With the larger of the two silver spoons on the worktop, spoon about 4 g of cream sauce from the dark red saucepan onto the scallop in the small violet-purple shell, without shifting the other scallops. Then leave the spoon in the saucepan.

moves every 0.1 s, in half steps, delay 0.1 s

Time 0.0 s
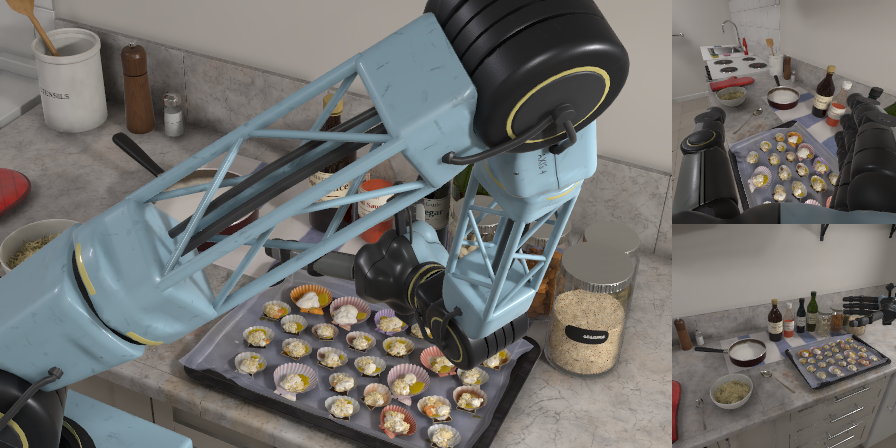C535 R500704538449519584586503551152t500408676i530590678m500590678r470590678e530586430

hold
Ri500503499r500503499
Ri500513494r500513494
Ri500520490r500520490
Ri500527483r500527483
Ri500521485r500521485
Ri500513490r500513490
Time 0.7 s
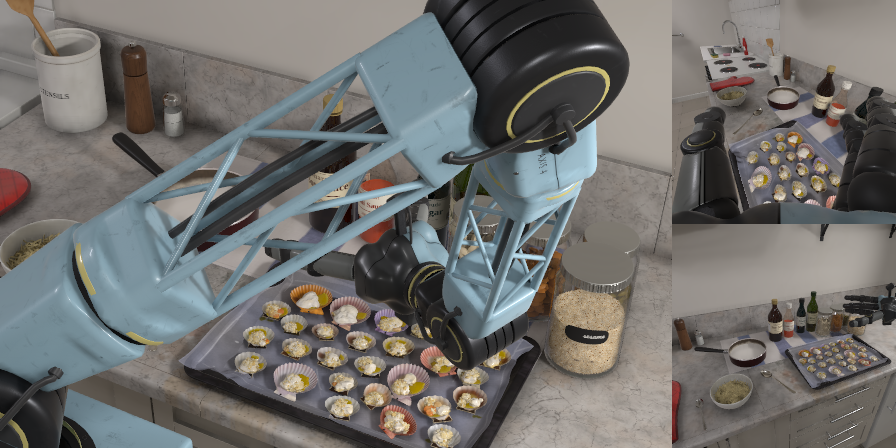C535 R500704538449519584586503551152t500407676i530611668m500590678r470611668e530586430

Ri500507494r500507494
hold
hold
R496500500500500496500t500504500m500497500
R492502502500498492500t500507500m500493500
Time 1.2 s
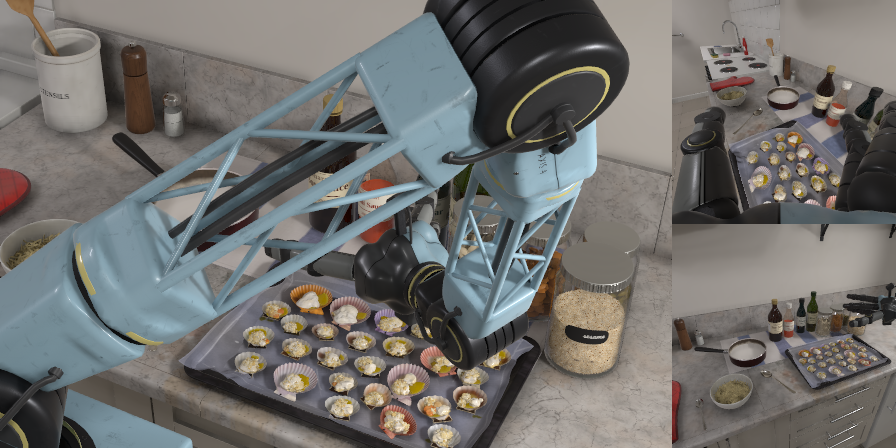C535 R500704538449519584586503551152t500407676i530625657m500590678r470625657e530586430

R486504506502496482500t500510500m500490500
R478506510504494472500t500510499m500490499
R468506512504490460500t500509499m500490499
R460508514504486452500t500508500m500490500
R458510516504482448500t500507500m500490500
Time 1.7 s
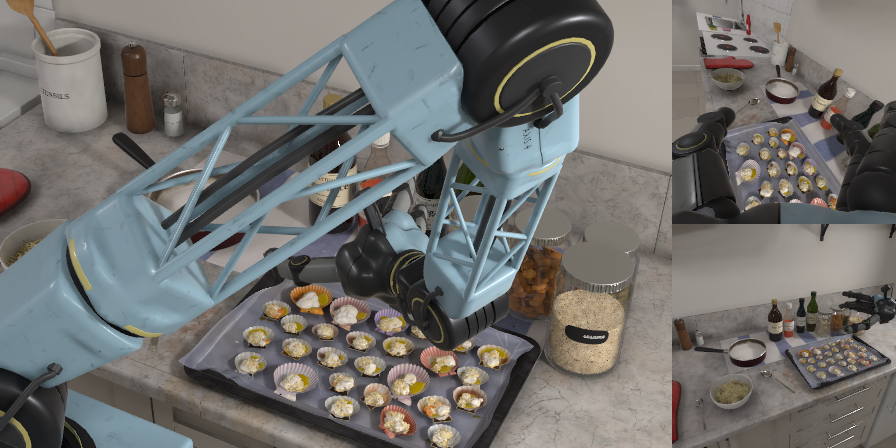C535 R495705540450527582582484555132t500421676i530625657m500576678r470625657e527582432

R456512516504480448500t500506500m500490500
R456510516502480448500t500507500m500489500
R454510518502478446500t500507500m500489500
R454510518502474448500t500508499m500489500
R456510518502472450500t500509499m500489500
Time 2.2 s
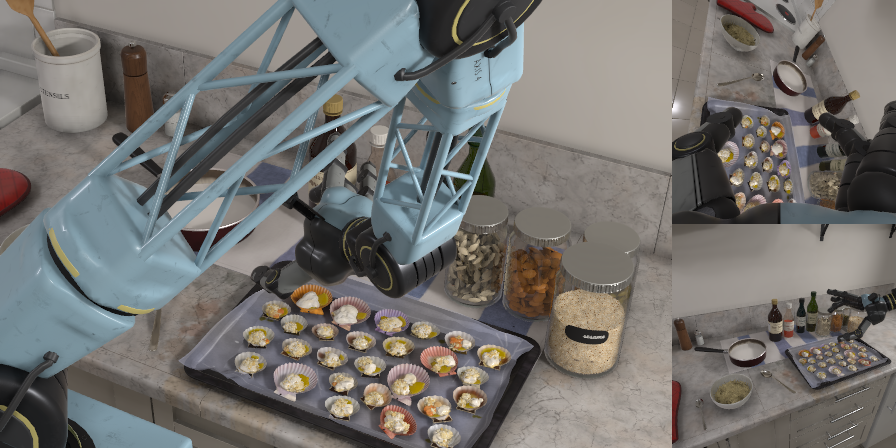C535 R483709544454549574549445567103t500432676i530625657m500558678r470625657e518572440

R456510516502470452500t500509500m500489498
R454510516500468452500t500509500m500489492
R454510518500466452500t500509500m500489487
R456510520500466454500t500509500m500490485
R456512518498464456500t500509499m500490490
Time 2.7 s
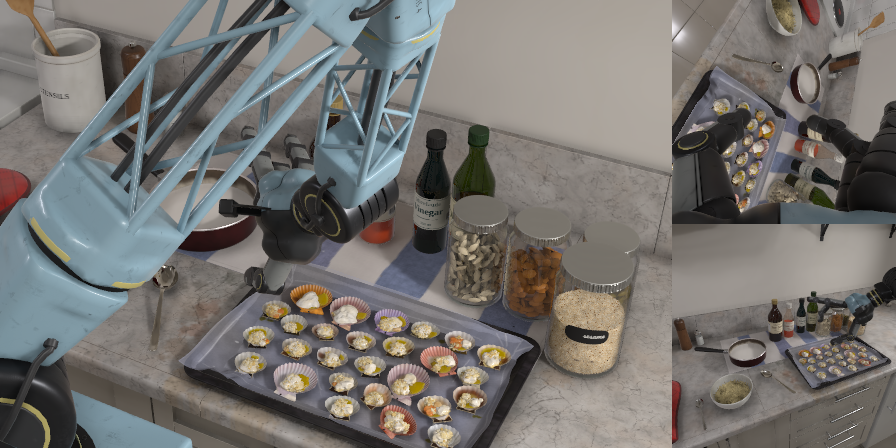C535 R471712548459567562500432573071t500444676i530625657m500539667r470625657e506564450

R454512516498462458500t500510494m500490495
R454510518498460460500t500511489m500490499
R454510518496458460500t500511485m500495500
R458510518496460464500t500510487m500495500e440482548
R458510516496462468500t500509492e440486546
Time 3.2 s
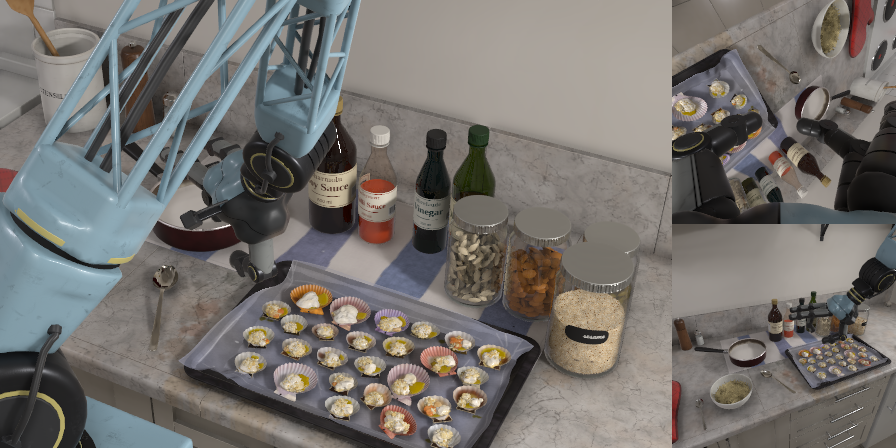C535 R460716552466580549454440566043t500460666i530625657m500526660r470625657e493559462

R464510514496464472500t500507497e432486550
R468510512494466476500t500506500e424484552
R468512512494470478500t500506501e422486550
R468514512494472480500t500502501m500499500e422490548
R470516512492474482500t500504499i500497503m500494498r500497503e424496548
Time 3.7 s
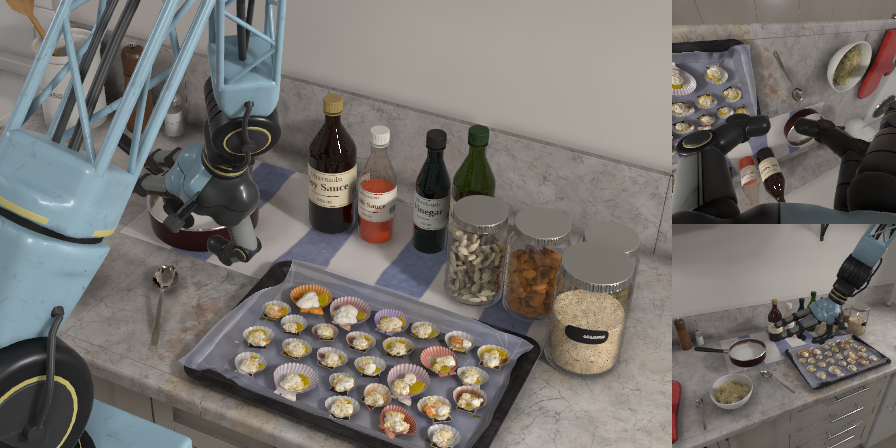C535 R450719556473590535420459545028t500472658i530625657m500523660r470625657e476556474

R472520510492474482500t500501500i500500501m500501500r500500501e426502548
R470524510492474482500t500501500m500499500e428506550
R468530512490476484500t500501501m500503501e428512554
R468538512488478484500i500501499r500501499e426520558
R466542514486478484500e424526560
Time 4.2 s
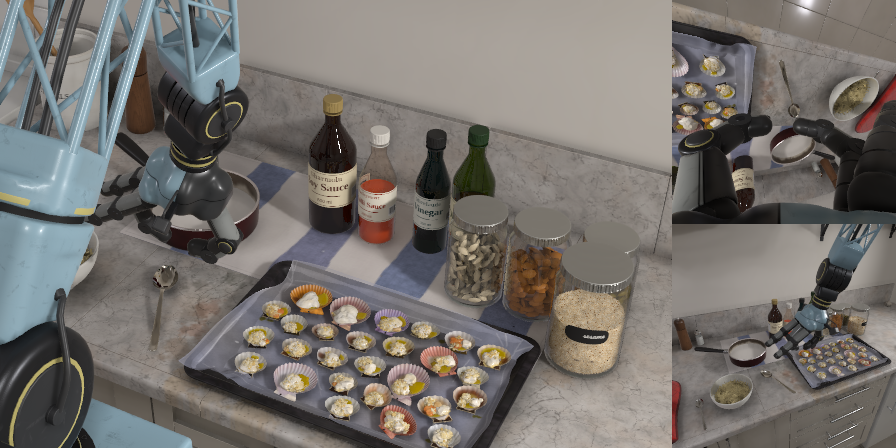C535 R442726559480595523407474526025t500474658i530623658m500522660r470624658e458557487

R462548514484476482500e422534562
R460554516484474482500i500502498e422542566
R462558516484476484500e424548566
R466558514486478486500
R474558510488484490500
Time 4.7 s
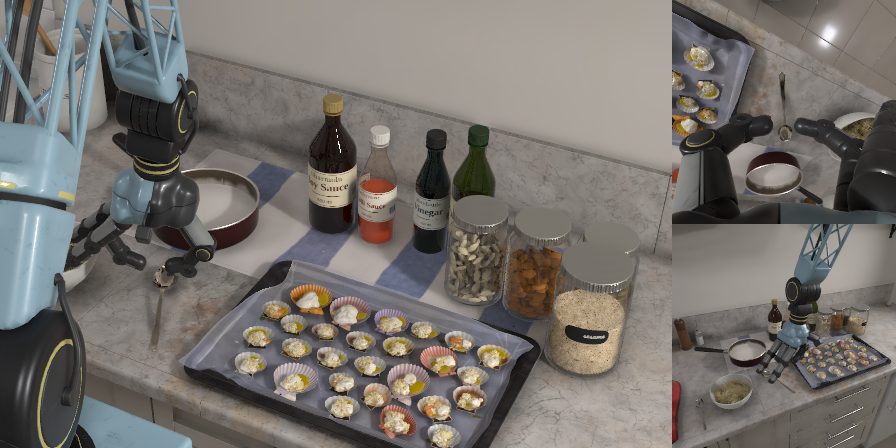C535 R433740563491599506401490507026t500474658i530623659m500523660r470623658e440567503

R482554506492490494500
R492552504496494496500
R498548500
R500542500
R500534500
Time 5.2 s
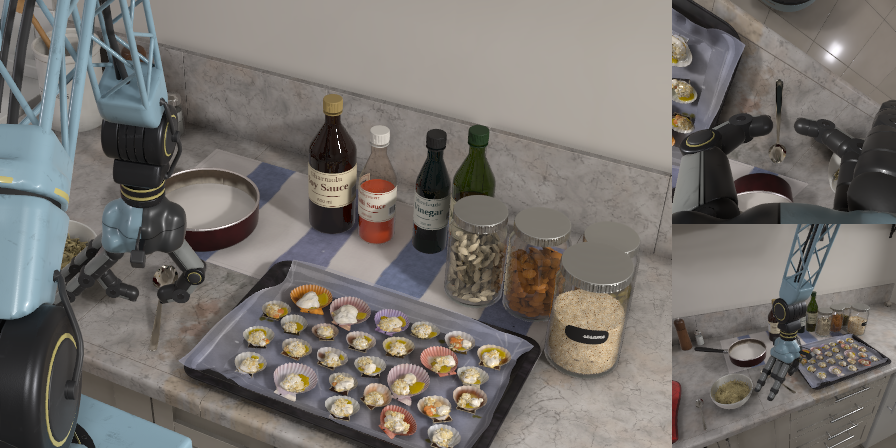C535 R430754564495600499400495499026t500474658i530623659m500523660r470623658e432579515

R500524498
R500514498
R500506500
hold
R500500500
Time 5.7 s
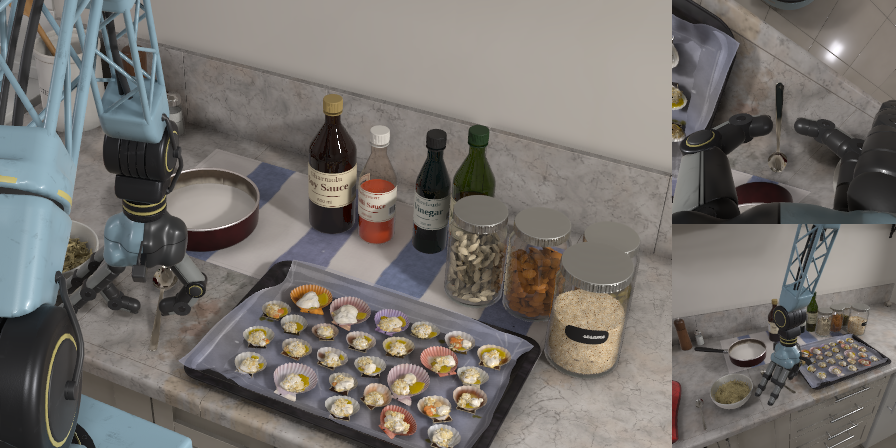C535 R430759564495600500400495500026t500474658i530623659m500523660r470623658e433583518

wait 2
R502504498
R502508498
R502512498
R502510500
R502510498
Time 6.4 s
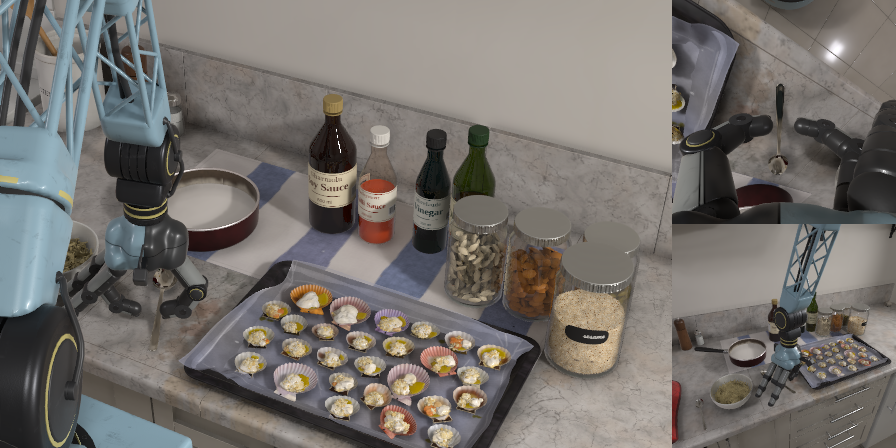C535 R430760563495600500400495500026t500474658i530623659m500523660r470623658e433584519

R502510498
R502512498
R502512500
R502512498
R502510498
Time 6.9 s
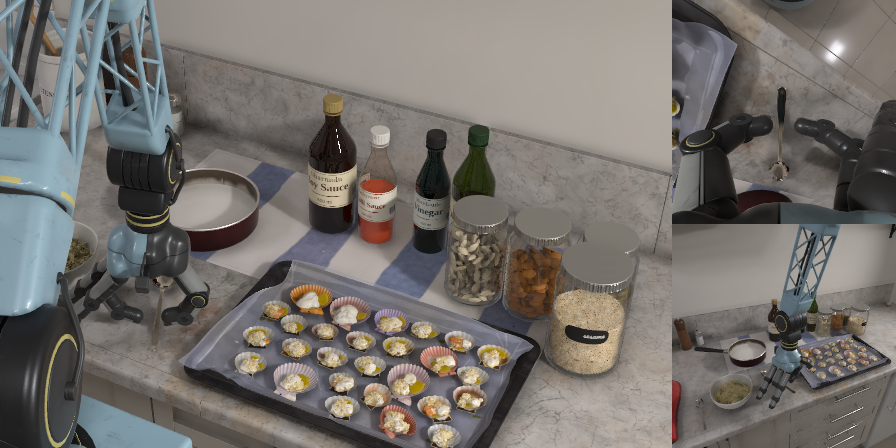C535 R431763563495600500400495500026t500474658i530623659m500523660r470623658e434586520

R502510498
R502510500
R502510500500498500500
R502510500
R500512500
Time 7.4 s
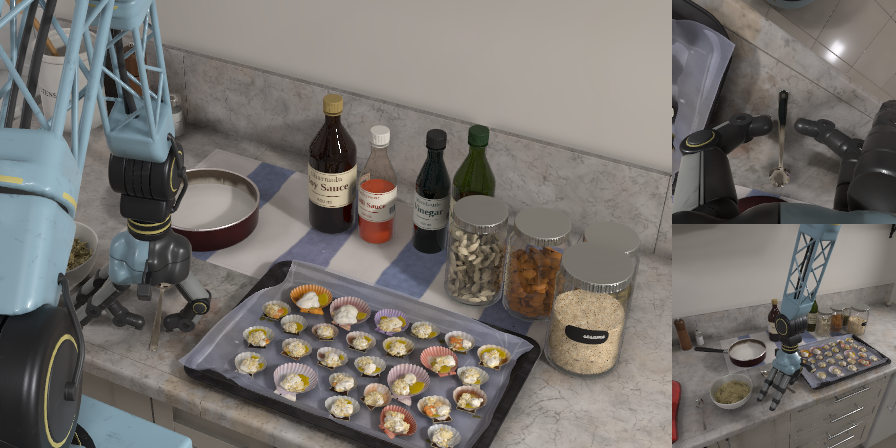C535 R431766563495600500400495499026t500474658i530623659m500523660r470623658e434589521

R500512500
R500512500
R502510500
R500498500
hold
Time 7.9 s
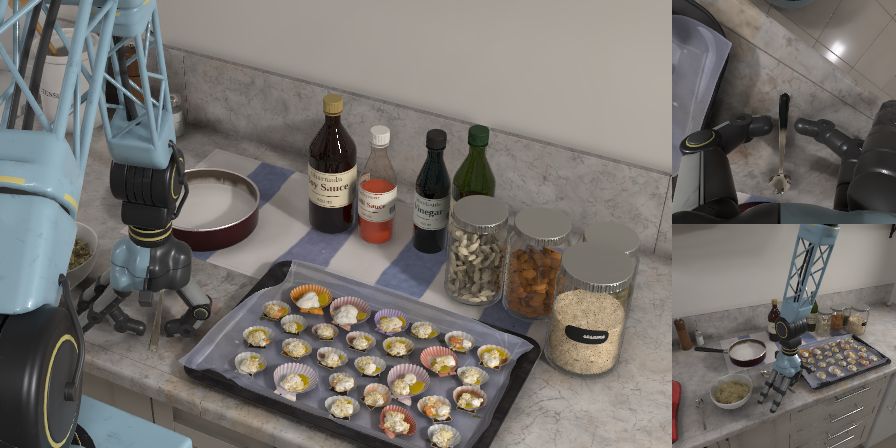C535 R431769563495600500400495499025t500475657i530623659m500523660r470623658e435591523

hold
hold
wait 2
Rt500502500i500502498m500499500
Rt500505500m500495500
hold
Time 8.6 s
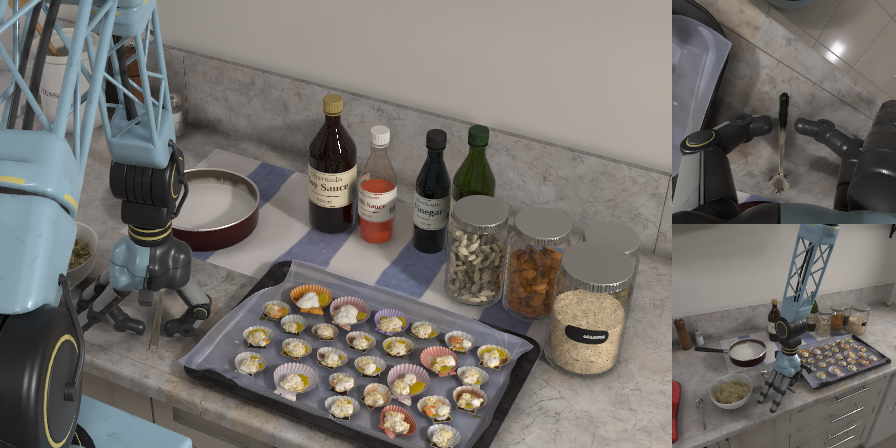C535 R431768563495600500400495499025t500475658i530623659m500523660r470623658e435590523

Rt500504500m500495500
Rt500504500m500495500
Rm500495500
Rt500504499m500495500
Rt500504499m500495500
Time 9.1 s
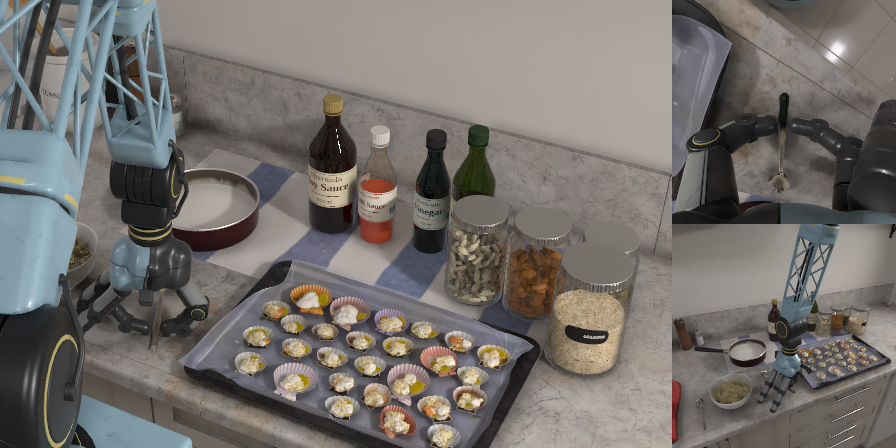C535 R431768563495600500400495499011t500481658i530622660m500515660r470623658e435590523

Rt500504500m500495500
Rt500504500m500495500
Rt500500499m500499499
R500502498t500502498i500501499m500495497r500499501
Ri500496503m500494496r500495504
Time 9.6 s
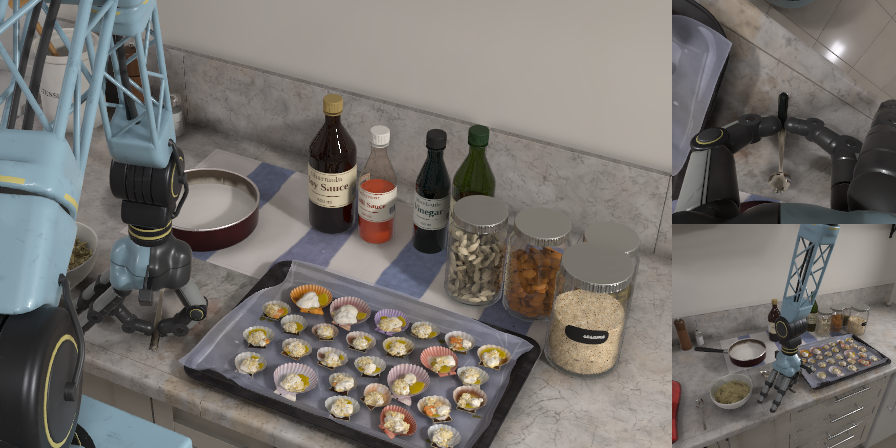C535 R431768563495600500400495499004t500484658i530622660m500511661r470623658e435590522

Rt500503498i500494505r500492506
R500502500i500494505r500492506
Rt500503499i500497502r500492506
Ri500497502r500492505
Rr500492505
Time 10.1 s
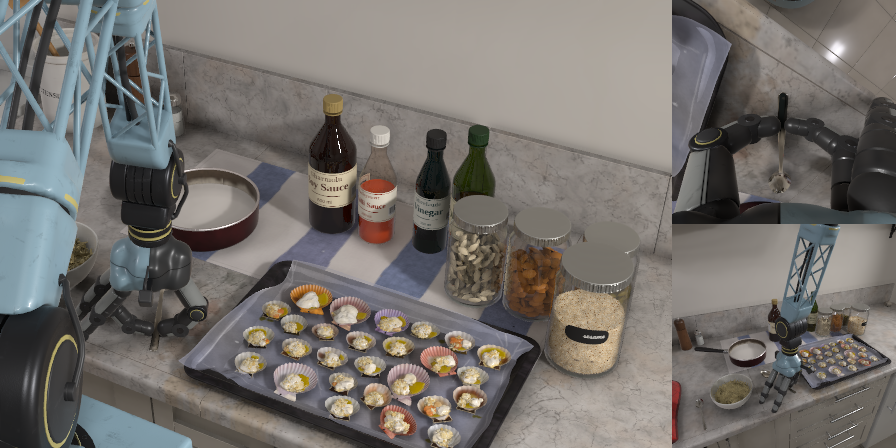C535 R431769563495600500400495499004t500484658i530614666m500511660r470615665e435591523

Ri500496502r500493504
Ri500496503r500492505
Ri500495503
hold
Ri500499501
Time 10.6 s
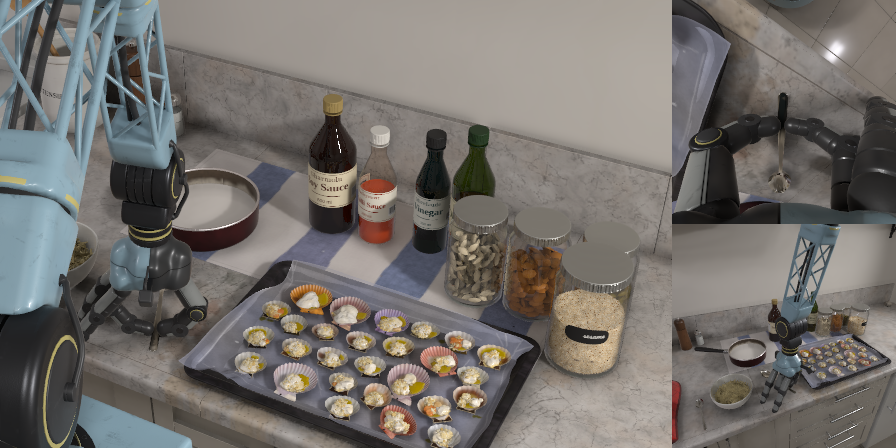C535 R431768563494600500400494499004t500484658i530610669m500511660r470608670e436590523

R500500500500500500500i500496502
R500500500i500497502
R502498500500500498500i500501499
R502494500500500496500
R502488500
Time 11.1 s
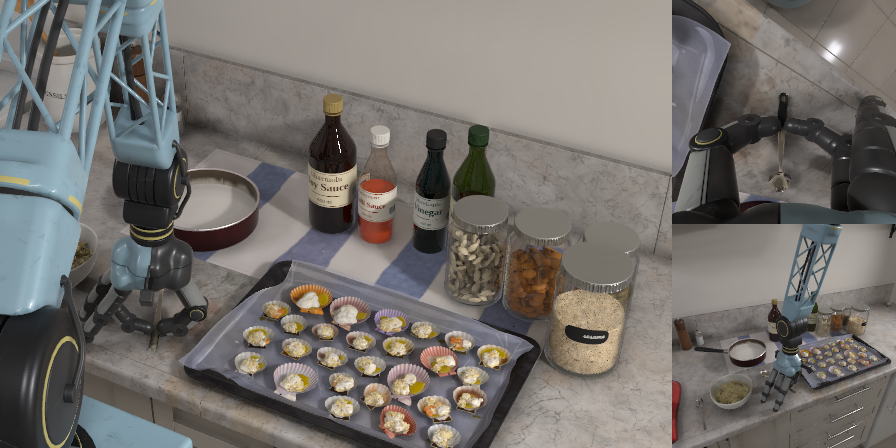C535 R431768563493600500400493499004t500484658i530606672m500511660r470605672e437590522

R500478500502500498500
R500468498504500498500
R500456496506500500500
R498444498510500500500
R500434500514502500500
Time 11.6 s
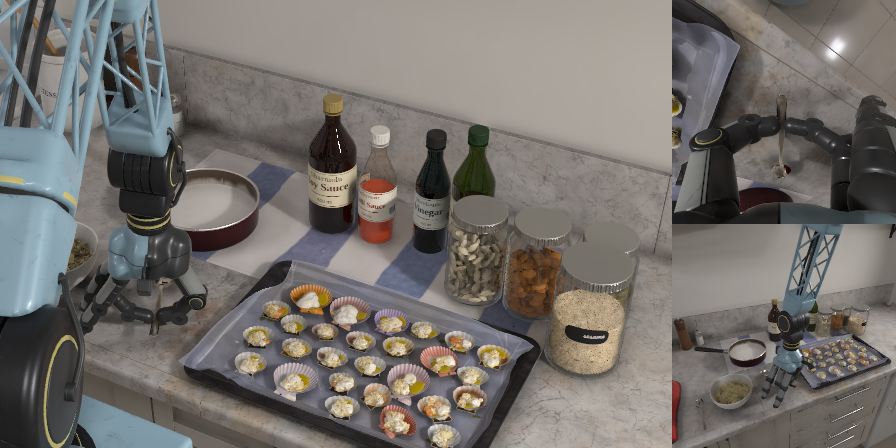C535 R431763563495600502400495499003t500484658i530606672m500510660r470602673e436584518

R500430500516502500500
R502430510518502498500
R508434526518502496500
R510438548520504496500
R514446566520504494500
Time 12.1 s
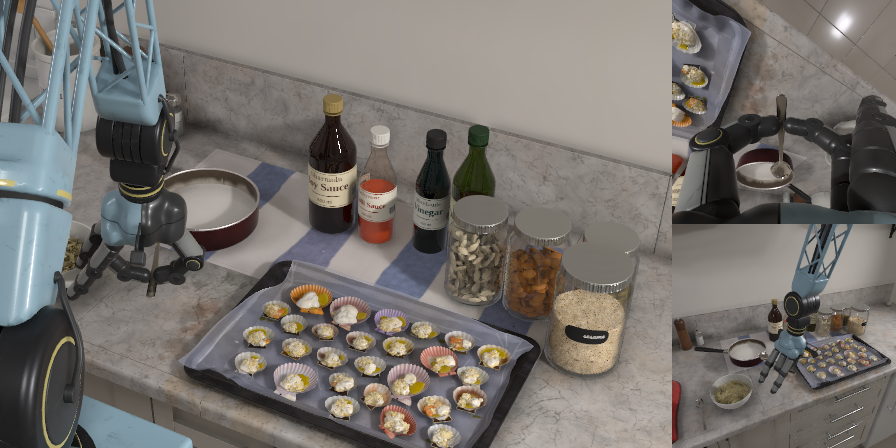C535 R432743566496598518400496500003t500484658i530606672m500510660r470602673e436569506

R518462580512506494500
R518482584500506496500
R518506588486506498500e470544544
R520524588474504498500
R516534580468504500500
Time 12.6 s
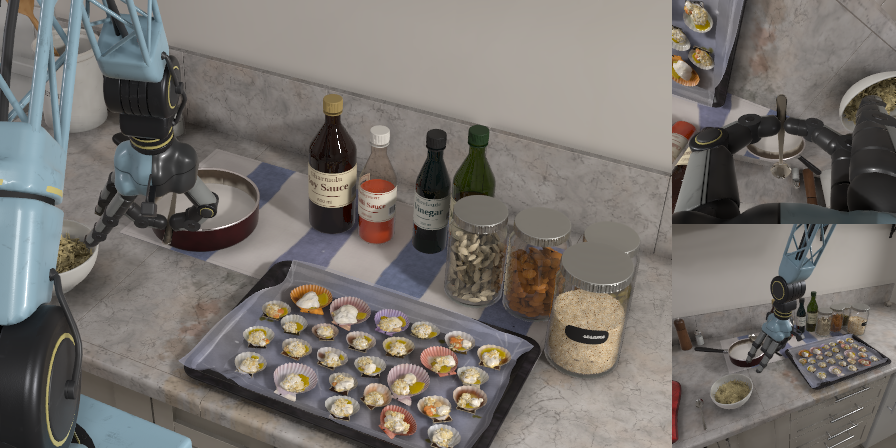C535 R436736586501598522400500505003t500484658i530606672m500510660r470602673e430571508

R516536568468504500500
R512528548476502500500
R506518530486500500500
R502508514494502500500
hold
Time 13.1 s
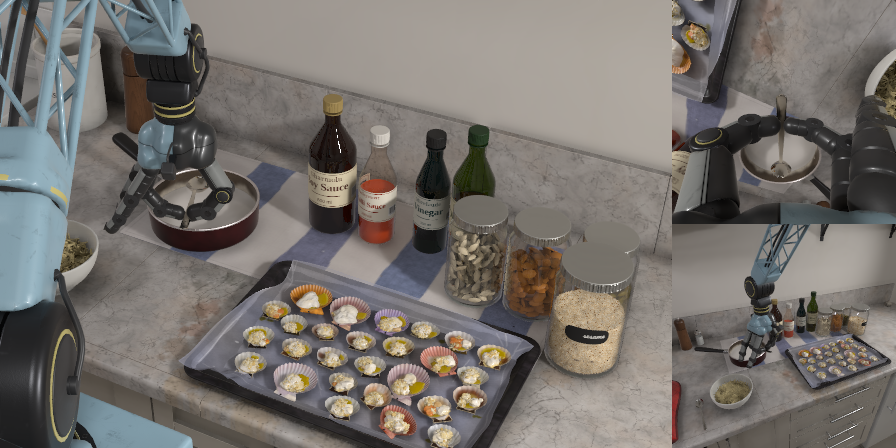C535 R439743601501600498400501506003t500484658i530606672m500510660r470602673e428591523

R502500500
Rt500503498m500496499r500498500
hold
R500500506496500500500
R500502514488500500500
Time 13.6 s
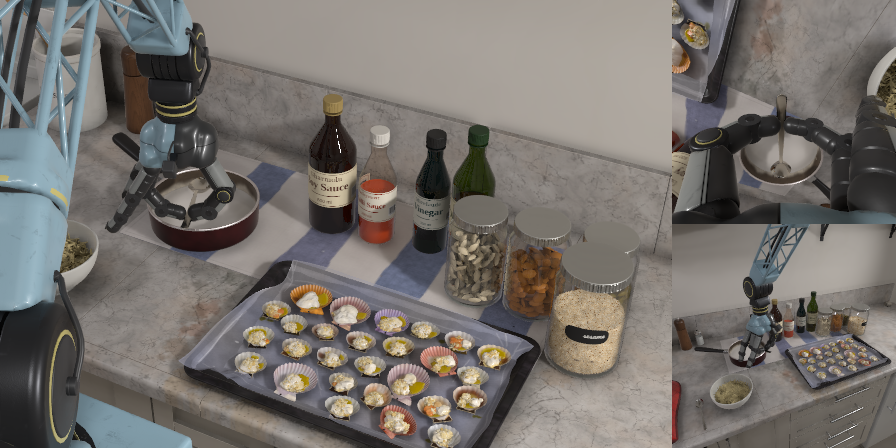C535 R440744602501600497400501507003t500484658i530606672m500510660r470600674e428592524

R502504528478502502500
R504506538472504502500
R504512542472504500500
R502516540478502500500
R502522532
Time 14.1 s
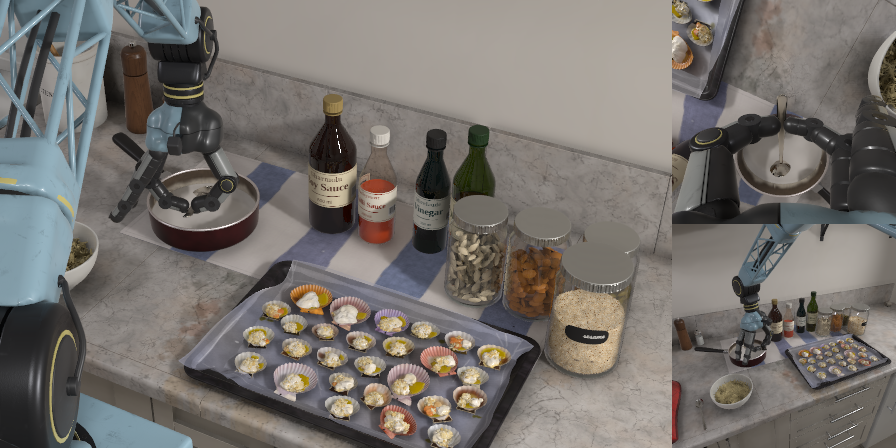C535 R440745609500598478400502509003t500484658i530606672m500510661r470600673e429608532

R504526524
R504528520502502500500t500504498m500495497r500500501
R502528520504502500500
R502526516506500500500
R502520510508500500500
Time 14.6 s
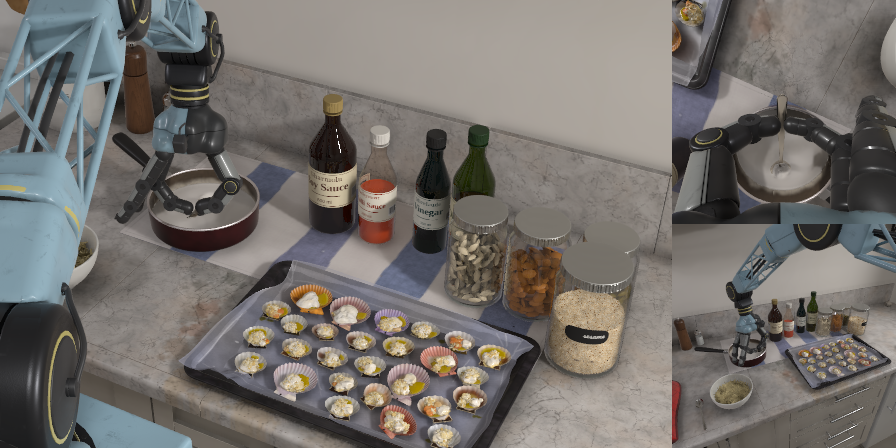C535 R440752616500596474401502510003t500484658i530606672m500510661r470601674e430623537

R500516504508500500500
R500514502
hold
R502502500502500500500
hold
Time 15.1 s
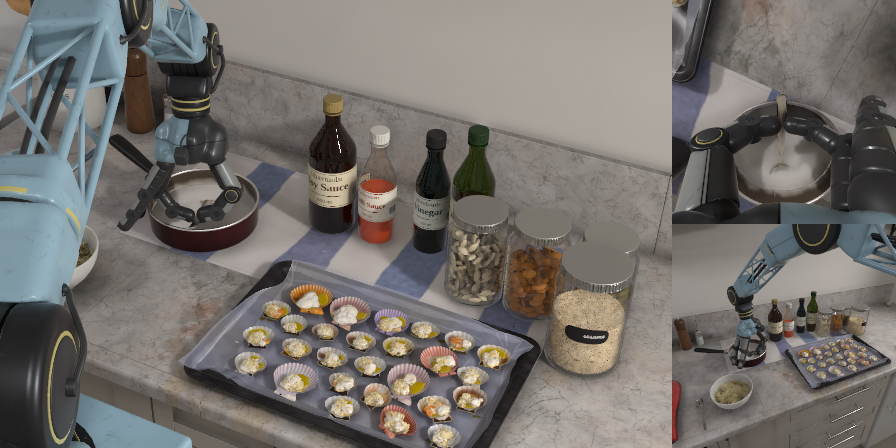C535 R441756618500598478400502510002t500484658i530606672m500510661r470601674e431624537

hold
R500500500
hold
hold
hold
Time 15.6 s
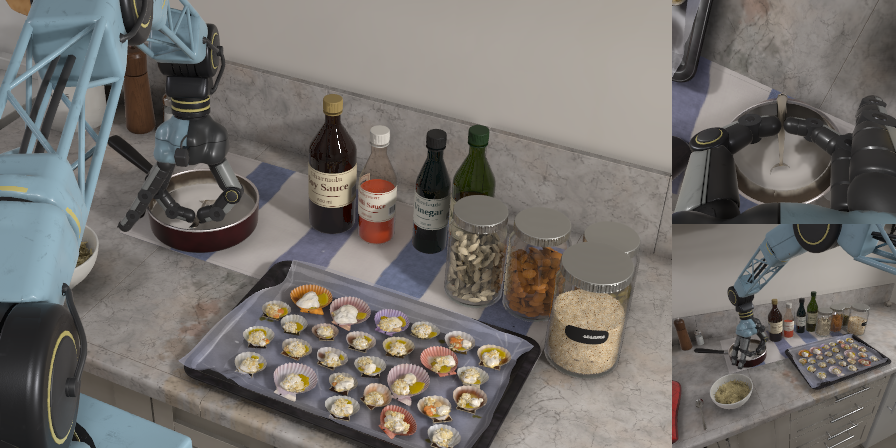C535 R441756618500598479400502509002t500484658i530606672m500510661r470601674e431624537

hold
hold
hold
R500500498502500498500
R500498496508500498500
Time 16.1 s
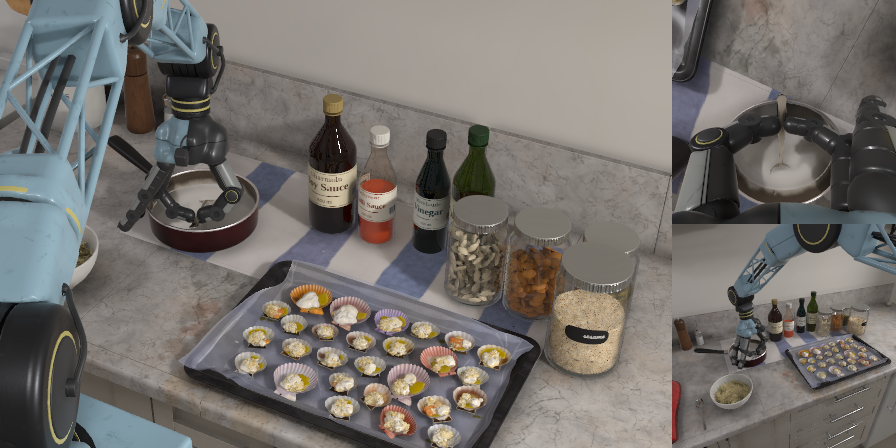C535 R441756618500598479400502509002t500484658i530606672m500510661r470601674e431624537

R500494492512500498500e488458488
R500492490518500500500e488444482
R500492488522500498500e492436478
R498490488522500498500e496436476
R498490488522500498500e496442478
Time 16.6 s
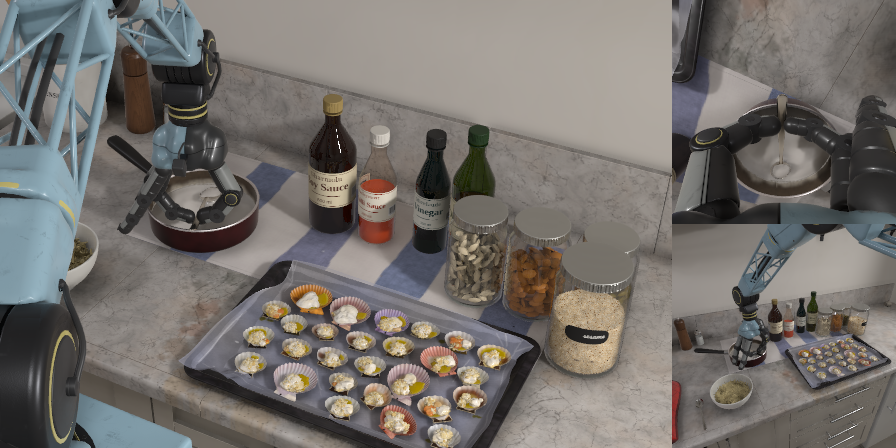C535 R441756616501600491400502510002t500484658i530606672m500510661r470600674e428613533

R498490490522500498500e496448478
R498486488520500498500e498452478
R500476482514500500500e500452476
R500468480510500500500
R500470482506500500500
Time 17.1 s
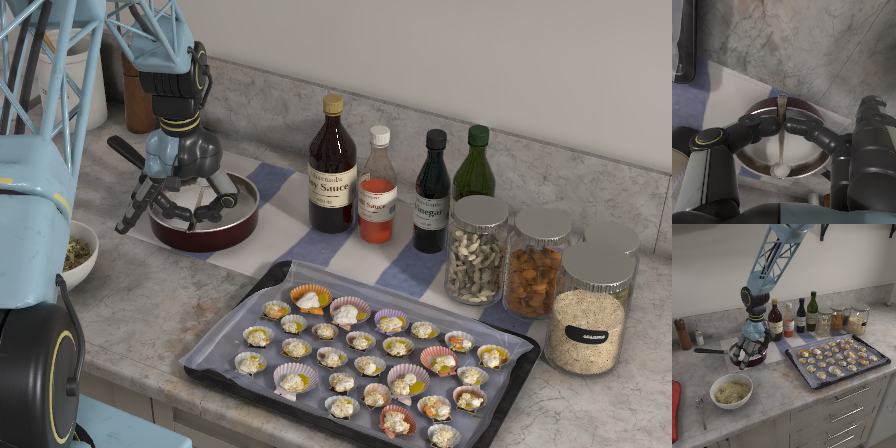C535 R440753614502600508401502510002t500484658i530606672m500510661r470600674e428599528

R498480486504498500500
R500490494
R500496498500500500500
hold
hold
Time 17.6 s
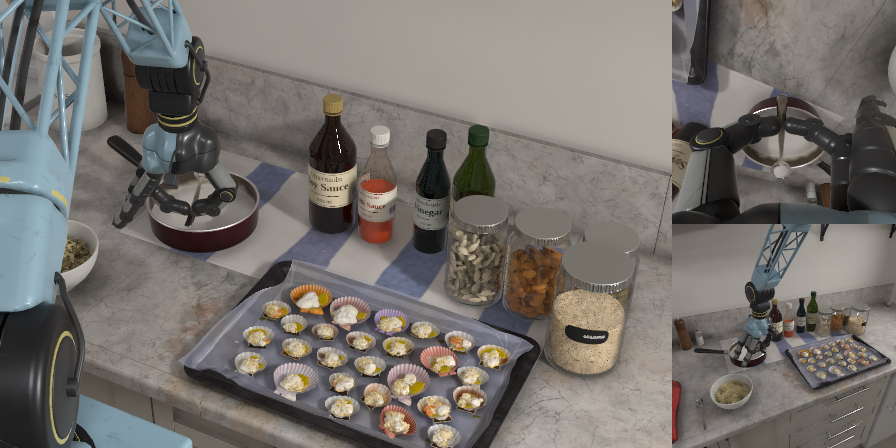C535 R440747610502599512400501510002t500484658i530606672m500510661r470600674e428593524

hold
hold
hold
hold
hold
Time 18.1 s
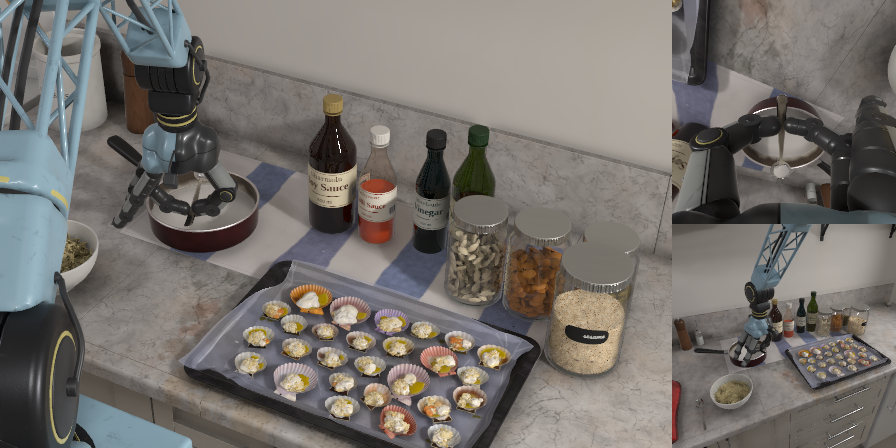C535 R440747610502599512400501510002t500484658i530606672m500510661r470600674e428593524

hold
hold
hold
Rm500494496
hold
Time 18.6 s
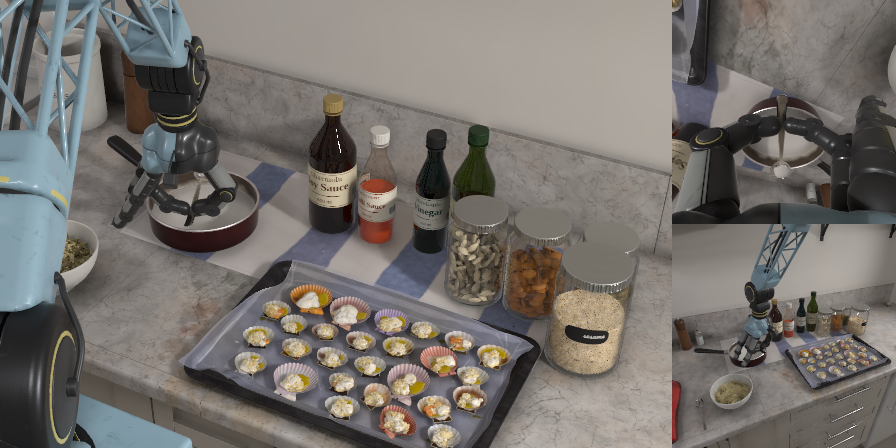C535 R440747610502599512400501510002t500484658i530606672m500510661r470600674e428593524

hold
hold
hold
hold
hold
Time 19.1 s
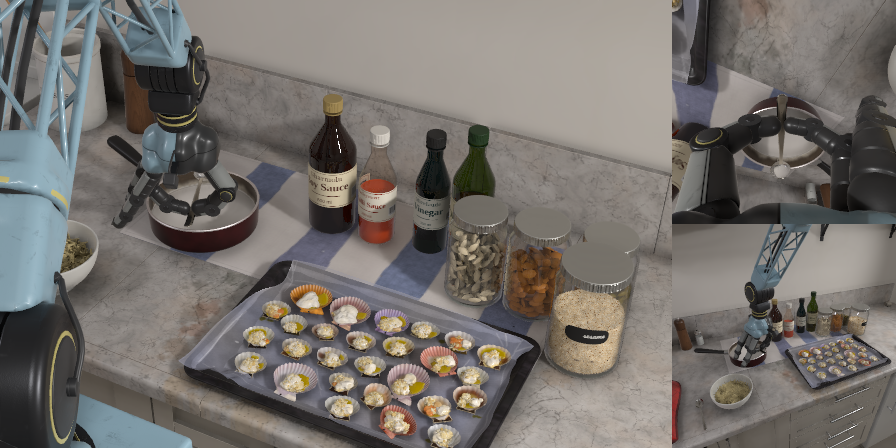C535 R440747610502599512400501510002t500484658i530606672m500510661r470600674e428593524

R500492500494500502500
R500482502484500504500
R502472504474500506500
R502466508466500508500
R502464510462500508500
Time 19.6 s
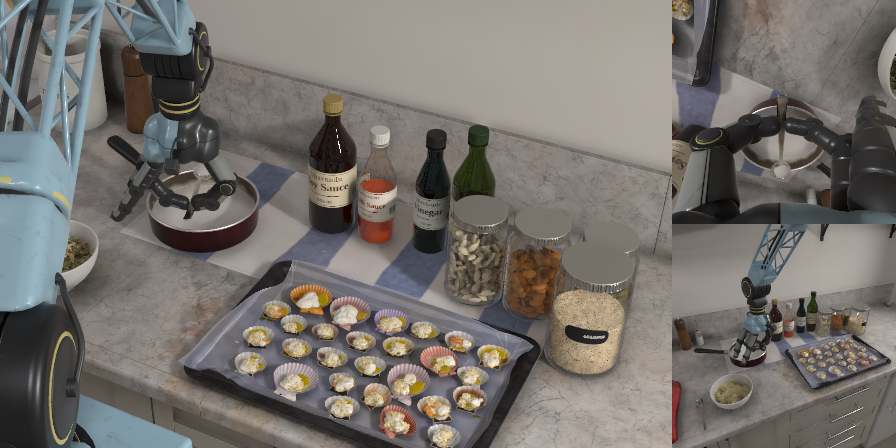C535 R440745610500600504400500510002t500484658i530606672m500510661r470600674e429595526

R502466512462500508500
R502468514462500508500
R502470514464502508500
R504476512470502506500
R504484510478502504500
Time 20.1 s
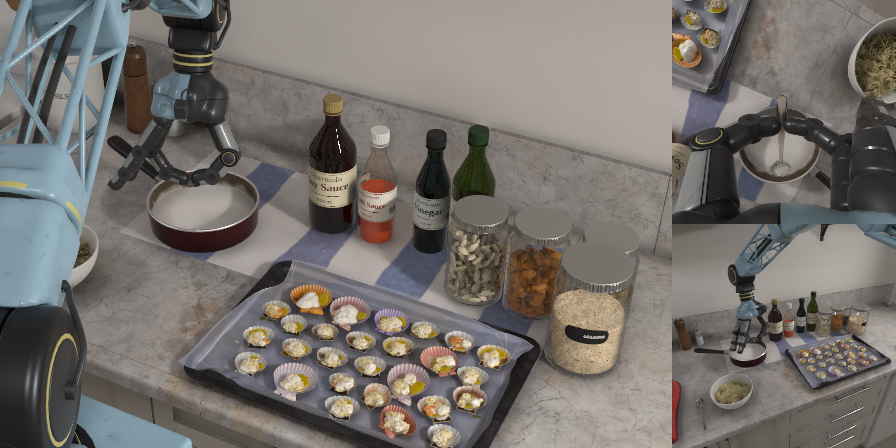C535 R440735613493595469401496510002t500484658i530606672m500510660r470600674e434613533

R502492504488500502500
R500498500
hold
hold
hold
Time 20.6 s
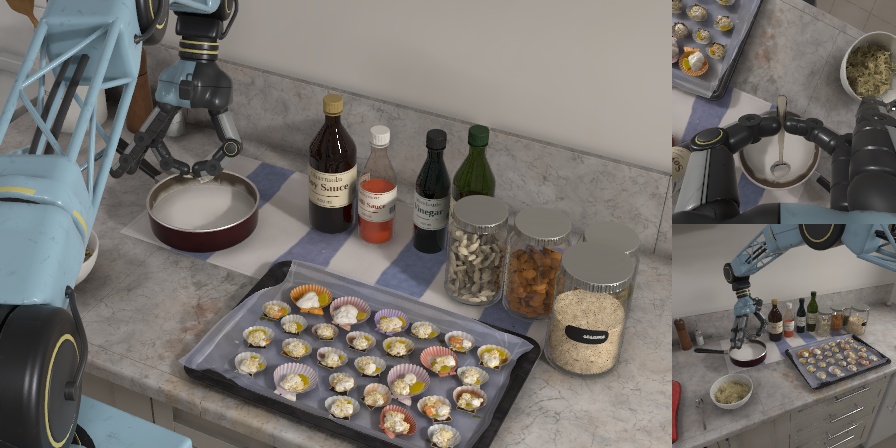C535 R440732614491591460401495511002t500484658i530606672m500510660r470600674e435623536

hold
hold
hold
R500502498502500500500
R500504496506500500500
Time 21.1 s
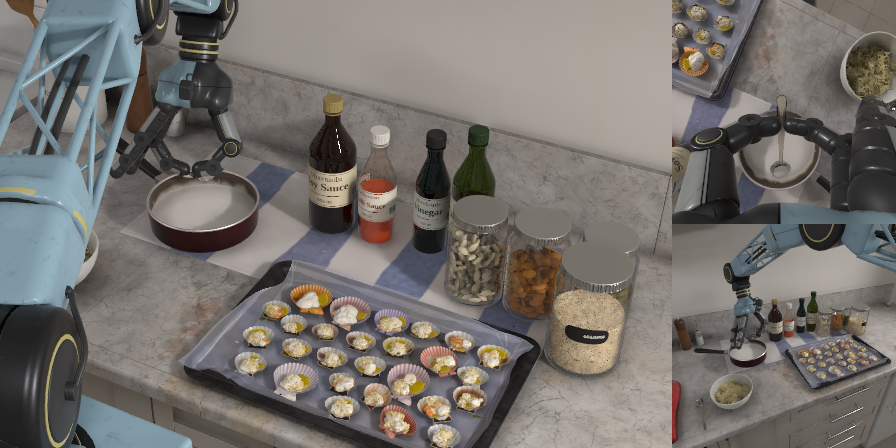C535 R440733614491591460401495511002t500484658i530606672m500510660r470600674e435623536

R500510490516500500500
R500516484526500498500
R498520480534500498500e488400464
R498524482538500498500
R500528484540500496500
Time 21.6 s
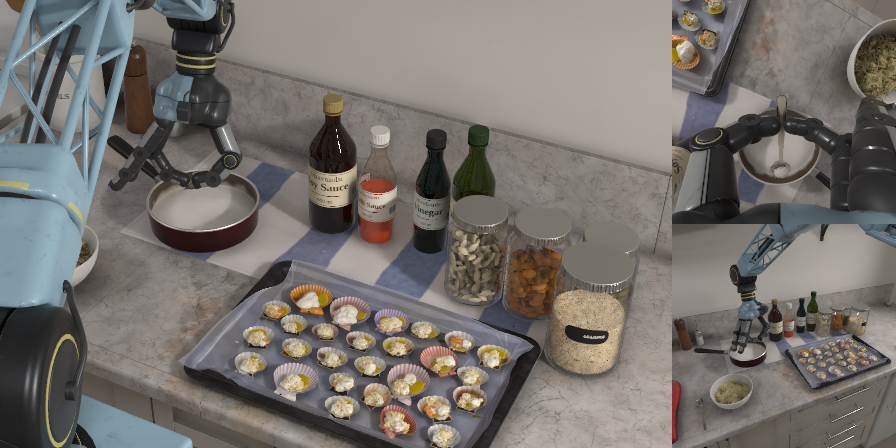C535 R440737612492596475401494510002t500484658i530606672m500510660r470600674e434608531

R502528486540500496500
R500528488540500498500
R500530490540500498500
R500526492534500498500
R500518496526500498500
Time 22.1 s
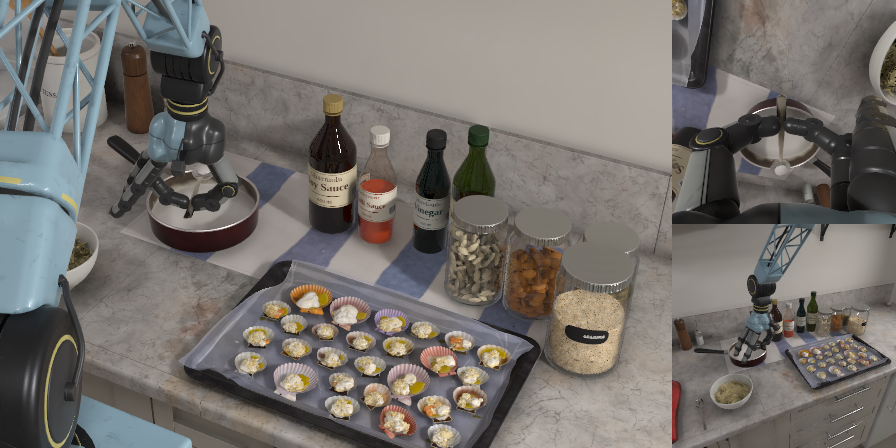C535 R440745609494599510401493508002t500484658i530606672m500509660r470600674e435592523

R500508500516500498500
hold
R500500500
hold
hold
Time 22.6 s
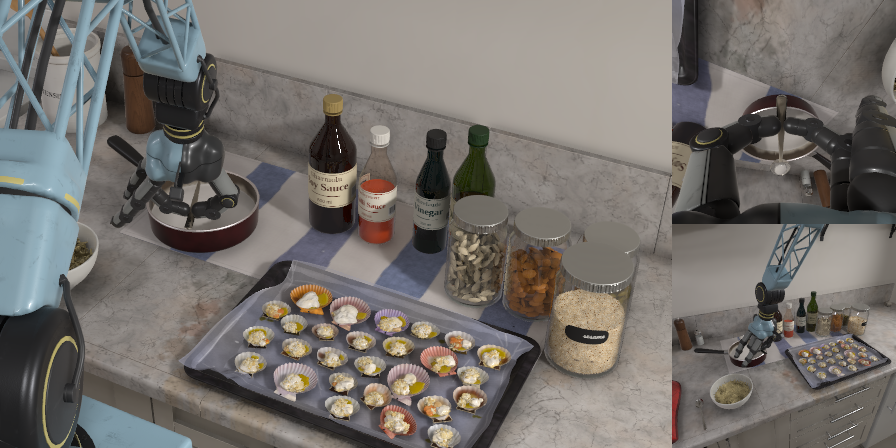C535 R440747609495597522400494508002t500484658i530606672m500509660r470600674e437589521

hold
hold
hold
hold
hold
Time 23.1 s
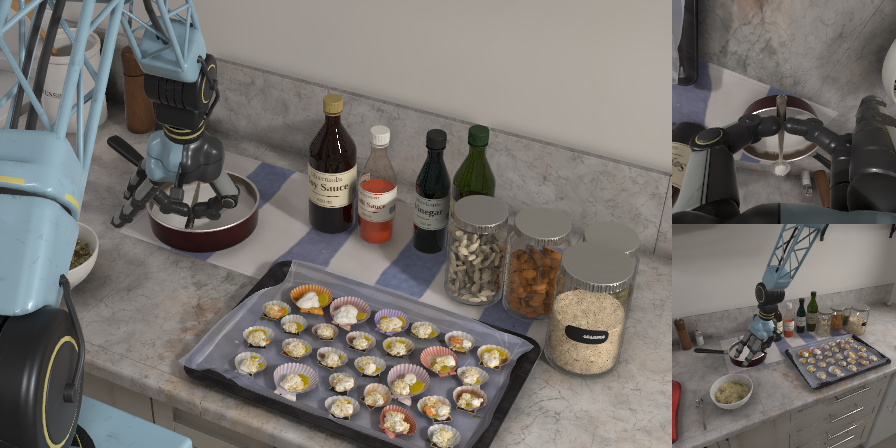C535 R440747609495597522400494508002t500484658i530606672m500509660r470600674e437589522

hold
hold
hold
R500492500492500500500
R500484502482500502500
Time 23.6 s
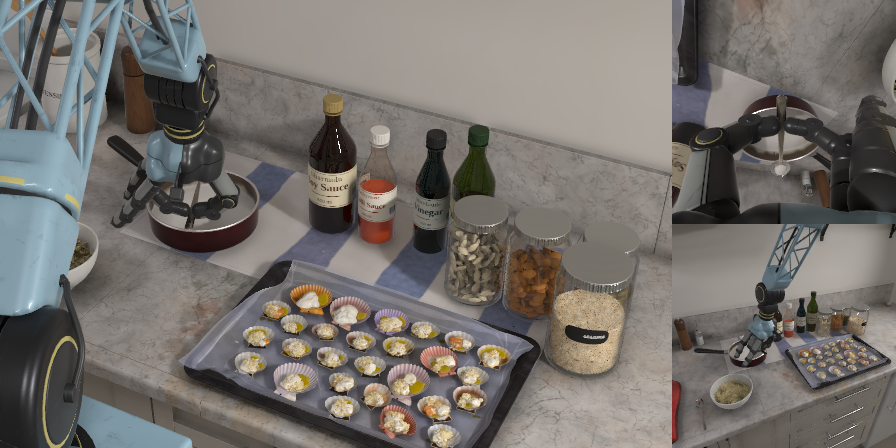C535 R440747609495597522400494508002t500484658i530606672m500509660r470600674e437589522

R500474506472500502500
R502468508464500502500
R500464512460500502500
R500466516460500502500
R500468518460502502500
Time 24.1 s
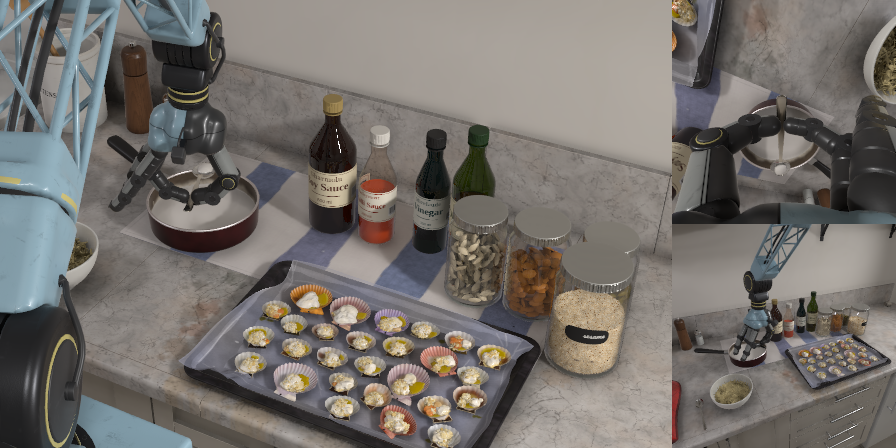C535 R440741610494600496401494509002t500484658i530606672m500509660r470600674e434595525

R502470518460502502500
R502476518464500502500
R502482516472500502500
R502490508484500502500
R500496500496500500500
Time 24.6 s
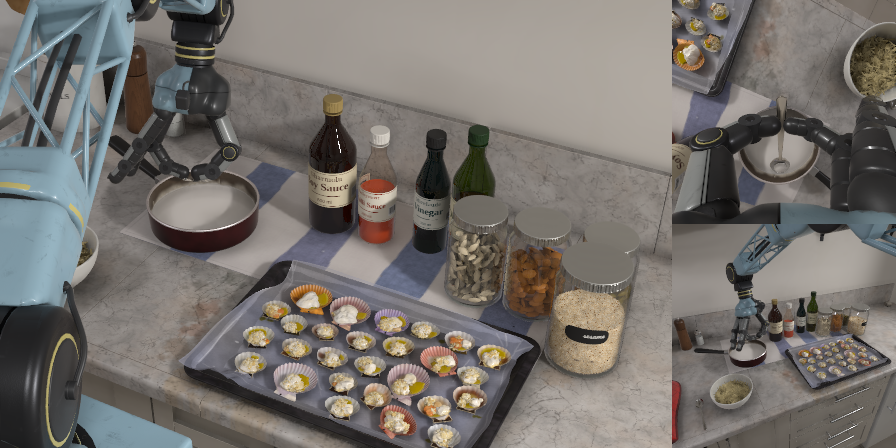C535 R440733614492594466401496511002t500484658i530606672m500509660r470600674e434617534

R500508492512500500500e490464490
R498516486524500498500
R500522480534500498500
R500524480540500498500
R500528482542500496500
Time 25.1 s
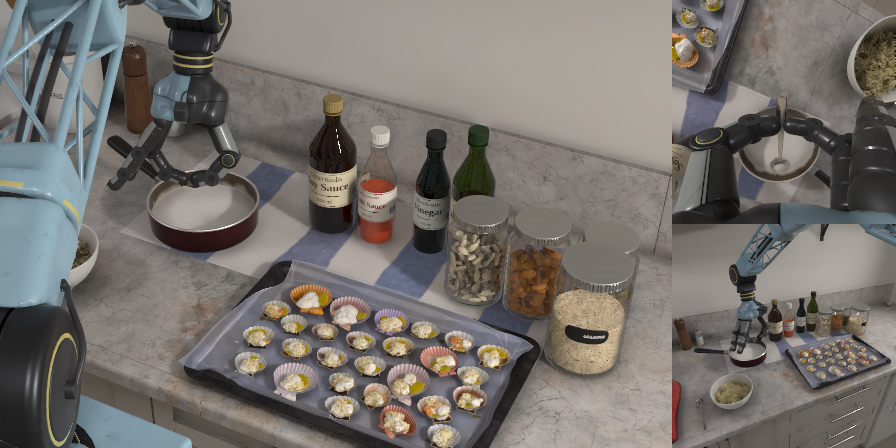C535 R440737612493597477401495511002t500484658i530606672m500509660r470600674e433607531

R500530484542500496500
R498530488540500498500
R502530490540500498500
R502524494534500498500
R500518496526500498500
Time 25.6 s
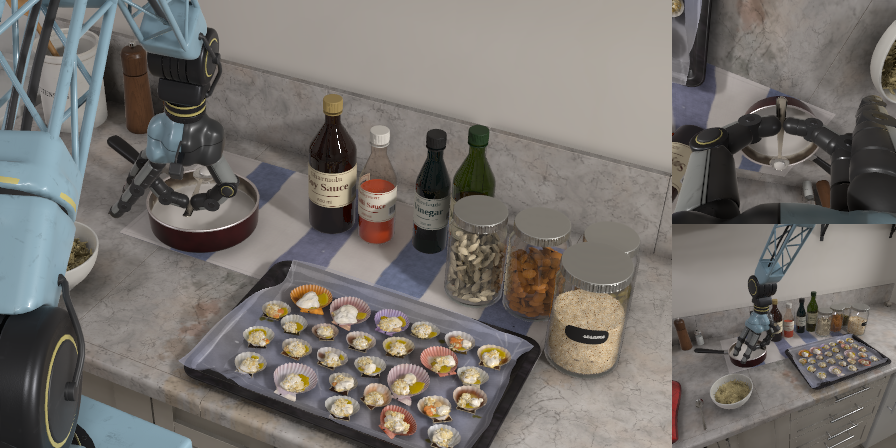C535 R440744610495599509401494509002t500484658i530606672m500509660r470600674e434591523

R498510498516500498500
hold
R500500500
hold
hold
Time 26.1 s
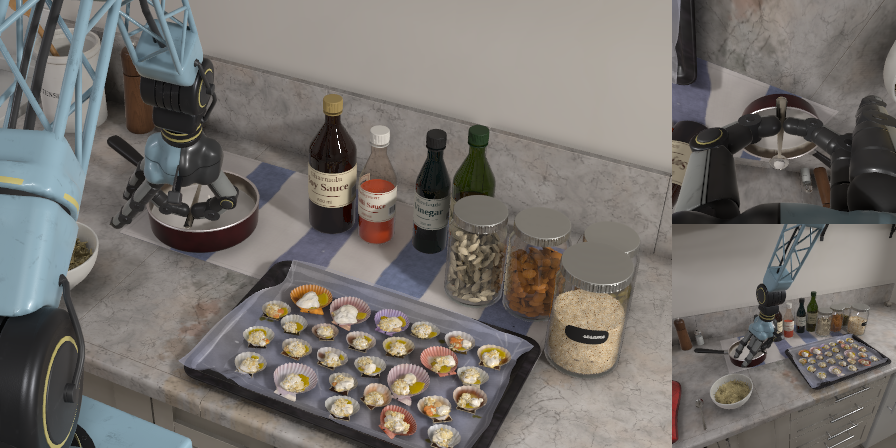C535 R440747609496597525400494508002t500484658i530606672m500509660r470600674e436588521

hold
hold
hold
hold
R500498500494498500500m500495498
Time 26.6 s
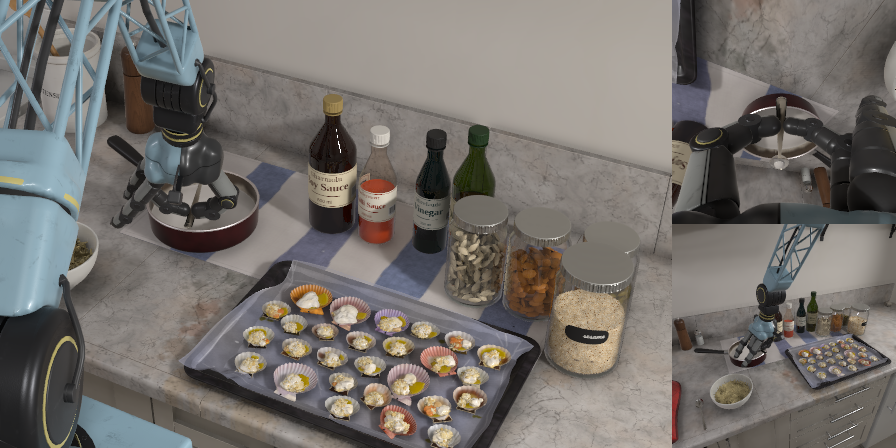C535 R440747609496597525401494508002t500484658i530606672m500509660r470600674e437588521

R498498500488498500500
R498496500478500500500
R498494502470500500500
R496492506464498500500
R498494508464498498500
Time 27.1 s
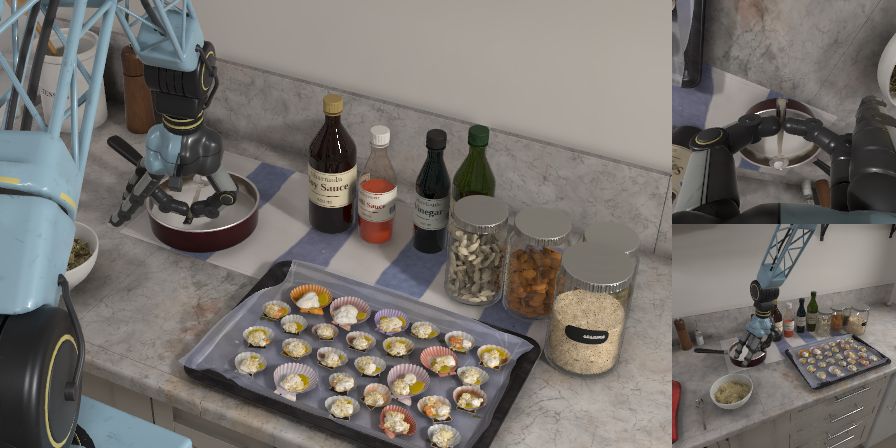C535 R439747609496599511400495508002t500484658i530606672m500509660r470600674e433592524

R498498512468500498500e478562534
R498502514472500498500e484566532
R498512518482500500500e494560526
R504522520494500500500
R504528520
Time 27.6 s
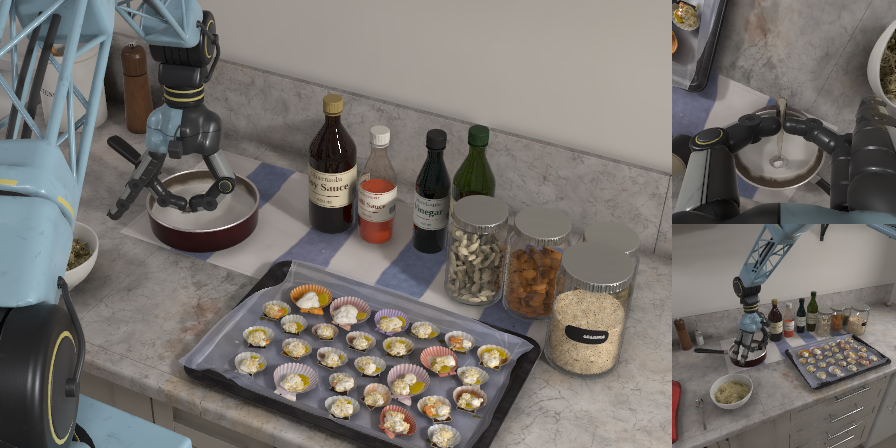C535 R439746611497599485400498508001t500484658i530606672m500509660r470600674e429608531

R502528520504500500500
R500526518506500500500
R502522512506500500500
R502518506508500498500
R502514502
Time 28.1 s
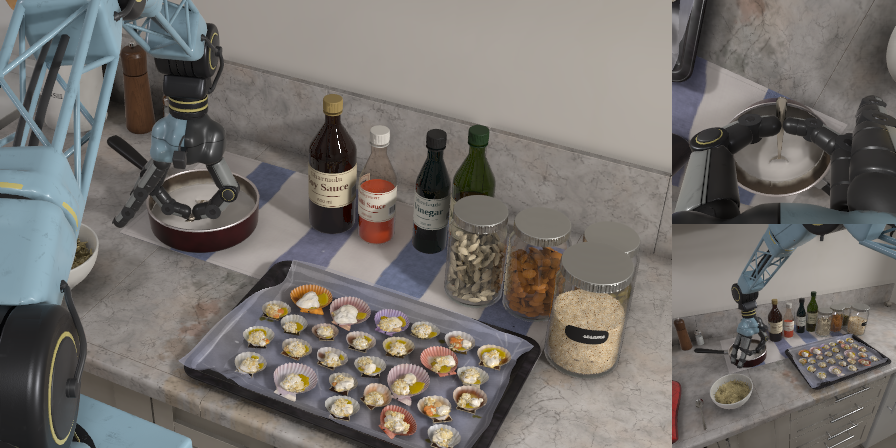C535 R439754616497599486400498508001t500484658i530606672m500509660r470600674e430615534

R500508502504500500500
R500504500
hold
hold
hold
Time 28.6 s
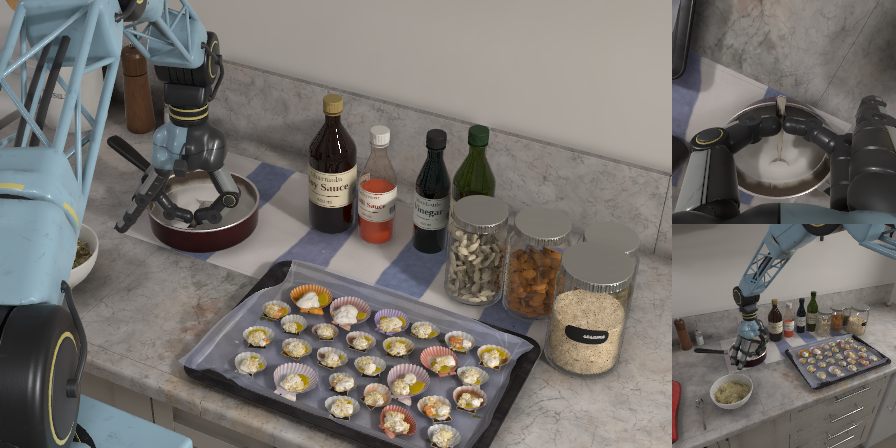C535 R439756617497599489400498508000t500485658i530606672m500508660r470600674e430615534

hold
hold
hold
hold
hold
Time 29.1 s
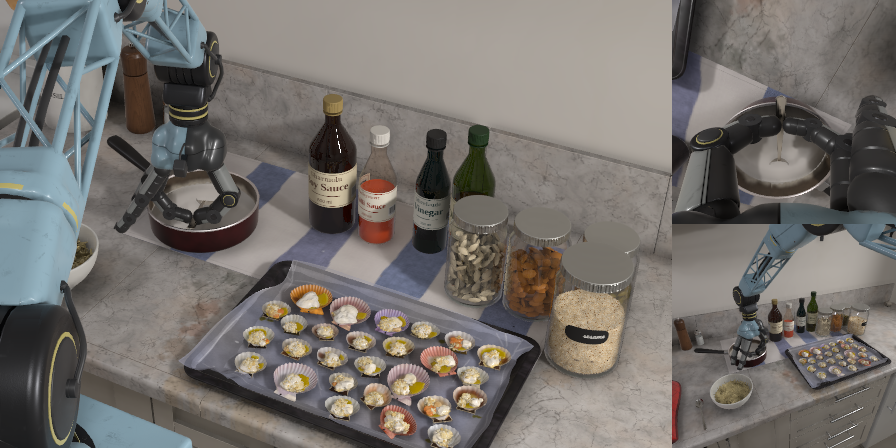C535 R439756617497599489400498508000t500485658i530606672m500508660r470600674e430615534

hold
R500498498502500500500
R500496496508500500500
R500494492514500498500
R500492488520500498500
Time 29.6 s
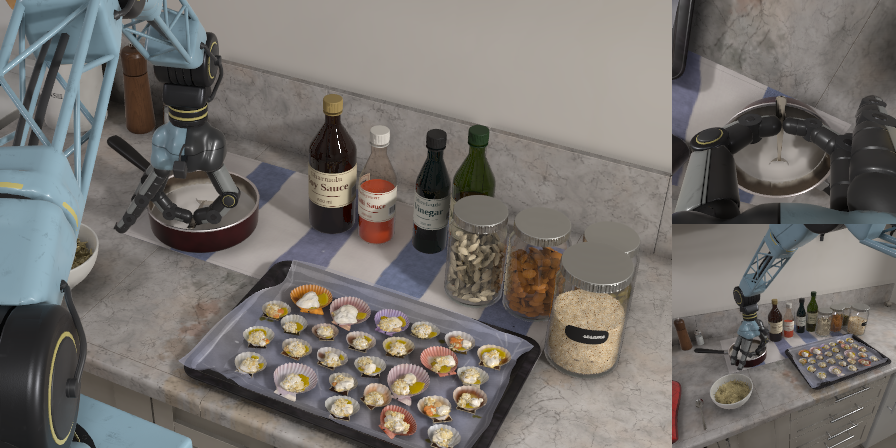C535 R439756617497600492400498508000t500485658i530606672m500508660r470600674e430613534

R498492488522500498500
R500492488522500498500
R500492490522498498500
R500490490522498498500
R498486486520500500500
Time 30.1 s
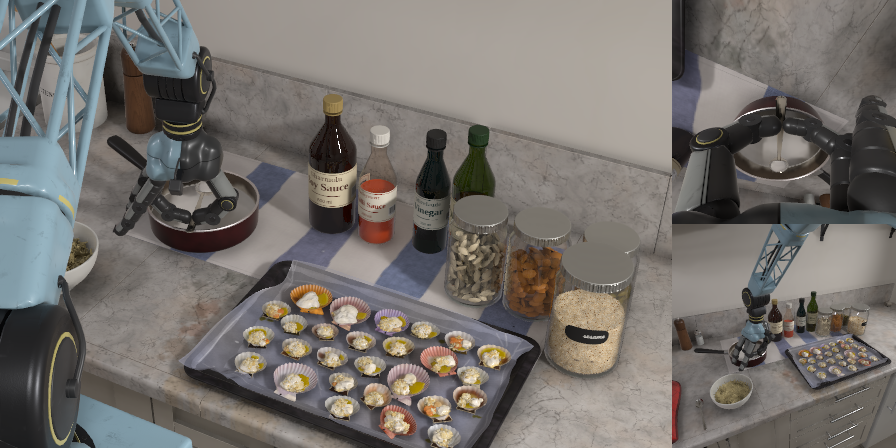C535 R439754615499599510400498507000t500485658i530606672m500508660r470600674e430601528

R498476482516500500500
R498468480510500500500
R498472482506500500500
R500480486
hold
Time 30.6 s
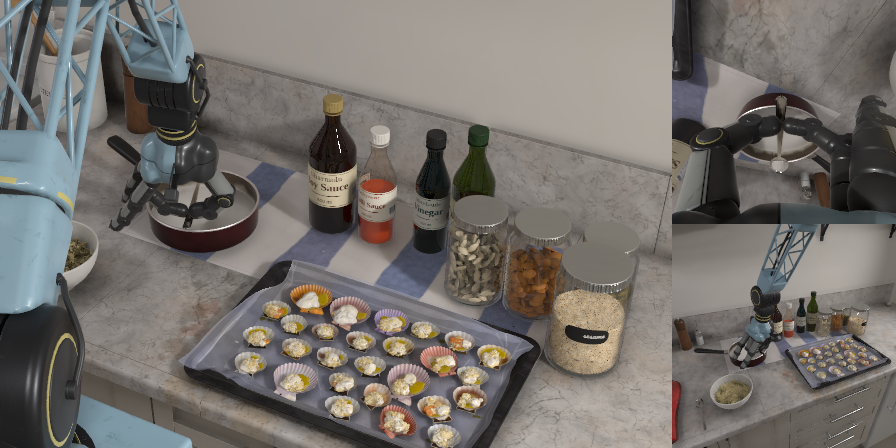C535 R439748611499597523400498507000t500485658i530606672m500508660r470600674e432591523

hold
R500500500
hold
hold
hold
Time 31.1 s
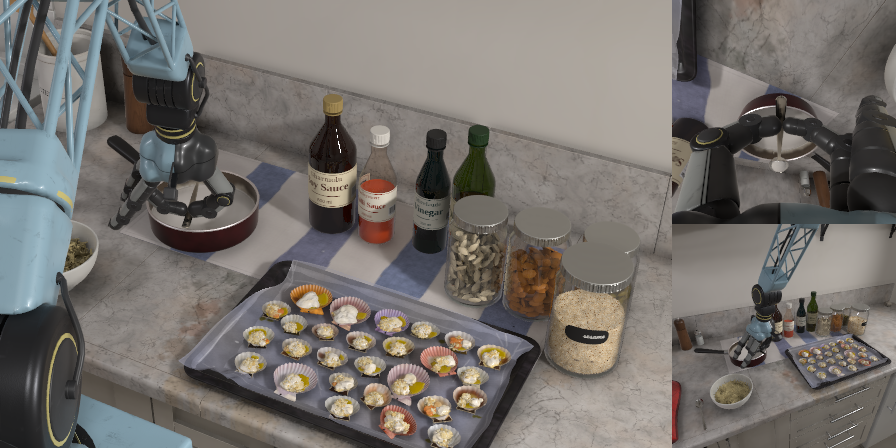C535 R439747610499597523400498507000t500485658i530606672m500508660r470600674e432589522

hold
hold
hold
hold
R500498500502500500500
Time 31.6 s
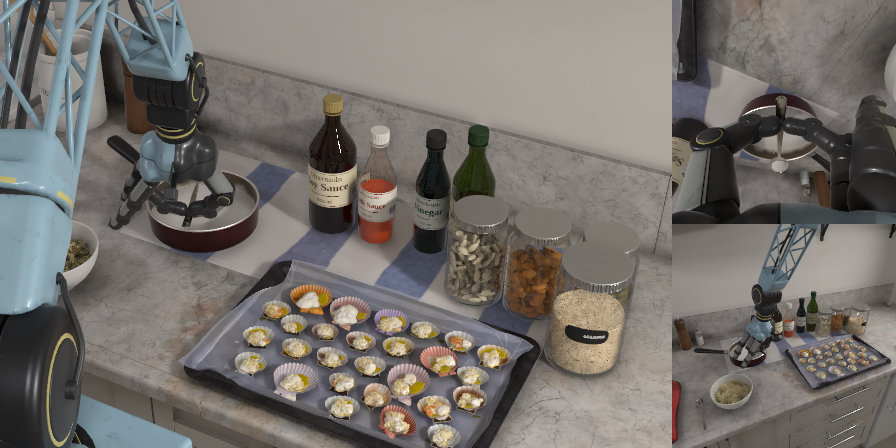C535 R439747610499597523400498507000t500485658i530606672m500508660r470600674e432589522

hold
hold
R500500498
hold
hold
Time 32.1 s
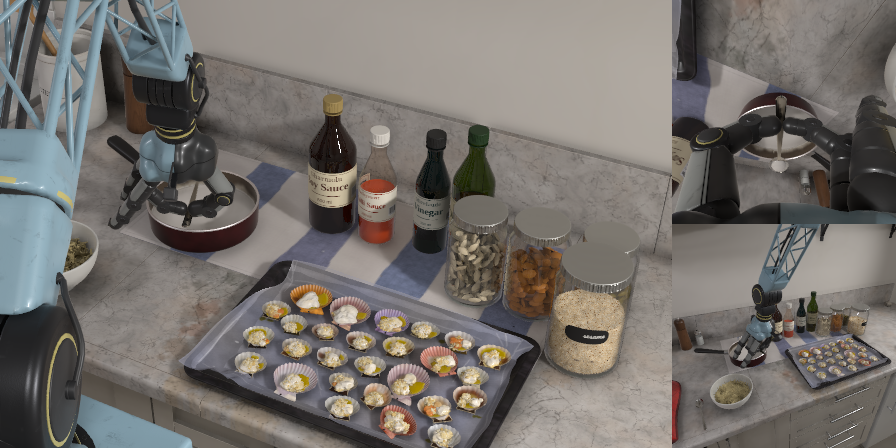C535 R439747610499597523400498507000t500485658i530606672m500508660r470600674e432589522

hold
hold
hold
hold
hold
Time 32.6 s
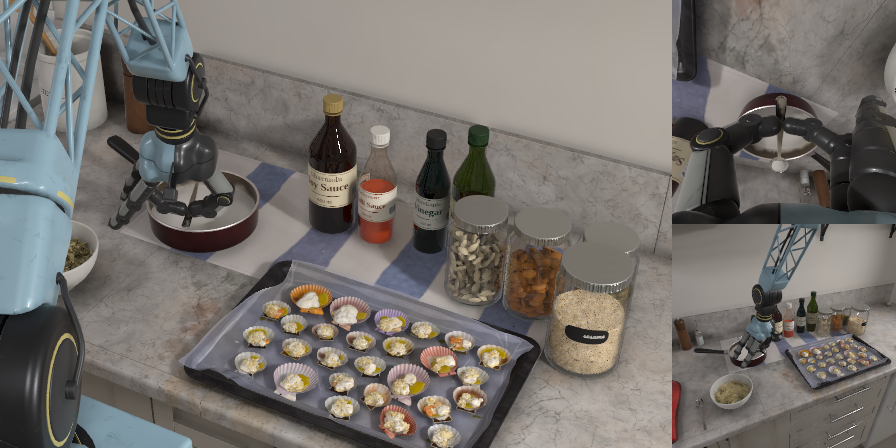C535 R439747610499597523400498507000t500485658i530606672m500508660r470600674e432589522

hold
hold
hold
hold
hold
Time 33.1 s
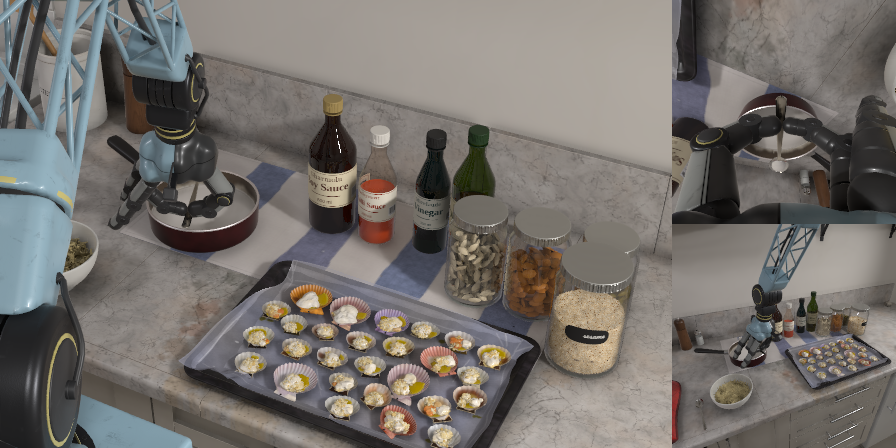C535 R439747610499597523400498507000t500485658i530606672m500508660r470600674e432589522

R500492500492500500500
R500484502484500500500
R500474506474500500500e476516512
R500470508466500500500e474528518
R500466510464500500500
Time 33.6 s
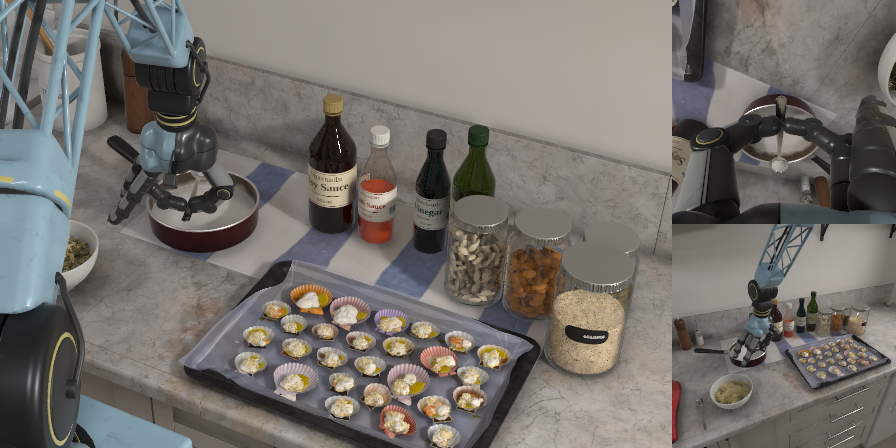C535 R439745610499599516400498507000t500485658i530606672m500508660r470600674e430591523

R500466512462498500500
R500466516462498500500
R500470516462500500500
R500474516466500500500
R502478514472500500500
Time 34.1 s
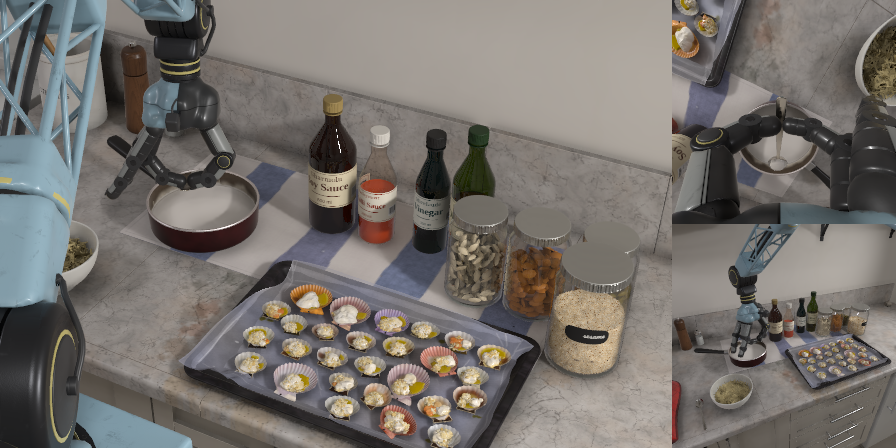C535 R439736612499599483400500506000t500485658i530606672m500508660r470600674e428604530

R502486508482500500500
R500494504490500500500
hold
R500500500500500500500
hold
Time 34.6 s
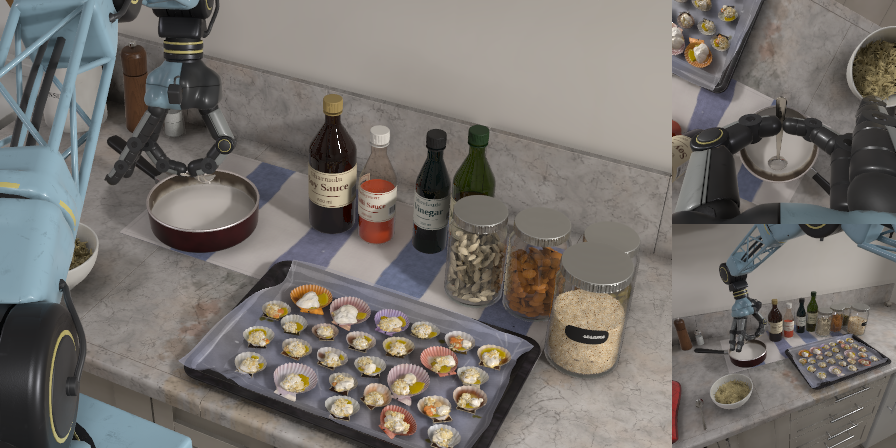C535 R439732614499594466400501506000t500485658i530606672m500508660r470600674e429616535

hold
hold
hold
hold
hold
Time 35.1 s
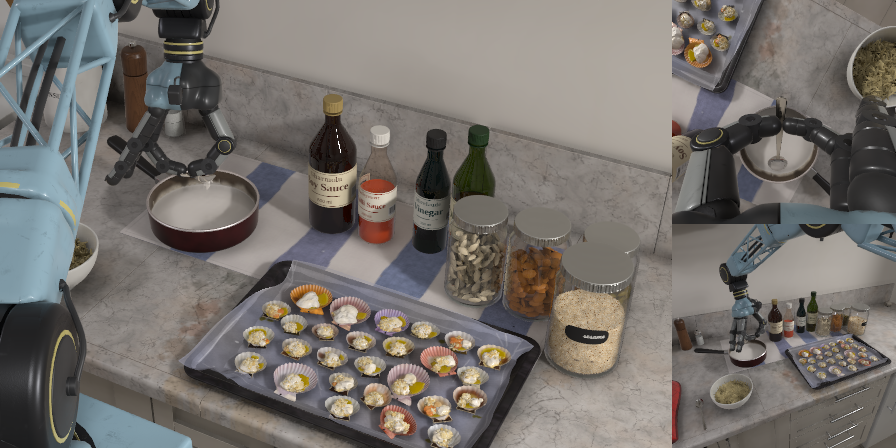C535 R439733614499594466400501506000t500485658i530606672m500508660r470600674e429616535

hold
hold
R500502498504500500500
R500506494510500500500
R498512488522500498500
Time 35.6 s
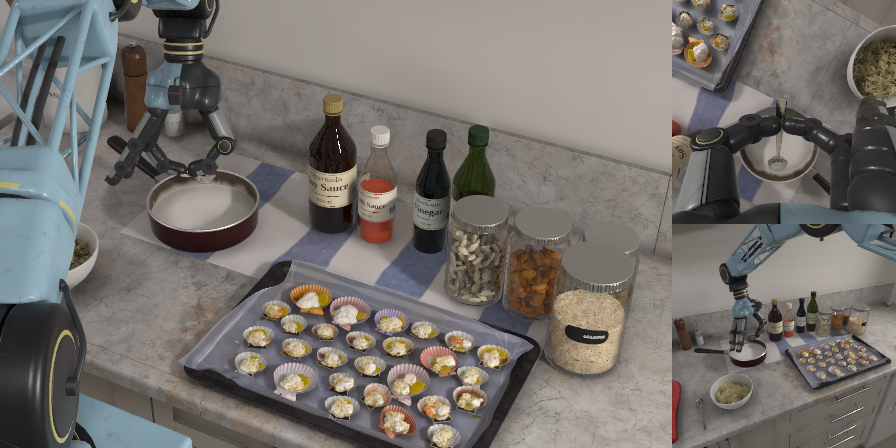C535 R439733614499594466400501506000t500485658i530606672m500508660r470600674e429615534

R498518482530500498500
R498522480536500498500
R500526482538498498500
R500528484540498496500
R500528486540500496500
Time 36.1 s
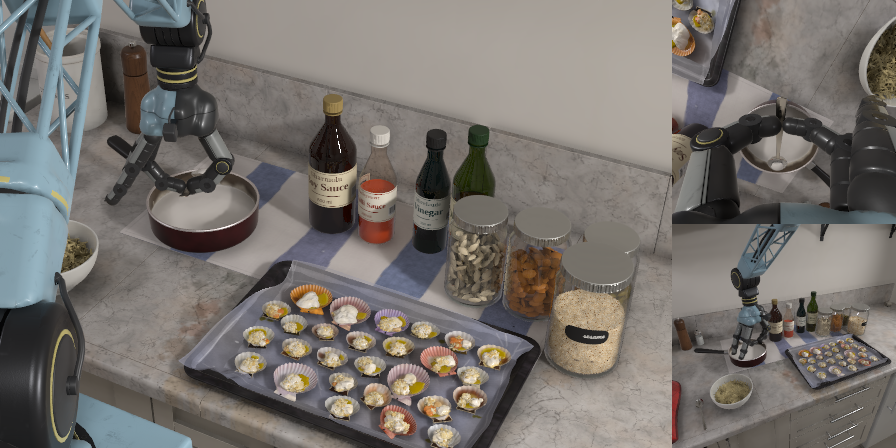C535 R439739611501600492400501506000t500485658i530606672m500508660r470600674e427597527

R500528488538500498500
R502530492536500498500
R504524496532500498500
R500516496524500498500
R500508498
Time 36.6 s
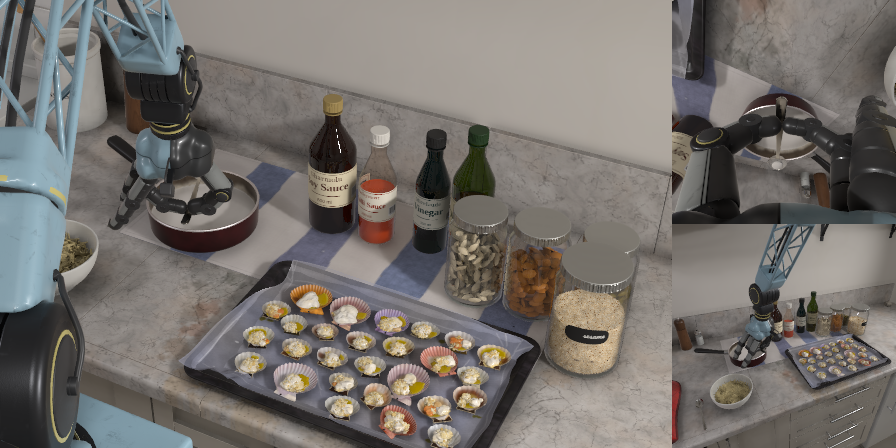C535 R439746609503598521400502507000t500485658i530606672m500508660r470600674e428588521

hold
R500500502502498500500
hold
hold
hold
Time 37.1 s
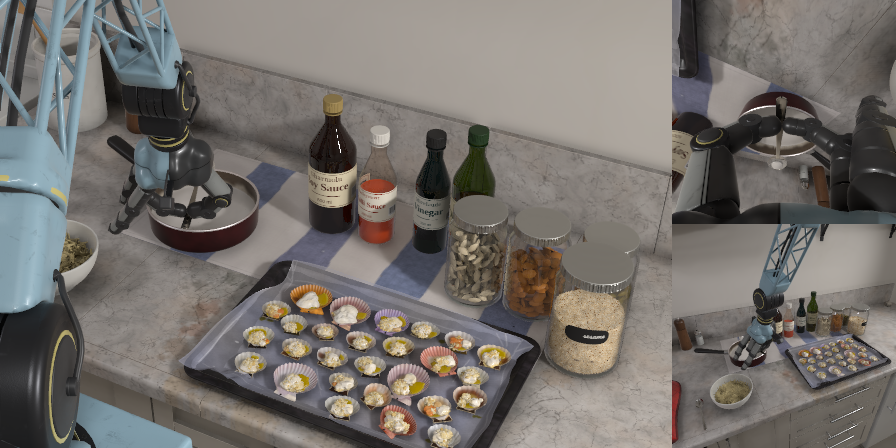C535 R439748609503596529400502506000t500485658i530606672m500508660r470600674e428587521

hold
hold
hold
hold
hold
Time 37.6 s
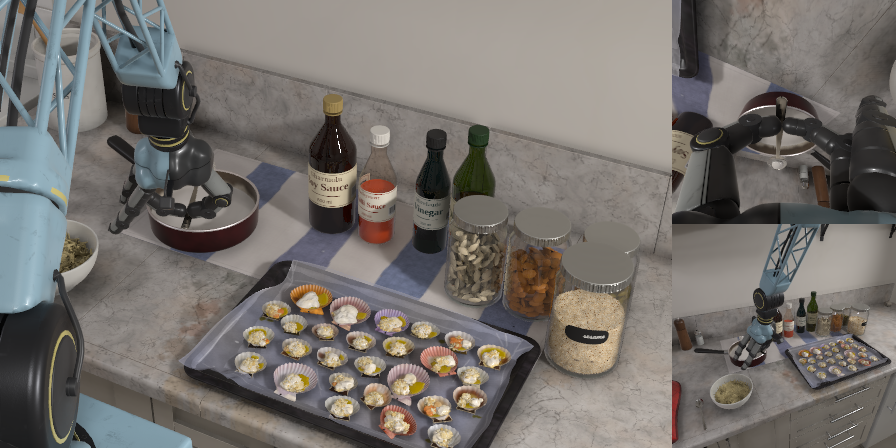C535 R439747609503596529400502506000t500485658i530606672m500508660r470600674e429587521

hold
hold
hold
hold
hold
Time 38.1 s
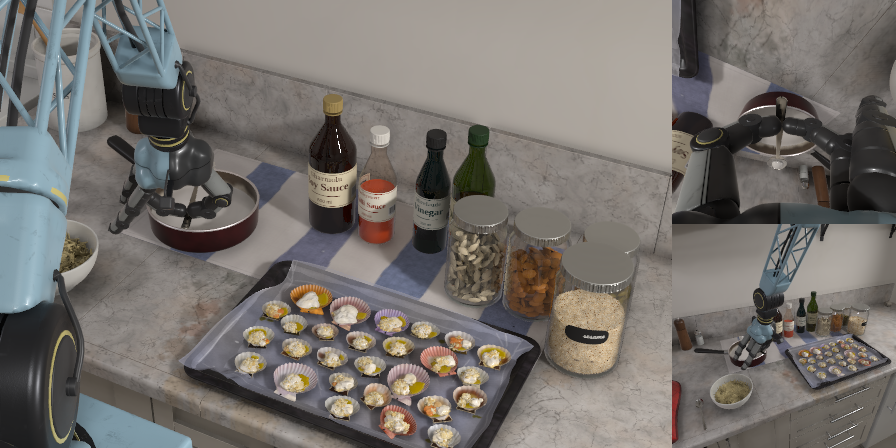C535 R439747609503596529400502506000t500485658i530606672m500508660r470600674e429587521

hold
hold
hold
R504500490
R506500480502502500500
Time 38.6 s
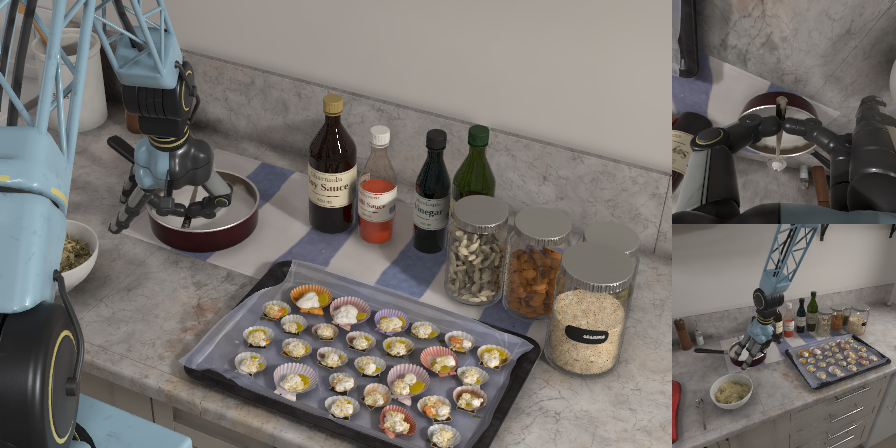C535 R439747609503596529400502506000t500485658i530606672m500508660r470600674e429587521

R510498466506504498500
R512498452508504498500
R516498434510506498500
R524498422510506498500
R532498416510508498500
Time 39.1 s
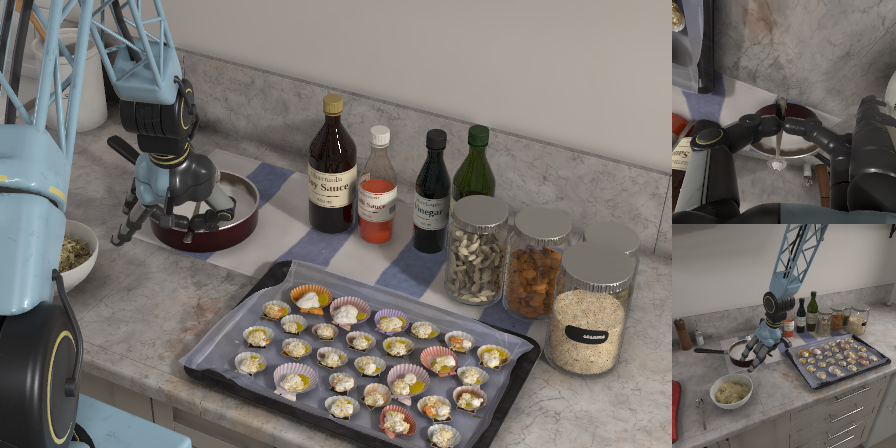C535 R441747599505594534400502510000t500485658i530606672m500508660r470600674e430582517

R540500418510508498500
R550504420506510498500e544480480
R560504424504510498500e554484480
R572506426502512500500e558488480
R576506428500512500500e562492480
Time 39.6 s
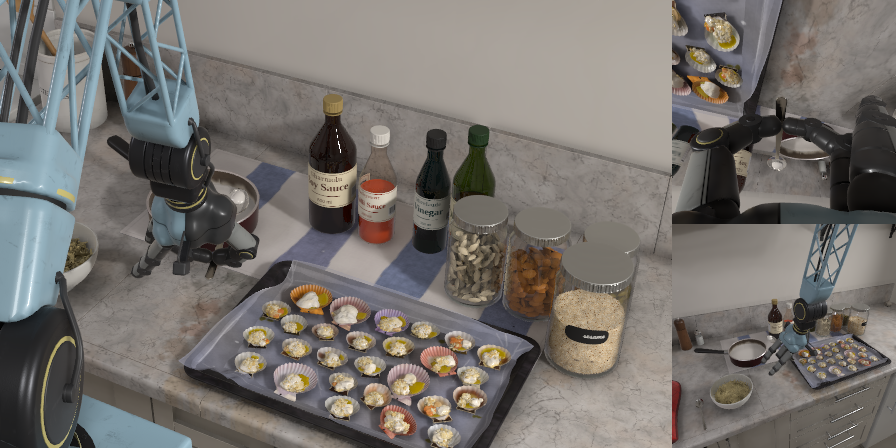C535 R453747578510591540402503518000t500485658i530606672m500508660r470600674e439575511

R578506430500512500500e566492480
R580506430500512500500
R578506430498512500500
R578506432498512500500
R574506434496510502500
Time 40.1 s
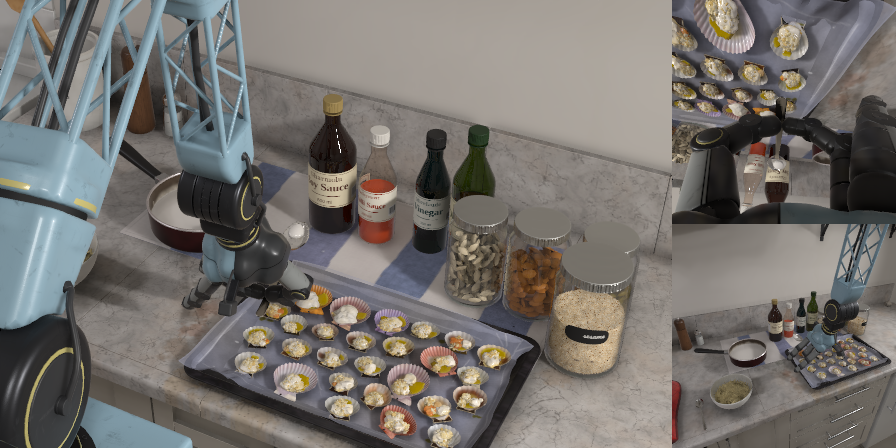C535 R474749559515591539404503529000t500485658i530606672m500508660r470600674e456573506

R568506438492510504500
R562504444486510506500
R556504450480510508500
R550504458476508508500
R546502464476506510500
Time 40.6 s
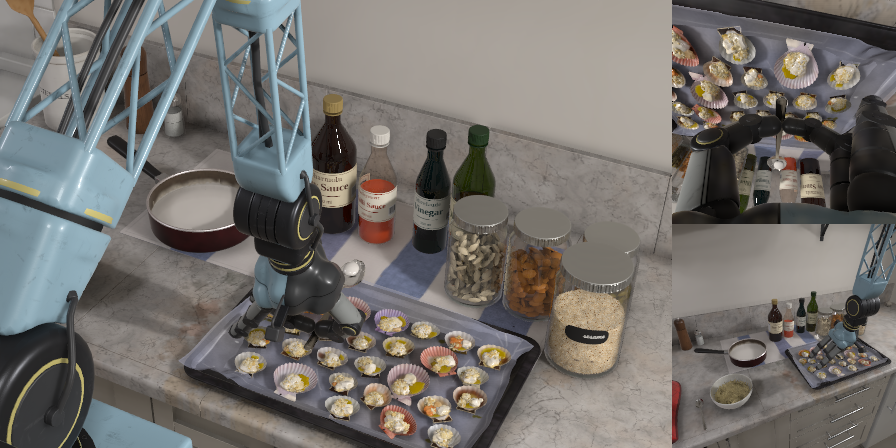C535 R490750544514594531407502536000t500485658i530606672m500508660r470600674e470572499

R538500472478506510500
R530500476482506508500
R520502484488504506500
R514502492492502504500
hold
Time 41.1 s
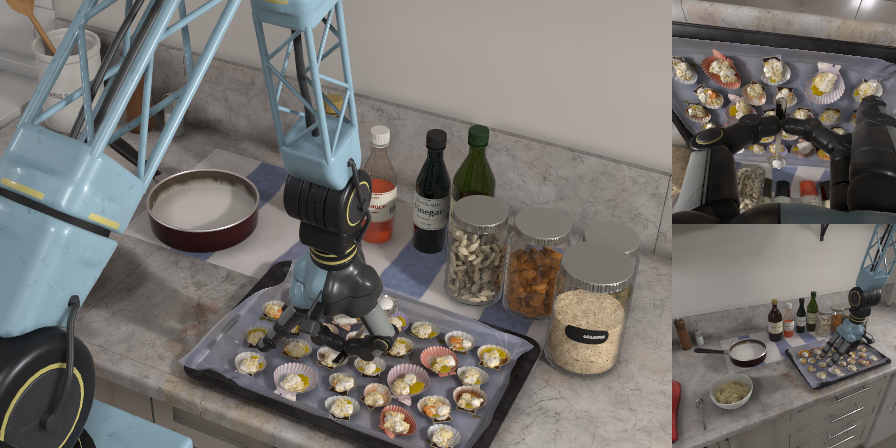C535 R501751536507599512409502541000t500485658i530606672m500508660r470600674e476573496

hold
hold
hold
hold
hold
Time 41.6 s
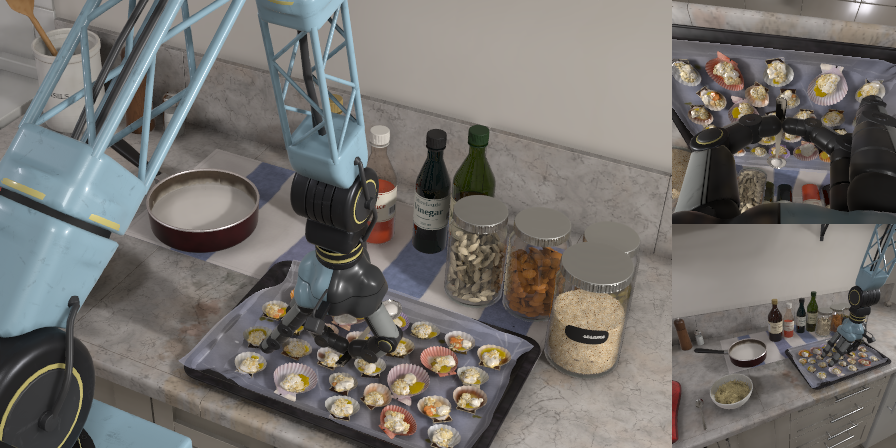C535 R501751535507599510409502541000t500485658i530606672m500508660r470600674e477573496

hold
hold
hold
hold
hold
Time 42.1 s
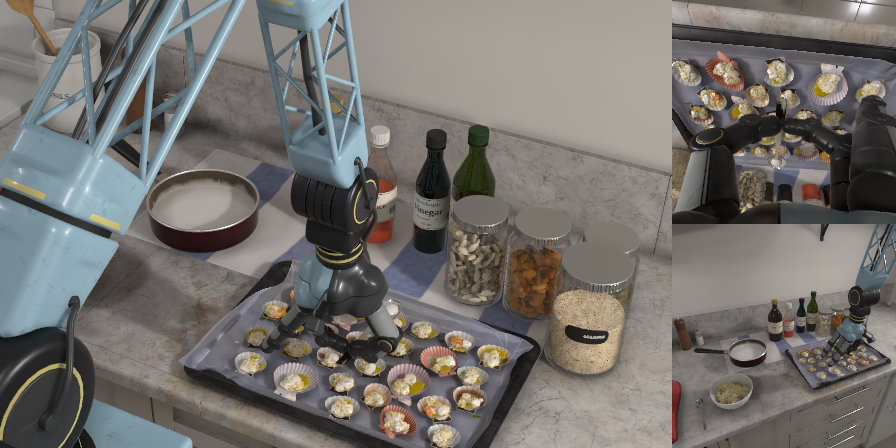C535 R501751535507599510409502541000t500485658i530606672m500508660r470600674e477573496

hold
hold
hold
hold
hold
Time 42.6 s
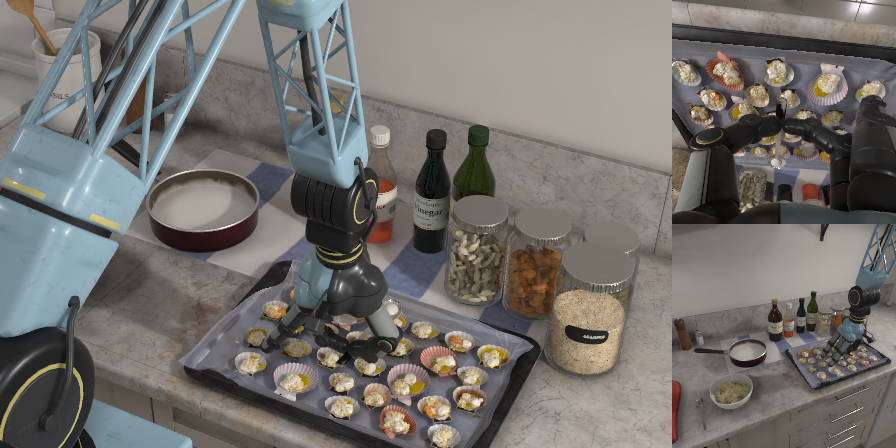C535 R501751535507599510409502541000t500485658i530606672m500508660r470600674e477573496

hold
hold
hold
hold
hold
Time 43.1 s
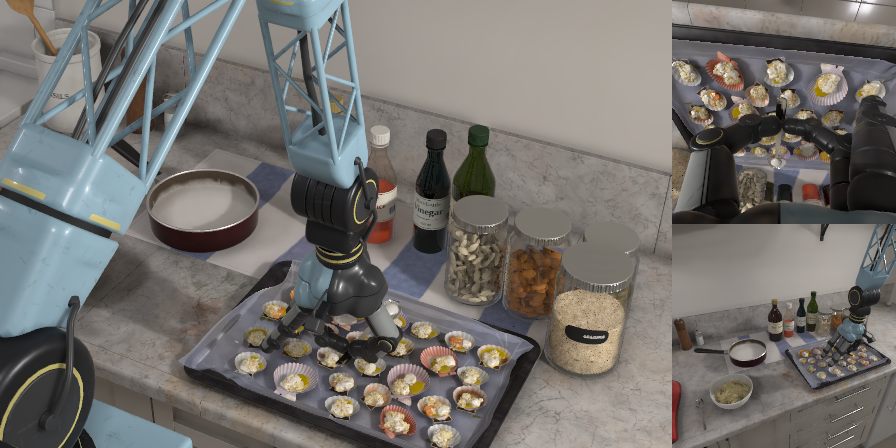C535 R501751535507599510409502541000t500485658i530606672m500508660r470600674e477573496

hold
R500494500494500502500
R500486504488498504500
R502478510478498506500e472500518
R502472512470498510500e468508526
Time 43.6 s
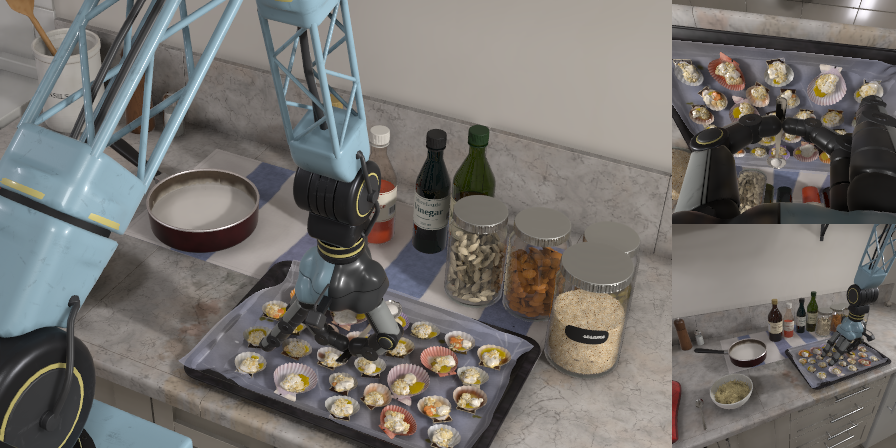C535 R501750535505600506409502541000t500485658i530606672m500508660r470600674e476573496

R502468518466498512500e476516528
R506466520464498514500
R510464522464500516500
R512462524464500516500
R512464528464500516500
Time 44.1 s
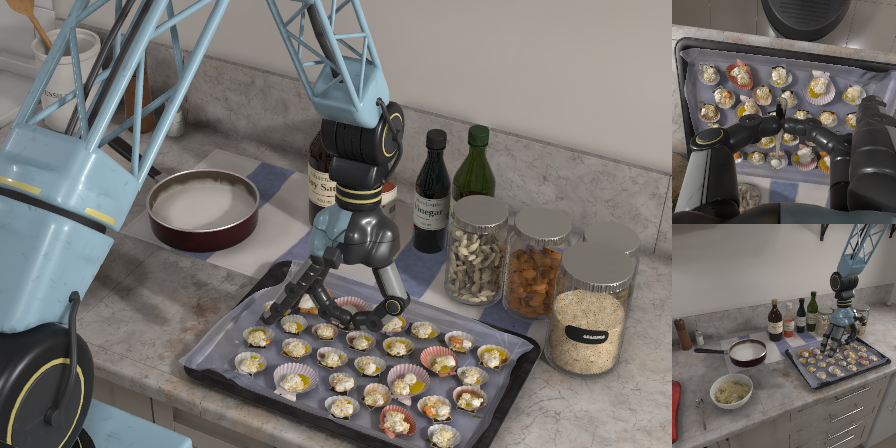C535 R502743538496598480408504538000t500485658i530606672m500508660r470600674e472577502

R514468530466500518500
R514474530468500516500
R514478528470502514500
R508484520478502510500
R504492510488500506500
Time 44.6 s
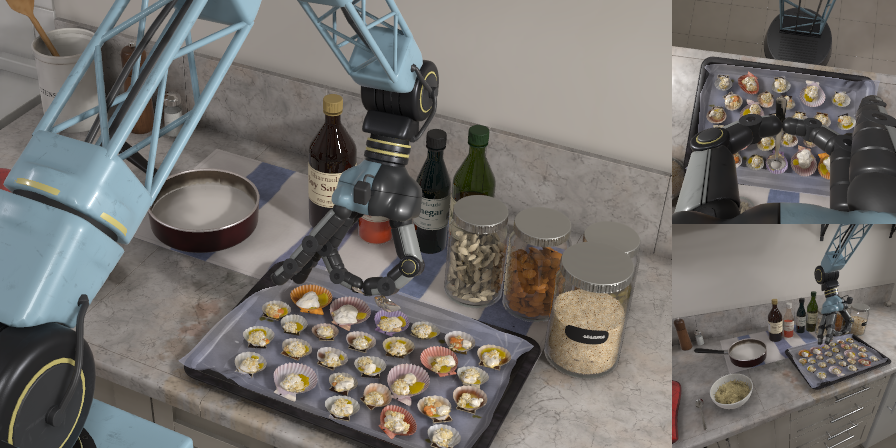C535 R506733546481585450407502537000t500485658i530606672m500508660r470600674e476591511

R502498502
hold
hold
hold
hold
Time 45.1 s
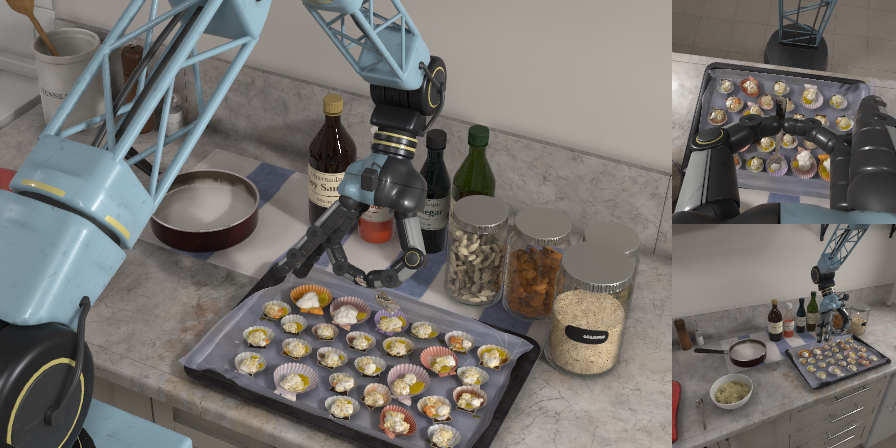C535 R506732547479581446407501537000t500485658i530606672m500508660r470600674e478595513

hold
hold
hold
hold
hold
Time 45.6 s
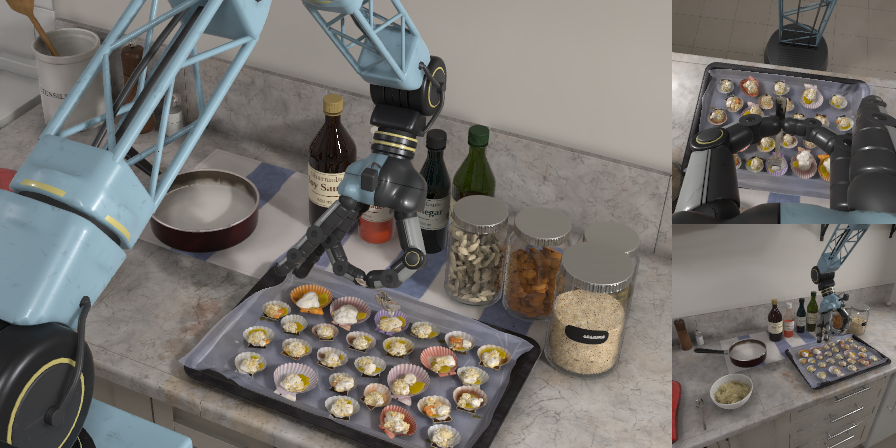C535 R506732547479581446407501537000t500485658i530606672m500508660r470600674e478595513

hold
hold
hold
hold
hold
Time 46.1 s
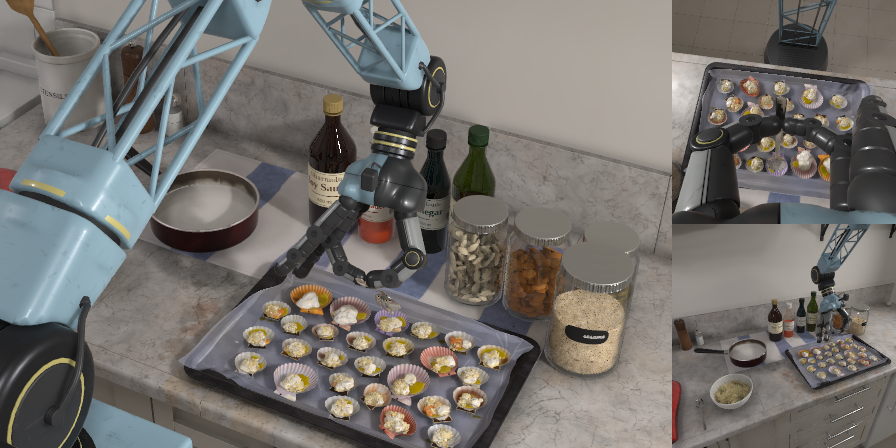C535 R506732547479581446407501537000t500485658i530606672m500508660r470600674e478595513

hold
Rm500496498
hold
Rt500503499
hold
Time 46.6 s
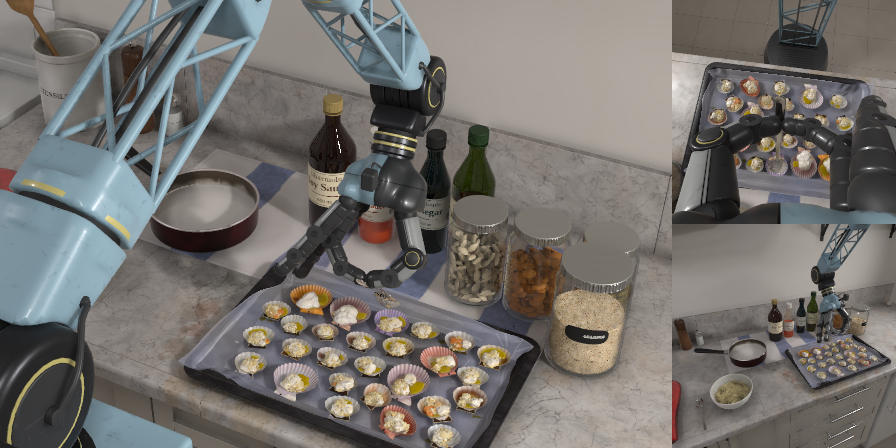C535 R506732547479581446407501537000t500485658i530606672m500507660r470600674e478595513

hold
hold
R498500496504500498500
R496502490512500494500
R490504480522500490500
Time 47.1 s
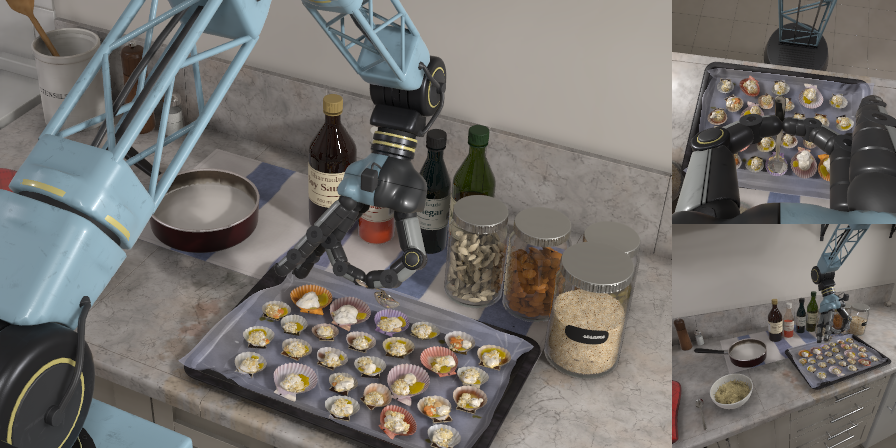C535 R506732547479581446407501537000t500486658i530606672m500507660r470600674e477595513

R488506476530500486500
R486512472538500482500e470420452
R484516472542498480500
R474516482544496480500
R464518494544496480500
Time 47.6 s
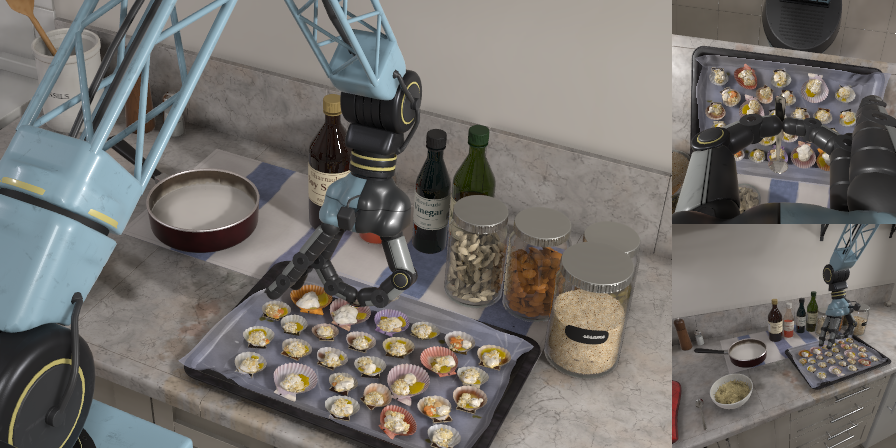C535 R503736541491595471407503538000t500486658i530606672m500507660r470600674e472577503

R450520512544494480500
R434522528544490482500
R422522540542488482500
R420522550542488484500
R418520560536488488500
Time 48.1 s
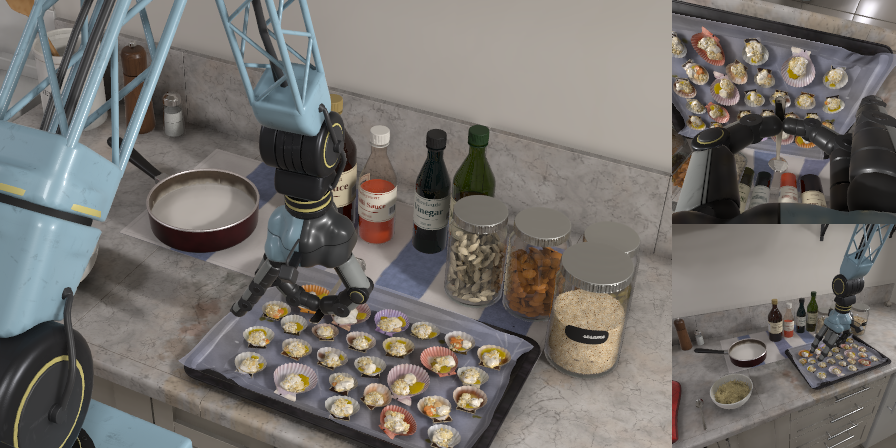C535 R490742546509599509406505533000t500486658i530606672m500507660r470600674e461567498

R420516566528488490500
R424508572516488494500
R424502578508486498500
R426498582500486500500
R428498582496488500500
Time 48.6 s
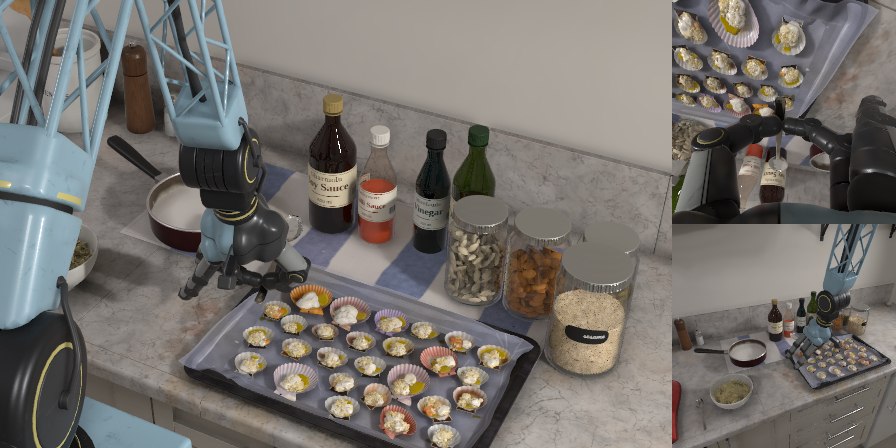C535 R471745562514594530403506525000t500486658i530606672m500507660r470600674e445571506

R426494584494488502500
R426494584494486502500
R430494584492486502500e454526526
R430496584492488502500e454530528
R436500578490490502500e466536530
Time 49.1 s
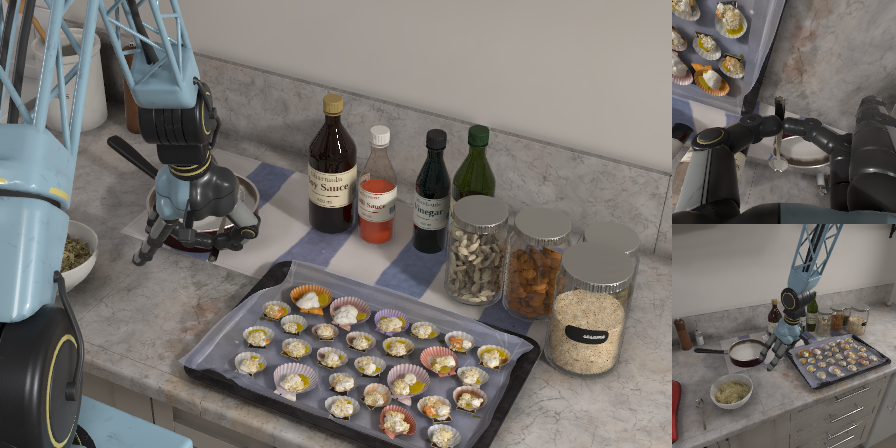C535 R452744584509596527401506513000t500486658i530606672m500507660r470600674e432576513

R452506566486492502500e478542532
R470514554478494502500e490554538
R484522546474496502500
R496526538474500502500
R502524530474500502500
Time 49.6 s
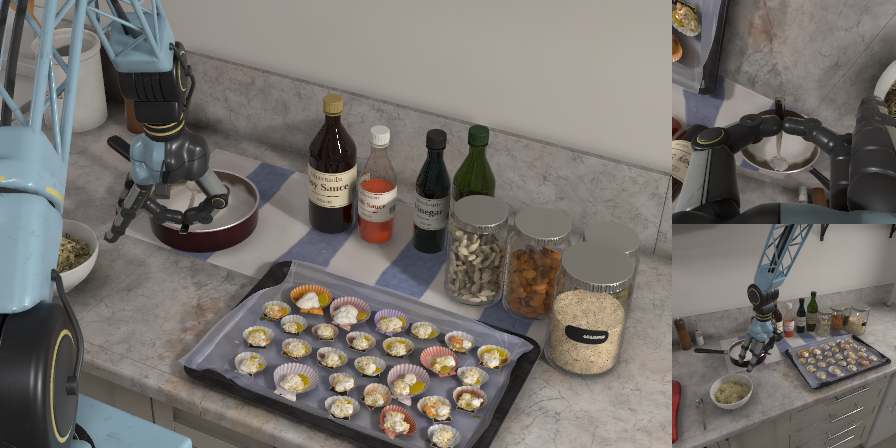C535 R438746602506599512400506504000t500486658i530606672m500507660r470600674e426589522

R502518522480500502500
R502512514488500502500
R500506506
R500500502498500500500
hold
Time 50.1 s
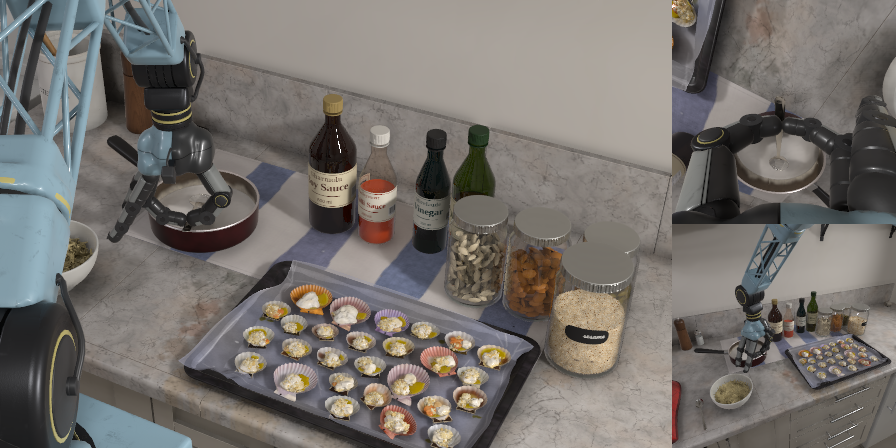C535 R438751608504600494400505503000t500486658i530606672m500507660r470600674e428601529

hold
R502500498
hold
hold
hold
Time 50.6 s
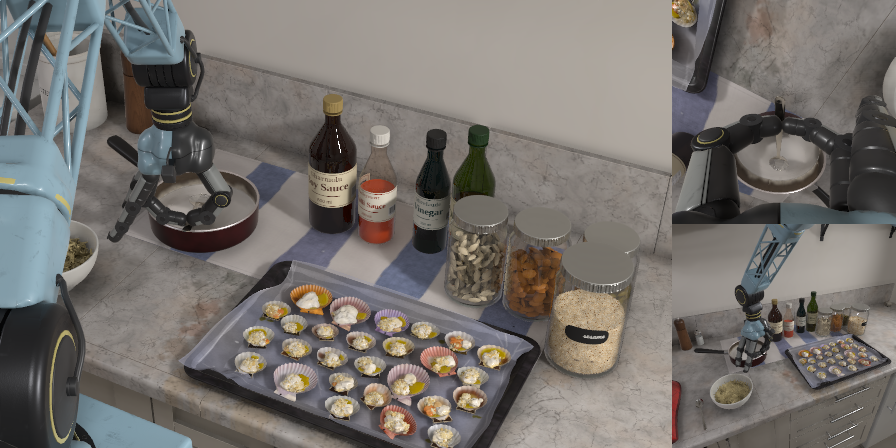C535 R438751608505600494400505503000t500486658i530606672m500507660r470600674e428602529

hold
R500500500
R500504500500502500500
R500508500500504498500
R502510500500506498500
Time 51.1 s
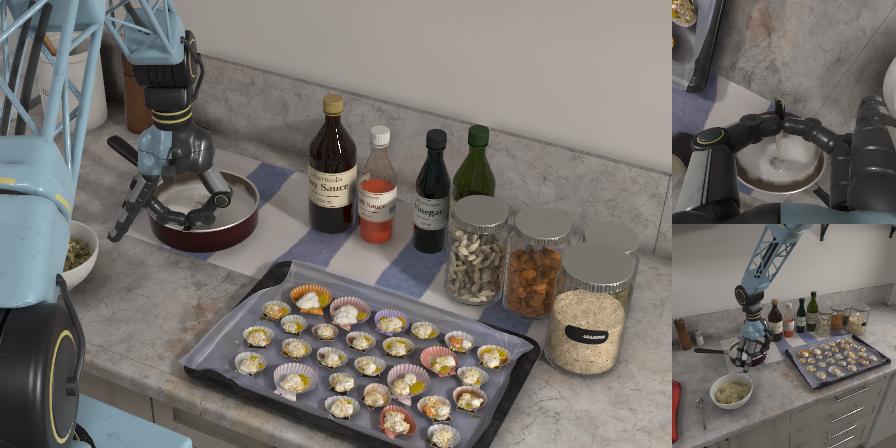C535 R438751608504600494400505503000t500486658i530606672m500507660r470600674e428602529

R500510500500506498500
R502508498500504498500
R502508498500504498500
R502508500500506498500
R500510500
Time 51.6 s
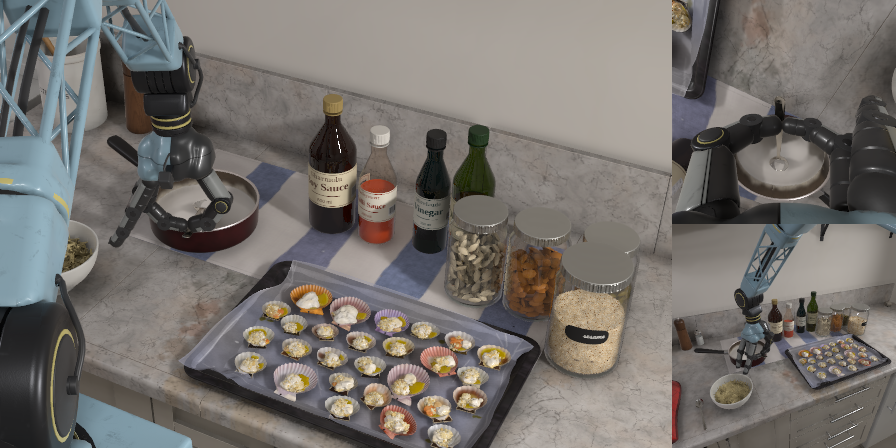C535 R439754608506600493401507508000t500486658i530606672m500507660r470600674e426604530

R500508500500502498500
R500508500
R500508500
R500510500
R500498500
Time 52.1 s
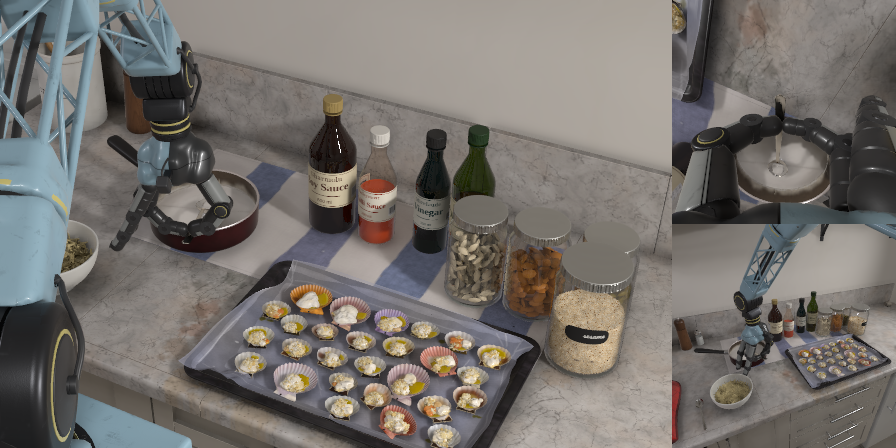C535 R439756608507599493401508510000t500486658i530606672m500507660r470600674e425606531

Rt500503499m500496498
hold
hold
hold
Rm500495498
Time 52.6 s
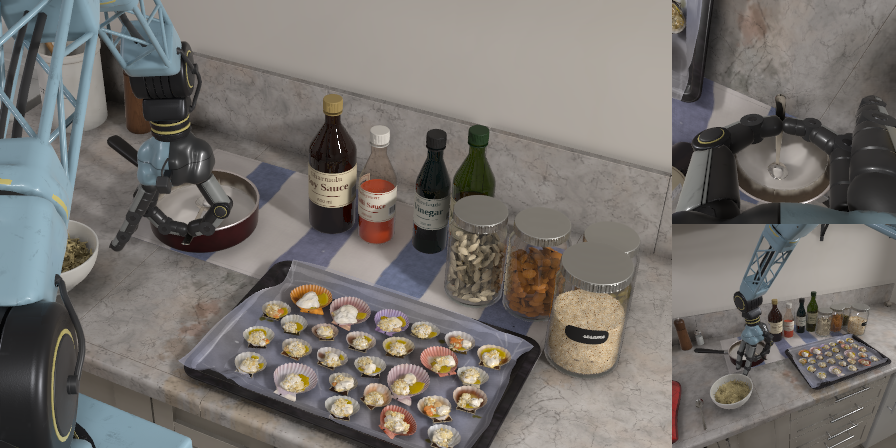C535 R439756608507599493401508510000t500487658i530606672m500507660r470600674e425606531

hold
hold
hold
hold
hold
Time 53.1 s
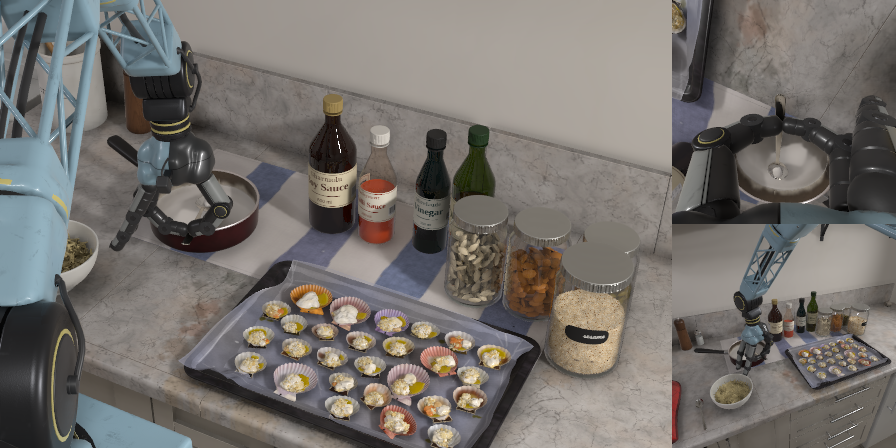C535 R439756608507599493401508510000t500486658i530606672m500507660r470600674e425606531

hold
hold
R502500498t500501499i500504498m500498498r500502499
Rt500493500i500509494m500509500r500511493
Rt500484501i500514489m500520500r500520486
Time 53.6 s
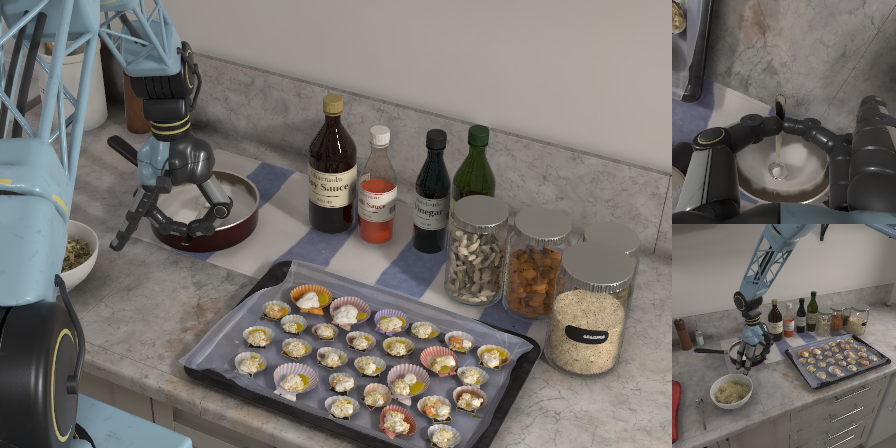C535 R439756608507599493401508510000t500486658i530607671m500507660r470601674e425606531

Rt500481501i500510492m500523501r500520486
Rt500482500i500509493r500513490
Rt500491500i500507494r500506495
Rt500497500
Rr500505496
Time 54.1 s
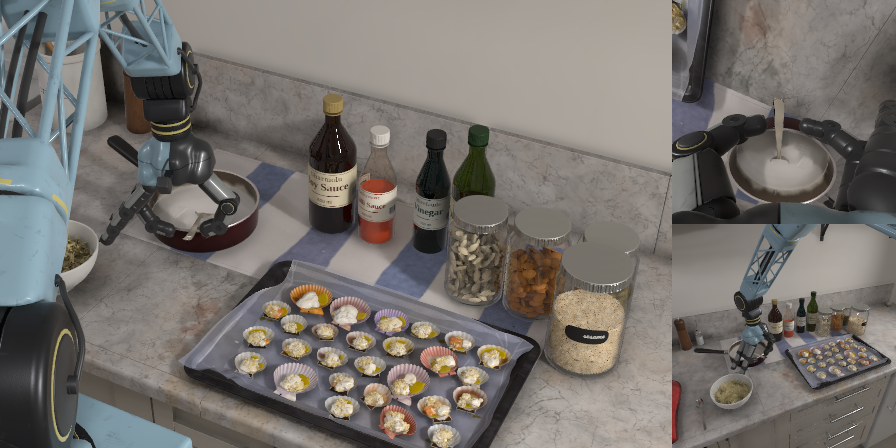C535 R439756608507599493401508510041t500466658i530622659m500530660r470621660e425606531

Rt500501500
Rr500503497
hold
R500498500
hold
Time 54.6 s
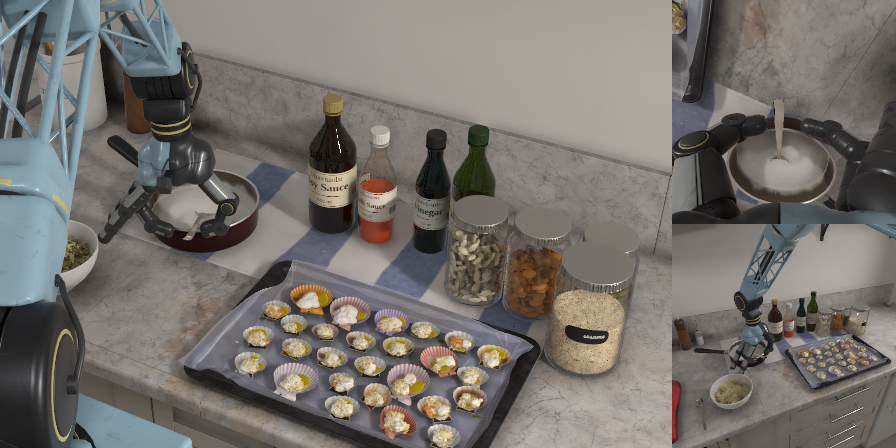C535 R439756608507599493401508510042t500466658i530624657m500531660r470625657e425606531

hold
R500496498
R500490498
R500478496
R498466492
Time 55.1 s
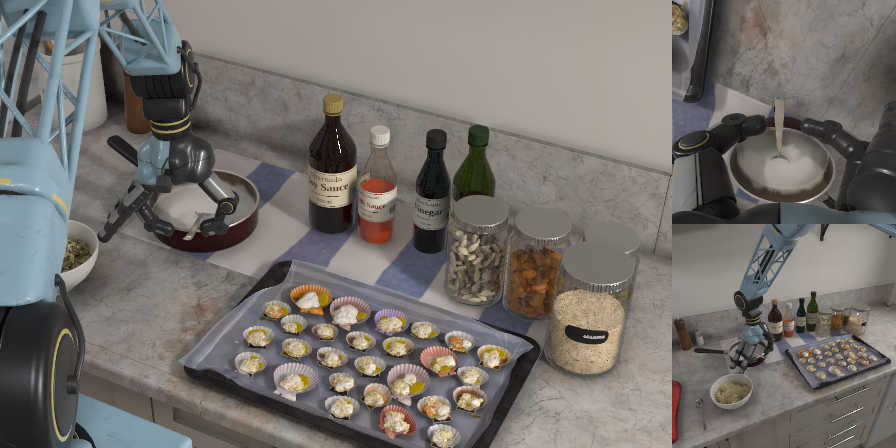C535 R439755607507599493401508510042t500466658i530624657m500531660r470625657e425605530

R496454486
R494448476504500502500
R492440466512500502500e490420456
R488434452522500504500e486400440
R482430442526500504500
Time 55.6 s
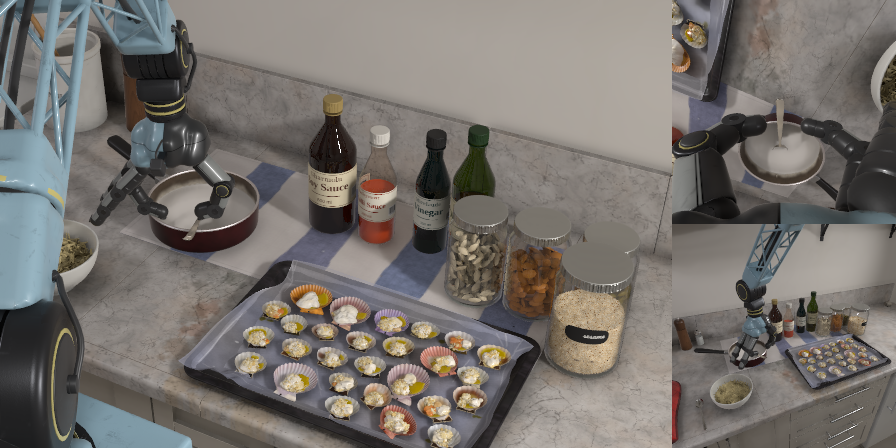C535 R438743603506600497401507510042t500466658i530624657m500531660r470625657e424592524

R482430436528498504500
R482434436530498504500
R480436438530500504500
R482440442526500504500
R486454458518498504500
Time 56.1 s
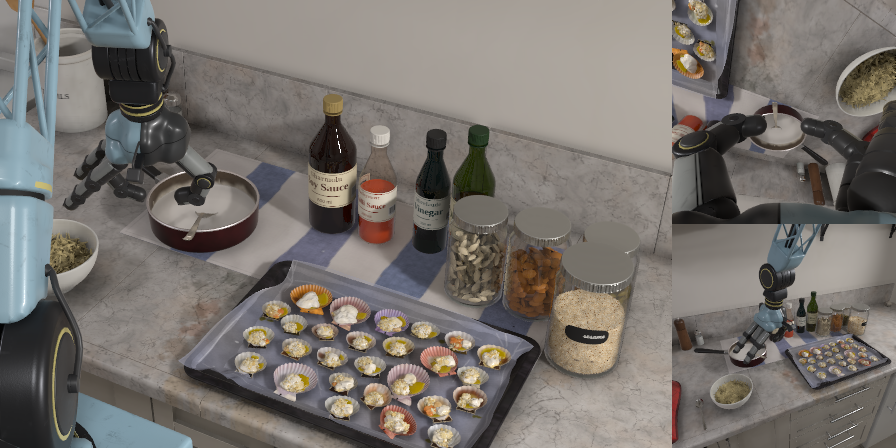C535 R433725587503597524401500511042t500467658i530624657m500531660r470625657e425565502

R492472474512498504500
R496490488506500502500
hold
hold
hold
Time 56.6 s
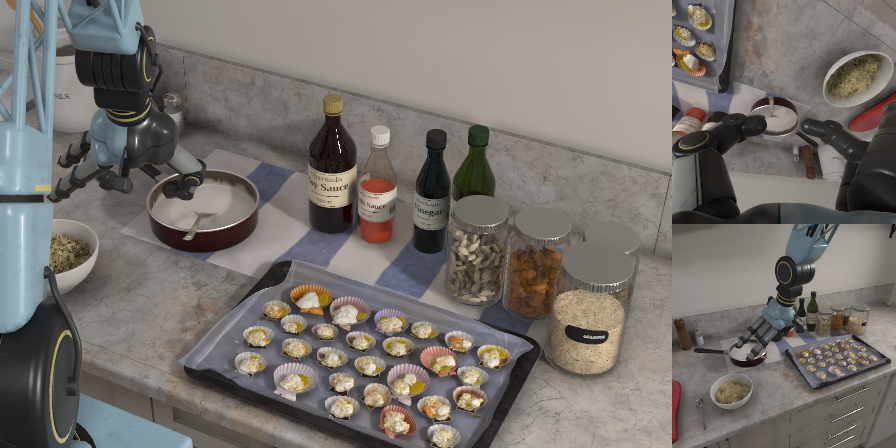C535 R430718581501594534401497510042t500467658i530624657m500531660r470625657e427556493

hold
hold
hold
hold
hold
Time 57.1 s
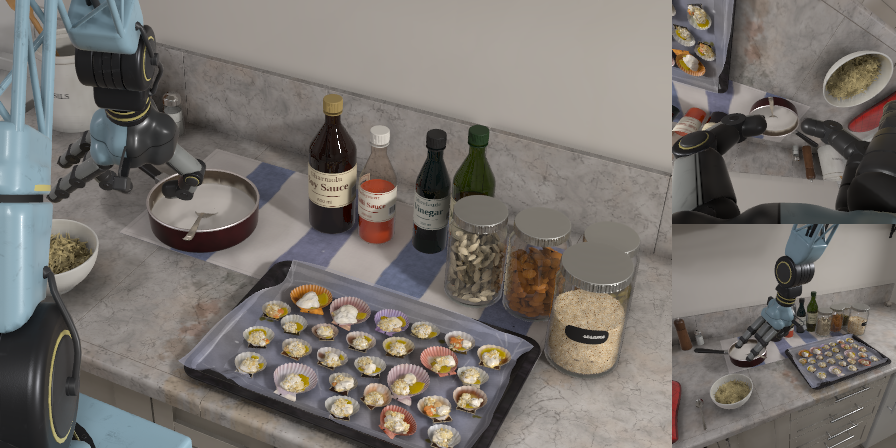C535 R430718581501594534401497510042t500467658i530624657m500531660r470625657e427557493

hold
hold
hold
hold
hold
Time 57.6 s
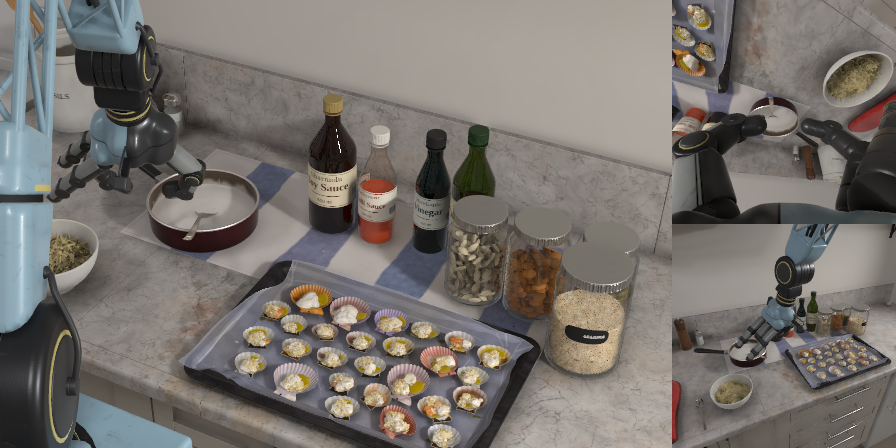C535 R430718581501594534401497510042t500467658i530624657m500531660r470625657e427557493

hold
hold
hold
hold
hold
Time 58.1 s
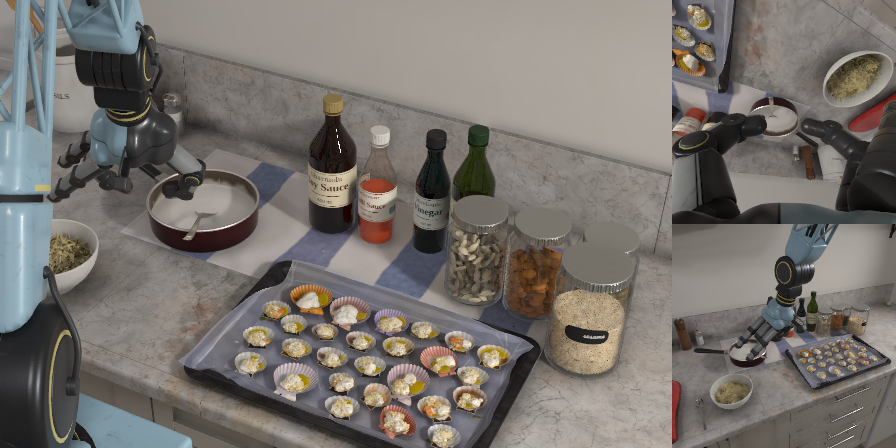C535 R430718581501594534401497510042t500467658i530624657m500531660r470625657e427557493

done
